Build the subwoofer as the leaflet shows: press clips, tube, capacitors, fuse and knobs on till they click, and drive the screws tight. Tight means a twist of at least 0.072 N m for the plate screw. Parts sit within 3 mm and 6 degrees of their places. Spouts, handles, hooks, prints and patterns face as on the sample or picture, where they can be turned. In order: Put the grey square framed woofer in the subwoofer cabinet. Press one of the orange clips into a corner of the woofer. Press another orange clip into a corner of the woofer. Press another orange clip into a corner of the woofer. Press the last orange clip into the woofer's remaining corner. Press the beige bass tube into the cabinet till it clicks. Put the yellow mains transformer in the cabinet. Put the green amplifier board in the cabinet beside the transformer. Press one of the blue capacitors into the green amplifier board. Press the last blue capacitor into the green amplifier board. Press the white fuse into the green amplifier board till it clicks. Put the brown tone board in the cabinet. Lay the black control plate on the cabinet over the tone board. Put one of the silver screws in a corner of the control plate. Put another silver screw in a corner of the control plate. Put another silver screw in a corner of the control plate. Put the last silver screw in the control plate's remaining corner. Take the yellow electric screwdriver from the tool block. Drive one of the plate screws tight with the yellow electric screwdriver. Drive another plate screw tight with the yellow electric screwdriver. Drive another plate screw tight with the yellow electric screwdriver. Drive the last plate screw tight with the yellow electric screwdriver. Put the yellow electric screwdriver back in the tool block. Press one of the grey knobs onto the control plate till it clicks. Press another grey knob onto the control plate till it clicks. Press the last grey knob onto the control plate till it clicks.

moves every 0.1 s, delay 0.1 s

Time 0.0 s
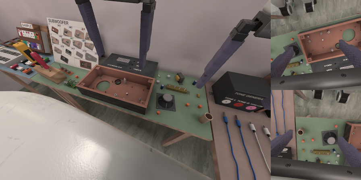C553 R559545283500600500410500544128e611489229 L490538310500600500410500544128e416485309 E525552

hold
B500500502
B500500507
B500500515
B500500523
B500500530
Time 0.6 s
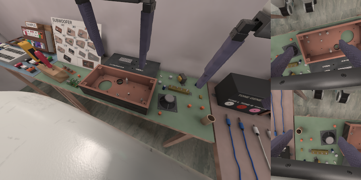C553 R559545283500600500410500544128e611489229 L490538310500600500410500544128e416485309 E525552

L499500500 B500500536
B500500543
R499500501 B500500549
B500500555
B500500560
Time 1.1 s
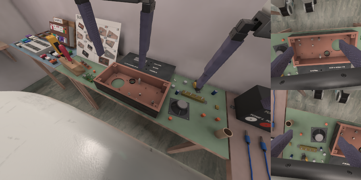C553 R559545283500600500410500544128e611489227 L490538310500600500410500544128e418485310 E525552

B500500565
B500500569
L499500500 B500500573
B500500576
B500500579
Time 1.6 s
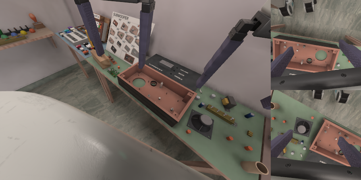C553 R559545283500600500410500544128e611489226 L490538310500600500410500544128e419485311 E525552

B500500580
B500500581
B500500582
B500500582
B500500581
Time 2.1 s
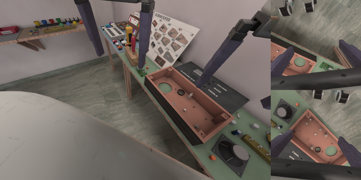C553 R559545283500600500410500544128e611489226 L490538310500600500410500544128e419485311 E525552

B500500579
B500500576
B500500574
B500500570
B500500566
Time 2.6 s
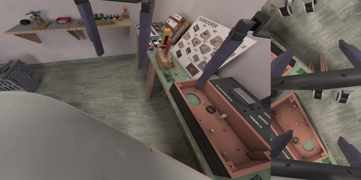C553 R559545283500600500410500544128e610489229 L490538310500600500410500544128e416485309 E525552

B500500561
B500500556
B500500551
L501500500 B500500545
B500500538
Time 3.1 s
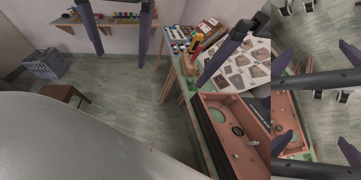C553 R559545283500600500410500544128e610489229 L490538310500600500410500544128e416485309 E525552

B500500531
B500500524
R501500499 B500500517
L501500500 B500500509
B502500503
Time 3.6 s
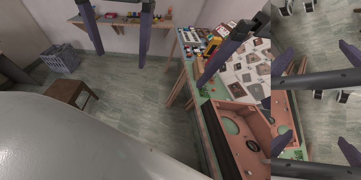C553 R559545283500600500410500544128e611489229 L490538310500600500410500544128e416485309 E525552

B511500500
B525500500
B539500500
B549500500
B556500500
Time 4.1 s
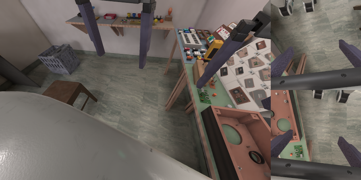C552 R559545283500600501410500544128e611489229 L490538310500600500410500544128e416485309 E525552

B559500500
B558500500
B552500500
B543500500
B531500500
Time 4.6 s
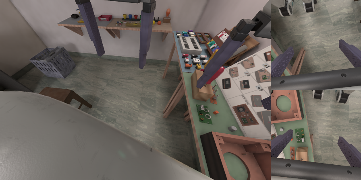C553 R559545283500600500410500544128e610489229 L490539310500600500410500544128e416485308 E525552

B517500500
B504500499
B498500494
B498500486
B500500478
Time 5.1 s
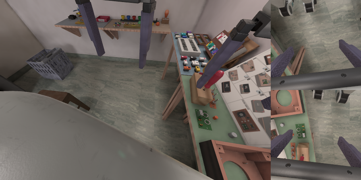C552 R559545283500600500410500544128e611489230 L490538310500600500410500544128e416485309 E525552

B501500470
B501500463
B501500456
R501500499 L501500500 B500500449
L501500500 B500500443
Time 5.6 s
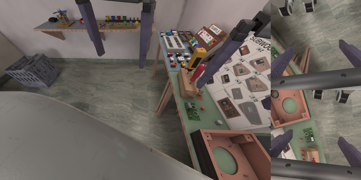C553 R559545283500600500410500544128e610489231 L490538310500600500410500544128e415485307 E525552

B500500438
B500500433
B500500429
B500500426
B500500423
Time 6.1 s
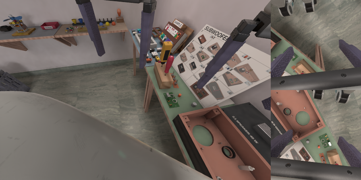C553 R559545282500600500410500544128e611490229 L490538310500600500410500544128e417485309 E525552

B500500420
L501500500 B500500419
B500500419
B500500419
B500500420
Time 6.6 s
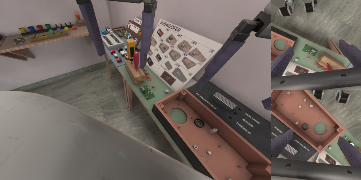C553 R559545282500600500410500544128e611490229 L491538310500600500410500544128e417485309 E525552

B500500421
B500500424
B500500428
L499500500 B500500432
B500500436
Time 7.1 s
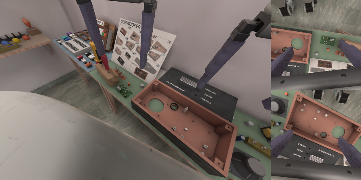C553 R559545282500600500410500544128e611490229 L491538310500600500410500544128e417485309 E525552

B500500441
B500500446
B500500453
B500500460
B500500467
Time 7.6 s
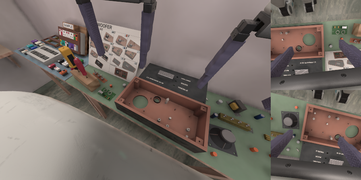C553 R559545282500600500410500544128e611490229 L490538310500600500410500544128e417485309 E525552

L499500500 B500500474
B500500482
R499500501 L499500500 B500500490
hold
hold
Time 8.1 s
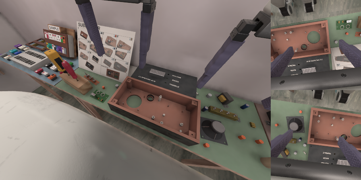C553 R559545283500600500410500544128e611489229 L490538310500600500410500544128e416485309 E525552

hold
hold
E499500
E486499
E459496
E430493
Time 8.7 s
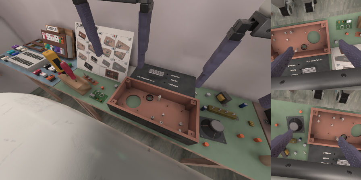C552 R556545286500600500408500538128e611490236 L486539309500600500408500538128e412485304 E522552

E413491
E418492
E443495
hold
hold
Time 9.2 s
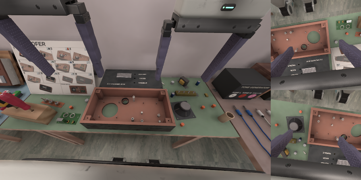C550 R534545302500600500400500504128e603490274 L460539298500600500400500503128e393486267 E501550

hold
hold
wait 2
R511507504499504501460 L485500504500495500460
R523515508497508501460 L469500508500490500460
R529525510496510501460 L459506510500488500460
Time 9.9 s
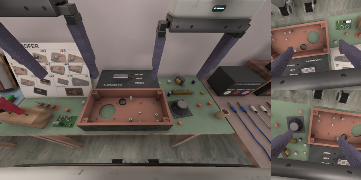C550 R535548304499600499400499505128e606493275 L453539299500600500400500496128e388489263 E500550

R532533510496511501500 L454514511500486500500
R533537511496512501463e523522492 L452517511500485501460e476522483
R532538511496512500500e520520492 L452517512500485501460e479521483
R531538510496511500500e518521493 L452517512500486501460e481523484
R529540510496510500500e516522494 L452520511500486501460e483524486
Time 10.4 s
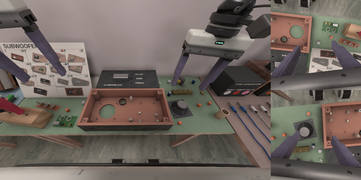C550 R553567309496600491404499527076e618506271 L428547305501600500405501469069e375502254 E500550

R524543508497508500500e512521496 L457526510500487501479e485524487
R518545506498506500500e509519498 L464534509500489501500e487524488
R511543504 L476542507500493501500e489524491
R505538502500502499500 L487548504501496501500e492521493
R502522500 L495551501e494517494
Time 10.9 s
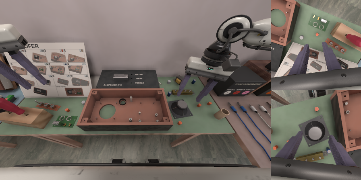C550 R563590312494599487407500538074e622516271 L409565310500600499413500451037e368515248 E500550

R500506500 L499551500e495518497
L500551500e496521500
L500551500e497518500
L500545500e498514500
L500536500e499510501
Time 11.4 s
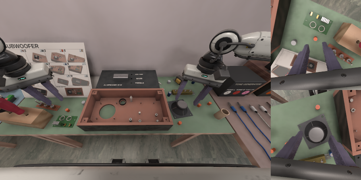C550 R564594312495599487408500539074e622517271 L408591310500600500413500450037e366523248 E500550

R500500500 L500520500e499507500
hold
hold
hold
hold
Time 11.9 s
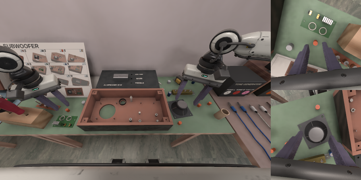C550 R563594313495599487408500539074e622517271 L408601310500600500413500450037e366526248 E500550

hold
R499514500 L500500500
R499527500500500501500
R499527499
R500519500
R500510500
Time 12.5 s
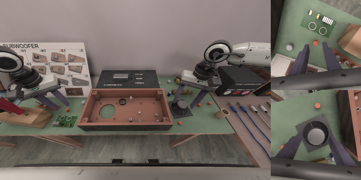C550 R563604312494599487408500539074e622521272 L408601310500600500413500450037e366526248 E500550

R500503500
hold
R500500500500500500460
R500500500500500500460
R500500500500500500460
R500500500500500500460
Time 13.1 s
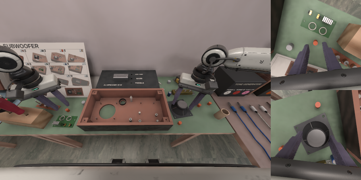C550 R563605312494599487408500539072e622521273 L408601310500600500413500450037e366526248 E500550

R500500500500500500460
R500500500500500500490
R500500500500500500490
R500500500500500500490
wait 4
R500482500
R500464500
R499453500e499480494
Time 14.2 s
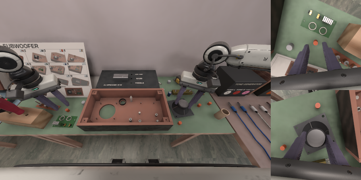C550 R563598312494599487408500539053e622519271 L408601310500600500413500450037e366526248 E500550

R496449500
R486451500
R474460499500501500500
R461477498500502500500
R452492498500502500500e472487524
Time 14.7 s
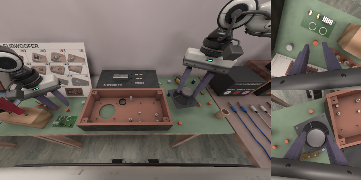C550 R555576312494599488408500540053e619510272 L408601310500600500413500450037e366526248 E500550

R449501497500502500500e467488526
R448504497500503500500e466490524
R448505497500503501500e464493523
R449505498500503501500e462495522
R449505498500503501500e460496520
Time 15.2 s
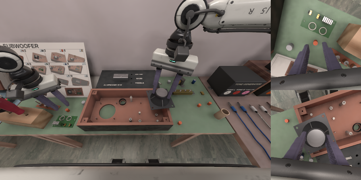C550 R524579311494599487411500545053e596504289 L408601310500600500413500450037e366526248 E500550

R449505498500502501500e458496517
R449505498500502501500
R449505498501503501500
R449504498501503500500
R449504498500502500500
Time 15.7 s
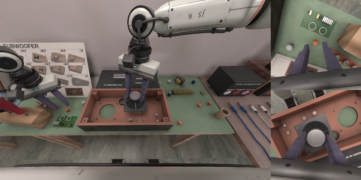C550 R495582310494599488413500549053e571503297 L408601310500600500413500450037e366526248 E500550

R449505498500502501500
R449506498501503501500e454505501
R451510498501503501500e453506498
R455516498500502501500
R469526499
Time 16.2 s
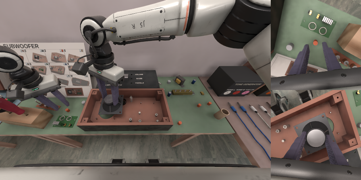C550 R470587308493599488415500553053e549507298 L408601310500600500413500450037e366526248 E500550

R484531500501501501500
R495521501
R499506501500500500500
hold
hold
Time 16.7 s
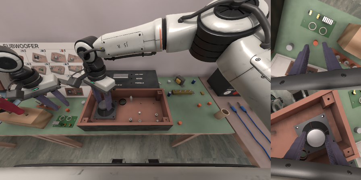C550 R463597308492599488416500553053e540514298 L408601310500600500413500450037e366526248 E500550

R501499500
R501501500
R500503500500500501500
R500504500
R500505500
R500505500
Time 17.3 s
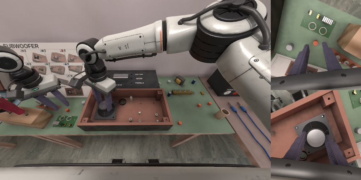C550 R463599308491599488415499553053e540515299 L408601310500600500413500450037e366526248 E500550

R500504500
R500504500
R500504499
R500504499
R500504500
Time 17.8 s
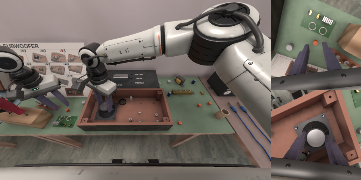C550 R463602308491599488415499553053e540516299 L408601310500600500413500450037e366526248 E500550

R500502500
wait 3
R500500500500500500510
R500500500500500500508
hold
hold
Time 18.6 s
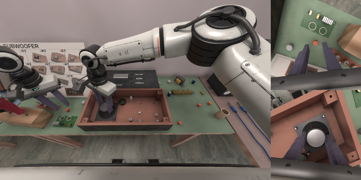C550 R463603308492599488415499553055e540517299 L408601310500600500413500450037e366526248 E500550

hold
hold
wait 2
R500486500 L501514500
R501470500500500500476 L501527500
R504460499 L501527500
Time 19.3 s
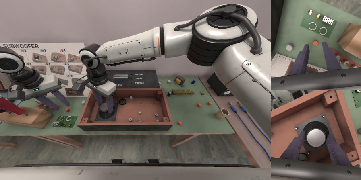C550 R463600308492599488415499553061e540516299 L408604310500600500413500450037e366526249 E500550

R510457498500502500500 L500519500500500499463
R524462496500505499500e525473496 L500510500
R537472494500507498500e535473496
R546485492500508498500e542478496
R549495492501509497500
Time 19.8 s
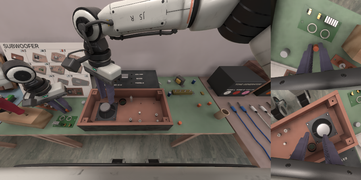C550 R476579306492599490420499560037e557500296 L409613310501600500413501450014e366528250 E500550

R544500492501508497500
R535500493500507498500
R527501495500505498500
R520501497500504498500
R510500499
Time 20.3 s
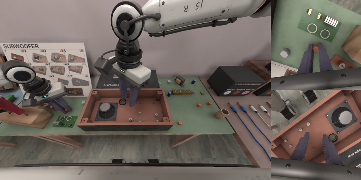C550 R496579302494600493429501570037e573496293 L409613310501600500413501450014e366528250 E500550

hold
hold
hold
R515497497500503500500 L500483500
R531494494501506499500 L501465500
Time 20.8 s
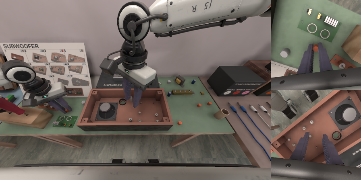C550 R498579302495600493430502571037e576496292 L409612310500600500413500450014e366528249 E500550

R542498492501508498500e536492485 L506455499
R546505492501509498500e539495482 L512454498
R548508492501509498500e541500480 L524463496
R549507492501509498500e541503478 L538474493
R549507492501509498500e541505476 L546486491
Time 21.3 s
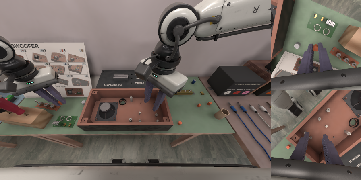C550 R522580297496600496442501582037e598494282 L417590308500600500413501450014e368521253 E500550

R549508491501509498500 L549496491
R548510491501509497500 L550501491
R547513492501509497500 L551501491
R541522493501508498500e531518475 L551500491e526481533
R533532494501506499500e523521483 L550500491e530481533
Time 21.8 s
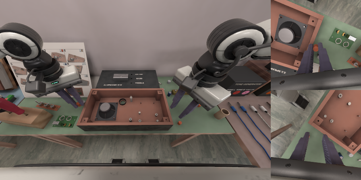C550 R546585293499600499456501590037e616500269 L441588304500600500413500450014e376514267 E500550

R520536496501504499500e515526496 L550502491e533484533
R509535498e506524505 L549506491e536488532
R503521500e501513505 L544516492
R500506500 L537527493
L523534496
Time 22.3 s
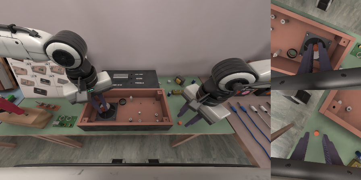C550 R556601291499600500462500592037e624512266 L468591298500600500413500450014e396506285 E500550

L510534499
L502522500
hold
L500500500
hold
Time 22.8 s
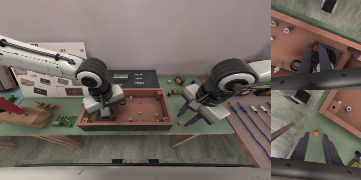C550 R556601291500600500462500592037e624512266 L474604297501600500413501450014e403512292 E500550

L500501500
L500503500
L500504499
L500505499
L500506500
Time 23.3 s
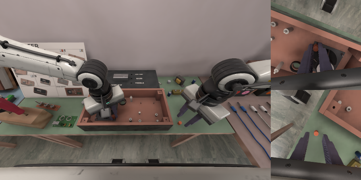C550 R556601291500600500462500592037e624512266 L475605297501600500413501450014e403512292 E500550

L500506500
L500505500
L500505500
L500506500
L500506500
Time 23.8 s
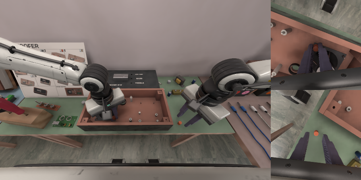C550 R556601291500600500462500592037e624512266 L474609297500600500413500450014e404515293 E500550

L500506500
L500507500
L500510500
L500511500
hold
hold
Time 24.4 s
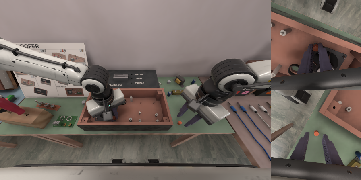C550 R556601291500600500462500592037e624512266 L475609297500600500413500450014e404515294 E500550

L500505500e500498500
L500501500
L500499500
hold
hold
hold
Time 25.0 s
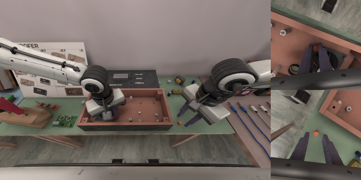C550 R556601291500600500462500592037e624512266 L475609297501600500413500450014e404514293 E500550

hold
L500500500500500500510
hold
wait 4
R500514501e501513505 L500485500
R501527501500500499500e500520510 L499469500
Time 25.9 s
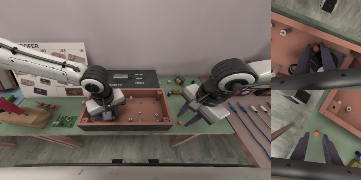C550 R556601291500600500462500592037e624512266 L475609297501600500413500450024e404514293 E500550

R501527500 L495459501
R500519500501500500463 L487456501
R500510500 L472465502
L458478504
L450491505
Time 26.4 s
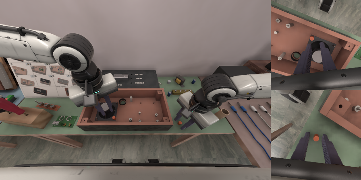C550 R556613291500600500462500592024e623519270 L468589297501600500413501450024e395506284 E500550

L447500505e461514462
L446503505e466516461
L446504504
L446504505
L446504505
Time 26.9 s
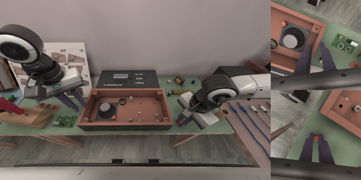C550 R556613291500600500462500592013e624519269 L439588300502600500413501451024e373515263 E500550

L446504506
L446504505
L452504504
L462504504
L478502503
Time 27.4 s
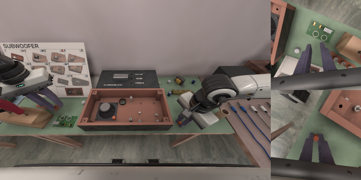C550 R556612291500600500462500592013e624519270 L411589303502600500413502451024e365527243 E500550

hold
hold
L500500500500500501500
R500497500
R500481500
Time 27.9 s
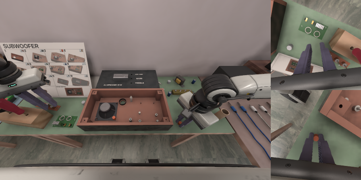C550 R556613291500600500462500592013e623519270 L406590304501600500413500451024e364529241 E500550

R499464501
R498453500
R495450501e498477492
R483456506e485473507
R468467511e472473523
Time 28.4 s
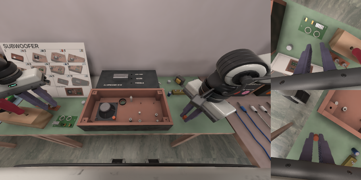C550 R555593292500600501462499592013e624511265 L405590304500600500413500451024e364529241 E500550

R457486514e462478534
R451502516e455486539
R449510517e452493538
R448511518e451498534
R448512518e451501529
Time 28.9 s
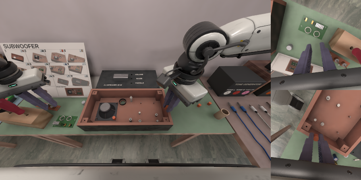C550 R530587300501600500462501592013e597501286 L406590304500600500413500451024e364529241 E500550

R449512517
R449512517
R449512518
R449512518
R449512518
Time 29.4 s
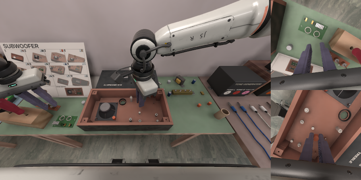C550 R504592309501600500462501592013e575504297 L406590304500600500413500451024e364529241 E500550

R449513519e449514506
R451514518
R461519514
R473524511
R486517507
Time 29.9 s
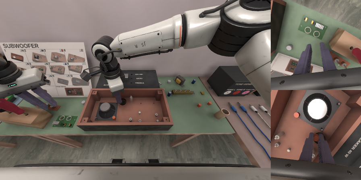C550 R478600317501600499462501592013e548513300 L406590304500600500413500451024e364529241 E500550

hold
hold
hold
hold
hold
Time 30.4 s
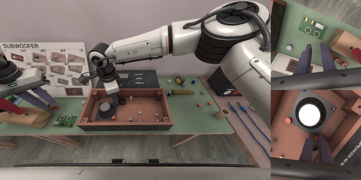C550 R474604319500600500462500592013e544516300 L406590304500600500413500451024e364529241 E500550

R501502501
R501504501
R501505501
R500506501
R500506500
R500506500
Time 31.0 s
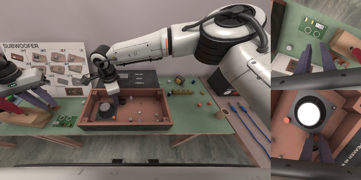C550 R475606320500600500462500592013e544518300 L405590304500600500413500451024e364529241 E500550

R500505500
R500505500
R500505500
R500506500
R500507500
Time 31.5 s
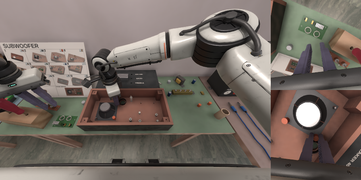C550 R475609319500600500462500592013e544519301 L405590304500600500413500451024e364529241 E500550

R500509500
R500511500
R500512500
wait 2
R500513500
hold
R500514500
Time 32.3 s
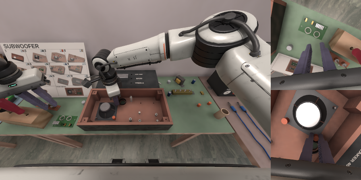C550 R474609320500600501462499592013e544519301 L405590304500600500413500451024e364529242 E500550

hold
hold
R500507500
R500502500
R500500500
R500499500
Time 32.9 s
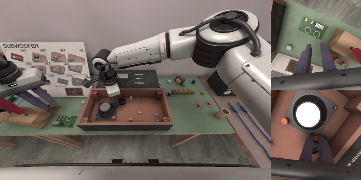C550 R475609319500600500462500592013e544519301 L405590304500600500413500451024e364529241 E500550

L500500500
hold
hold
R500500500
R500501500500500500510
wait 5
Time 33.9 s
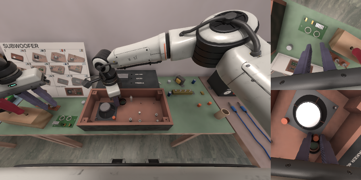C550 R475609319500600500462500592023e544519301 L405590304500600500413500451024e364529241 E500550

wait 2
R500486500
R500470500500500500513
R503459500
R508456500
R522461500499500501500
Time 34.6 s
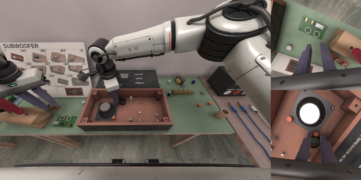C550 R475598319500600501462499592023e546513300 L405590304500600500413500451024e364529241 E500550

R536471499498499502500e540480498
R546485499498498502500
R551496499498498502500
R552501499498499502500
R552502499498499502500
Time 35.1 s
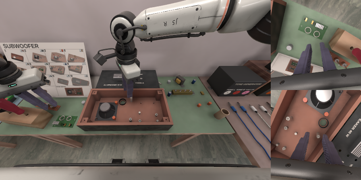C550 R495585319496600499460500592036e569505298 L405590304500600500413500451024e364529241 E500550

R552503499498498502500
R552503498498498502500e550505483
R552502499498498502500e547505480
R552502499498498502500e545508477
R552503499498498502500e543511475
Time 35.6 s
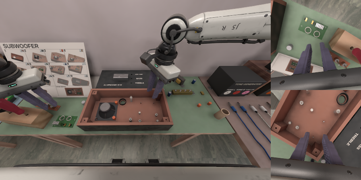C550 R524586318491599496457500590036e598508290 L405590304500600500413500451024e364529241 E500550

R552502499498499502500e540511472
R552502499498499502500e536512471
R551502499498498502500e533514470
R552502499498498502500e529514470
R552502499498498502500e525512470
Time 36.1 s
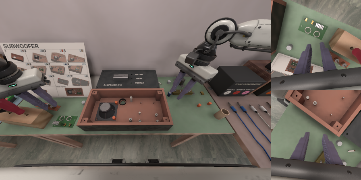C550 R556588317485599492454500589036e623517270 L405590304500600500413500451024e364529241 E500550

R551502499499498502500e521511471
R551503499499499502500e518511472
R551507499499499502500e514511476
R547513499499498502500
R533525499499499501500
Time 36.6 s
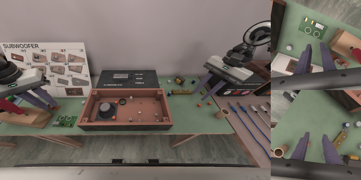C550 R582589316480597489451500587036e631522257 L405590304500600500413500451024e364529241 E500550

R518532499499499500500
R507522501
R502507501
R500500500
hold
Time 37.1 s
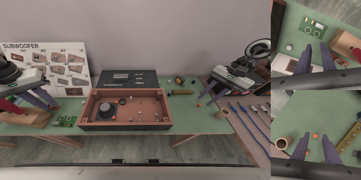C550 R592600316479597488450500587036e633526254 L405590304500600500413500451024e364529241 E500550

R500502500
R500514500
R500526500
R501526500
R500519500
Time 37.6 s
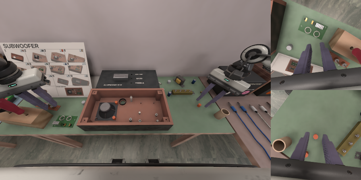C550 R592606316479597488450500587036e633528255 L405590304500600500413500451024e364529241 E500550

R500510500
R500503500
hold
R500500500500501500463
hold
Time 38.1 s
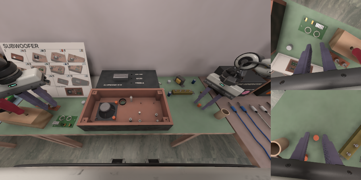C550 R592611316479597488450500587036e633529256 L405590304500600500413500451024e364529241 E500550

R500500500500500500500
hold
hold
hold
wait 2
R500482500
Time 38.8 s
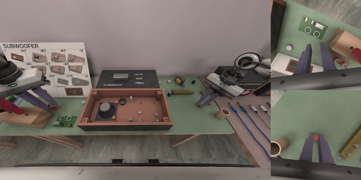C550 R592611316479597488450500587013e633529256 L405590304500600500413500451024e364529241 E500550

R499464500e501488495
R494454499
R487453498
R473463496
R459476494
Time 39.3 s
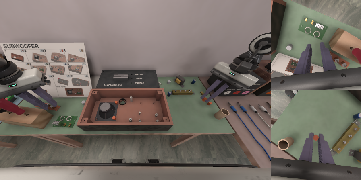C550 R588591315479597489451500587013e632523255 L405590304500600500413500451024e364529241 E500550

R451488493
R448496493
R447500492e486489522
R447501493e483487524
R448500493e480489526
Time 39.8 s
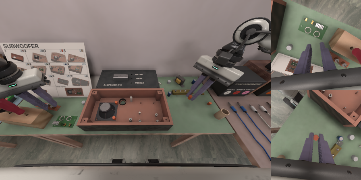C550 R563586312480597488450501587013e627519264 L405590304500600500413500451024e364529241 E500550

R448500492e477490527
R448500492e474490527
R448500493e470491528
R448500493e467490527
R448500493
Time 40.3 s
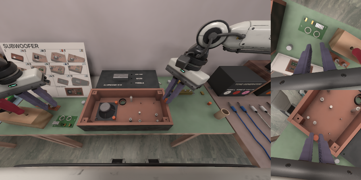C550 R534586308480597488450500587013e613512280 L405590304500600500413500451024e364529241 E500550

R448500493
R448500493
R448500493
R448500493e454494517
R448500493e453493513
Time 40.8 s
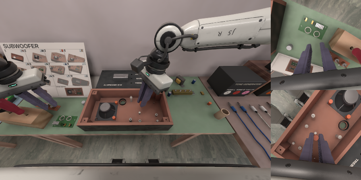C550 R502587304480597488450501587013e585508295 L405590304500600500413500451024e364529241 E500550

R448500493
R448500493
R448500493
R448501493
R448504493
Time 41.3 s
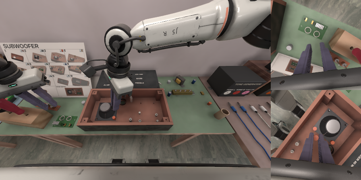C550 R476587300480597488450501587013e563508299 L405590304500600500413500451024e364529241 E500550

R453515493
R461527495e460516497
R476535498e473516498
R489535500e485516500
R497523500e496513502
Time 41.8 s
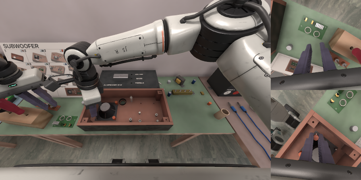C550 R453597297480597488450501587013e540515298 L406590304500600500413500451024e364529241 E500550

R501508500500500500500e500504501
hold
hold
R500500501
R500502501
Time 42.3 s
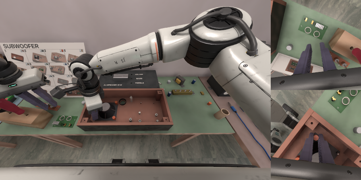C550 R452603297479597488450500587013e538518299 L405590304500600500413500451024e364529241 E500550

R501505500
R501506500
R501505500
R500505500
R500506500
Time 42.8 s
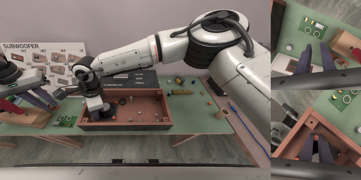C550 R452606297479597488450500587013e538519299 L405590304500600500413500451024e364529241 E500550

R500507500
R500506500
R500505500
R500506500
R500509500
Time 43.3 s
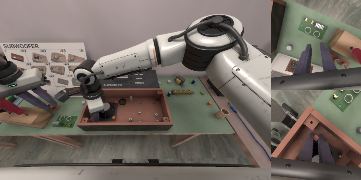C550 R452608297479597488450500587013e538520299 L405590304500600500413500451024e364529241 E500550

R500511500
R500512500
hold
hold
R500506500
R500501500
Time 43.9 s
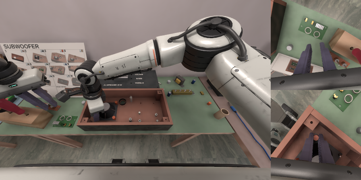C550 R452608297479597488450500587013e538521299 L405590304500600500413500451024e364529241 E500550

R500499500
R500498500
hold
hold
R500499500
R500500500500500500511
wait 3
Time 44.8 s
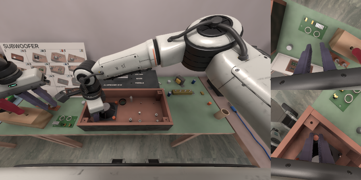C550 R452608297479597488450500587013e538520299 L405590304500600500413500451024e364529241 E500550

hold
hold
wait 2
R500485500 L501501493500510500526
R500470500 L502504484500520500500
R500464500 L503511478500526500500
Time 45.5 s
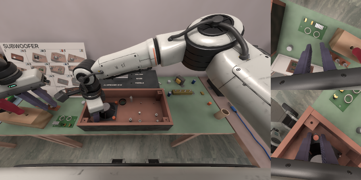C550 R452606297479597488450500587024e538519299 L406590302500600500410500456024e364529240 E500550

R503464500500501500513 L503519476500529500500
R516467503500503500500 L503519479500526500500
R530472504500505499500 L503514484500520500500
R543484506500508499500 L502508491500511500500
R551496508499510499500
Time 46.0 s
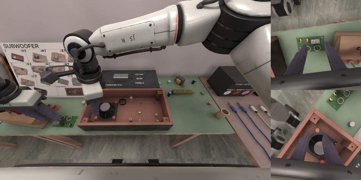C550 R461586298479597490456500590037e552507299 L407598291500600500400500504050e363535230 E500550

R555502509499511499500e551489498
R555502508500510498500
R555502507500510498500
R554502508500511499500
R554501509500511499500
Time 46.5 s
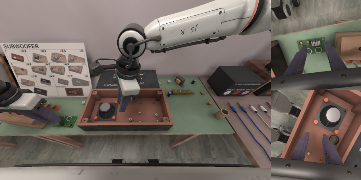C550 R488587302479598494472500596037e575503296 L407599291500600500400500505050e363535230 E500550

R555502508500510498500e547499481
R555502508500510498500e546500477
R554501508500510499500e545504475
R554501508500510499500e544507472
R554502508500511499500e541509470
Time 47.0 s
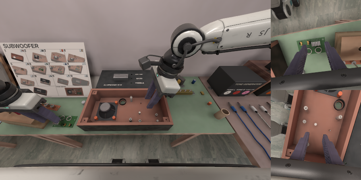C550 R519587306479598499493500600037e603503284 L407599291500600500400500504050e363535230 E500550

R554501509500511499500e539512468
R555501508500510499500e536514466
R555502508500510500500e532516464
R554501509500510500500e528517464
R554501509500511499500e524519466
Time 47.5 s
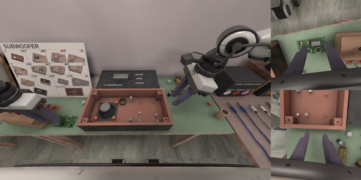C550 R552588311478597504515500599037e627513261 L407599290500600500400500504050e363535230 E500550

R554501509500511499500e519519469
R555502509500510500500e516517469
R555501508500510500500
R554501508500511500500
R554502509500511500500
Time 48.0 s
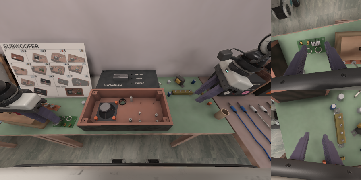C550 R582588315478597508535500594037e636524244 L407599291500600500400500504050e363535230 E500550

R553506509500510500500
R550512508500509500500
R536524506500507499500
R520532504501504499500
R509522502
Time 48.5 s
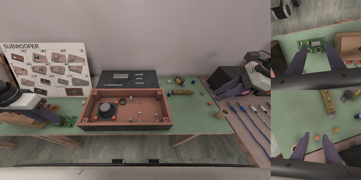C550 R607597319479597511549501587037e638530237 L407599291500600500400500504050e363535230 E500550

R503507500
hold
hold
hold
hold
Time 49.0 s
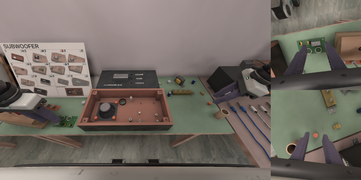C550 R608600319479597512550500587037e638531237 L407599291500600500400500504050e363535230 E500550

R499514501
R499527501
R499528500
R500520500
R500510500
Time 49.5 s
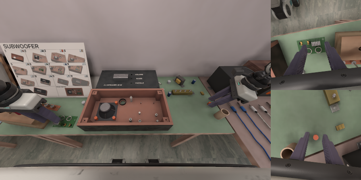C550 R608610319479597512550500587037e637531238 L407599291500600500400500504050e363535230 E500550

hold
hold
R500500499500501500463
hold
R500500500
hold
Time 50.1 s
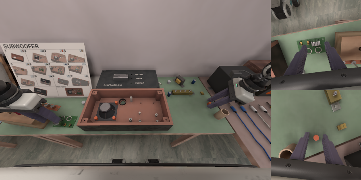C550 R608612319479597512550500586031e637531238 L407599291500600500400500504050e363535230 E500550

hold
hold
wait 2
R500482500
R499463500
R494453500
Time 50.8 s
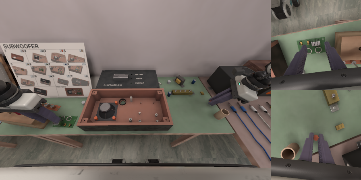C550 R608604319479597513550499586013e638531237 L407599291500600500400500504050e363535230 E500550

R486453500
R471463500499499500500
R457477500
R450489500
R447497499
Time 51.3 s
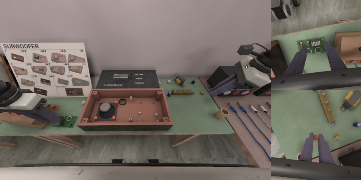C550 R593587319480597512550500587013e637527241 L407599291500600500400500504050e363535230 E500550

R446500500
R446501500
R446500500e485484531
R447500499e482480531
R447500499
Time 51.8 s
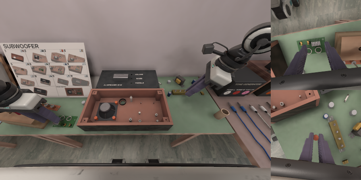C550 R560587319480597512550500587013e629517260 L407599290500600500400500504050e363535230 E500550

R447500500
R446500500
R446500500
R447500500e463487533
R447500500e460486530
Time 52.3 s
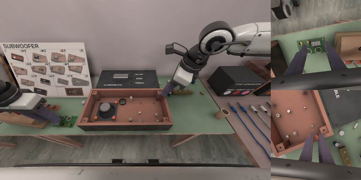C550 R533587319480597512550500587013e616511276 L407599291500600500400500504050e363535230 E500550

R447500500e457488528
R447500500
R447500500
R446500500
R446500500
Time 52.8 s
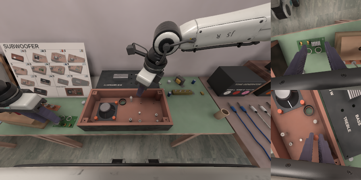C550 R500587319480597512550500587013e586505294 L407599291500600500400500504050e363535230 E500550

R447500499
R447500499e449499508
R447499500
R447500501
R448504500
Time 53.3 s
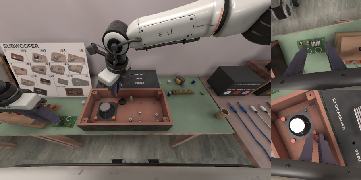C550 R471587319480597512550500587013e557506299 L407599291500600500400500504050e363535230 E500550

R452515500
R459526501
R474534501
R489536501
R497524501
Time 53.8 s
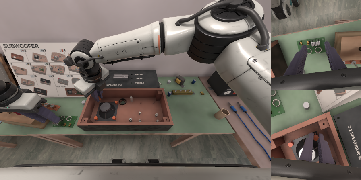C550 R452601319479597512550500587013e538517299 L407599291500600500400500504050e363535230 E500550

hold
hold
hold
hold
R501502500
R500505500
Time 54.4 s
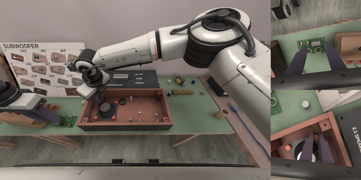C550 R452603319479597512550500587013e538518299 L407599291500600500400500504050e363535230 E500550

R500506500
R500506500
R500506500
R500506500
R500506500
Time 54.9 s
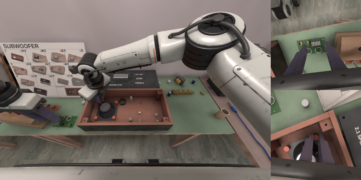C550 R452607319479597512550500587013e538520299 L407599291500600500400500504050e363535230 E500550

R500505500
R500505500
R500506500
R500509500
R500511500
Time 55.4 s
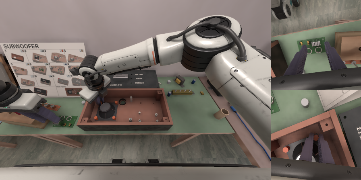C550 R452608320479597513550500587013e537521299 L407599291500600500400500504050e362535230 E500550

R500512500
hold
R500512500
hold
hold
R500506500
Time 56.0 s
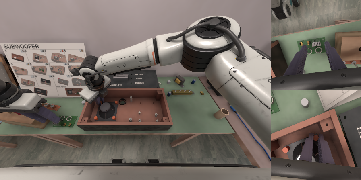C550 R452608320478597513550500587013e537521300 L407599291500600500400500504050e362535230 E500550

R500501500
R500499500
hold
hold
R500498500
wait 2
R500499500
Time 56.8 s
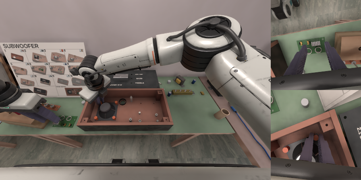C550 R452608319479597512550500587013e537521299 L407599290500600500400500504050e363535230 E500550

R500500500500500499511
hold
hold
hold
hold
hold
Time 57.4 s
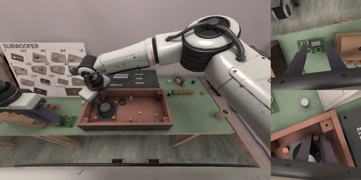C550 R452608320480597513550499587024e537521299 L407599291500600500400500504050e363535230 E500550

hold
hold
R500486500
R500471500
R500464500
R502465500499500500532
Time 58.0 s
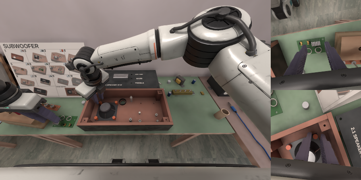C550 R452600320480597513550499587024e537517299 L407599291500600500400500504050e363535230 E500550

R513470499499501500500e514481499
R526478497499503499500e525479500
R540488495498504499500
R550496494498505499500
R554499494498505498500
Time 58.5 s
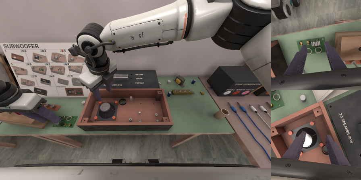C550 R469588317481597512555501584056e554506298 L407599291500600500400500504050e363535230 E500550

R555500494497505498500
R556501494497505498500
R556501493497505497500
R556501493497505497500e544495488
R555501494497505498500e546496484
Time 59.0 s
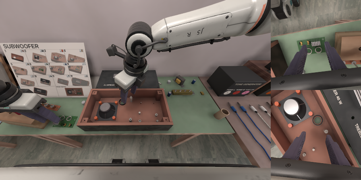C550 R499587314485598509563502578056e581503294 L407599290500600500400500504050e363535230 E500550

R555500494497505498500
R556500494498505497500
R555500493498505497500
R555500494498506497500
R556500494498506497500e540506470
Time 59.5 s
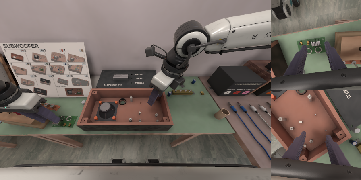C550 R529587310489599507570503571056e607504282 L407598291500600500400500504050e363535230 E500550

R555500494497505497500e538507468
R555500493497505498500e536512466
R555500494498505498500e533515464
R555501494498505497500
R555500494498505497500
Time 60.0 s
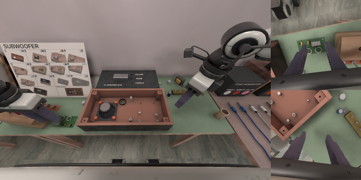C550 R557587307492600504576503564056e623510265 L407599291500600500400500504050e363535230 E500550

R556500494498505497500
R556499495499505497500
R556499495499505497500
R556500494498506496500
R556500494498506496500
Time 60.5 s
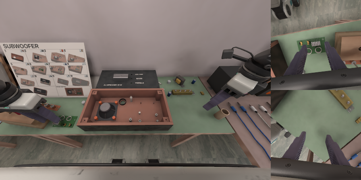C550 R590587302496600502583502555056e637526240 L407599291500600500400500504050e363535230 E500550

R554501495498505497500
R543511497499504497500
R530521498
R516516499499501498500
hold
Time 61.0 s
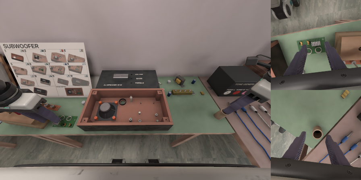C550 R610593300499600500586501550056e638533231 L407599291500600500400500504050e363535230 E500550

hold
hold
R500514500
R500527501
R501526500
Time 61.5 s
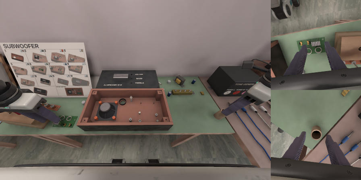C550 R610597300500600499587500550056e638533231 L407599291500600500400500504050e363535230 E500550

R501519500501500500500
R500510500
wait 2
R500500500500500500497
hold
R500500500500500500496
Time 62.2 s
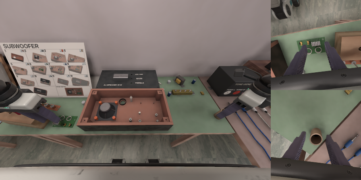C550 R610604300500600500587500550056e638534230 L407599291500600500400500504050e363535230 E500550

hold
R500500500500500500497
hold
R500500500500500500497
hold
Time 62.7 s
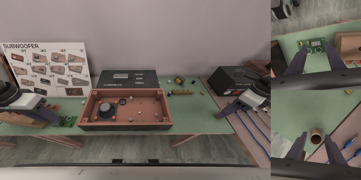C550 R610604300500600500587500550047e638534230 L407599291500600500400500504050e363535230 E500550

R500500500500500500497
hold
R500500500500500500497
hold
R500500500500500500497
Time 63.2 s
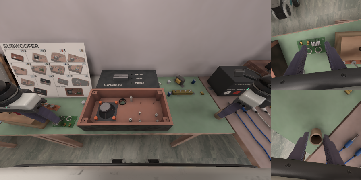C550 R610604300500600500587500550041e638534230 L407599291500600500400500504050e363535230 E500550

hold
R500500500500500500497
hold
R500500500500500500497
hold
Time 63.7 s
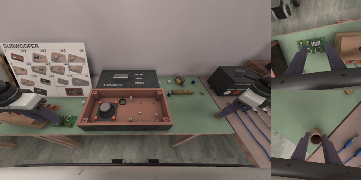C550 R610604300500600500587500550033e638534230 L407599291500600500400500504050e363535230 E500550

hold
hold
R499482500
R497464501
R487457502
R475459504
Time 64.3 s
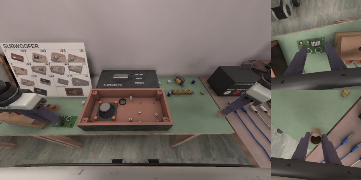C550 R607591301500600501587500550033e638532232 L407599291500600500400500504050e363535230 E500550

R462471506
R452484508e492473532
R448492509e488470536
R448495509e485471536
R447497508e481475538
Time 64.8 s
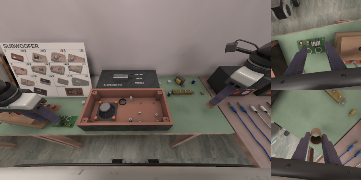C550 R585582305501600500587499550033e635521246 L407599291500600500400500504050e363535230 E500550

R447497508
R447497509
R447497509
R447496509e465481537
R447496510e462481534
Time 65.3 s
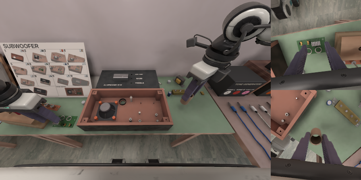C550 R553580310501600500587499550033e617506272 L407599291500600500400500504050e363535230 E500550

R447497509500500501500
R447497509
R448496509
R448496509
R448496509e453493519
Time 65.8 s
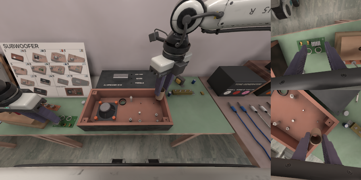C550 R524578315501600500587499550033e593500289 L407599291500600500400500504050e363535230 E500550

R447496509e451494516
R447496509
R448498508
R449503508
R452510509
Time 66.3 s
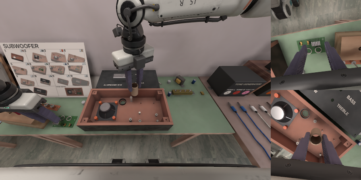C550 R497576319501600499587500550033e570499295 L407599291500600500400500504050e363535230 E500550

R463527507
R477541505
R490543503
R498537501
R501522500
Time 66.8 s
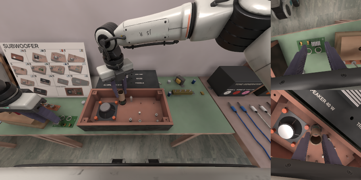C550 R483595322500600500587500550033e552511300 L407599291500600500400500504050e363535230 E500550

hold
hold
R500500501
hold
R500502500
R499504500
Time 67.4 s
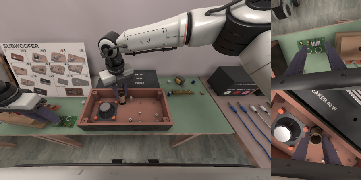C550 R483597322500600500587500550033e553512300 L407599291500600500400500504050e363535230 E500550

R499506500
R500506501
R500505500
R500505500
R500504500
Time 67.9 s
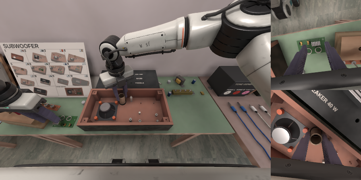C550 R483600322500600500587500550033e552513301 L407599291500600500400500504050e363535230 E500550

hold
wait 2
R500500500500500500490
R500500500500500500510
hold
hold
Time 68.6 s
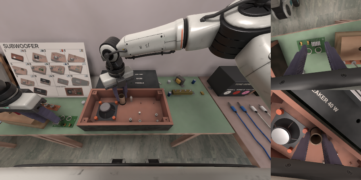C550 R483601322500600500587500550033e552514301 L407599291500600500400500504050e363535230 E500550

hold
R500499500
R500494500
R500488500
R500486500
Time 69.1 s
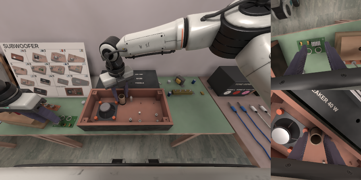C550 R483600322500600500587500550043e552513301 L407599291500600500400500504050e363535230 E500550

R500487500
R500492500
hold
hold
R500500500500500500476
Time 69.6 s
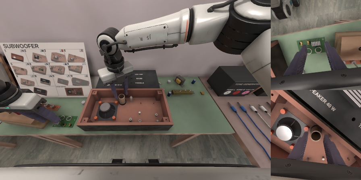C550 R483595322500600500587500550043e553511300 L407599291500600500400500504050e363535230 E500550

hold
hold
hold
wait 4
R500501500
R500504500
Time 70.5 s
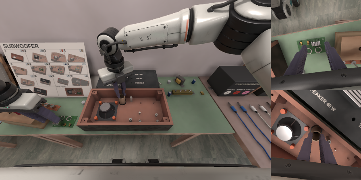C550 R483595322500600500587500550019e553511300 L407599291500600500400500504050e363535230 E500550

R500506500
R500506500
R500505500e498500500
R500506500e497500500
R500509500
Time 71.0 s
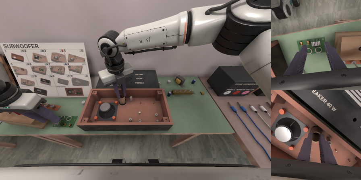C550 R483597322500600500587500550019e552511300 L407599291500600500400500504050e363535230 E500550

R500511499
R501513499
hold
hold
R500493500
R503475501499499499540
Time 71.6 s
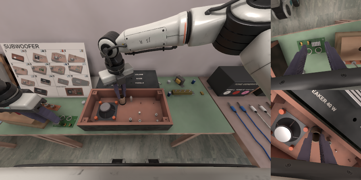C550 R483597323500600500587500550019e552511300 L407599291500600500400500504050e363535230 E500550

R517471508501492498540
R534481514502484496540
R544491519502480495540
R547496521502479494540
R548498521502478493531
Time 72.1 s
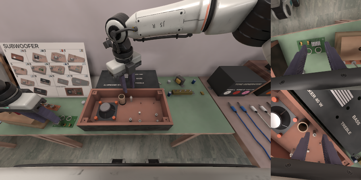C550 R498587329506600504572493569056e565506299 L407599291500600500400500504050e363535230 E500550

R548498521501478492500
R548498521500478492500
R548498521500478492500e523497495
R548498521500478492500
R547497521499478491500
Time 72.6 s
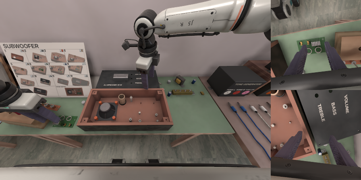C550 R523586339516598509539485591076e576506297 L407599291500600500400500504050e363535230 E500550

R547498521498479491500
R547498521498479491500
R548498521498479491500
R548497521497479490500
R548497521497479490500e515499493
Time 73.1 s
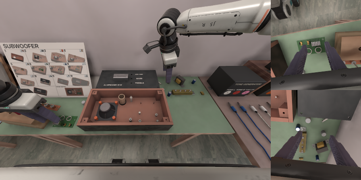C550 R549584351527595515497485599076e588507294 L407599291500600500400500504050e363535230 E500550

R547499520497479490500
R546503520496480490500
R543510519496482490500
R531522514497487493500
R516529507498493496500
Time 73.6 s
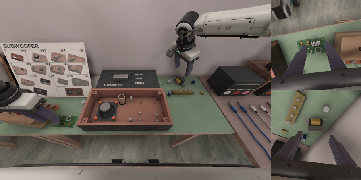C550 R575585361538590520458497591076e596509291 L407598291500600500400500504050e363535230 E500550

R506520503500497498500
R501507501
hold
hold
R499510500
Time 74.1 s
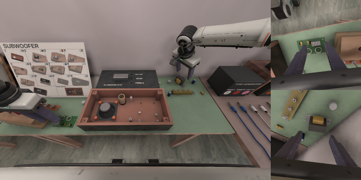C550 R580594363540589522452500588076e597513292 L407598291500600500400500504050e363535230 E500550

R499520500500501500500
R500524500
R500522500
R500517500500500500500
R500512500
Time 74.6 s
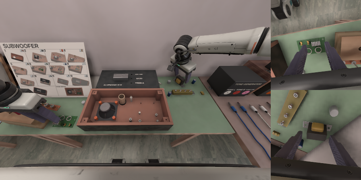C550 R579603363540589522453500588076e596517293 L407598291500600500400500504050e363535230 E500550

hold
hold
R500500500500500500460
R500500500500500500460
R500500500500500500460
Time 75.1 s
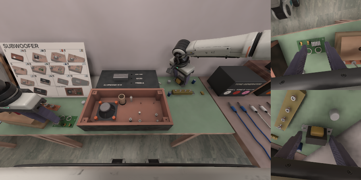C550 R579606364540589521453500588076e596519294 L407598291500600500400500504050e363535230 E500550

hold
R500500500500500500460
R500500500500500500490
R500500500500500500490
R500500500500500500490
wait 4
R498483498499499500500e500488497
R493467495499497500500
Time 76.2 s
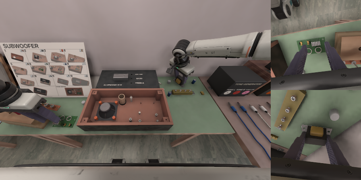C550 R579606363540589521453500588053e596517293 L407598290500600500400500504050e363535230 E500550

R481461488499491501500
R470465479498485502500
R465470475498482502500
R463474473498481502500
R462477472499481502500
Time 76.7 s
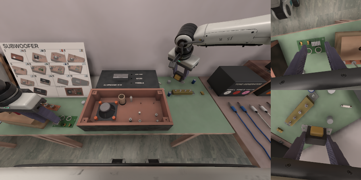C550 R568590355533591526436501577053e599508289 L407599290500600500400500504050e363535230 E500550

R461477472499481502500
R461476473499480501500e498484493
R461476473500480501500e496483494
R461476472501481500500e495485495
R462476472501481500500e494487496
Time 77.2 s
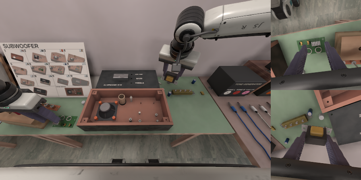C550 R546578340519592535412500548053e600500284 L407599290500600500400500504050e363535230 E500550

R462476473502480500500e492486496
R461478473503480500500e490486497
R462490472503481500500e487489500
R464504474503482499500
R476524483502488499500
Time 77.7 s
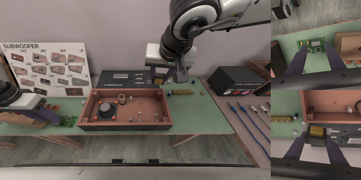C550 R525568325505590543401499512053e595493283 L407599291500600500400500504050e363535230 E500550

R489541492501494500500
R497549497
R500549499e490521516
R501543499e490519513
R501533499
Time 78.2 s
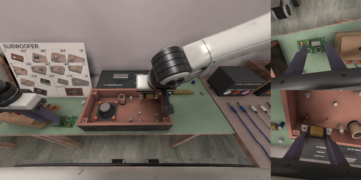C550 R518589320500589546400500500053e588501291 L407599290500600500400500504050e363535230 E500550

R500518499
hold
hold
hold
R501498500
hold
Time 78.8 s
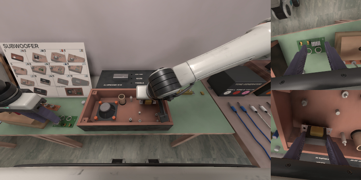C550 R518599320500589545400500500053e586506294 L407599290500600500400500504050e363535230 E500550

R500500500
R500502500500501499500
R500503500500502499500
R500504500
R500504499
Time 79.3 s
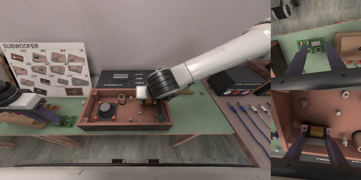C550 R518600320501589545400501502053e585506295 L407599290500600500400500504050e363535230 E500550

R500504499
R500504499
R500504499
R500504499
hold
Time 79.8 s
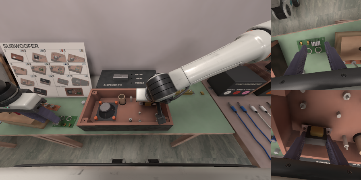C550 R518603320501589545400501502053e584508296 L407599290500600500400500504050e363535230 E500550

hold
R500500500500500500510
hold
hold
hold
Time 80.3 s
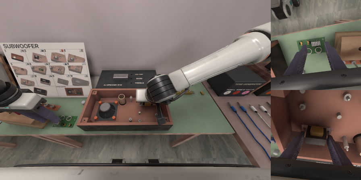C550 R518604320501589546400500502063e584509296 L407599291500600500400500504050e363535230 E500550

hold
hold
R500487500 L500514500500501500500
R500473500500500500476 L500527499
R500465500 L500527499500501500500
R501462500 L500519500500501501460
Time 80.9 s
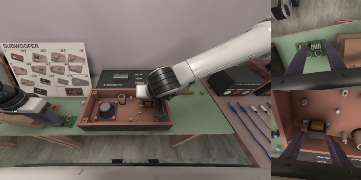C550 R518594320501589546400500502063e586504293 L407607290500600500400500506050e363536230 E500550

R505459502498502500500 L500510500500500500460
R511459505495505502500e518482482 L500503500500500500460
R523470510491509504500 L500500500500500500460
R534485515487513505500 L500499500500500500473
R540500517485515505500
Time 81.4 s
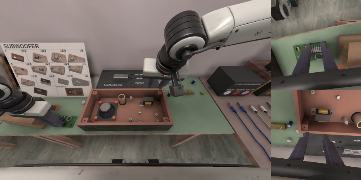C550 R526577324501593536401497512039e595497286 L407610290500600500400500506027e363536231 E500550

R541509517485516505500
R541514517485517504500
R539518517485516502500
R533527514488514501500
R526535510491511500500e502516505
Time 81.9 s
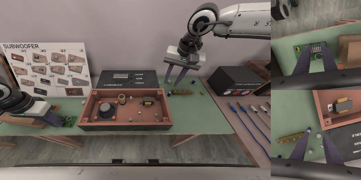C550 R549586333500600505410498544039e608510283 L407610290500600500400500506027e363536230 E500550

R516537506495507500500e499514506
R506533503498503500500
R502520501
hold
R500500500
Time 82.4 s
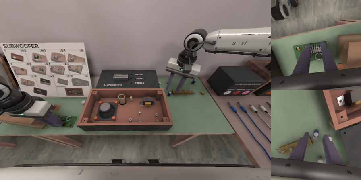C550 R554599335500600500414500550039e608515285 L407610290500600500400500506027e363536230 E500550

hold
L500497500
L500482500
L500464500
L501453500
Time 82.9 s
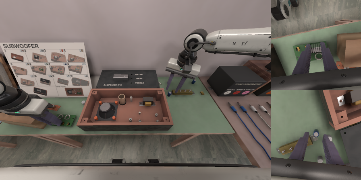C550 R554599335500600500414500550039e608515285 L407604290500600500400500506027e363536230 E500550

L505450500
L517454501
L531463501
L543479501499499500500
L551494502e511473542
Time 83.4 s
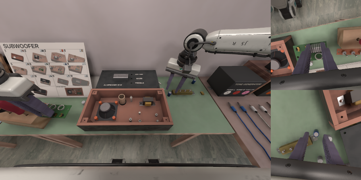C550 R554599335500600500414500550039e608515285 L420580291499600500400499505027e364527243 E500550

L554502502500499499500
L554505501
L555506501500499499500
L555506502
L555506502500499499500e538480547
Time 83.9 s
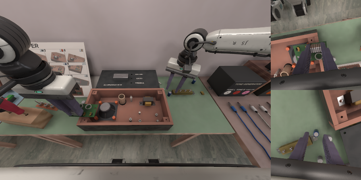C550 R554599335500600500414500550039e608515285 L449582291498600499400498504027e378513270 E500550

L555505502500498498500e543480542
L555505502
L555506502500499499500
L555505502
L555505503501499498500
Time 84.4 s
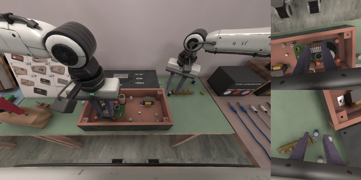C550 R554599335500600500414500550039e608515285 L479585291498600499400498502027e406505291 E500550

L555505503501498498500e553494520
L555506503
L553510503500499499500
L549517502
L536527502
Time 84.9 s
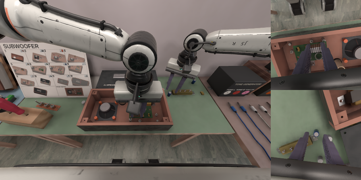C550 R554599335500600500414500550039e608515285 L508590292499600499400499499027e436506300 E500550

L520533502
L508523502
L502508502
hold
L500500501
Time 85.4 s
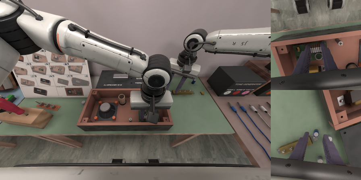C550 R554599335500600500414500550039e608515285 L513600292500600499400500499027e442512302 E500550

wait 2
L500501501
L499502503
L499504503e500497499
L499505502e500500500
L500505500e500503501
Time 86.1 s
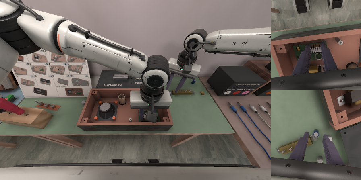C550 R554599335500600500414500550039e608515285 L513601293500600499400500499027e442511302 E500550

L500505500e500503501
L500506500e501503501
L500506500e501503501
L500504500e501501500
hold
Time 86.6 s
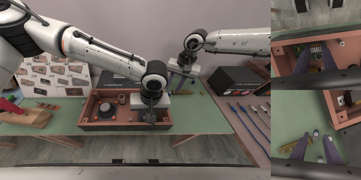C550 R554599335500600500414500550039e608515285 L513604293500600499400500499027e442513302 E500550

hold
hold
hold
L500500500500501500510
hold
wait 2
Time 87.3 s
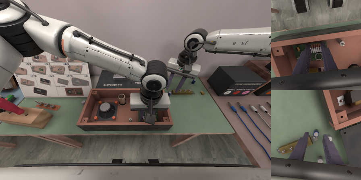C550 R554599335500600500414500550039e608515285 L513604293500600499400500500035e442513302 E500550

hold
hold
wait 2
R500514501 L500486500
R499527501 L498471500500499500496
R499527500 L488466502500494500500
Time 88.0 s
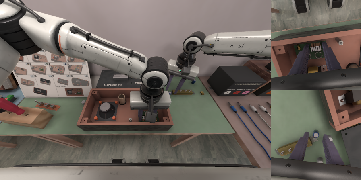C550 R554605335500600500414500550039e607518286 L512598293500600499400500499037e440510301 E500550

R500520500500500500460 L476469504500488501500
R500510500 L462480506499481501500
L452493508499476501500e455489488
L447499509499474502500e453493486
R500500500 L449499508499475502500e455498484
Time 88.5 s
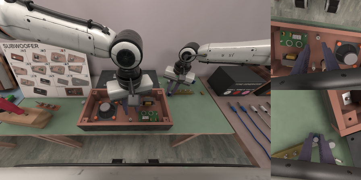C550 R554610335500600500414500550016e607520287 L491589297499600498407499463033e419504296 E500550

L456500507499478502500e462500484
L464500506499482502500
R500500500 L472499504500487502500
L480499503500491502500
L489500502500495501500
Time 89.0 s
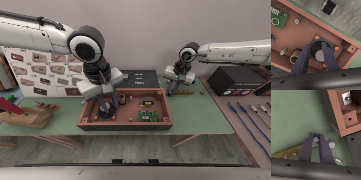C550 R554610335500600500414500550016e607520287 L473588300497600497423496436033e402504288 E500550

hold
hold
hold
hold
R500484500 L488488502500494501500
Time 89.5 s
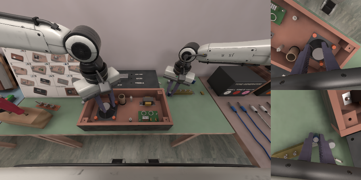C550 R554610335500600500414500550016e607520287 L472588300497600497424496435033e402504288 E500550

R500468500 L475478504500487501500
R497457498e501478493 L461487506500481501500
R494454495500499500500 L452502508499477502500
R484459488499498500500 L448509509499474503500e468510474
R474469479499498500500 L447509509500474503500e471511472
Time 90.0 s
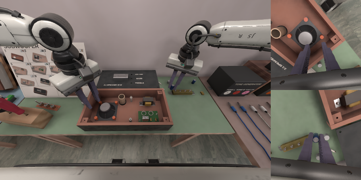C550 R552591334500600501413499549016e608512284 L453584304496600495449494414033e389505279 E500550

R466482473500497499500 L447509509501474503500e473513472
R462493469500496500500 L447510508501474504500
R460499468499496500500 L448509508501475504500
R460500468499497500500 L448509509500475503500
R460501469500497501500 L448509509500474503500
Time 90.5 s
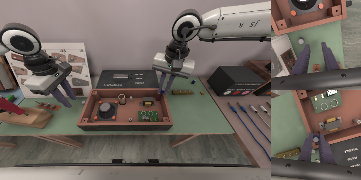C550 R529584316501600500410501544016e598505288 L421590309494600493502493400033e372515261 E500550

R461505469500496501500 L448510509501474504500
R466516472499497501500e472499512 L448509509501475505500
R471527477499497501500e473504512 L448509509501475504500
R482534486 L448509509502475504500
R492534493 L449509509502475505500
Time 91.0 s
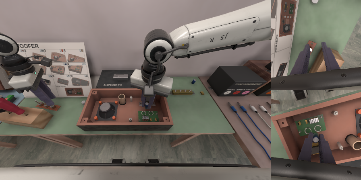C550 R513595303501600500408501538016e584505295 L392595314492599491549496413033e368522252 E500550

R497521498 L455508508501478504500
R499507500500500500500 L464506506501483503500
L479503504501490502500
R501500500
R501500500
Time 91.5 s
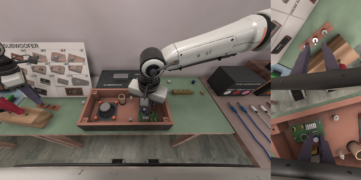C550 R512600302500600500408500538016e583508296 L376598317491599490571499430033e367524251 E500550

hold
L500500500
hold
R500501500
R500503500
R500505500
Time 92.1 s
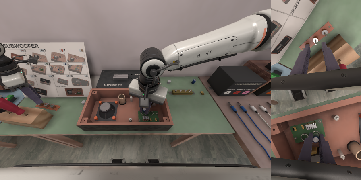C550 R512601302500600500408500538016e582508296 L376598317490599490571500429033e367524251 E500550

R500506500
R500506500
R500506500
R500506500
R500506500
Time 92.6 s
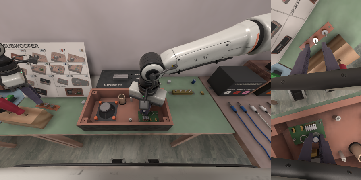C550 R512603302500600500408500538016e582510297 L376598317490599490571500429033e367524251 E500550

R500508500
R500510500
R500511500
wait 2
R500506500
R500501500500500500511
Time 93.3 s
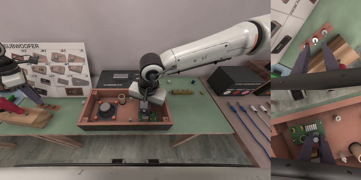C550 R512604303500600500408500538016e582510298 L376598317490599490571500429033e367524251 E500550

R500500499
hold
R500500500
hold
hold
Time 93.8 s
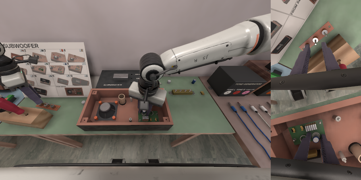C550 R512604302500600500408500538027e582510297 L376598317490599490571500429033e367524251 E500550

hold
R500486500
R501471501500500500513e504484493
R505462504e510480489
R512462508e516484488
R525472516500499500500e525493487
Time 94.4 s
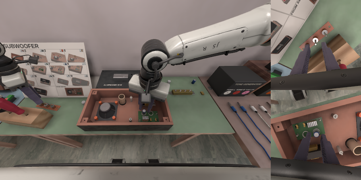C550 R513593303500600500408500538027e585504294 L376598317490599490571500429033e367524251 E500550

R535486524500498500500e531502487
R541497527499498500500e531508488
R542502528500498499500
R542505528500498499500
R543505528
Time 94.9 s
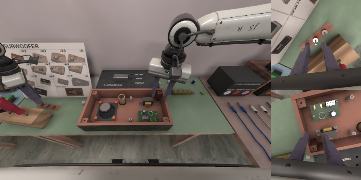C550 R534586317500600500406500535040e603507286 L376598317490599490571500429033e367524251 E500550

R543505529501499500500
R542504528501498500500
R542504528e513506491
R542505528500498499500
R541504528
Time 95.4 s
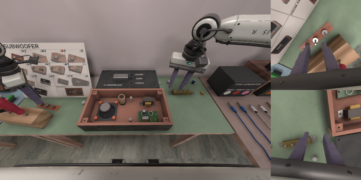C550 R558588332499600499405500533040e612513280 L376598317490599490571500429033e367524251 E500550

R542504528501498499500
R542504529501498500500
R542505529501498500500
R542504528
R542504528500498499500
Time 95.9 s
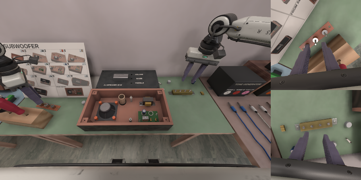C550 R579591346499600500404499529040e614517280 L376598317490599490571500429033e367524251 E500550

R542505528500498499500e490505510
R540507528501498499500
R530515522
R519522514
R509516507
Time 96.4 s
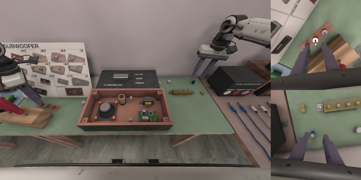C550 R602596360500600499404500526040e608524287 L376598317490599490571500429033e367524251 E500550

R502505503
R500500501
hold
R500503500
R499514501
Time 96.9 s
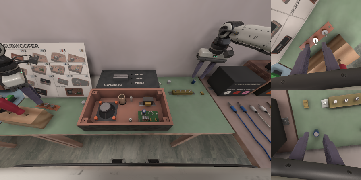C550 R603599362500600500404500526040e608524287 L376598317490599490571500429033e367524251 E500550

R498526501
R499526501
R500519500
R500510500
hold
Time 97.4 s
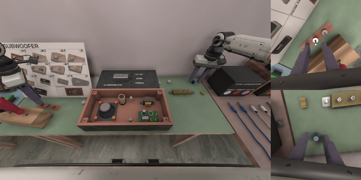C550 R603610362500600500404500526040e608529288 L376598317490599490571500429033e367524251 E500550

hold
R499500500500500500460
hold
hold
hold
hold
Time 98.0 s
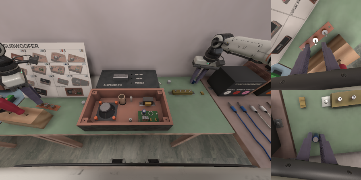C550 R602610362500600500404500526017e608530288 L376598317490599490571500429033e367524251 E500550

hold
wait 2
R500482499
R498463498
R489455492500502500500
R479459484500505500500e510475487
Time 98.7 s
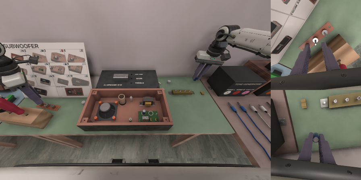C550 R600598360500600500404500528016e610523286 L376598317490599490571500429033e367524251 E500550

R469472476499507500500e511478485
R462485470499509501500
R458493468499510501500
R456496468499510501500
R456497468499510500500
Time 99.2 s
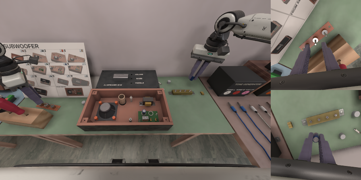C550 R582589347500600501409500541016e615516279 L376598317490599490571500429033e367524251 E500550

R456497468499510500500
R456497467499510501500e496490500
R456497468499510501500e493489502
R457497468499510501500e490490505
R457497468499510501500e488490507
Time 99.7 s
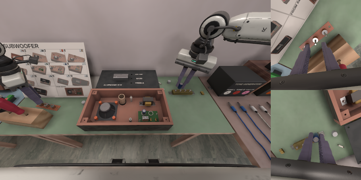C550 R556587327501600500420501560016e612510279 L376598317490599490571500429033e367524251 E500550

R457497468500510501500e485490509
R456497468500510501500e481488510
R456497468499510501500
R458500469499510500500
R461511470499510500500
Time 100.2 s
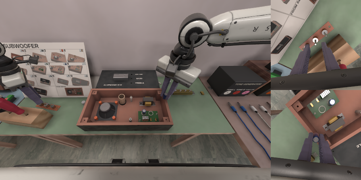C550 R532585310501600500432501574016e601503285 L376598317490599490571500429033e367524251 E500550

R466523475500508501500
R478533484500505501500e480507514
R490536492500503501500e488510511
R497523497
hold
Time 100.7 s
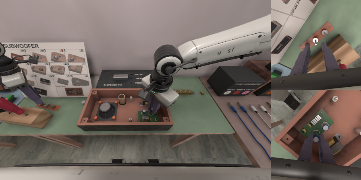C550 R521600302500600500439500580016e591506292 L376598317490599490571500429033e367524251 E500550

hold
hold
R500500501
hold
R500500501
R500500501
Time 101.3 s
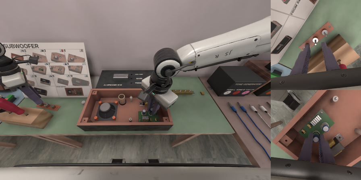C550 R521600302500600500439500579016e591506292 L376598317490599490571500429033e367524251 E500550

R500500501
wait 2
R500501500
R500503500
R500505500
R500505500
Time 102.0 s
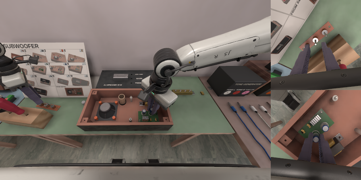C550 R521601302500600500439500579016e590507293 L376598317490599490571500429033e367524251 E500550

R500505499
R500506499
R500506500
R500506500
R500507500
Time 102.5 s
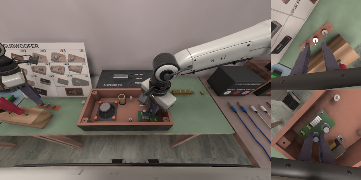C550 R521604302500600500439500579016e590508294 L376598317490599490571500429033e367524251 E500550

R500509500
R500512500
R500512500499500500500
hold
hold
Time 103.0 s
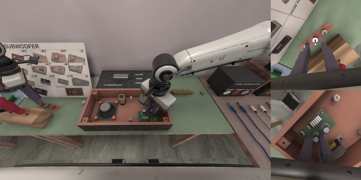C550 R521604303500600500439500579016e590509294 L376598317490599490571500429033e367524251 E500550

R500506500
R500502500500500500511
R500501500
hold
hold
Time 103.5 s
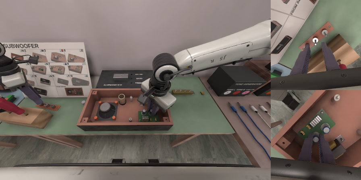C550 R521604302500600500439500579018e590508294 L376598317490599490571500429033e367524251 E500550

R500500501
hold
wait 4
R500500499
hold
hold
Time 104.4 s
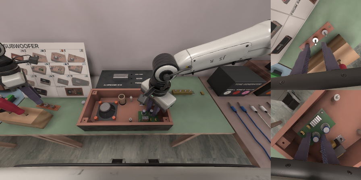C550 R521604302500600500439500579027e590508294 L376598317490599490571500429033e367524251 E500550

hold
R500486500
R500471500
R500461500
R501457502500501500500e507480487
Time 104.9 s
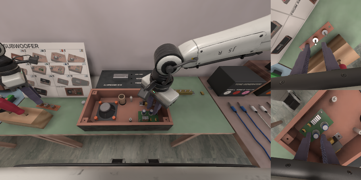C550 R521593302500600500439500579027e592504291 L376598317490599490571500429033e367524251 E500550

R504456510501507502500e510480484
R508459520503515503500
R513472533505525506500
R517487542505532508500
R519498547505535510500
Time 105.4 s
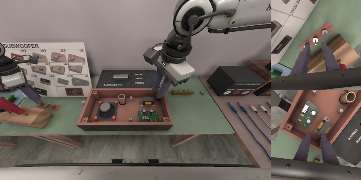C550 R526576313494600507465491593027e598497284 L376598317490599490571500429033e367524251 E500550

R519502547505535511500e518507491
R520504547505534512500e516507492
R519503547504534513500
R519504547503534514500
R519505546502533515500
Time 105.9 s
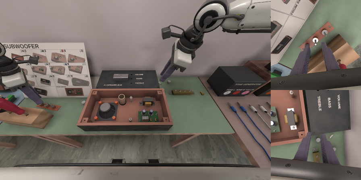C550 R536577339481595523533485593027e608502279 L376598317490599490571500429033e367524251 E500550

R519511545501531516500
R517519541500529516500
R512532530500521512500e503516504
R507542518500513507500
R503542508501506503500
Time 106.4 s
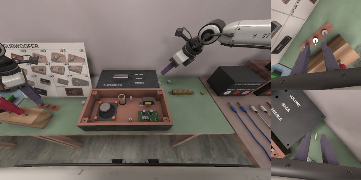C550 R545591361471589535578500563027e612513281 L376598317490599490571500429033e367524251 E500550

R501535502
R500520499
R499506500
hold
hold
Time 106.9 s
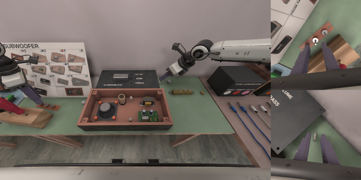C550 R546600361471588537578500562027e612517282 L376598317490599490571500429033e367524251 E500550

R499507499500499500500
R499515499500498500500
R500519499500498500500
R500519500
R498516502
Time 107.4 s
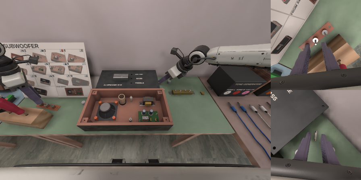C550 R545607361470588536577500564027e612520283 L376598317490599490571500429033e367524251 E500550

R496512504
R495507505
R495503506
R496501504
hold
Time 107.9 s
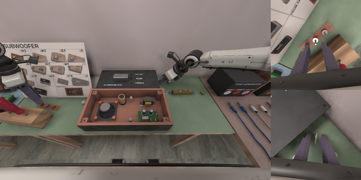C550 R543612363470588536577500564027e609523286 L376598317490599490571500429033e367524251 E500550

hold
R500500500500500500473
hold
hold
hold
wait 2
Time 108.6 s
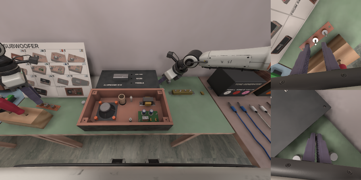C550 R543612363470588536577500564005e609523287 L376598317490599490571500429033e367524251 E500550

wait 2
R505498495
R508493491
R506478493
R502464496e505481491
R497455492499497499500
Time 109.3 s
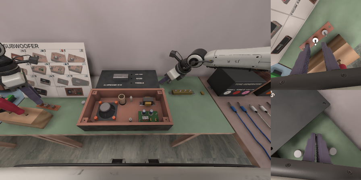C550 R545607361470588537577500564005e612521283 L376598317490599490571500429033e367524251 E500550

R494453484499493499500
R489462470498488499500
R485475457498484498500
R482485449498481498500
R481491446498480499500e510497487
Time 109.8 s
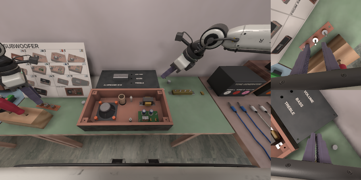C550 R540585345466590529563499578005e618512275 L376598317490599490571500429033e367524251 E500550

R481494446499480499500e508497489
R480495446499479500500e507498490
R480494446499479501500
R481495446498479502500
R481499446499480502500
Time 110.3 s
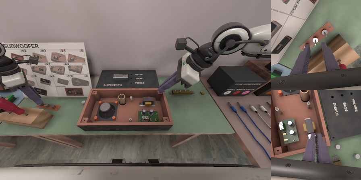C550 R529581315459590513528499596005e622511269 L376598317490599490571500429033e367524251 E500550

R482507449500481503500
R486523460500485503500e501508502
R490539473499490502500
R495543487499495501500
R499538496
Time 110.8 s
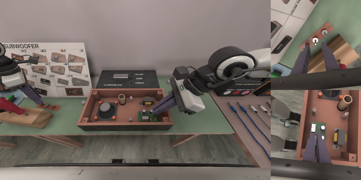C550 R521591295454589501502500600005e622515270 L376598317490599490571500429033e367524251 E500550

R500522500
R500507500501500500500
hold
hold
R500502500
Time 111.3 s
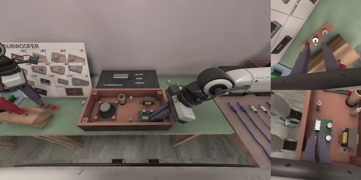C550 R521601294453588500500500600005e622520273 L376598317490599490571500429033e367524251 E500550

R500504500
R500506500500499500500
R500506500
R500504500
R501502499500500500510
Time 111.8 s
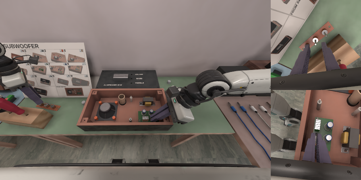C550 R521603294453588500499500600005e621521273 L376598317490599490571500429033e367524251 E500550

hold
hold
hold
R500499500500500499500
R500495500500500494500
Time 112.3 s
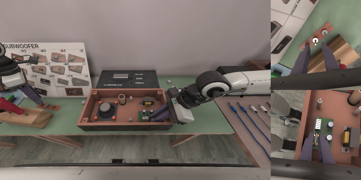C550 R521604293453588500499500600015e621521273 L376598317490599490571500429033e367524251 E500550

R501491500500500488500e478476517
R502494501500501481500
R503499500500501477500
R503501500500500475500
R503501500500500477500
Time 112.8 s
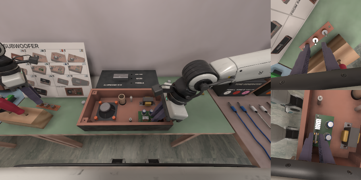C550 R522601294483598500500500600015e600506287 L376598317490599490571500429033e367524251 E500550

R501500500500500486500
hold
R501500500
hold
R500500500500500500485
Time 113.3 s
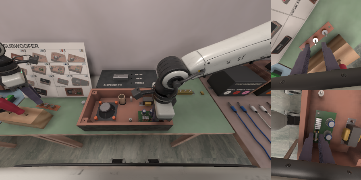C550 R523601294500600500500500600015e591503291 L376598317490599490571500429033e367524251 E500550

hold
hold
hold
R500501500
R500503500
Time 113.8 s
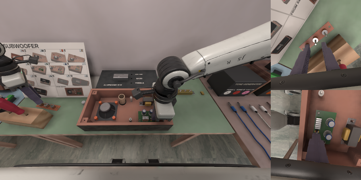C550 R523601294500600500500500600000e591503291 L376598317490599490571500429033e367524251 E500550

R501505500
R501506500
R501506500
R500505501
R500507500
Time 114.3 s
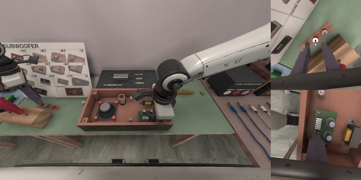C550 R523603294500600500500500600000e591504291 L376598317490599490571500429033e367524251 E500550

R500509500
R500510500
R500511500
Re496503503
hold
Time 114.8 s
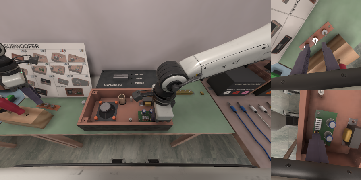C550 R523605294500600500500500600000e591505292 L376598317490599490571500429033e367524251 E500550

hold
hold
R501492500 L500511502
R501472500 L501522502
R499463500 L500525500
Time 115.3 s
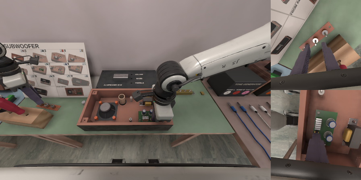C550 R523601294500600500500500600000e592502290 L376601317490599490571499429033e367525251 E500550

R502466501500500500531 L500524500501500501500e499511501
R513477513500500500500 L500520501
R525487525e524501486 L500514500500500500467
R534496531e527506486 L500506500
R537500533
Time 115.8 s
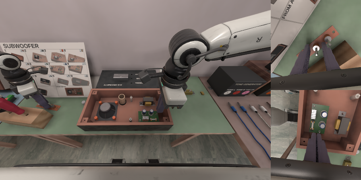C550 R529588299500600500500500600012e600499284 L376611317489599490571500429033e367528252 E500550

R537502534
R537503534
R536502535
R536502534
R532502529
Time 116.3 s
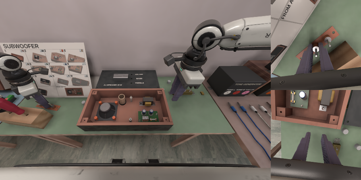C550 R549589318500600499500501600031e612506278 L376612317490599490571500429016e367528253 E500550

R525502523501501500500e504503497
R513501513
R504500504
hold
hold
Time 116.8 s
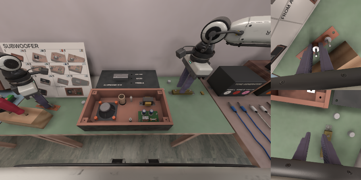C550 R561589328499600500501500600031e614508277 L376612317490599490571500429016e367528252 E500550

hold
hold
R499499500
hold
R499500500
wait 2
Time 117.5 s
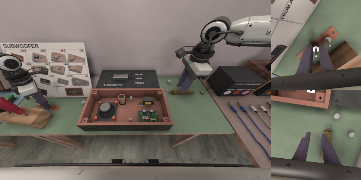C550 R560589328500600500501500600031e614508277 L376612317490599490571500429016e367528252 E500550

hold
L501482500
L504463500500501500500
L515455499500505499500
L528459498500509499500
L540472497500513499500e503488505
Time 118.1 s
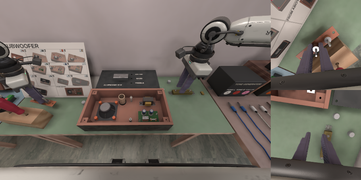C550 R560589328500600500501500600031e614508277 L381597317490599491567500426016e367527251 E500550

L549485496500516499500
L553492496500517499500
L555496496500518499500
L555497496500518498500
L555497496500518498500e514487524
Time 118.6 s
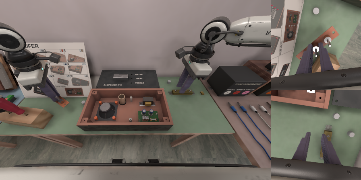C550 R560589328500600500501500600031e614508277 L409590315488599495540500408016e370521257 E500550

L555496496500518499500e518485528
L554496496500518499500e521486529
L554497496500518499500e524487530
L554496496501518499500e529487531
L555496496501517500500e533487532
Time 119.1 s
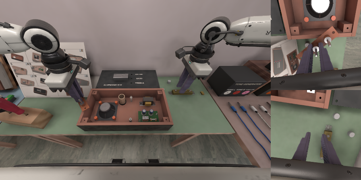C550 R560589328500600500501500600031e614508277 L442587312488599500503501400016e384512276 E500550

L555496496500517500500e538488532
L555496496500518500500e539489529
L554497496500518500500e542492527
L554496497500518500500e545493524
L554497496500518500500e547494521
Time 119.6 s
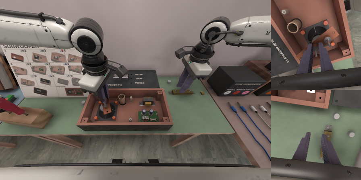C550 R560589328500600500501500600031e614508277 L469586309487599504472501404016e403507290 E500550

L554501496500518500500e548497518
L551507497500517500500
L536520498501512500500
L521530499501506500500
L508522499500503500500
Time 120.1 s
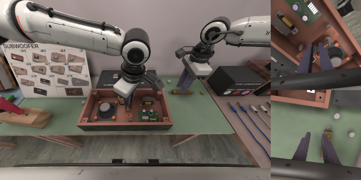C550 R560589328500600500501500600031e614508277 L495593307487599508446500416016e430509300 E500550

L502508500
hold
hold
hold
L500502500
L500504501500500499500
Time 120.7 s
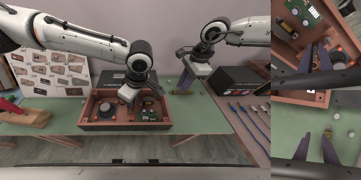C550 R560589328500600500501500600031e614508277 L496595307488599508445500416016e431510301 E500550

L500505501500501499500
L499506501
L500506501
L500505500
L500505500
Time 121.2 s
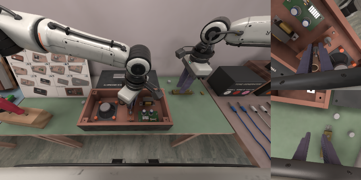C550 R560589328500600500501500600031e614508277 L496598308488599508444500417016e431512301 E500550

L500505500
hold
hold
L500501500
L500500500500500500511
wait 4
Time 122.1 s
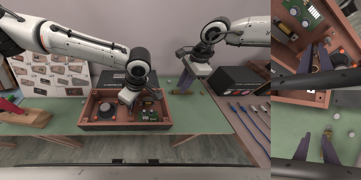C550 R560589328500600500501500600031e614508277 L495599308488599508444500417020e431513302 E500550

hold
hold
hold
L500485500
L500471500
L499465502500501500500
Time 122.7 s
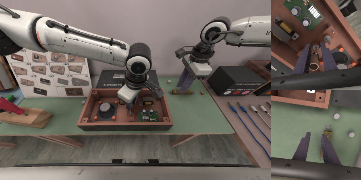C550 R560589328500600500501500600031e614508277 L496595308488599508444500417027e430512301 E500550

L497468508499504500540e494484493
L492478525497514499540
L486489540496523499540
L483496548495527499540
L483497549496528499540
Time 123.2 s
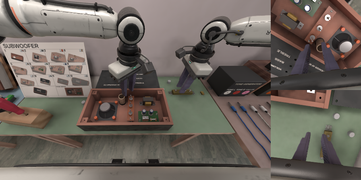C550 R560589328500600500501500600031e614508277 L490582324492600505422497437053e424510299 E500550

L484497549497528498540
L483497550497528498540e500509503
L483497550497529498520e507508504
L484499547498528498500e510509504
L488509537499522498500
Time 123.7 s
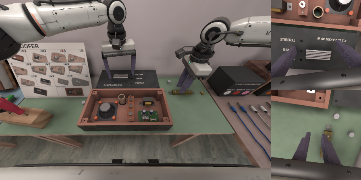C550 R560590328500600500501500600031e614508277 L481581350498600500401498486112e425516302 E500550

L492518526500515498500
L497515513501508499500
hold
L500500500
hold
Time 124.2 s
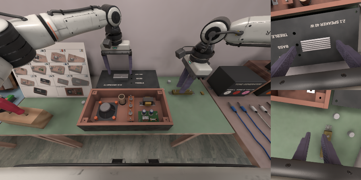C550 R560589328500600500501500600031e614508277 L479586357500600500400500500112e427521303 E500550

L500502501
L501513500
L502524499
L501525499
L500518500
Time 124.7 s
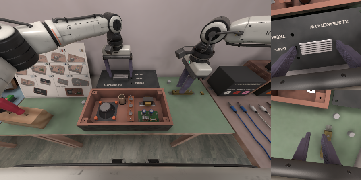C550 R560589328500600500501500600031e614508277 L479593357500600500400500500112e427523303 E500550

L500509500
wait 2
L500500500500500500460
L500500500500500500460
L500500500500500500460
L500500500500500500460
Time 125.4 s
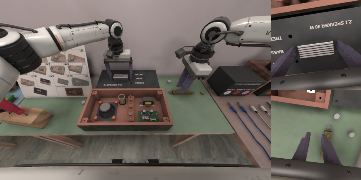C550 R560589328500600500501500600031e614508277 L479597357500600500400500500099e426526304 E500550

L500500500500500500460
L500500500500500500490
L500500500500500500490
L500500500500500500490
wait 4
L500481498
L500463493e497480497
L502456481e488473493
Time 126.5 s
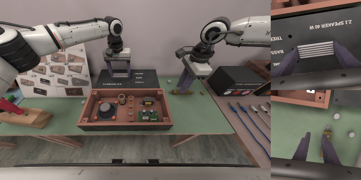C550 R560590328500600500501500600031e614508276 L479592356499600500400499500090e426525303 E500550

L501463466
L500477456
L500490451
L501497448
L501499447e478495490
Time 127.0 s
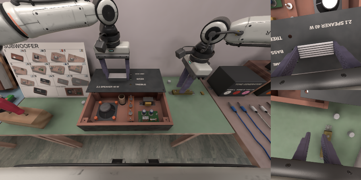C550 R560589328500600500501500600031e614508277 L479580335499600501400499500090e415515298 E500550

L501500447e481494490
L501501450e484495491
L501509460e490501495
L501515472e493505498
L501512485
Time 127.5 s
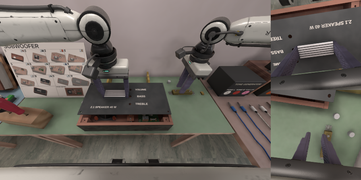C550 R560590328500600500501500600031e614508277 L479583310499600501400499500090e406513294 E500550

hold
hold
hold
L500499500
L500502499500500498500
L500504499
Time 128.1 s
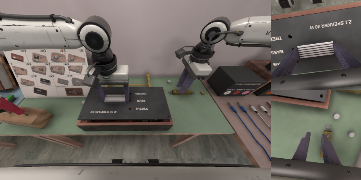C550 R560590328500600500501500600031e614508277 L479586308500600500400500500090e405515294 E500550

L500504500
L501503500500500499500
L501503500500500498500
L500504500
L500504500500500498500
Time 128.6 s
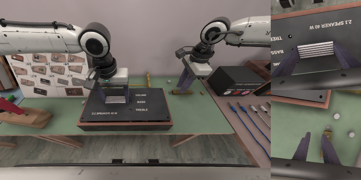C550 R560590328500600500501500600031e614508277 L479589308502600500400502500090e404517294 E500550

L500504500
L500503500
L500503499
L501502499500500500500
L500501500500500501500
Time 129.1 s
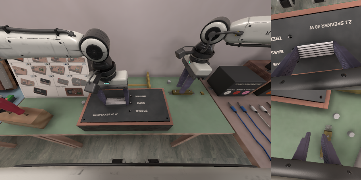C550 R560590328500600500501500600031e614508277 L479592308502600500400502500090e404519294 E500550

L500501501500500501500
hold
L501499499
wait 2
L500501500500500500510
L500501500500500500505
hold
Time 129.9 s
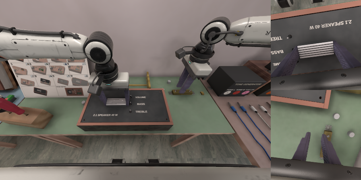C550 R560590328500600500501500600031e614508277 L479593308500600500400500500090e405519295 E500550

hold
hold
hold
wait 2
R502500508498511496500 L500486500
R505501516495523492500 L499471500
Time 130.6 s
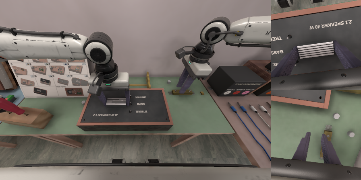C550 R560590328500600500503500600031e612508278 L479593308500600500400500500095e405518295 E500550

R506507520495530489500 L494462504
R507514521496532487500 L487461508e491482489
R506515519497529488500 L474473514e482491486
R504511516499522490500 L462489520e474502484
R502506509500512494500 L456500524e472508483
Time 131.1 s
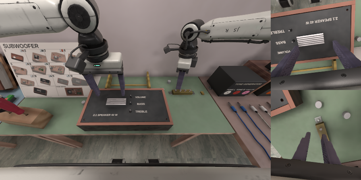C550 R564595339517598486555502583031e595509291 L471575313500600500400500500095e397512289 E500550

R501502503 L455505525e475511484
L455507524500501501500e477511484
L455507524e481509485
L455507524e485507487
L456507524
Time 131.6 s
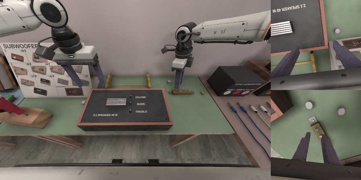C550 R564596340520597485561500579031e594510292 L446578326501600500400501501095e385518280 E500550

L456506525
L457506524
L462506521
L469505517
L482502509
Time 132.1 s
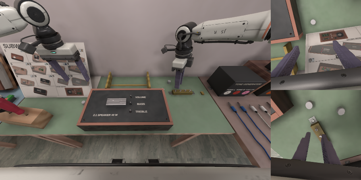C550 R564596340520597485561500580031e594510292 L425581338501600500400501501095e382521277 E500550

hold
hold
L501500501
hold
hold
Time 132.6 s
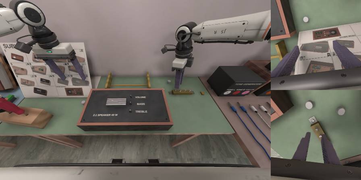C550 R564596340520597485561500580031e594510292 L420582341500600500400500501095e381522277 E500550

hold
R501500500
hold
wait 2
R500514499
R500527499
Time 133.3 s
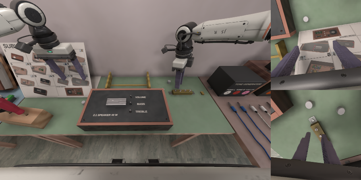C550 R564596340520597485561500580031e594510292 L420582341500600500400500501095e381522277 E500550

R500528499
R500519500
R500510500
hold
hold
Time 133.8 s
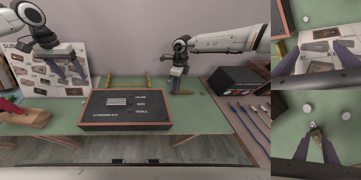C550 R565607340520597485561500580031e594515294 L420582341500600500400500501095e381522277 E500550

R500500500500501500469
hold
hold
hold
hold
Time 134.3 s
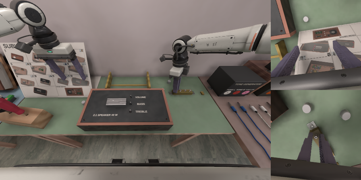C550 R565607340520597485561500579008e594515294 L420582341500600500400500501095e381522277 E500550

hold
R500498500
R500492500
R500486500
R500490500
hold
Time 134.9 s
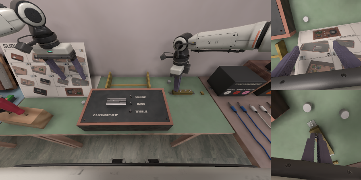C550 R565604340519597485561500579007e594514293 L420582341500600500400500501095e381522277 E500550

L500500500
R500500500
R499498499
R495488492e501489496
R490478483500501500500e504482492
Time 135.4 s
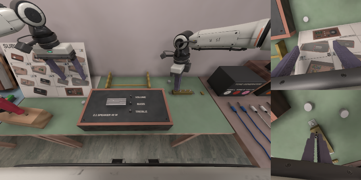C550 R564602339519597485561500579007e594513293 L420582340500600500400500501095e381522277 E500550

R484476471500502501500e506481490
R479480463499503501500
R478482460498503500500
R477482460498503500500
R477483460498503501500
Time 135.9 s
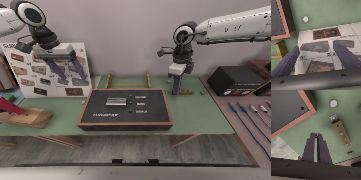C550 R554591322518597484564500577007e597503288 L420582340500600500400500501095e381522277 E500550

R477483460498503501500
R477483459498503501500e497484492
R477483459499503501500
R477487459499503500500
R478495462498503500500
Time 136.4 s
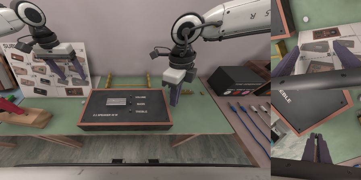C550 R541581299516597482568502573007e597495283 L420582341500600500400500501095e381522277 E500550

R483511472498503501500
R491524484
R496519493
hold
hold
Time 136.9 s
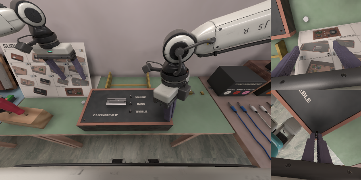C550 R535587288515597480571504571007e592495285 L420582341500600500400500501095e381522277 E500550

R500500501
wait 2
R500501501
R500503501
R500505501e497499501
R500506501
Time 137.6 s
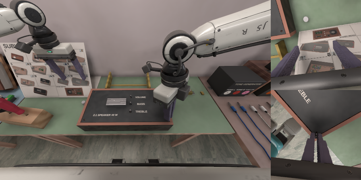C550 R535588289515597480571504571007e592495286 L420582341500600500400500501095e381522277 E500550

R500506501
R500506500
R500505500
R500500500
hold
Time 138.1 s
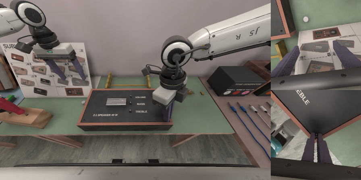C550 R535591289515597480571503571007e592496287 L420582341500600500400500501095e381522277 E500550

hold
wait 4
R499501500
R499502499
hold
hold
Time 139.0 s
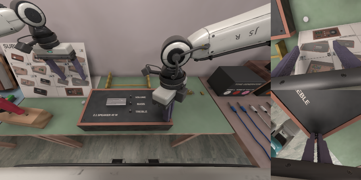C550 R535591289515597480571503571007e591495287 L420582341500600500400500501095e381522277 E500550

R500502499
R501502499
R501502500
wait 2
R500502501
hold
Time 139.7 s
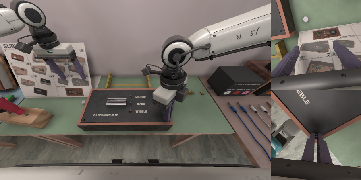C550 R535591289515597480571504571007e592496287 L420582341500600500400500501095e381522277 E500550

hold
R499502500
hold
R500502500
hold
R500504500
R500506500
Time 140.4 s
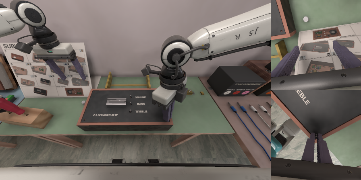C550 R535591289515597480571503571007e591496287 L420582341500600500400500501095e381522277 E500550

R500500500
hold
hold
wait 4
R501501499
R501502499
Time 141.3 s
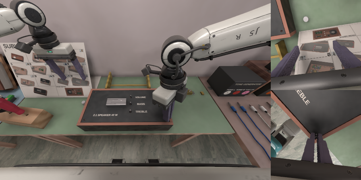C550 R535591289515597480571504571007e592496286 L420582341500600500400500501095e381522277 E500550

R501502500
R501501501
R500500501
R500500502
R499500502
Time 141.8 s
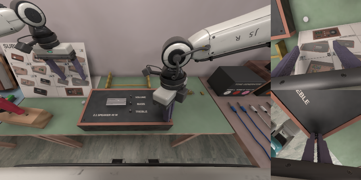C550 R535591289515597480571504571007e592496287 L420582341500600500400500501095e381522277 E500550

R498500501
hold
R499500500
hold
R500500499
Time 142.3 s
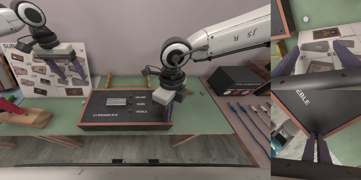C550 R535591289515597480571503571007e591496287 L420582341500600500400500501095e381522277 E500550

hold
R501500500
hold
R500500501
R499502501
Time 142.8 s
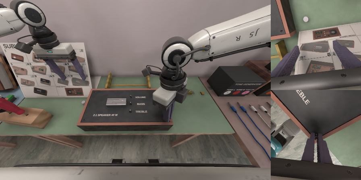C550 R535591289515597480571504571007e592496287 L420582341500600500400500501095e381522277 E500550

R499504500
R500504500
hold
hold
R500500501500500500510
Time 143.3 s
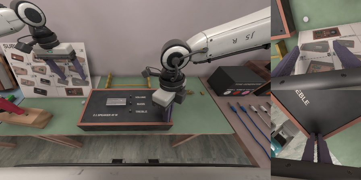C550 R535593289515597480571504571007e591497287 L420582341500600500400500501095e381522277 E500550

hold
hold
hold
hold
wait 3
R503488504501497500500
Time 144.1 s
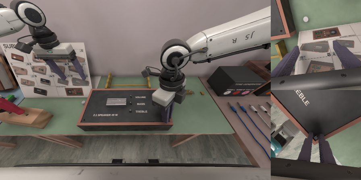C550 R535592289515597480571504571017e591497287 L420582341500600500400500501095e381522277 E500550

R507478509501493501514
R516484522501482503500
R525497535502472504500
R529504541503467503500e520511494
R530504541503466502500e518510494
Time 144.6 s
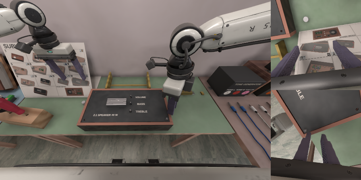C550 R542586299516598486550504587031e599498284 L420582341500600500400500501095e381522277 E500550

R530503541503466501500e517511494
R530503541503466500500e515511495
R530504541503466499500e513511495
R530503542503466498500e512510495
R529503541502466497500e510511497
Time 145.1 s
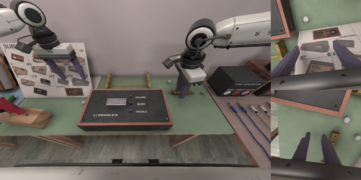C550 R558588321518598502488500599031e608504280 L420582341500600500400500501095e381522277 E500550

R528505539502467496500e508509498
R521514530502475496500
R513522519502484497500
R506516509501492499500
R502505503
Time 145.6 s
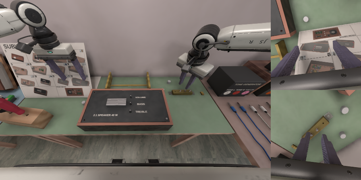C550 R572596339519597514440500580031e612511280 L420582340500600500400500501095e381522277 E500550

hold
hold
R499514500
R499527500
R499527501
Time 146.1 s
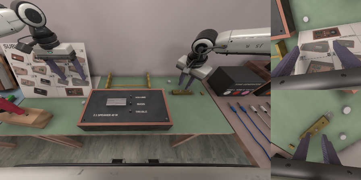C550 R572600340519597514439500579031e611513282 L420582341500600500400500501095e381522277 E500550

R500519500
R500510500
hold
hold
R500500500500500500469
hold
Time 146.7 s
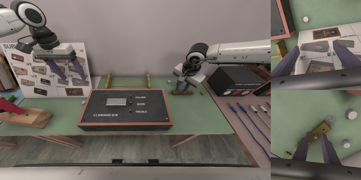C550 R572607340519597515439500579031e611516283 L420582341500600500400500501095e381522277 E500550

hold
hold
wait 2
R500499500
R500492500
R500486500
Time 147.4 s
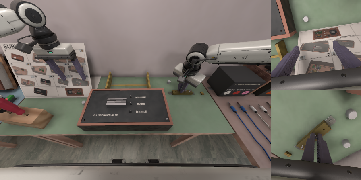C550 R572607340519597515439500580007e611515282 L420582340500600500400500501095e381522277 E500550

R500490499
R500497500
hold
hold
R494482498500499500500e497489498
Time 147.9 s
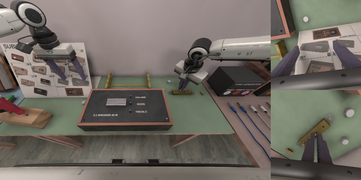C550 R572603340519597515439500580007e611514282 L420582340500600500400500501095e381522277 E500550

R486465495
R473464490500497499500
R461472486499496499500
R455476484499496499500
R453478483499495500500
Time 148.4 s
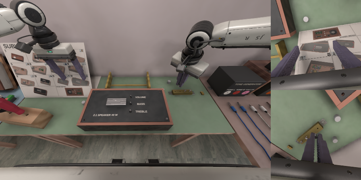C550 R558588335519597515436501576007e604504284 L420582340500600500400500501095e381522277 E500550

R453481483499495500500e471483510
R455488484499496500500e469485510
R465506488500497500500
R479524493500498500500
R491521497499498501500
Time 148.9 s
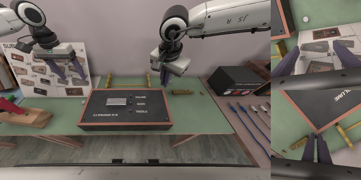C550 R537582328519597516430502572007e591499289 L421582341500600500400500501095e382522277 E500550

hold
hold
hold
hold
R501502500
R502504499
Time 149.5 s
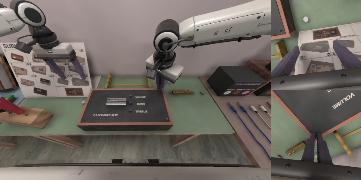C550 R534588327518597516429502570007e589502291 L420582341500600500400500501095e381522277 E500550

R502506499
R500506500
R500506500
R500500500
hold
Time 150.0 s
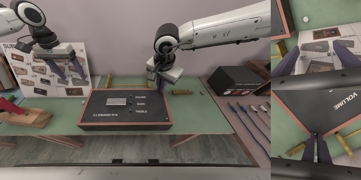C550 R535589327519597516429502571007e590503291 L420582341500600500400500501095e381522277 E500550

hold
hold
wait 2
R499501501
hold
hold
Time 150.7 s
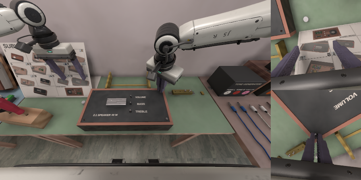C550 R535589327518597516429502570007e590503291 L420582341500600500400500501095e381522277 E500550

R499502500
hold
R499502499
hold
R500502498
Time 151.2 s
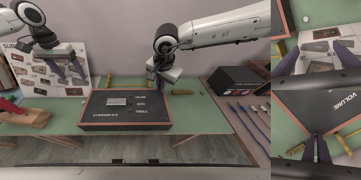C550 R534589327519597516429502570007e589503291 L420582341500600500400500501095e381522277 E500550

R501502498
R502502499
hold
R501502500
hold
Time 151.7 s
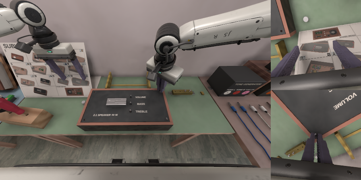C550 R535589327518597516429501570007e590503291 L420582341500600500400500501095e381522277 E500550

R500502501
R500502500
hold
hold
R500498500500501500500
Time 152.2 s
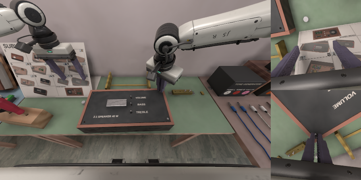C550 R535589327518597516429502570007e590503291 L420582341500600500400500501095e381522277 E500550

R500495499
hold
hold
hold
R500500501
R500502501
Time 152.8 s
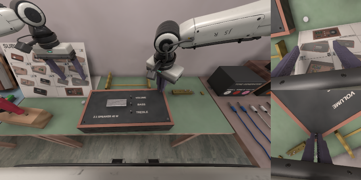C550 R535588327519597516430502571007e590502291 L420582341500600500400500501095e381522277 E500550

R500505500
R500506499
R500506499
R500500500
hold
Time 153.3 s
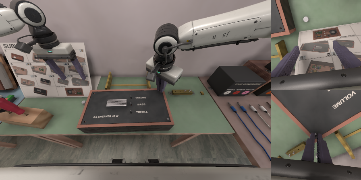C550 R535589327519597516430502571007e590503292 L420582341500600500400500501095e381522277 E500550

hold
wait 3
R500501501
hold
R499502501
R498501500
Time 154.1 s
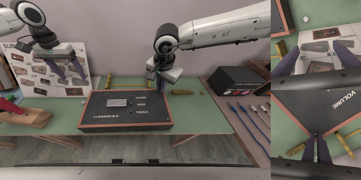C550 R535590327519597516430502571007e590503292 L420582341500600500400500501095e381522277 E500550

R499500499
R499499498
R500500497
R501500498
R502500499
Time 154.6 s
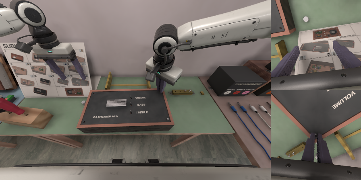C550 R534590327519597516430502571007e590503291 L420582341500600500400500501095e381522277 E500550

R502500500
R501500501
R501500502
R500500502
R499500501
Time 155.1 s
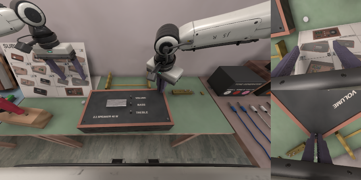C550 R535590327518597516430502571007e590503291 L420582341500600500400500501095e381522277 E500550

R499500500
R499500499
R500500499
hold
hold
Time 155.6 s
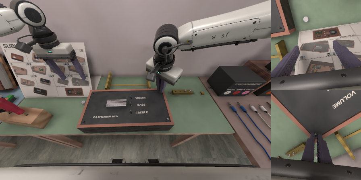C550 R535590327519597516430502571007e590503291 L420582341500600500400500501095e381522277 E500550

R500501500
R500503500
R500506500500499500500
R500506500
R500500500500500500500
hold
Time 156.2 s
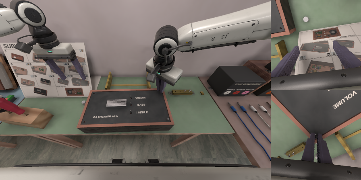C550 R535590327519597517429502571007e590503292 L420582341500600500400500501095e381522277 E500550

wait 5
R500501500
R500502500
hold
R499502500
hold
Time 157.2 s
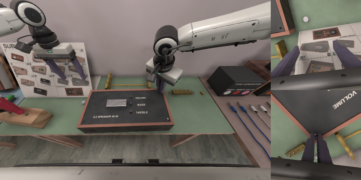C550 R534590327519597516429502571007e590503292 L420582341500600500400500501095e381522277 E500550

hold
hold
R500502499
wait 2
R501502500
hold
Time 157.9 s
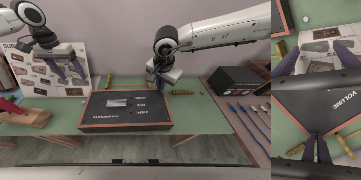C550 R535590327519597517429502571007e590503292 L420582341500600500400500501095e381522277 E500550

R500502500
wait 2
R500503500
R500505500
R500508500
R500500500
hold
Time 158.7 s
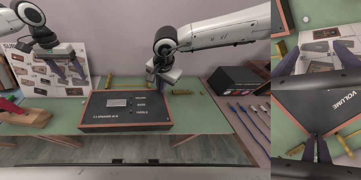C550 R534590327519597517429502571007e590504292 L420582341500600500400500501095e381522277 E500550

hold
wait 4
R500501500
R499502500
hold
R500502499
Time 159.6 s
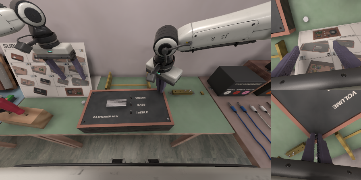C550 R534590327519597516429502571007e589504292 L420582341500600500400500501095e381522277 E500550

hold
hold
R501502500
hold
hold
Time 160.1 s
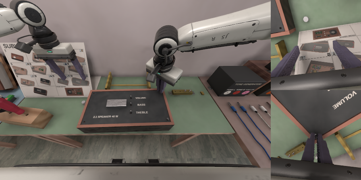C550 R535590327519597516429502571007e590504292 L420582341500600500400500501095e381522277 E500550

R501502501
R500502501
hold
R499502500
hold
hold
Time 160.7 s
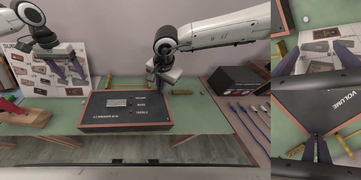C550 R534590327519597516429502571007e589504292 L420582341500600500400500501095e381522277 E500550

R500502500
R500504500
R500506500
R500508500
R500500500
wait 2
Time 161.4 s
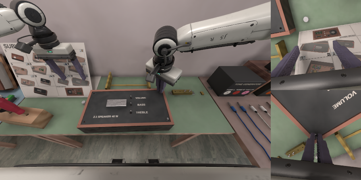C550 R534590327519597516429502571007e590504292 L420582340500600500400500501095e381522277 E500550

hold
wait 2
R500501500
R501501499
R501502499
hold
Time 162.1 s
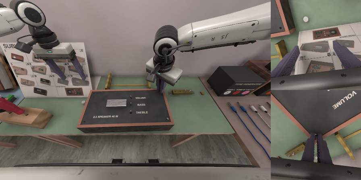C550 R535590327519597516429501571007e590504292 L420582341500600500400500501095e381522277 E500550

R501502500
R501502501
hold
R500502501
R499502501
hold
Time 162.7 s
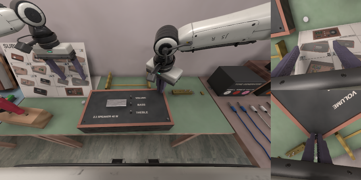C550 R534590327519597516429502571007e590504292 L420582341500600500400500501095e381522277 E500550

R499502500
R499502499
R500502499
hold
R501502499
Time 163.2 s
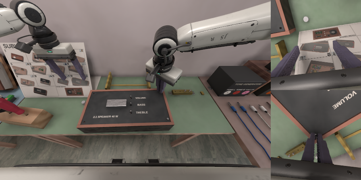C550 R534590327519597517429502571007e590504292 L420582341500600500400500501095e381522277 E500550

hold
R500503500
R500505500
R500507500
R500500500500500500500
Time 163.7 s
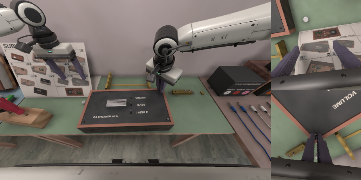C550 R534590327519597517429502571007e590504292 L420582341500600500400500501095e381522277 E500550

hold
hold
hold
hold
hold
R500500501499500500500
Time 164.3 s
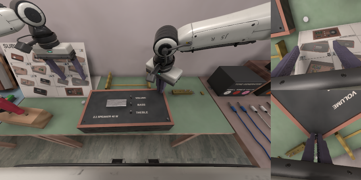C550 R534590327519597517429502571007e590504292 L420582341500600500400500501095e381522277 E500550

R500499501
hold
hold
hold
R500501500
R500504500
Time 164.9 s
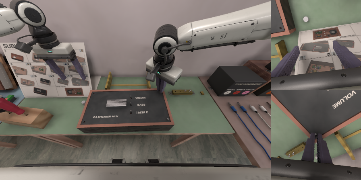C550 R534590327519597516429502571007e590504292 L420582341500600500400500501095e381522277 E500550

R500506500
R500506500
R500504500
R500502500500500501500
hold
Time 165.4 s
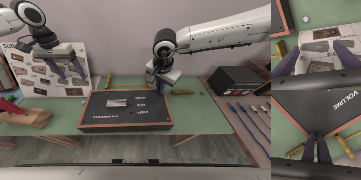C550 R534592327519597516429502571008e589505292 L420582341500600500400500501095e381522277 E500550

hold
R499501500500500500510
hold
hold
hold
hold
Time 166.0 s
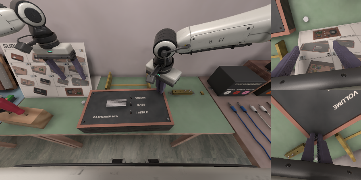C550 R535592327519597516429502571017e590505292 L420582341500600500400500501095e381522277 E500550

R499501501
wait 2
R502489502501505502500 L493497500
R505478503501512504514 L485495500
R511483504501523507500 L482499500
R516495505501533509500 L484504500
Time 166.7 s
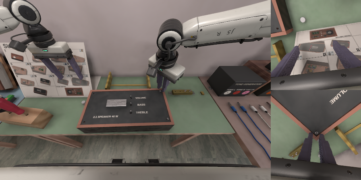C550 R536587328516598515439498580018e592503291 L416581341500600500400500501095e380522276 E500550

R519502506500538510500e519503491 L491504500
R519502506500539509500
R518501505499538508500 L500500500
R518502505498538508500
R518502506497539507500
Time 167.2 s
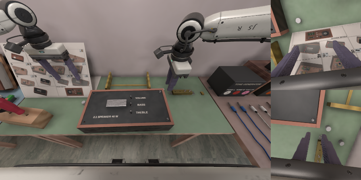C550 R546587331506600506508494599031e602505286 L413582341500600500400500501095e379523274 E500550

R519502506497539506500e513503491
R519502505496538506500e512502491
R518501505495538505500
R518502506494539504500
R518502506494539504500
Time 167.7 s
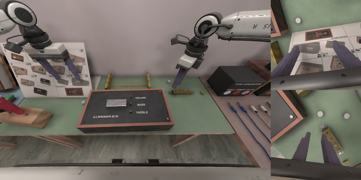C550 R557588334495600497574505567031e609508281 L413582341500600500400500501095e379523274 E500550

R518501506493538503500
R519501506492538502500
R518502506491538501500e502501498
R518502505490538501500e501500499
R518501506489538501500
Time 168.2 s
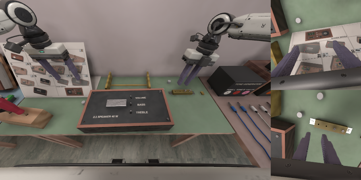C550 R568589337484598488598515490031e613510279 L413582340500600500400500501095e379523274 E500550

R519501506488538500500
R518502506488537499500e500509504
R517505505488535498500e501513504
R515514504489530498500e499512505
R512520504491523498500
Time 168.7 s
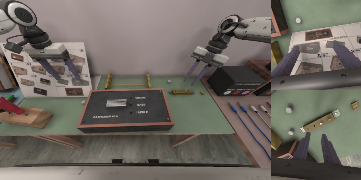C550 R577591340475595481573506432031e613514280 L413582341500600500400500501095e379523274 E500550

R507515502495513499500
hold
hold
hold
R500514500
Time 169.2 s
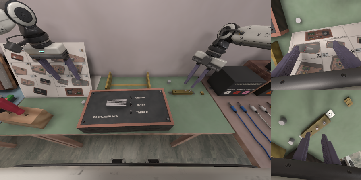C550 R579596340472594479561500421031e612517282 L413582341500600500400500501095e379523274 E500550

R500526499500500499500
R501526499
R500519500
R500510500
hold
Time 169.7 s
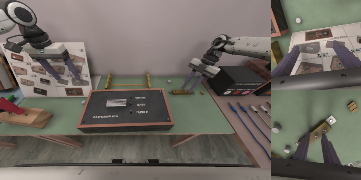C550 R579606340473594479561500421031e612522283 L413582341500600500400500501095e379523274 E500550

R500500500
R500500500500500500469
hold
hold
hold
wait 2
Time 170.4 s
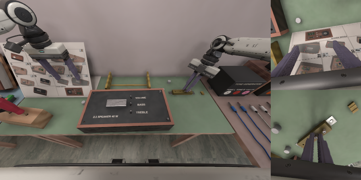C550 R579606340473594479561500421008e612522283 L413582341500600500400500501095e379523274 E500550

R500496500
R500488500
R500487500
R500493500
hold
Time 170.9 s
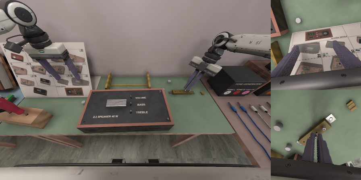C550 R579603340473594480561500421007e613520283 L413582341500600500400500501095e379523274 E500550

hold
R498481499
R495463498
R484457494
R471463488
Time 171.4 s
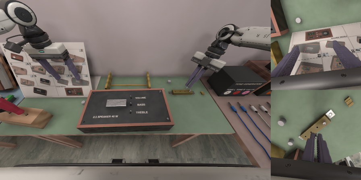C550 R578594340473594480561500420007e613517281 L413582341500600500400500501095e379523274 E500550

R460475484e497481495
R454488481500500501500e496485498
R451495480
R450497480
R450497480500500501500
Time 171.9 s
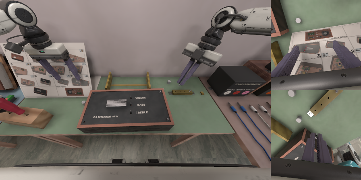C550 R554583330473594480561500420007e610508280 L413582341500600500400500501095e379523274 E500550

R451496479501500501500
R451497479
R451497480e479488509
R450497481500500501500e476488510
R450497480e475489510
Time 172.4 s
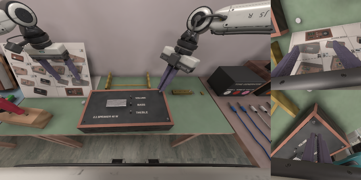C550 R529581320473594481561501421007e602503284 L413582340500600500400500501095e379523274 E500550

R451497480
R451497480501500501500
R450496480501500502500
R451496480
R451497480
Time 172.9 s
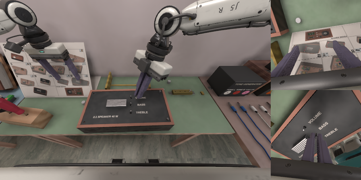C550 R498579308472594482561503421007e582496291 L413582341500600500400500501095e379523274 E500550

R451497481
R451497481
R450497480501500501500
R451497480
R451498480
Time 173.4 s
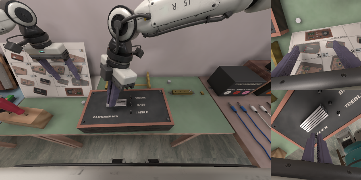C550 R471578297472594483561504421007e558493292 L413582341500600500400500501095e379523274 E500550

R451502480
R454508481501500502500
R468521487
R482530493
R493522498
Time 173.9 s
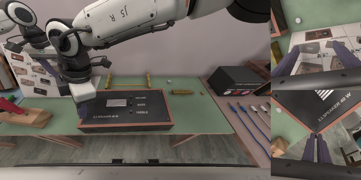C550 R449582288471594484561505421007e540496291 L413582341500600500400500501095e379523274 E500550

R498507500
hold
hold
hold
Re502506504
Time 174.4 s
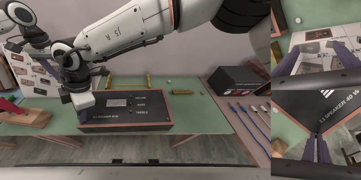C550 R447587287470594484561506421007e538498291 L413582341500600500400500501095e379523274 E500550

Re506515510
Re506519512
Re505520511
R500503500499500497500e498517506
R500505499498500494500e490513501
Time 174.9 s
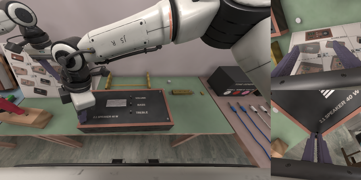C550 R447588288472594483561504421007e540507296 L413582340500600500400500501095e379523274 E500550

R500505498499500495500e490508500
R501505499
R501505500
R500506500
R500506500
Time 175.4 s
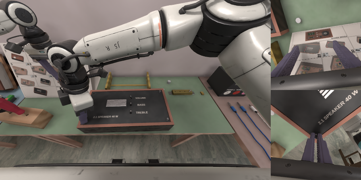C550 R448591287476595482561501421007e537510296 L413582341500600500400500501095e379523274 E500550

R500505500
R500503500
R500500500
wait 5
R500500500500500500510
R500500500499500500507
hold
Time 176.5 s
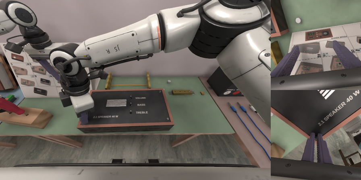C550 R447592287476595482561501421007e537511296 L413582341500600500400500501095e379523274 E500550

R500500500500500500500
hold
hold
hold
hold
R503483501501498500517
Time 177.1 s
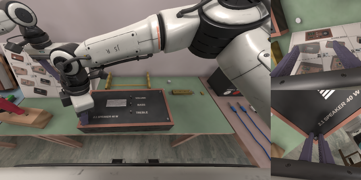C550 R447592287476595482561500421014e537511297 L413582341500600500400500501095e379523274 E500550

R508468504503493501500
R523473509507481503500
R538486514511468504500
R546495518514461504500
R547500518514460504500
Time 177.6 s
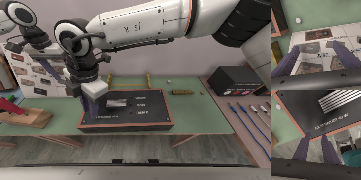C550 R463581293477597488588515455031e552506298 L413582340500600500400500501095e379523274 E500550

R546501518514460503500
R547502518514460501500
R547502518513459501500
R546502518513459500500
R546501518513459499500
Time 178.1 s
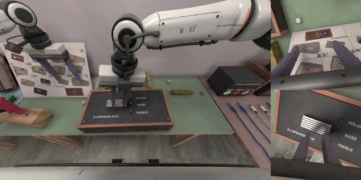C550 R489582303480598497592520534031e577510298 L413582340500600500400500501095e379523274 E500550

R546501517513459498500
R547502517513459498500
R547501518512459497500
R546501518512459496500e537506483
R546502518512459495500e537505480
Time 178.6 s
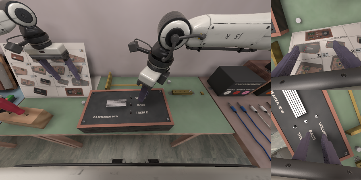C550 R515583312483598507540501592031e599515291 L413582340500600500400500501095e379523274 E500550

R547501518512459495500
R547501518512459494500
R546501518511459492500
R546501518511459491500
R546501519511459491500
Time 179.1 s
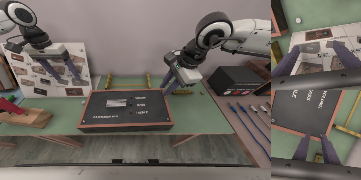C550 R541583322486598516463480591031e617521278 L413582341500600500400500501095e379523274 E500550

R547501518511459491500e524505472
R547501518511459490500
R546501518511460489500
R546501518510460488500
R546501519510460487500
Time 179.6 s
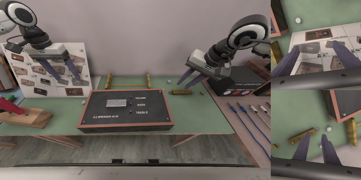C550 R564584331488596525412478541031e627524266 L413582341500600500400500501095e379523274 E500550

R546505518510460486500
R544512517509463486500
R532524512506473489500
R519532507504483493500
R508522503
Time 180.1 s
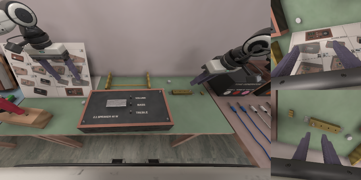C550 R586594339491594532403499476031e633531254 L413582340500600500400500501095e379523274 E500550

R502507501501498499500
hold
hold
hold
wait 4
R499514501
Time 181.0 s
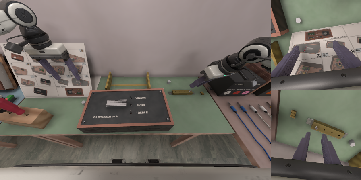C550 R587595340491594533403500474031e633531254 L413582341500600500400500501095e379523274 E500550

R499527501
R500528500e498502502
R500520500e500501501
R500510500
hold
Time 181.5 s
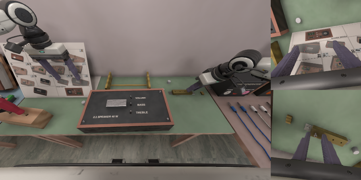C550 R587606340491594533403500474031e633533255 L413582341500600500400500501095e379523274 E500550

hold
R500500500500500500469
hold
hold
hold
hold
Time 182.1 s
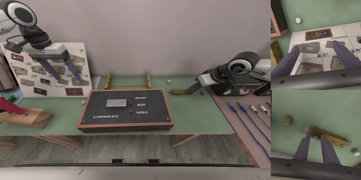C550 R587607340491594533403500474009e633533255 L413582341500600500400500501095e379523274 E500550

hold
R500498500
R500492500
R500486500
R500490500
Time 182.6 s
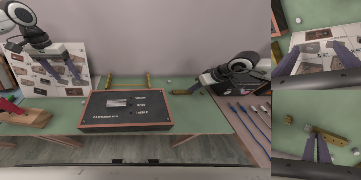C550 R587604340491594533403500474007e633532255 L413582341500600500400500501095e379523274 E500550

hold
hold
R500500500
R500497500
R499482500
R496466499500499500500
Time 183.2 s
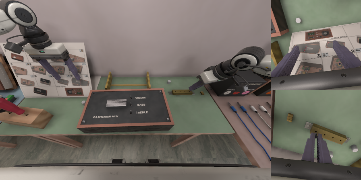C550 R586601340491594533403500474007e633531254 L413582341500600500400500501095e379523274 E500550

R484460498499497500500
R471464497498496500500
R459477496498494500500
R452489494498492500500e486489525
R449496494499492500500e484489526
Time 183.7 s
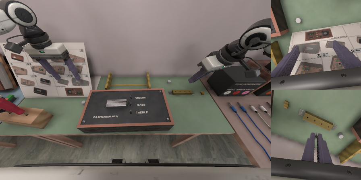C550 R572584338489595530406500467007e628526264 L413582341500600500400500501095e379523274 E500550

R448499494499492501500
R448500494498491501500
R448500494498491501500
R448500494499492501500
R448499494499492502500e473494526
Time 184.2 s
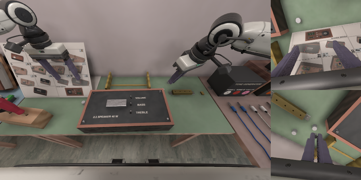C550 R543583335484595525412498452007e616522280 L413582341500600500400500501095e379523274 E500550

R449499495499491502500e470493525
R449499495499491501500
R448500494500492501500
R448500494500492502500
R449499494499492502500
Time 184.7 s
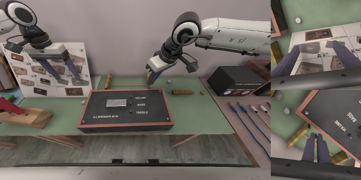C550 R517583333479596521420496440007e601520291 L413582340500600500400500501095e379523274 E500550

R449498494499492502500
R448499494500491502500
R448500494500491502500e459498512
R448499494500492502500
R448498495501492502500
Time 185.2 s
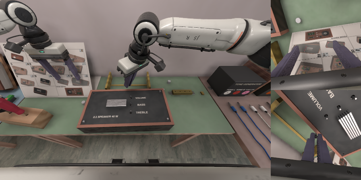C550 R485583329473595515432493427007e574520302 L413582341500600500400500501095e379523274 E500550

R448499495500492502500
R449499494500492503500
R449499494501492503500
R450501495501492502500
R460509496501493502500
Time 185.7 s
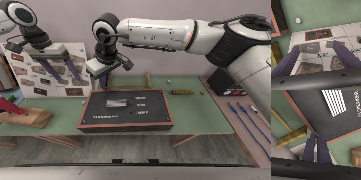C550 R459582327469594511443491418007e554522303 L413582341500600500400500501095e379523274 E500550

R472516497501496502500
R487512499
R496504500500499501500
hold
R501500500500500500500
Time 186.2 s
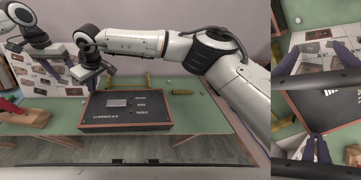C550 R446587325466593509450490414007e543526301 L413582341500600500400500501095e379523274 E500550

hold
hold
R501502500501500498500
R501505500502500496500
R500506500502500497500
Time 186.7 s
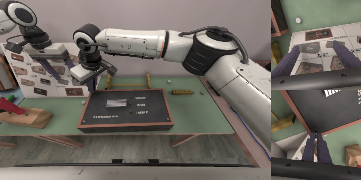C550 R446588325467594510450491414007e542526301 L413582341500600500400500501095e379523274 E500550

R499505500
R500505500
R500506500
R500506500
R500505500
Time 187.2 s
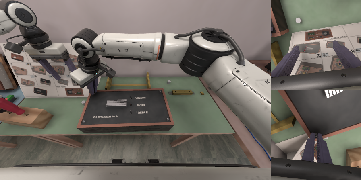C550 R446591325469594511450494414007e541527301 L413582341500600500400500501095e379523274 E500550

R500504500
hold
R500501500
hold
R500501500500500500510
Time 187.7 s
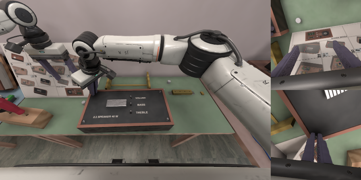C550 R446592325469594511450494414007e541527301 L413582341500600500400500501095e379523274 E500550

R500501500500500500507
hold
hold
hold
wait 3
R501490501
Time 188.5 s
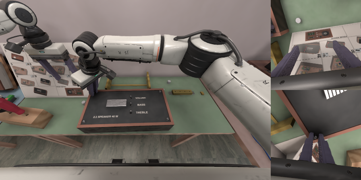C550 R446592325469594511450494414014e541527301 L413582341500600500400500501095e379523274 E500550

R501480501
R500476500
R499480499
R499489500
R499496500
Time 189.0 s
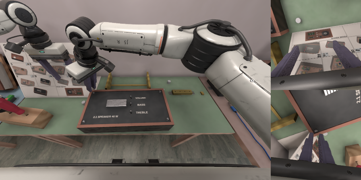C550 R447583325469594511450494414014e541523301 L413582341500600500400500501095e379523274 E500550

hold
hold
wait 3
R501501500
hold
hold
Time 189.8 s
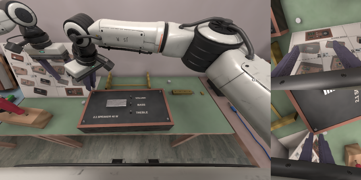C550 R447583325469594511450494414014e541522300 L413582341500600500400500501095e379523274 E500550

hold
B500500505
B500500519
R499500499 L499500499 B500500536
R498500499 B500500545
B500500541
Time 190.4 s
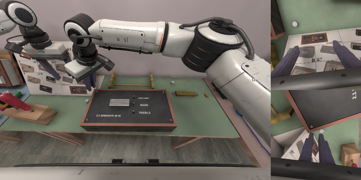C550 R446583325469594511450494414014e539522301 L413582340500600500400500501095e378523271 E500550

B500500526
hold
L502500501
R501500500 L501500501
hold
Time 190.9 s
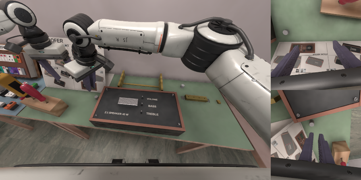C550 R446583325469594511450494414014e540522300 L413582340500600500400500501095e379523274 E500550

R500500500
hold
hold
R516495498497507499500 L496481498500505500469
R532490495495514499500 L490462495500512500500
R544492493493519498500 L481458490500524500500
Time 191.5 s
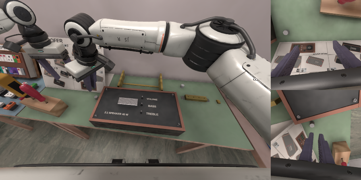C550 R452581324471595511443492418014e547520301 L412576340500600500400500506094e379521273 E500550

R550499493492522497500 L472466485500534500500
R552502493492523497500 L467475483500539500500
R553502492492523497500 L467480483500541501500e490498483
R554502492492524496500 L467482482499541501500e491497482
R553502492492524496500 L466483482499541501500e492498484
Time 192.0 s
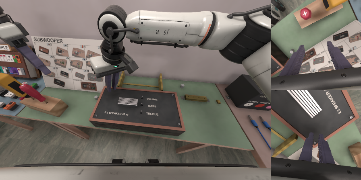C550 R479580320478597509415486450014e570517302 L396560332500600501426500568064e373519263 E500550

R553502492493524496500 L466483483500542500500e492500484
R553502493493524496500 L467482483500542500500e493497483
R553502492494524496500 L467483483500542501500e495489482
R553502492495524495500 L468486483500540501500e496486481
R553501492495524495500 L474498486500533501500e495497483
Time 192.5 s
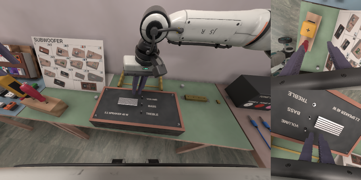C550 R505581316486599505401487491014e588516297 L379552323500600500489500599064e370517256 E500550

R553501493495524495500 L480510490500525501500e494507488
R552501493496524495500 L489511495500514501500e496507493
R551502493496523495500 Le499501498
R545501493497520495500
R536501495498517496500 L500499500500500500500
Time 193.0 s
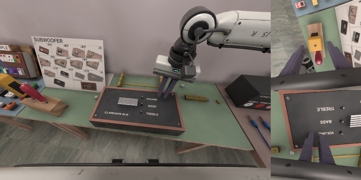C550 R534582312496600501407496537014e608515285 L370553318500600500527500596064e368517250 E500550

R520501497499510497500
R506500499
hold
hold
L500513500499501500500
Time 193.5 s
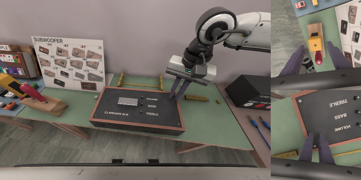C550 R544582310500600500414500551014e613516281 L370553318500600500527500596064e368517250 E500550

L499528500
L499537500500501500500
L500538500
L500538500
L500536500
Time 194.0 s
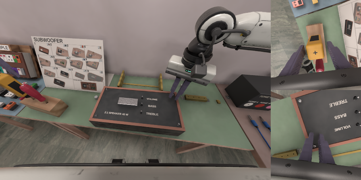C550 R544582310500600500414500551014e613516281 L370570318500600500529500596064e365524246 E500550

L500528500
L500518500
L500508500
hold
L500500499
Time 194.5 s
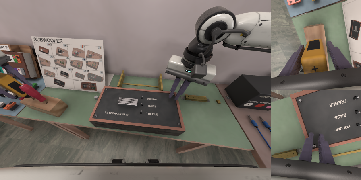C550 R544582310500600500414500551014e613516281 L370581318500600500529500596064e365527245 E500550

L500500500500500500460
L500500500500500500460
L500500500500500500460
L500500500500500500460
L500500500500500500490
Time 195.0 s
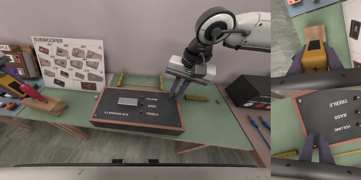C550 R544582310500600500414500551014e613516281 L370581318500600500529500596042e365527244 E500550

L500500500500500500490
L500500500500500500490
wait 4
L500485500
L500471500
L500464500
L500463500e504485508
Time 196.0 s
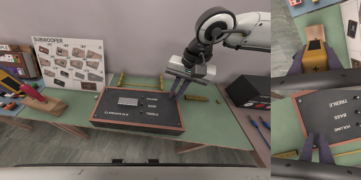C550 R544582310500600500414500551014e613516281 L369571318500600500529500596042e365525246 E500550

L500462500
L501460500
L501458500
L501454501e510470508
L502451501e514456504
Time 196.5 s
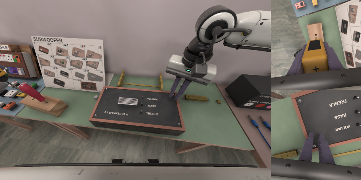C550 R544582310500600500414500551014e613516281 L370551318500600500529500596042e368517250 E500550

L504448499e518452501
L515455495e518458496
L529464492e516467492
L540479489e508481490
L547494487
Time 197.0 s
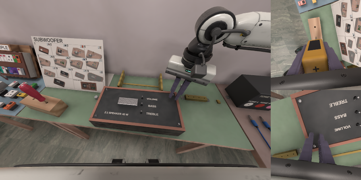C550 R544582310500600500414500551014e613516281 L381528315499600500529500596042e377494248 E500550

L549503486
L550505486e497506502
L551505486e498507506
L551506487e500504508
L550506487e504497507
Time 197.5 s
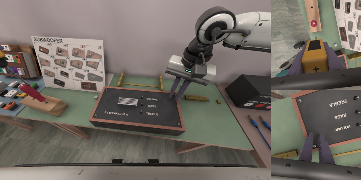C550 R544582310500600500414500551014e613516281 L406530308499600500529500596042e376495247 E500550

L550505486e507491506
L551505486e510488506
L551506487e513485508
L551506487e516483509
L551506487e519482510
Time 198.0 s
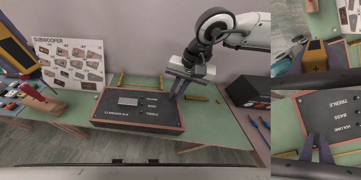C550 R544582310500600500414500551014e613516281 L433533300499600500529500596042e381490251 E500550

L549511487e518487513
L545519488e515495519
L534531491e509501518
L522541495e504505515
L512543498e499509512
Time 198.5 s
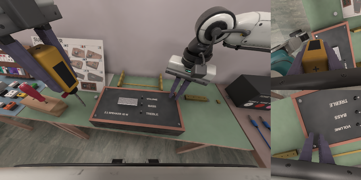C550 R544582310500600500414500551014e613516281 L456545294499600500529500596042e390484259 E500550

L505538499e497510509
L501523500e497507505
L500507500
L500500500
hold
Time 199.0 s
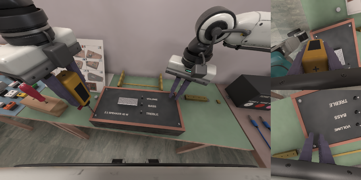C550 R544582310500600500414500551014e613516281 L458559293500600500529500596042e389487263 E500550

hold
L500500501
L500502501
L501503501
L500503500
L500503500
L500503500
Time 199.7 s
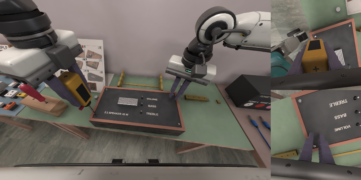C550 R544582310500600500414500551014e613516281 L458560294500600500529500596042e389488264 E500550

L500504501
L500506501
L500508501
L500509501
hold
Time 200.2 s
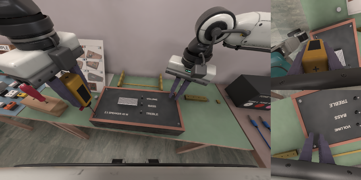C550 R544582310500600500414500551014e613516281 L458561294499600500528501596042e390488265 E500550

hold
hold
hold
hold
hold
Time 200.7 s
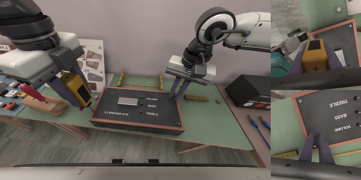C550 R544582310500600500414500551014e613516281 L458561294499600499528501596042e390488265 E500550

L500509501
hold
hold
hold
hold
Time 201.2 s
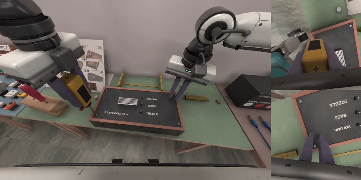C550 R544582310500600500414500551014e613516281 L458561294499600499528501596042e390488265 E500550

hold
hold
hold
L499508501
hold
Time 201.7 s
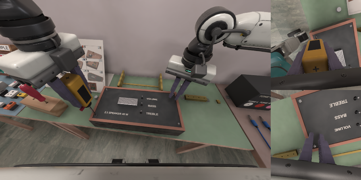C550 R544582310500600500414500551014e613516281 L458561294499600499528501596042e390488265 E500550

hold
hold
hold
hold
hold
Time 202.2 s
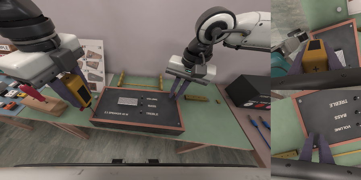C550 R544582310500600500414500551014e613516281 L458562294499600499528501596042e389488265 E500550

L500507500
hold
hold
hold
hold
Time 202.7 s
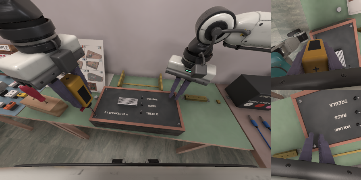C550 R544582310500600500414500551014e613516281 L458562294499600500528501596042e389488265 E500550

L500506501
hold
hold
L500506501500502499500
hold
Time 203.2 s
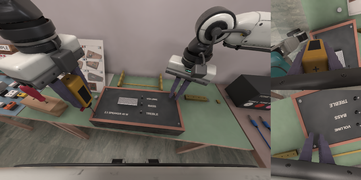C550 R544582310500600500414500551014e613516281 L458562294499600500526500596042e389488265 E500550

hold
hold
hold
L500507500
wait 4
L500503501500500499500
L500499501500499499500
L500496500
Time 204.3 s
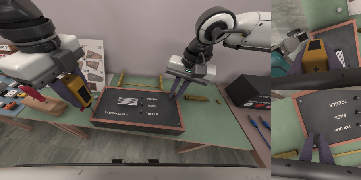C550 R544582310500600500414500551014e613516281 L458562294499600499527501596042e389488265 E500550

L500493500501499500500
L501488500e501494495
L500488500500500500500e502494496
L500493500
hold
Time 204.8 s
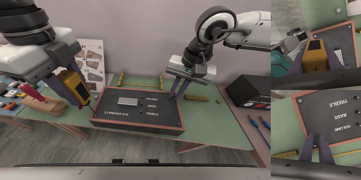C550 R544582310500600500414500551014e613516281 L458558294500600500526500597042e389487263 E500550

hold
hold
B500500495
B500500481
R501500500 B500500463
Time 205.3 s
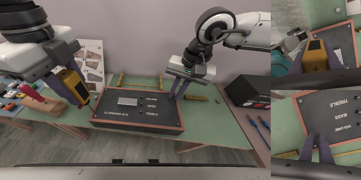C550 R544582310500600500414500551014e613516282 L458558294500600500526500597042e389487262 E500550

B500500450
L501499500 B500500445
L501499500 B500500449
B500500462
B500500481
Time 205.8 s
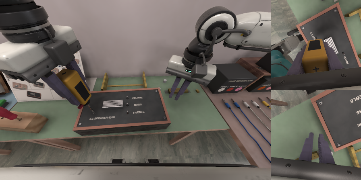C550 R544582310500600500414500551014e612516282 L458558294500600500526501597042e389487261 E500550

hold
R499500500 L498499499
hold
L500499500
hold
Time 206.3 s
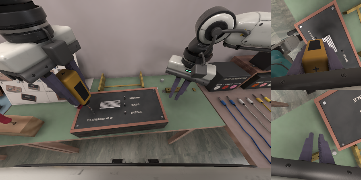C550 R544582310500600500414500551014e613516281 L458558294500600500526500597042e389487263 E500550

hold
R510498494 L515493499500499500500
R521498488 L532488499500498500500
R530504484 L545490499500497500500e538478515
R534511482 L551496499500496500500e544479516
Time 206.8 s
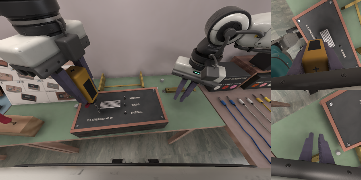C550 R552582306500600500414500551014e620518274 L470555293500600499523501597042e400481267 E500550

R534514480 L552498499500496500500e547483516
R533514480500499500500 L552498498500496499500e547486514
R529512483 L553498498501496499500e547489512
R522510487 L553499499501496499500e548493510
R512506493 L552499499500496499500e549496507
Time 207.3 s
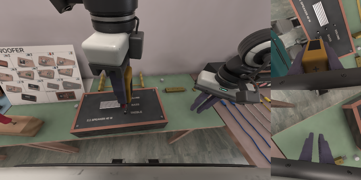C550 R568589296500600501414499550014e632525256 L499554292499600500515500599042e427474275 E500550

L552498499500496499500e548498505
L552498499500496499500e548501504
L550500499500497499500e545508507
R501500500 L541508499501497499500e535515511
L528515500e525514509
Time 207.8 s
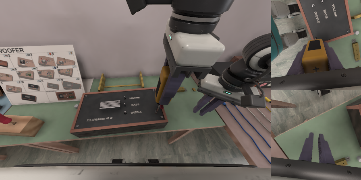C550 R569590296500600500414500550014e632525255 L524555291499600500509500600042e449475277 E500550

L514511501500499499500e512507504
hold
hold
L499499500
hold
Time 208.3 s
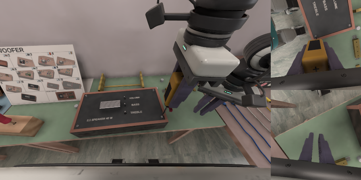C550 R569589296500600500414500550014e633525255 L529559291500600500508500600042e456478279 E500550

L499501500
L499502500
L499503500
L499503500
L500503500
L500503500
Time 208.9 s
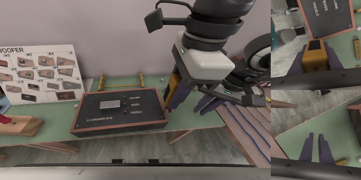C550 R569589296500600500414500550014e633525255 L529560291500600500508500600042e456479280 E500550

L500504500
L500506500
L500508500
L500509500
hold
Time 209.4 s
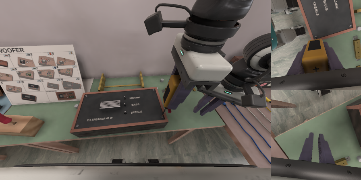C550 R569590296500600500414500550014e633525255 L529561292500600500507500600042e456479281 E500550

hold
hold
hold
hold
hold
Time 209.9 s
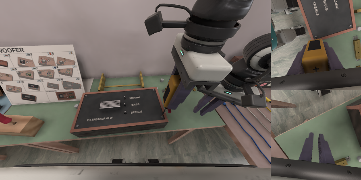C550 R569589296500600500414500550014e633525255 L529561292500600500507500600042e456479281 E500550

hold
hold
hold
L500508500
hold
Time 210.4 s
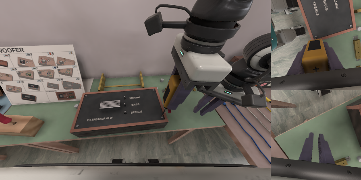C550 R569589296500600500414500550014e633525255 L529561292500600500507500600042e456480281 E500550

hold
hold
hold
hold
L500507500
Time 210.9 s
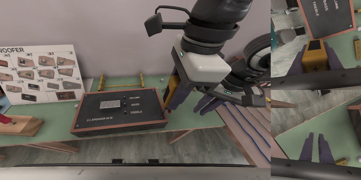C550 R569589296500600500414500550014e633525255 L529562292500600500507500600042e456480281 E500550

hold
hold
hold
L500507500
hold
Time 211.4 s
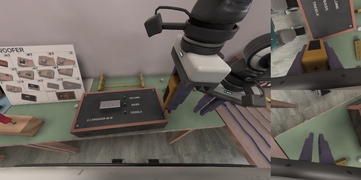C550 R569589296500600500414500550014e633525255 L529562292500600500507500600042e456480281 E500550

hold
hold
hold
hold
hold
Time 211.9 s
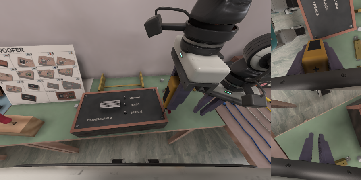C550 R569589296500600500414500550014e633525255 L529562292500600500507500600042e456480281 E500550

hold
L500506500
hold
hold
L500506500
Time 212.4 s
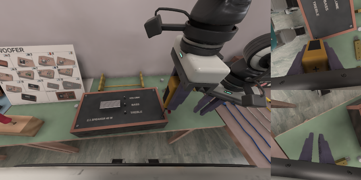C550 R569589296500600500414500550014e633525255 L529562292500600500506500600042e456480281 E500550

hold
hold
L500507500
hold
hold
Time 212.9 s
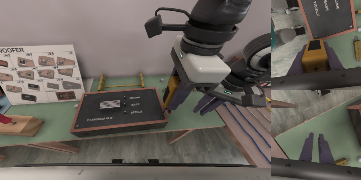C550 R569589296500600500414500550014e633525255 L529562292500600500506500600042e457480281 E500550

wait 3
L500503500501500500500
L500499500501499500500
L500496500500499500500
L500493501
L500488500
L500488499e500494495
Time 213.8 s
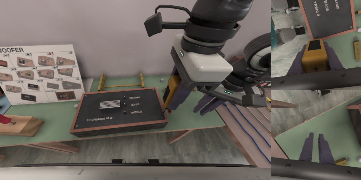C550 R569589296500600500414500550014e633525255 L529560292500600500505500600042e456479280 E500550

L500493500
hold
L500499500
hold
L500498502
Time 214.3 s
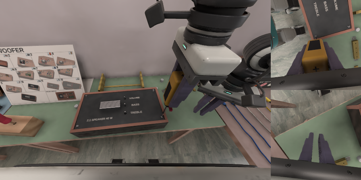C550 R569590296500600500414500550014e633525255 L529558291500600500505500600042e456478279 E500550

L498493516
L496488532
L495491544500501500500e502511510
L495496550e506514511
L495497552501501500500e508518513
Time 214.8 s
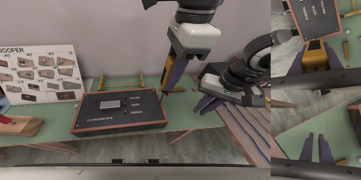C550 R569590296500600500414500550014e633525255 L528554307500600499506501600042e456481282 E500550

L494499551501501500500e511519513
L495508542501501500500e510518511
L497515530501501500500
L499512515
hold
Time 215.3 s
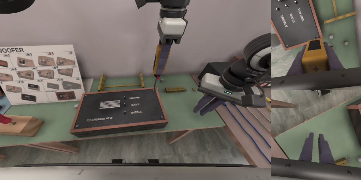C550 R569589296500600500414500550014e633525255 L525558329500600499507501600042e461492289 E500550

L500499500
hold
hold
L501501499
L501502499
L500503500
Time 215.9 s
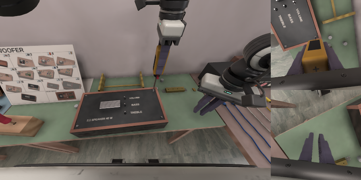C550 R569590296500600500414500550014e633525255 L525559329500600500507500600042e461493290 E500550

L500503500
L500504500
L500504500
L500504500
L500506500
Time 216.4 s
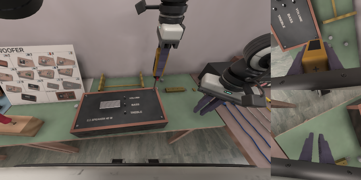C550 R569589296500600500414500550014e633525255 L526561329500600500507500600042e461494290 E500550

L500508500
hold
L500509500
hold
hold
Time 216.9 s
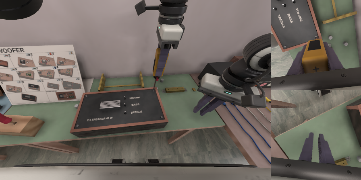C550 R569590296500600500414500550014e633525255 L525561329500600500507500600042e461494291 E500550

R500500501
hold
hold
hold
hold
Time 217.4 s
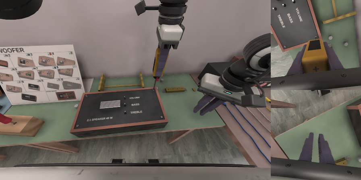C550 R569589296500600500414500550014e633525255 L525561329500600500507500600042e461494291 E500550

hold
hold
hold
hold
hold
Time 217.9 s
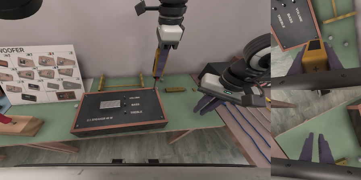C550 R569589296500600500414500550014e633525255 L525561329500600500507500600042e461494291 E500550

L500508500
hold
hold
hold
hold
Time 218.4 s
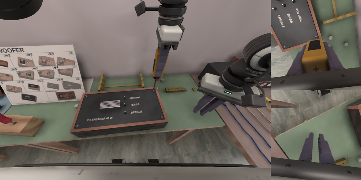C550 R569589296500600500414500550014e633525255 L525562329500600500507500600042e461494291 E500550

hold
hold
hold
hold
hold
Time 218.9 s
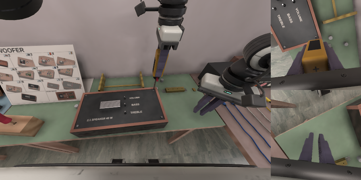C550 R569589296500600500414500550014e633525255 L525562329500600500507500600042e461494291 E500550

L500507500
hold
hold
hold
hold
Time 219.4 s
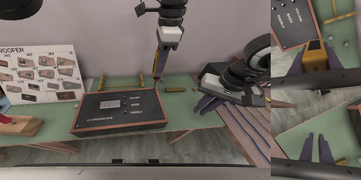C550 R569589296500600500414500550014e633525255 L525562329500600500507500600042e461494291 E500550

hold
hold
L500506500
hold
hold
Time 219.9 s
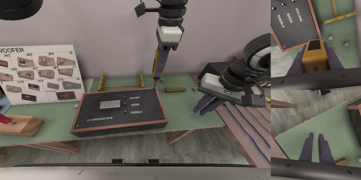C550 R569589296500600500414500550014e633525255 L525562329500600500506500600042e461494291 E500550

hold
L501507500
hold
hold
hold
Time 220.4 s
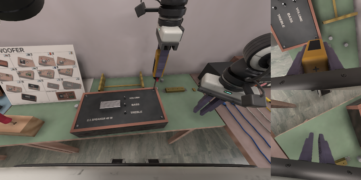C550 R569589296500600500414500550014e633525255 L526562329500600500505500600042e461494291 E500550

L500507500
hold
hold
L500503500500501500500
L500499500500499500500
L500496500
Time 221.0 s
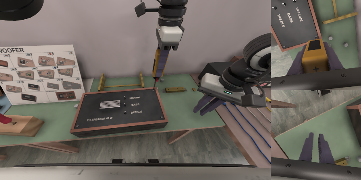C550 R569589296500600500414500550014e633525255 L525562329500600500505500600042e461494291 E500550

L500493500
L500488500
L500487500e503494495
L501492500
hold
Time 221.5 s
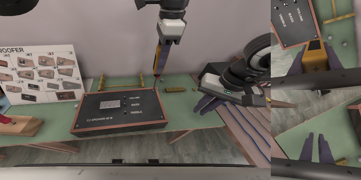C550 R569589296500600500414500550014e633525255 L526558329500600500504500600042e462492289 E500550

hold
hold
L483493498
L465488496
L453490495e452483497
L448496494e450485494
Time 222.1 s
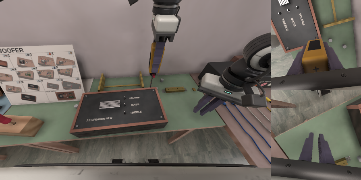C550 R569589296500600500414500550014e633525255 L516555328501600501505499600042e448487289 E500550

L446498494e449489492
L445498494500501501500e450494490
L445498494e451497488
L445499494e453499486
L445499494e455501484
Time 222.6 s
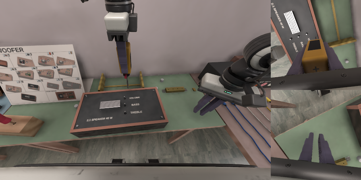C550 R569589296500600500414500550014e633525255 L488554326500600501505499600042e425484285 E500550

L446498494499501501500e457505483
L446498494e458507481
L445498494e460509479
L445498494500501500500e462511477
L447500494e465513477
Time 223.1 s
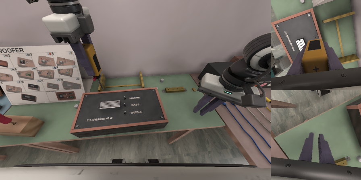C550 R569590296500600500414500550014e633525255 L455554322500600500506500600042e395488272 E500550

L457508495e473514483
L470515497e481514490
L485512499e491508496
hold
L500499500
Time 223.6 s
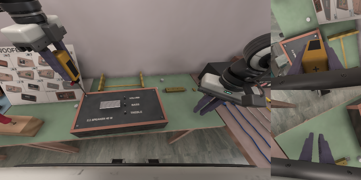C550 R569589296500600500414500550014e633525255 L438559320501600500507500600042e386494266 E500550

hold
hold
L500500500
L500502500
L500503500
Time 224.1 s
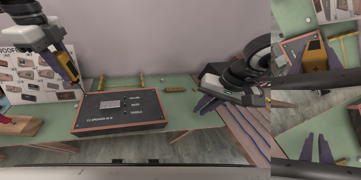C550 R569590296500600500414500550014e633525255 L438560321500600501507499600042e386494266 E500550

L500503500
L500503500
L500503500
L500506500
L500508500
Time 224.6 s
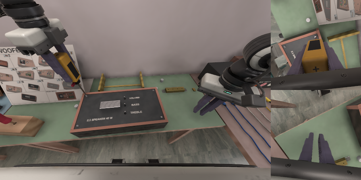C550 R569590296500600500414500550014e632525255 L438561321500600501507499600042e385495266 E500550

L500510500
hold
hold
hold
L499511502501500500500
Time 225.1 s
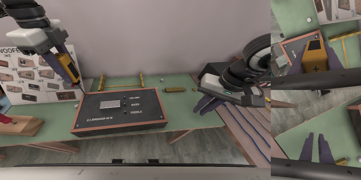C550 R569590296500600500414500550014e632525255 L438561321499600500507500600042e386495267 E500550

hold
hold
hold
L499510502
hold
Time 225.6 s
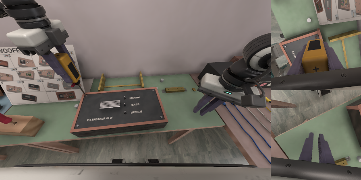C550 R569590296500600500414500550014e632525255 L438561321499600500507500600042e386495267 E500550

hold
hold
hold
hold
hold
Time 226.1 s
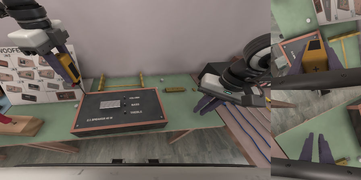C550 R569590296500600500414500550014e632525255 L438561321499600501507499600042e386495267 E500550

L498509500
hold
hold
L500509500
hold
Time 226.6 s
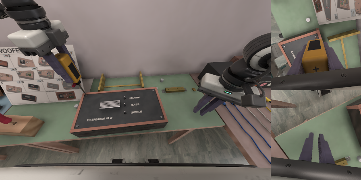C550 R569590296500600500414500550014e632525255 L438561321500600500507500600042e385495267 E500550

hold
hold
hold
hold
hold
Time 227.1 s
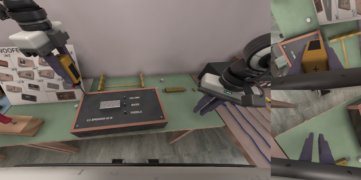C550 R569589296500600500414500550014e632525255 L438562321500600500507500600042e386495267 E500550

hold
hold
hold
hold
L500506501
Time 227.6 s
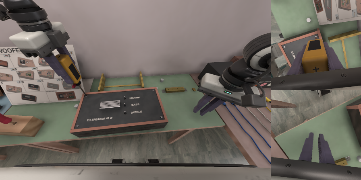C550 R569589296500600500414500550014e632525255 L438562321500600500507500600042e386495267 E500550

hold
hold
hold
hold
hold
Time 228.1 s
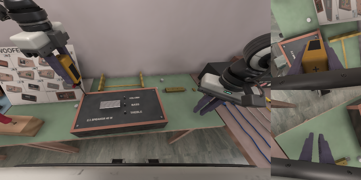C550 R569589296500600500414500550014e632525255 L438562321500600500505500600042e386495267 E500550

hold
hold
hold
hold
hold
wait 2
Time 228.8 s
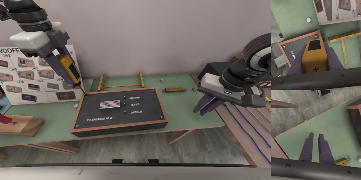C550 R569590296500600500414500550014e632525255 L438562321499600500506500600042e386495267 E500550

L499503501500500500500
L499499501500498500500
L500496501
L500492500
L500488500501500500500
L500487500
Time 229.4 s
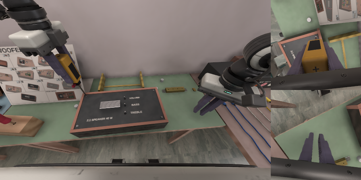C550 R569589296500600500414500550014e633525255 L438561320500600499504501600042e386495267 E500550

L500492500
hold
hold
B500500501
B500500509
B500500525
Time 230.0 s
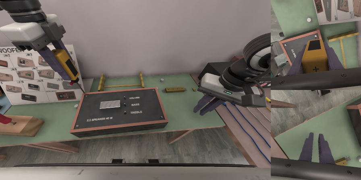C550 R569589296500600500414500550014e633525255 L438558321500600500504500600042e386494266 E500550

R499500500 B500500541
B500500554
L499499499 B500500562
R500500500 Le500497497 B500500565
B500500562
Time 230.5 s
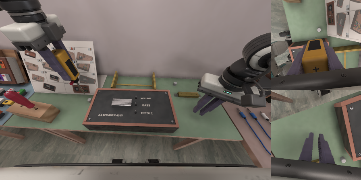C550 R569589296500600500414500550014e631525258 L438558320500600500504500600042e385494263 E500550

R500500500 B500500554
B500500542
B500500527
hold
R501500499 L502499501
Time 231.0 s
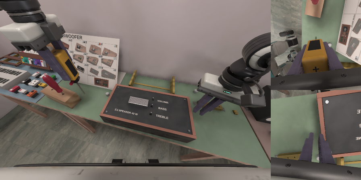C550 R569589296500600500414500550014e633525255 L438558320500600500504500600042e386494266 E500550

hold
hold
R500500500
hold
hold
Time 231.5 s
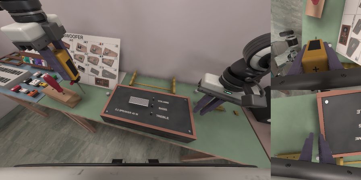C550 R569589296500600500414500550014e633525255 L438558321500600500504500600042e387493266 E500550

R503495511500512500530 L500480500
R507492523500525500500 L500461500
R509496531500532500500 L499451500e510484496
R510501534500536500500 L494451501500501500500e511484495
R511504536500538500500 L482455505500504500500e506490496
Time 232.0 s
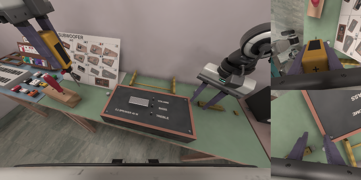C550 R572588306500600500439500579044e631524258 L437542321500600500504500600042e389489265 E500550

R511505536500539500500 L469463508500507500500e501496497
R510510536501539500500 L459477511500508500500e496502497
R509517534501536499500 L452488513500509501500e493507498
R507527524500526499500 L450494514500510501500e492510499
R504531514501515500500 L450496514500511501500e495508502
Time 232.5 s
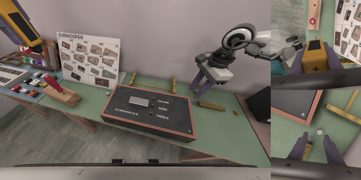C550 R578596326500600499509501600044e626525268 L414527327501600500521500598042e388489263 E500550

R502521506501506500500 L450496513501511501500e497506503
L450498513501510501500e498506504
R500500499501500500500 L452509513501509501500e496509505
L459522511500508501500e493512503
L473536508500506501500e488516498
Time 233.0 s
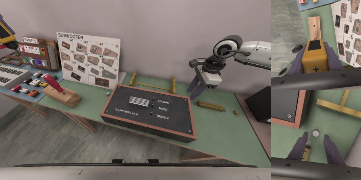C550 R579601327500600500515500599044e626527269 L390529333501600500537500593042e386493265 E500550

L486546505
L495550502
L499550500
L501544500
L501534500e492512495
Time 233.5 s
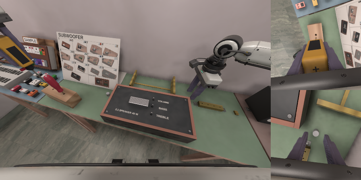C550 R579601327500600500515500599044e626527269 L385557335500600500541500591042e377506262 E500550

L501518499500501500500e497503497
L500505499
hold
hold
L501502500
L501506500
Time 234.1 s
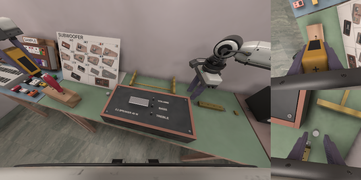C550 R579601327500600500515500599044e626527269 L385563335500600500541500591042e376507262 E500550

L500510500
L500513500
L500518499
L500522499
L500524500
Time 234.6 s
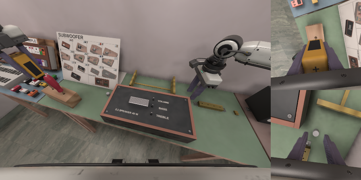C550 R579601327500600500515500599044e626527269 L385569335500600500541500591042e374510261 E500550

L501523500
L500517500e496512498
L500509500e498507500
L500504500
hold
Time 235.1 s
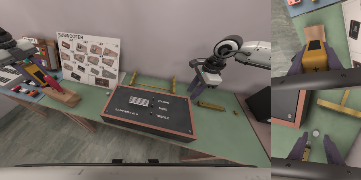C550 R579601327500600500515500599044e626527269 L385580335500600500541500591042e373515261 E500550

hold
hold
L500499500500499500522
hold
hold
hold
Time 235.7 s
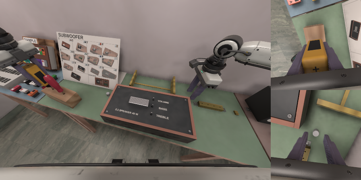C550 R579601327500600500515500599044e626527269 L385581335500600500541500591042e373515261 E500550

hold
hold
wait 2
R500514500 L500486500
R499527500 L500471500
R500527500 L501465500
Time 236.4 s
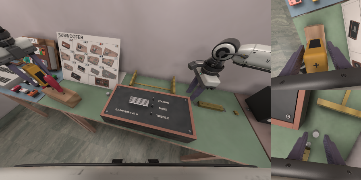C550 R579605327500600500515500599044e626528269 L385576335500600500541500591064e373515261 E500550

R500520500500500500460 L501465500
R500510500500500500460 L500465500
R500503500500500500460 L500465500500501500480e507485503
R500500500500500500462 L500463500e509483503
L502461500e511482505
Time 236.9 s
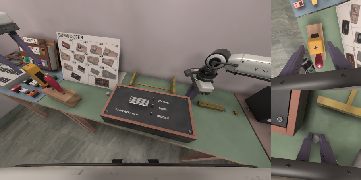C550 R579613327500600500514500599020e625531270 L385557335500600500541500591060e376508262 E500550

L511469500500502500500
L519480500500505500500
L518488500500505500500
L514491501500503500500
L508495501
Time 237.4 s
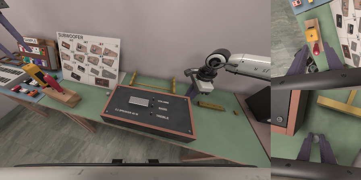C550 R579613327500600500514500599020e625531270 L392544335500600501547500588044e380501265 E500550

hold
hold
hold
R500482500 L513504500500504500500
R500462500 L527508501500507500500
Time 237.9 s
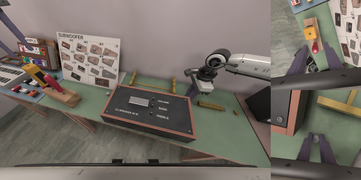C550 R579612327500600499515501599020e625531270 L394543335500600501548500588044e381501265 E500550

R499451500e501481496 L535516501500509500500
R496449498e499480498 L539525501499510500500
R485453494e495482503 L541528501500510500500
R473461489 L541528501500510499500
R461475485 L541528501500510499500e508502512
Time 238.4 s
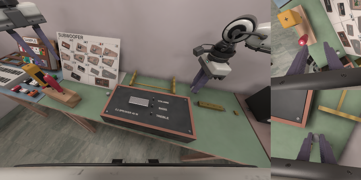C550 R574586326500600500515500599020e625522269 L414554336499600500563500578044e383502269 E500550

R453490482 L541528501500510499500e510500513
R450497480 L541528502500510499500e512502516
R449499479 L540528502500510499500e513504517
R449500480 L540528501500510500500e515504518
R450500480 L541528501500510500500e517505519
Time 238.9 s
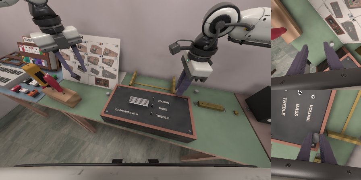C550 R548581315501600500515500599020e615516279 L437570336500600500577500564044e389503277 E500550

R450500480 L539529501500510499500e518507520
R452502481 L536532501500509499500e518509519
R460510484 L530538501501507499500e516513518
R472517489 L522542501501506499500e512515515
R486512494 L513541501e508515511
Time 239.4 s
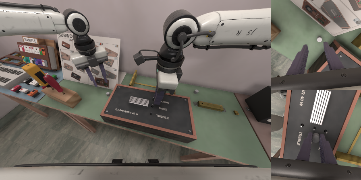C550 R523584306501600500515500599020e598511291 L457589337500600500586500551044e399508288 E500550

R496504498 L506536500500501500500
L502521499
hold
hold
hold
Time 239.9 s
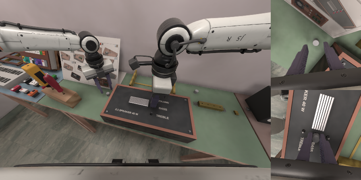C550 R521586305500600500515500599020e595512293 L459601336500600500587500549044e402514292 E500550

hold
hold
hold
R500500501
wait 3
R500501500
R500503500
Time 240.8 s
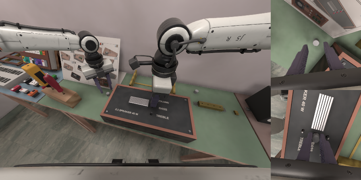C550 R521586305500600500515500599020e595513293 L459601337500600500587500549044e402514292 E500550

R500505500
R500506499
R500506499
R500505500
R500505501
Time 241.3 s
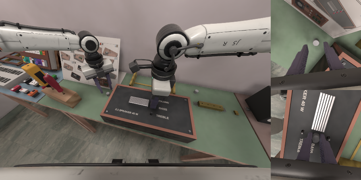C550 R521589305500600500514500599020e595514293 L459601337500600500587500549044e402514292 E500550

R500506500
R500506500
R500505500
R500505500
R500506500
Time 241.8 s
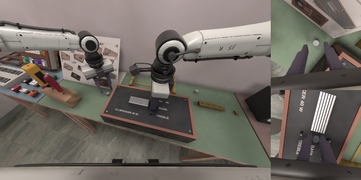C550 R521591305500600500514500599020e595515294 L459601337500600500587500549044e402514292 E500550

R500508500
R500510500
R500511500
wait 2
R501506500
R501501500499500500511
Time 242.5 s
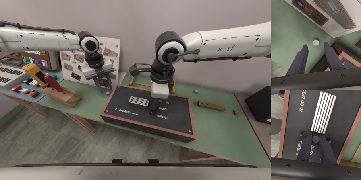C550 R521592305500600500515500599020e595516294 L459601337500600500587500549044e402514292 E500550

R500500500
R500500500
hold
hold
hold
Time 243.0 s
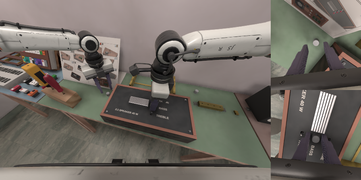C550 R521592305500600499515500599031e595516294 L459601337500600500587500549044e402514292 E500550

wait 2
R500486500 L500510501
R502471501500499500513 L500520502
R509463505500495500500e509482490 L500523502
R520464510500489500500 L500520501
R532479516500483500500 L500515500
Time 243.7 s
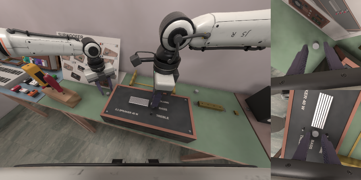C550 R523581306500600500511500599031e597511291 L459608337500600500587500549044e403517293 E500550

R542497520500478500500 L501511500501500500460
R546507521500475500500 L501506500501500500460
R546510522500475500500 L500502500500500500460
R545510522500475500500 L500500500500500500462
R544510521501476499500e520510483 L500500500
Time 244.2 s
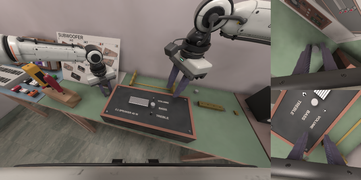C550 R547579317499600499466500594044e615518280 L459613337500600500587500549021e403520294 E500550

R539509518501479499500
R532507515500482499500
R524506512500486499500
R517504509501491500500
R508502504501495500500
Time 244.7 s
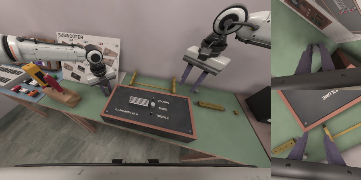C550 R566583326500600499437500578044e621522274 L459613337500600500587500549020e403520294 E500550

R502500501
hold
hold
hold
hold
R513503507500493500500 L500484500e499490497
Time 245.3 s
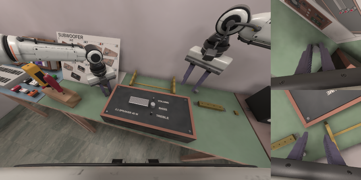C550 R567583326500600500435500576044e621522274 L459613337500600500587500549020e403520294 E500550

R528508514500485500500 L500466500e498481494
R537517516500481500500 L500455500e497480493
R539524518500479500500 L502453498e499480493
R541528520500478500500 L508454494e503479494
R540527520501478500500 L516458489e507480496
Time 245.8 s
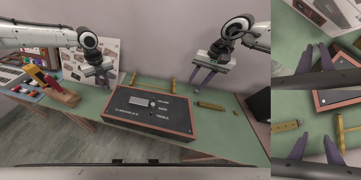C550 R584591334500600499415500552044e624527271 L460592337500600501587499549020e402509290 E500550

R536524517501481500500 L527469482e511483499
R529519513501485499500 L535481475e517485503
R516511508501491499500 L539489473e520488505
R505503503 L540494472e523490506
L541496472e525490506
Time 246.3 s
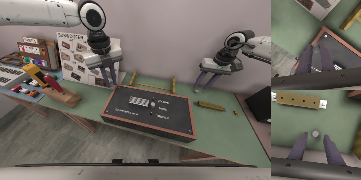C550 R598601341500600500404500528044e625530270 L475580326500600501587500549020e409502291 E500550

L541496472e527490505
R499500500500500500500 L541496471e529491505
L540496472e531491504
L541495472e533491503
L541497472e534493502
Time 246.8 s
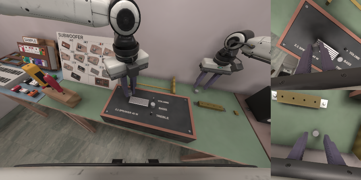C550 R598601341500600500404500527044e625530271 L499577309499600501587500549020e429495294 E500550

L540502473e535496501
L537509475e535499501
R500499500 L526520482e527505503
L514528490e516510505
R500500500 L505521496
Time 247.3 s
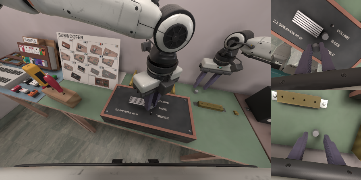C550 R598601341500600500404500527044e624530271 L517583296499600501587500549020e446496295 E500550

hold
hold
hold
L500500500
L500502500
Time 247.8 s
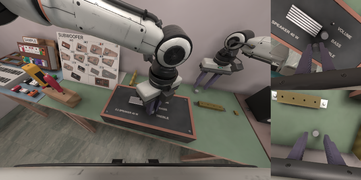C550 R598601341500600500404500527044e625530270 L518587295500600500587500549020e446497295 E500550

L501505500
L501506500
L500506500
L500506500
L500505501
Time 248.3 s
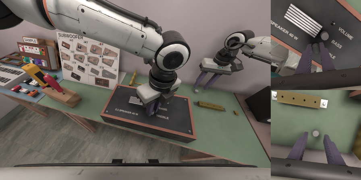C550 R599601341500600500404500527044e625530270 L518590295500600500587500549020e447498296 E500550

L500505501
L500506500
L500506500
L500506500
L500506500
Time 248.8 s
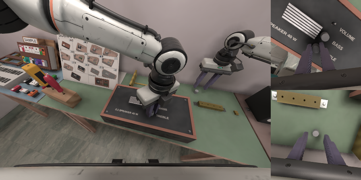C550 R599601341500600500404500527044e625530271 L518592296500600500587500549020e448500297 E500550

L500509500
L500511500
L500512500
hold
hold
L500506500e501499499
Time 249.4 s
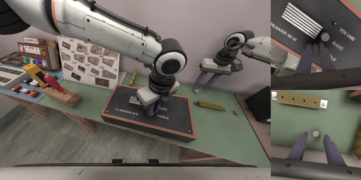C550 R599601341500600500404500527044e625530271 L519592296500600501587500549020e448500297 E500550

L500501500500501500511
L500500500
hold
hold
L500500500
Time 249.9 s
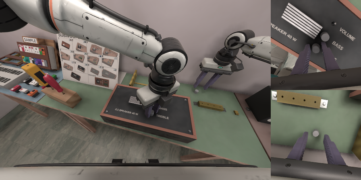C550 R598601341500600500404500527044e625530270 L518592295500600501588500548031e448499297 E500550

hold
hold
R500515500 L500487500
R500528500 L499473500
R501527500 L494464501e487484492
R501519500500500500460 L486462502e481483491
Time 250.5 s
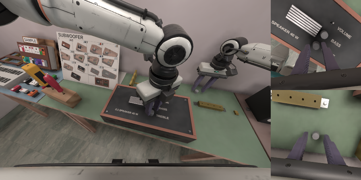C550 R598609341500600500404500527044e624532271 L518584295500600501588500548031e446497296 E500550

R500510500500500500460 L473470503e470487492
R500503500500500500460 L461481505e460493493
L455490505499499500500e455498493
R499500500500500500466 L453496505e455501492
L453498506e456504490
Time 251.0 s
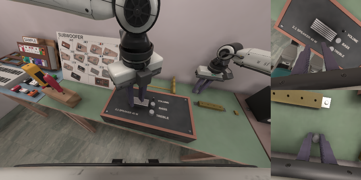C550 R599612341500600500404500527020e624534271 L499572298501600500587499549031e428491291 E500550

L454499506e457506487
L455505505e459509487
L458512505e464512488
L471522504
L485528502
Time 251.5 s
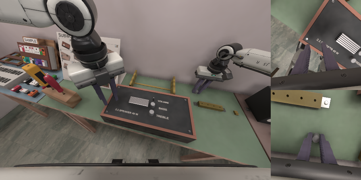C550 R599613341500600500404500527020e624534271 L475577301501600500587499549031e402498284 E500550

L494519501
L499507500
hold
hold
R500482500
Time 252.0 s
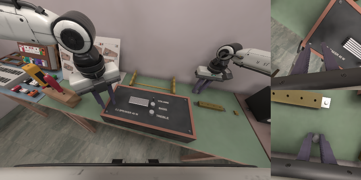C550 R599613341500600500404500527020e624534271 L473582301500600500587500549031e401500285 E500550

R498465499
R489457496
R479458492
R467468488e497484502
R458480485e495488505
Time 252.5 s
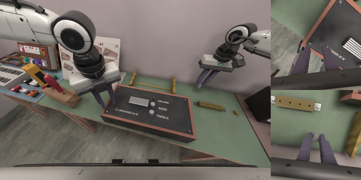C550 R592594339500600500404500527020e624529270 L473582301500600500587500549031e401500285 E500550

R453488483
R452491482
R452492483
R451493483
R451493482
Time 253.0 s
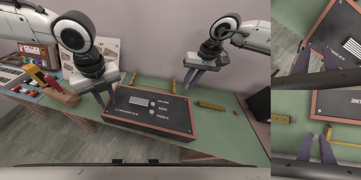C550 R566587330500600500404500527020e620524276 L473582301500600500587500549031e401500285 E500550

R452493482e480491518
R452493483e477490519
R452493483e473490520
R452493482
R454494483
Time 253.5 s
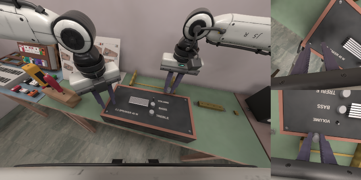C550 R539583320500600500404500527020e608519286 L473582301500600500587500549031e401500285 E500550

R462504486
R473513490
R486511495 L500500500
hold
hold
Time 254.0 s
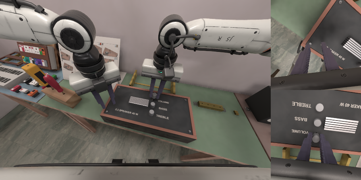C550 R523586314500600500404500527020e596519294 L473582301500600500587500549031e401500285 E500550

hold
hold
R500502501
R499505501
R499506500
R500506500
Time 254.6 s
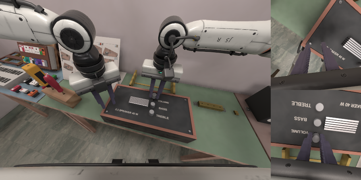C550 R523587315500600500404500527020e596519294 L473582301500600500587500549031e401500285 E500550

R500505500
R500505500
R500506500
R500506500
R500506500
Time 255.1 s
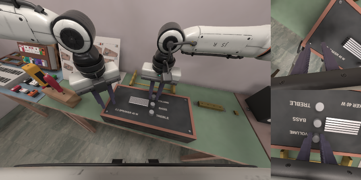C550 R523590315500600500404500527020e596521294 L473582301500600500587500549031e401500285 E500550

R500505500
R500505500
R500508500
R500510500
R500512499
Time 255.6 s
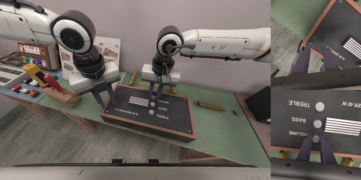C550 R523592315500600500404500527020e596522295 L473582301500600500587500549031e401500285 E500550

R500512500499500500500
hold
hold
R500506500
R500501500499500500511
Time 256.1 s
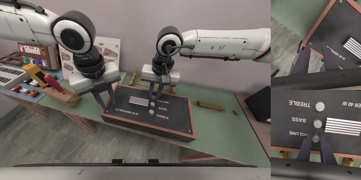C550 R523592315500600500404500527020e596522295 L473582301500600500587500549031e401500286 E500550

hold
hold
hold
R500500500
hold
hold
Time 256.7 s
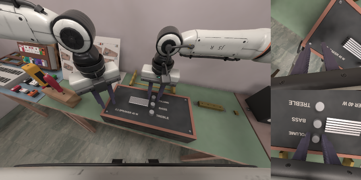C550 R523592315500600499404500527031e596522295 L473582301500600500587500549031e401500285 E500550

hold
R500487500e500490498 L494481504500500500529
R500474500500500500529 L487464508
R504466499 L480464510e486492484
R510464499 L477475512e486496486
R521467500 L485487509
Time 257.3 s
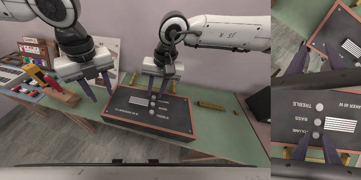C550 R524582315500600499404500527046e596517293 L468570304501600500587499549060e396497280 E500550

R531473499500500500500 L495496503
R538480499
R541487498
R536491498
R529493499
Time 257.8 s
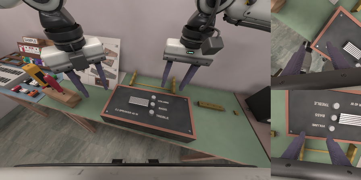C550 R541569314499600500404499527060e609514284 L464567307500600500587500549060e394497278 E500550

R516496499501500499500
hold
hold
R500501501
hold
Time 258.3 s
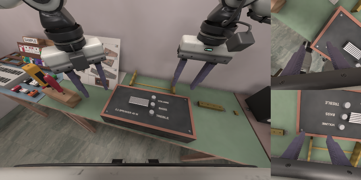C550 R549567313500600500404500527060e615515279 L464567306500600500587500549060e394497278 E500550

hold
hold
hold
hold
hold
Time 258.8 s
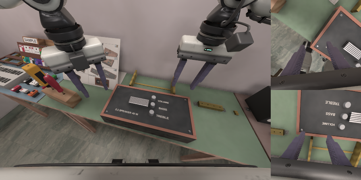C550 R549567313500600500404500527060e615515279 L464567306500600500587500549060e394497278 E500550

hold
hold
hold
hold
hold
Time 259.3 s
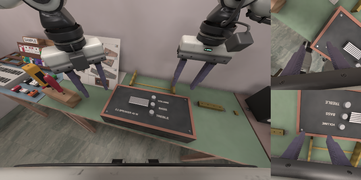C550 R549567313500600500404500527060e614515279 L464567306500600500587500549060e394497278 E500550

done
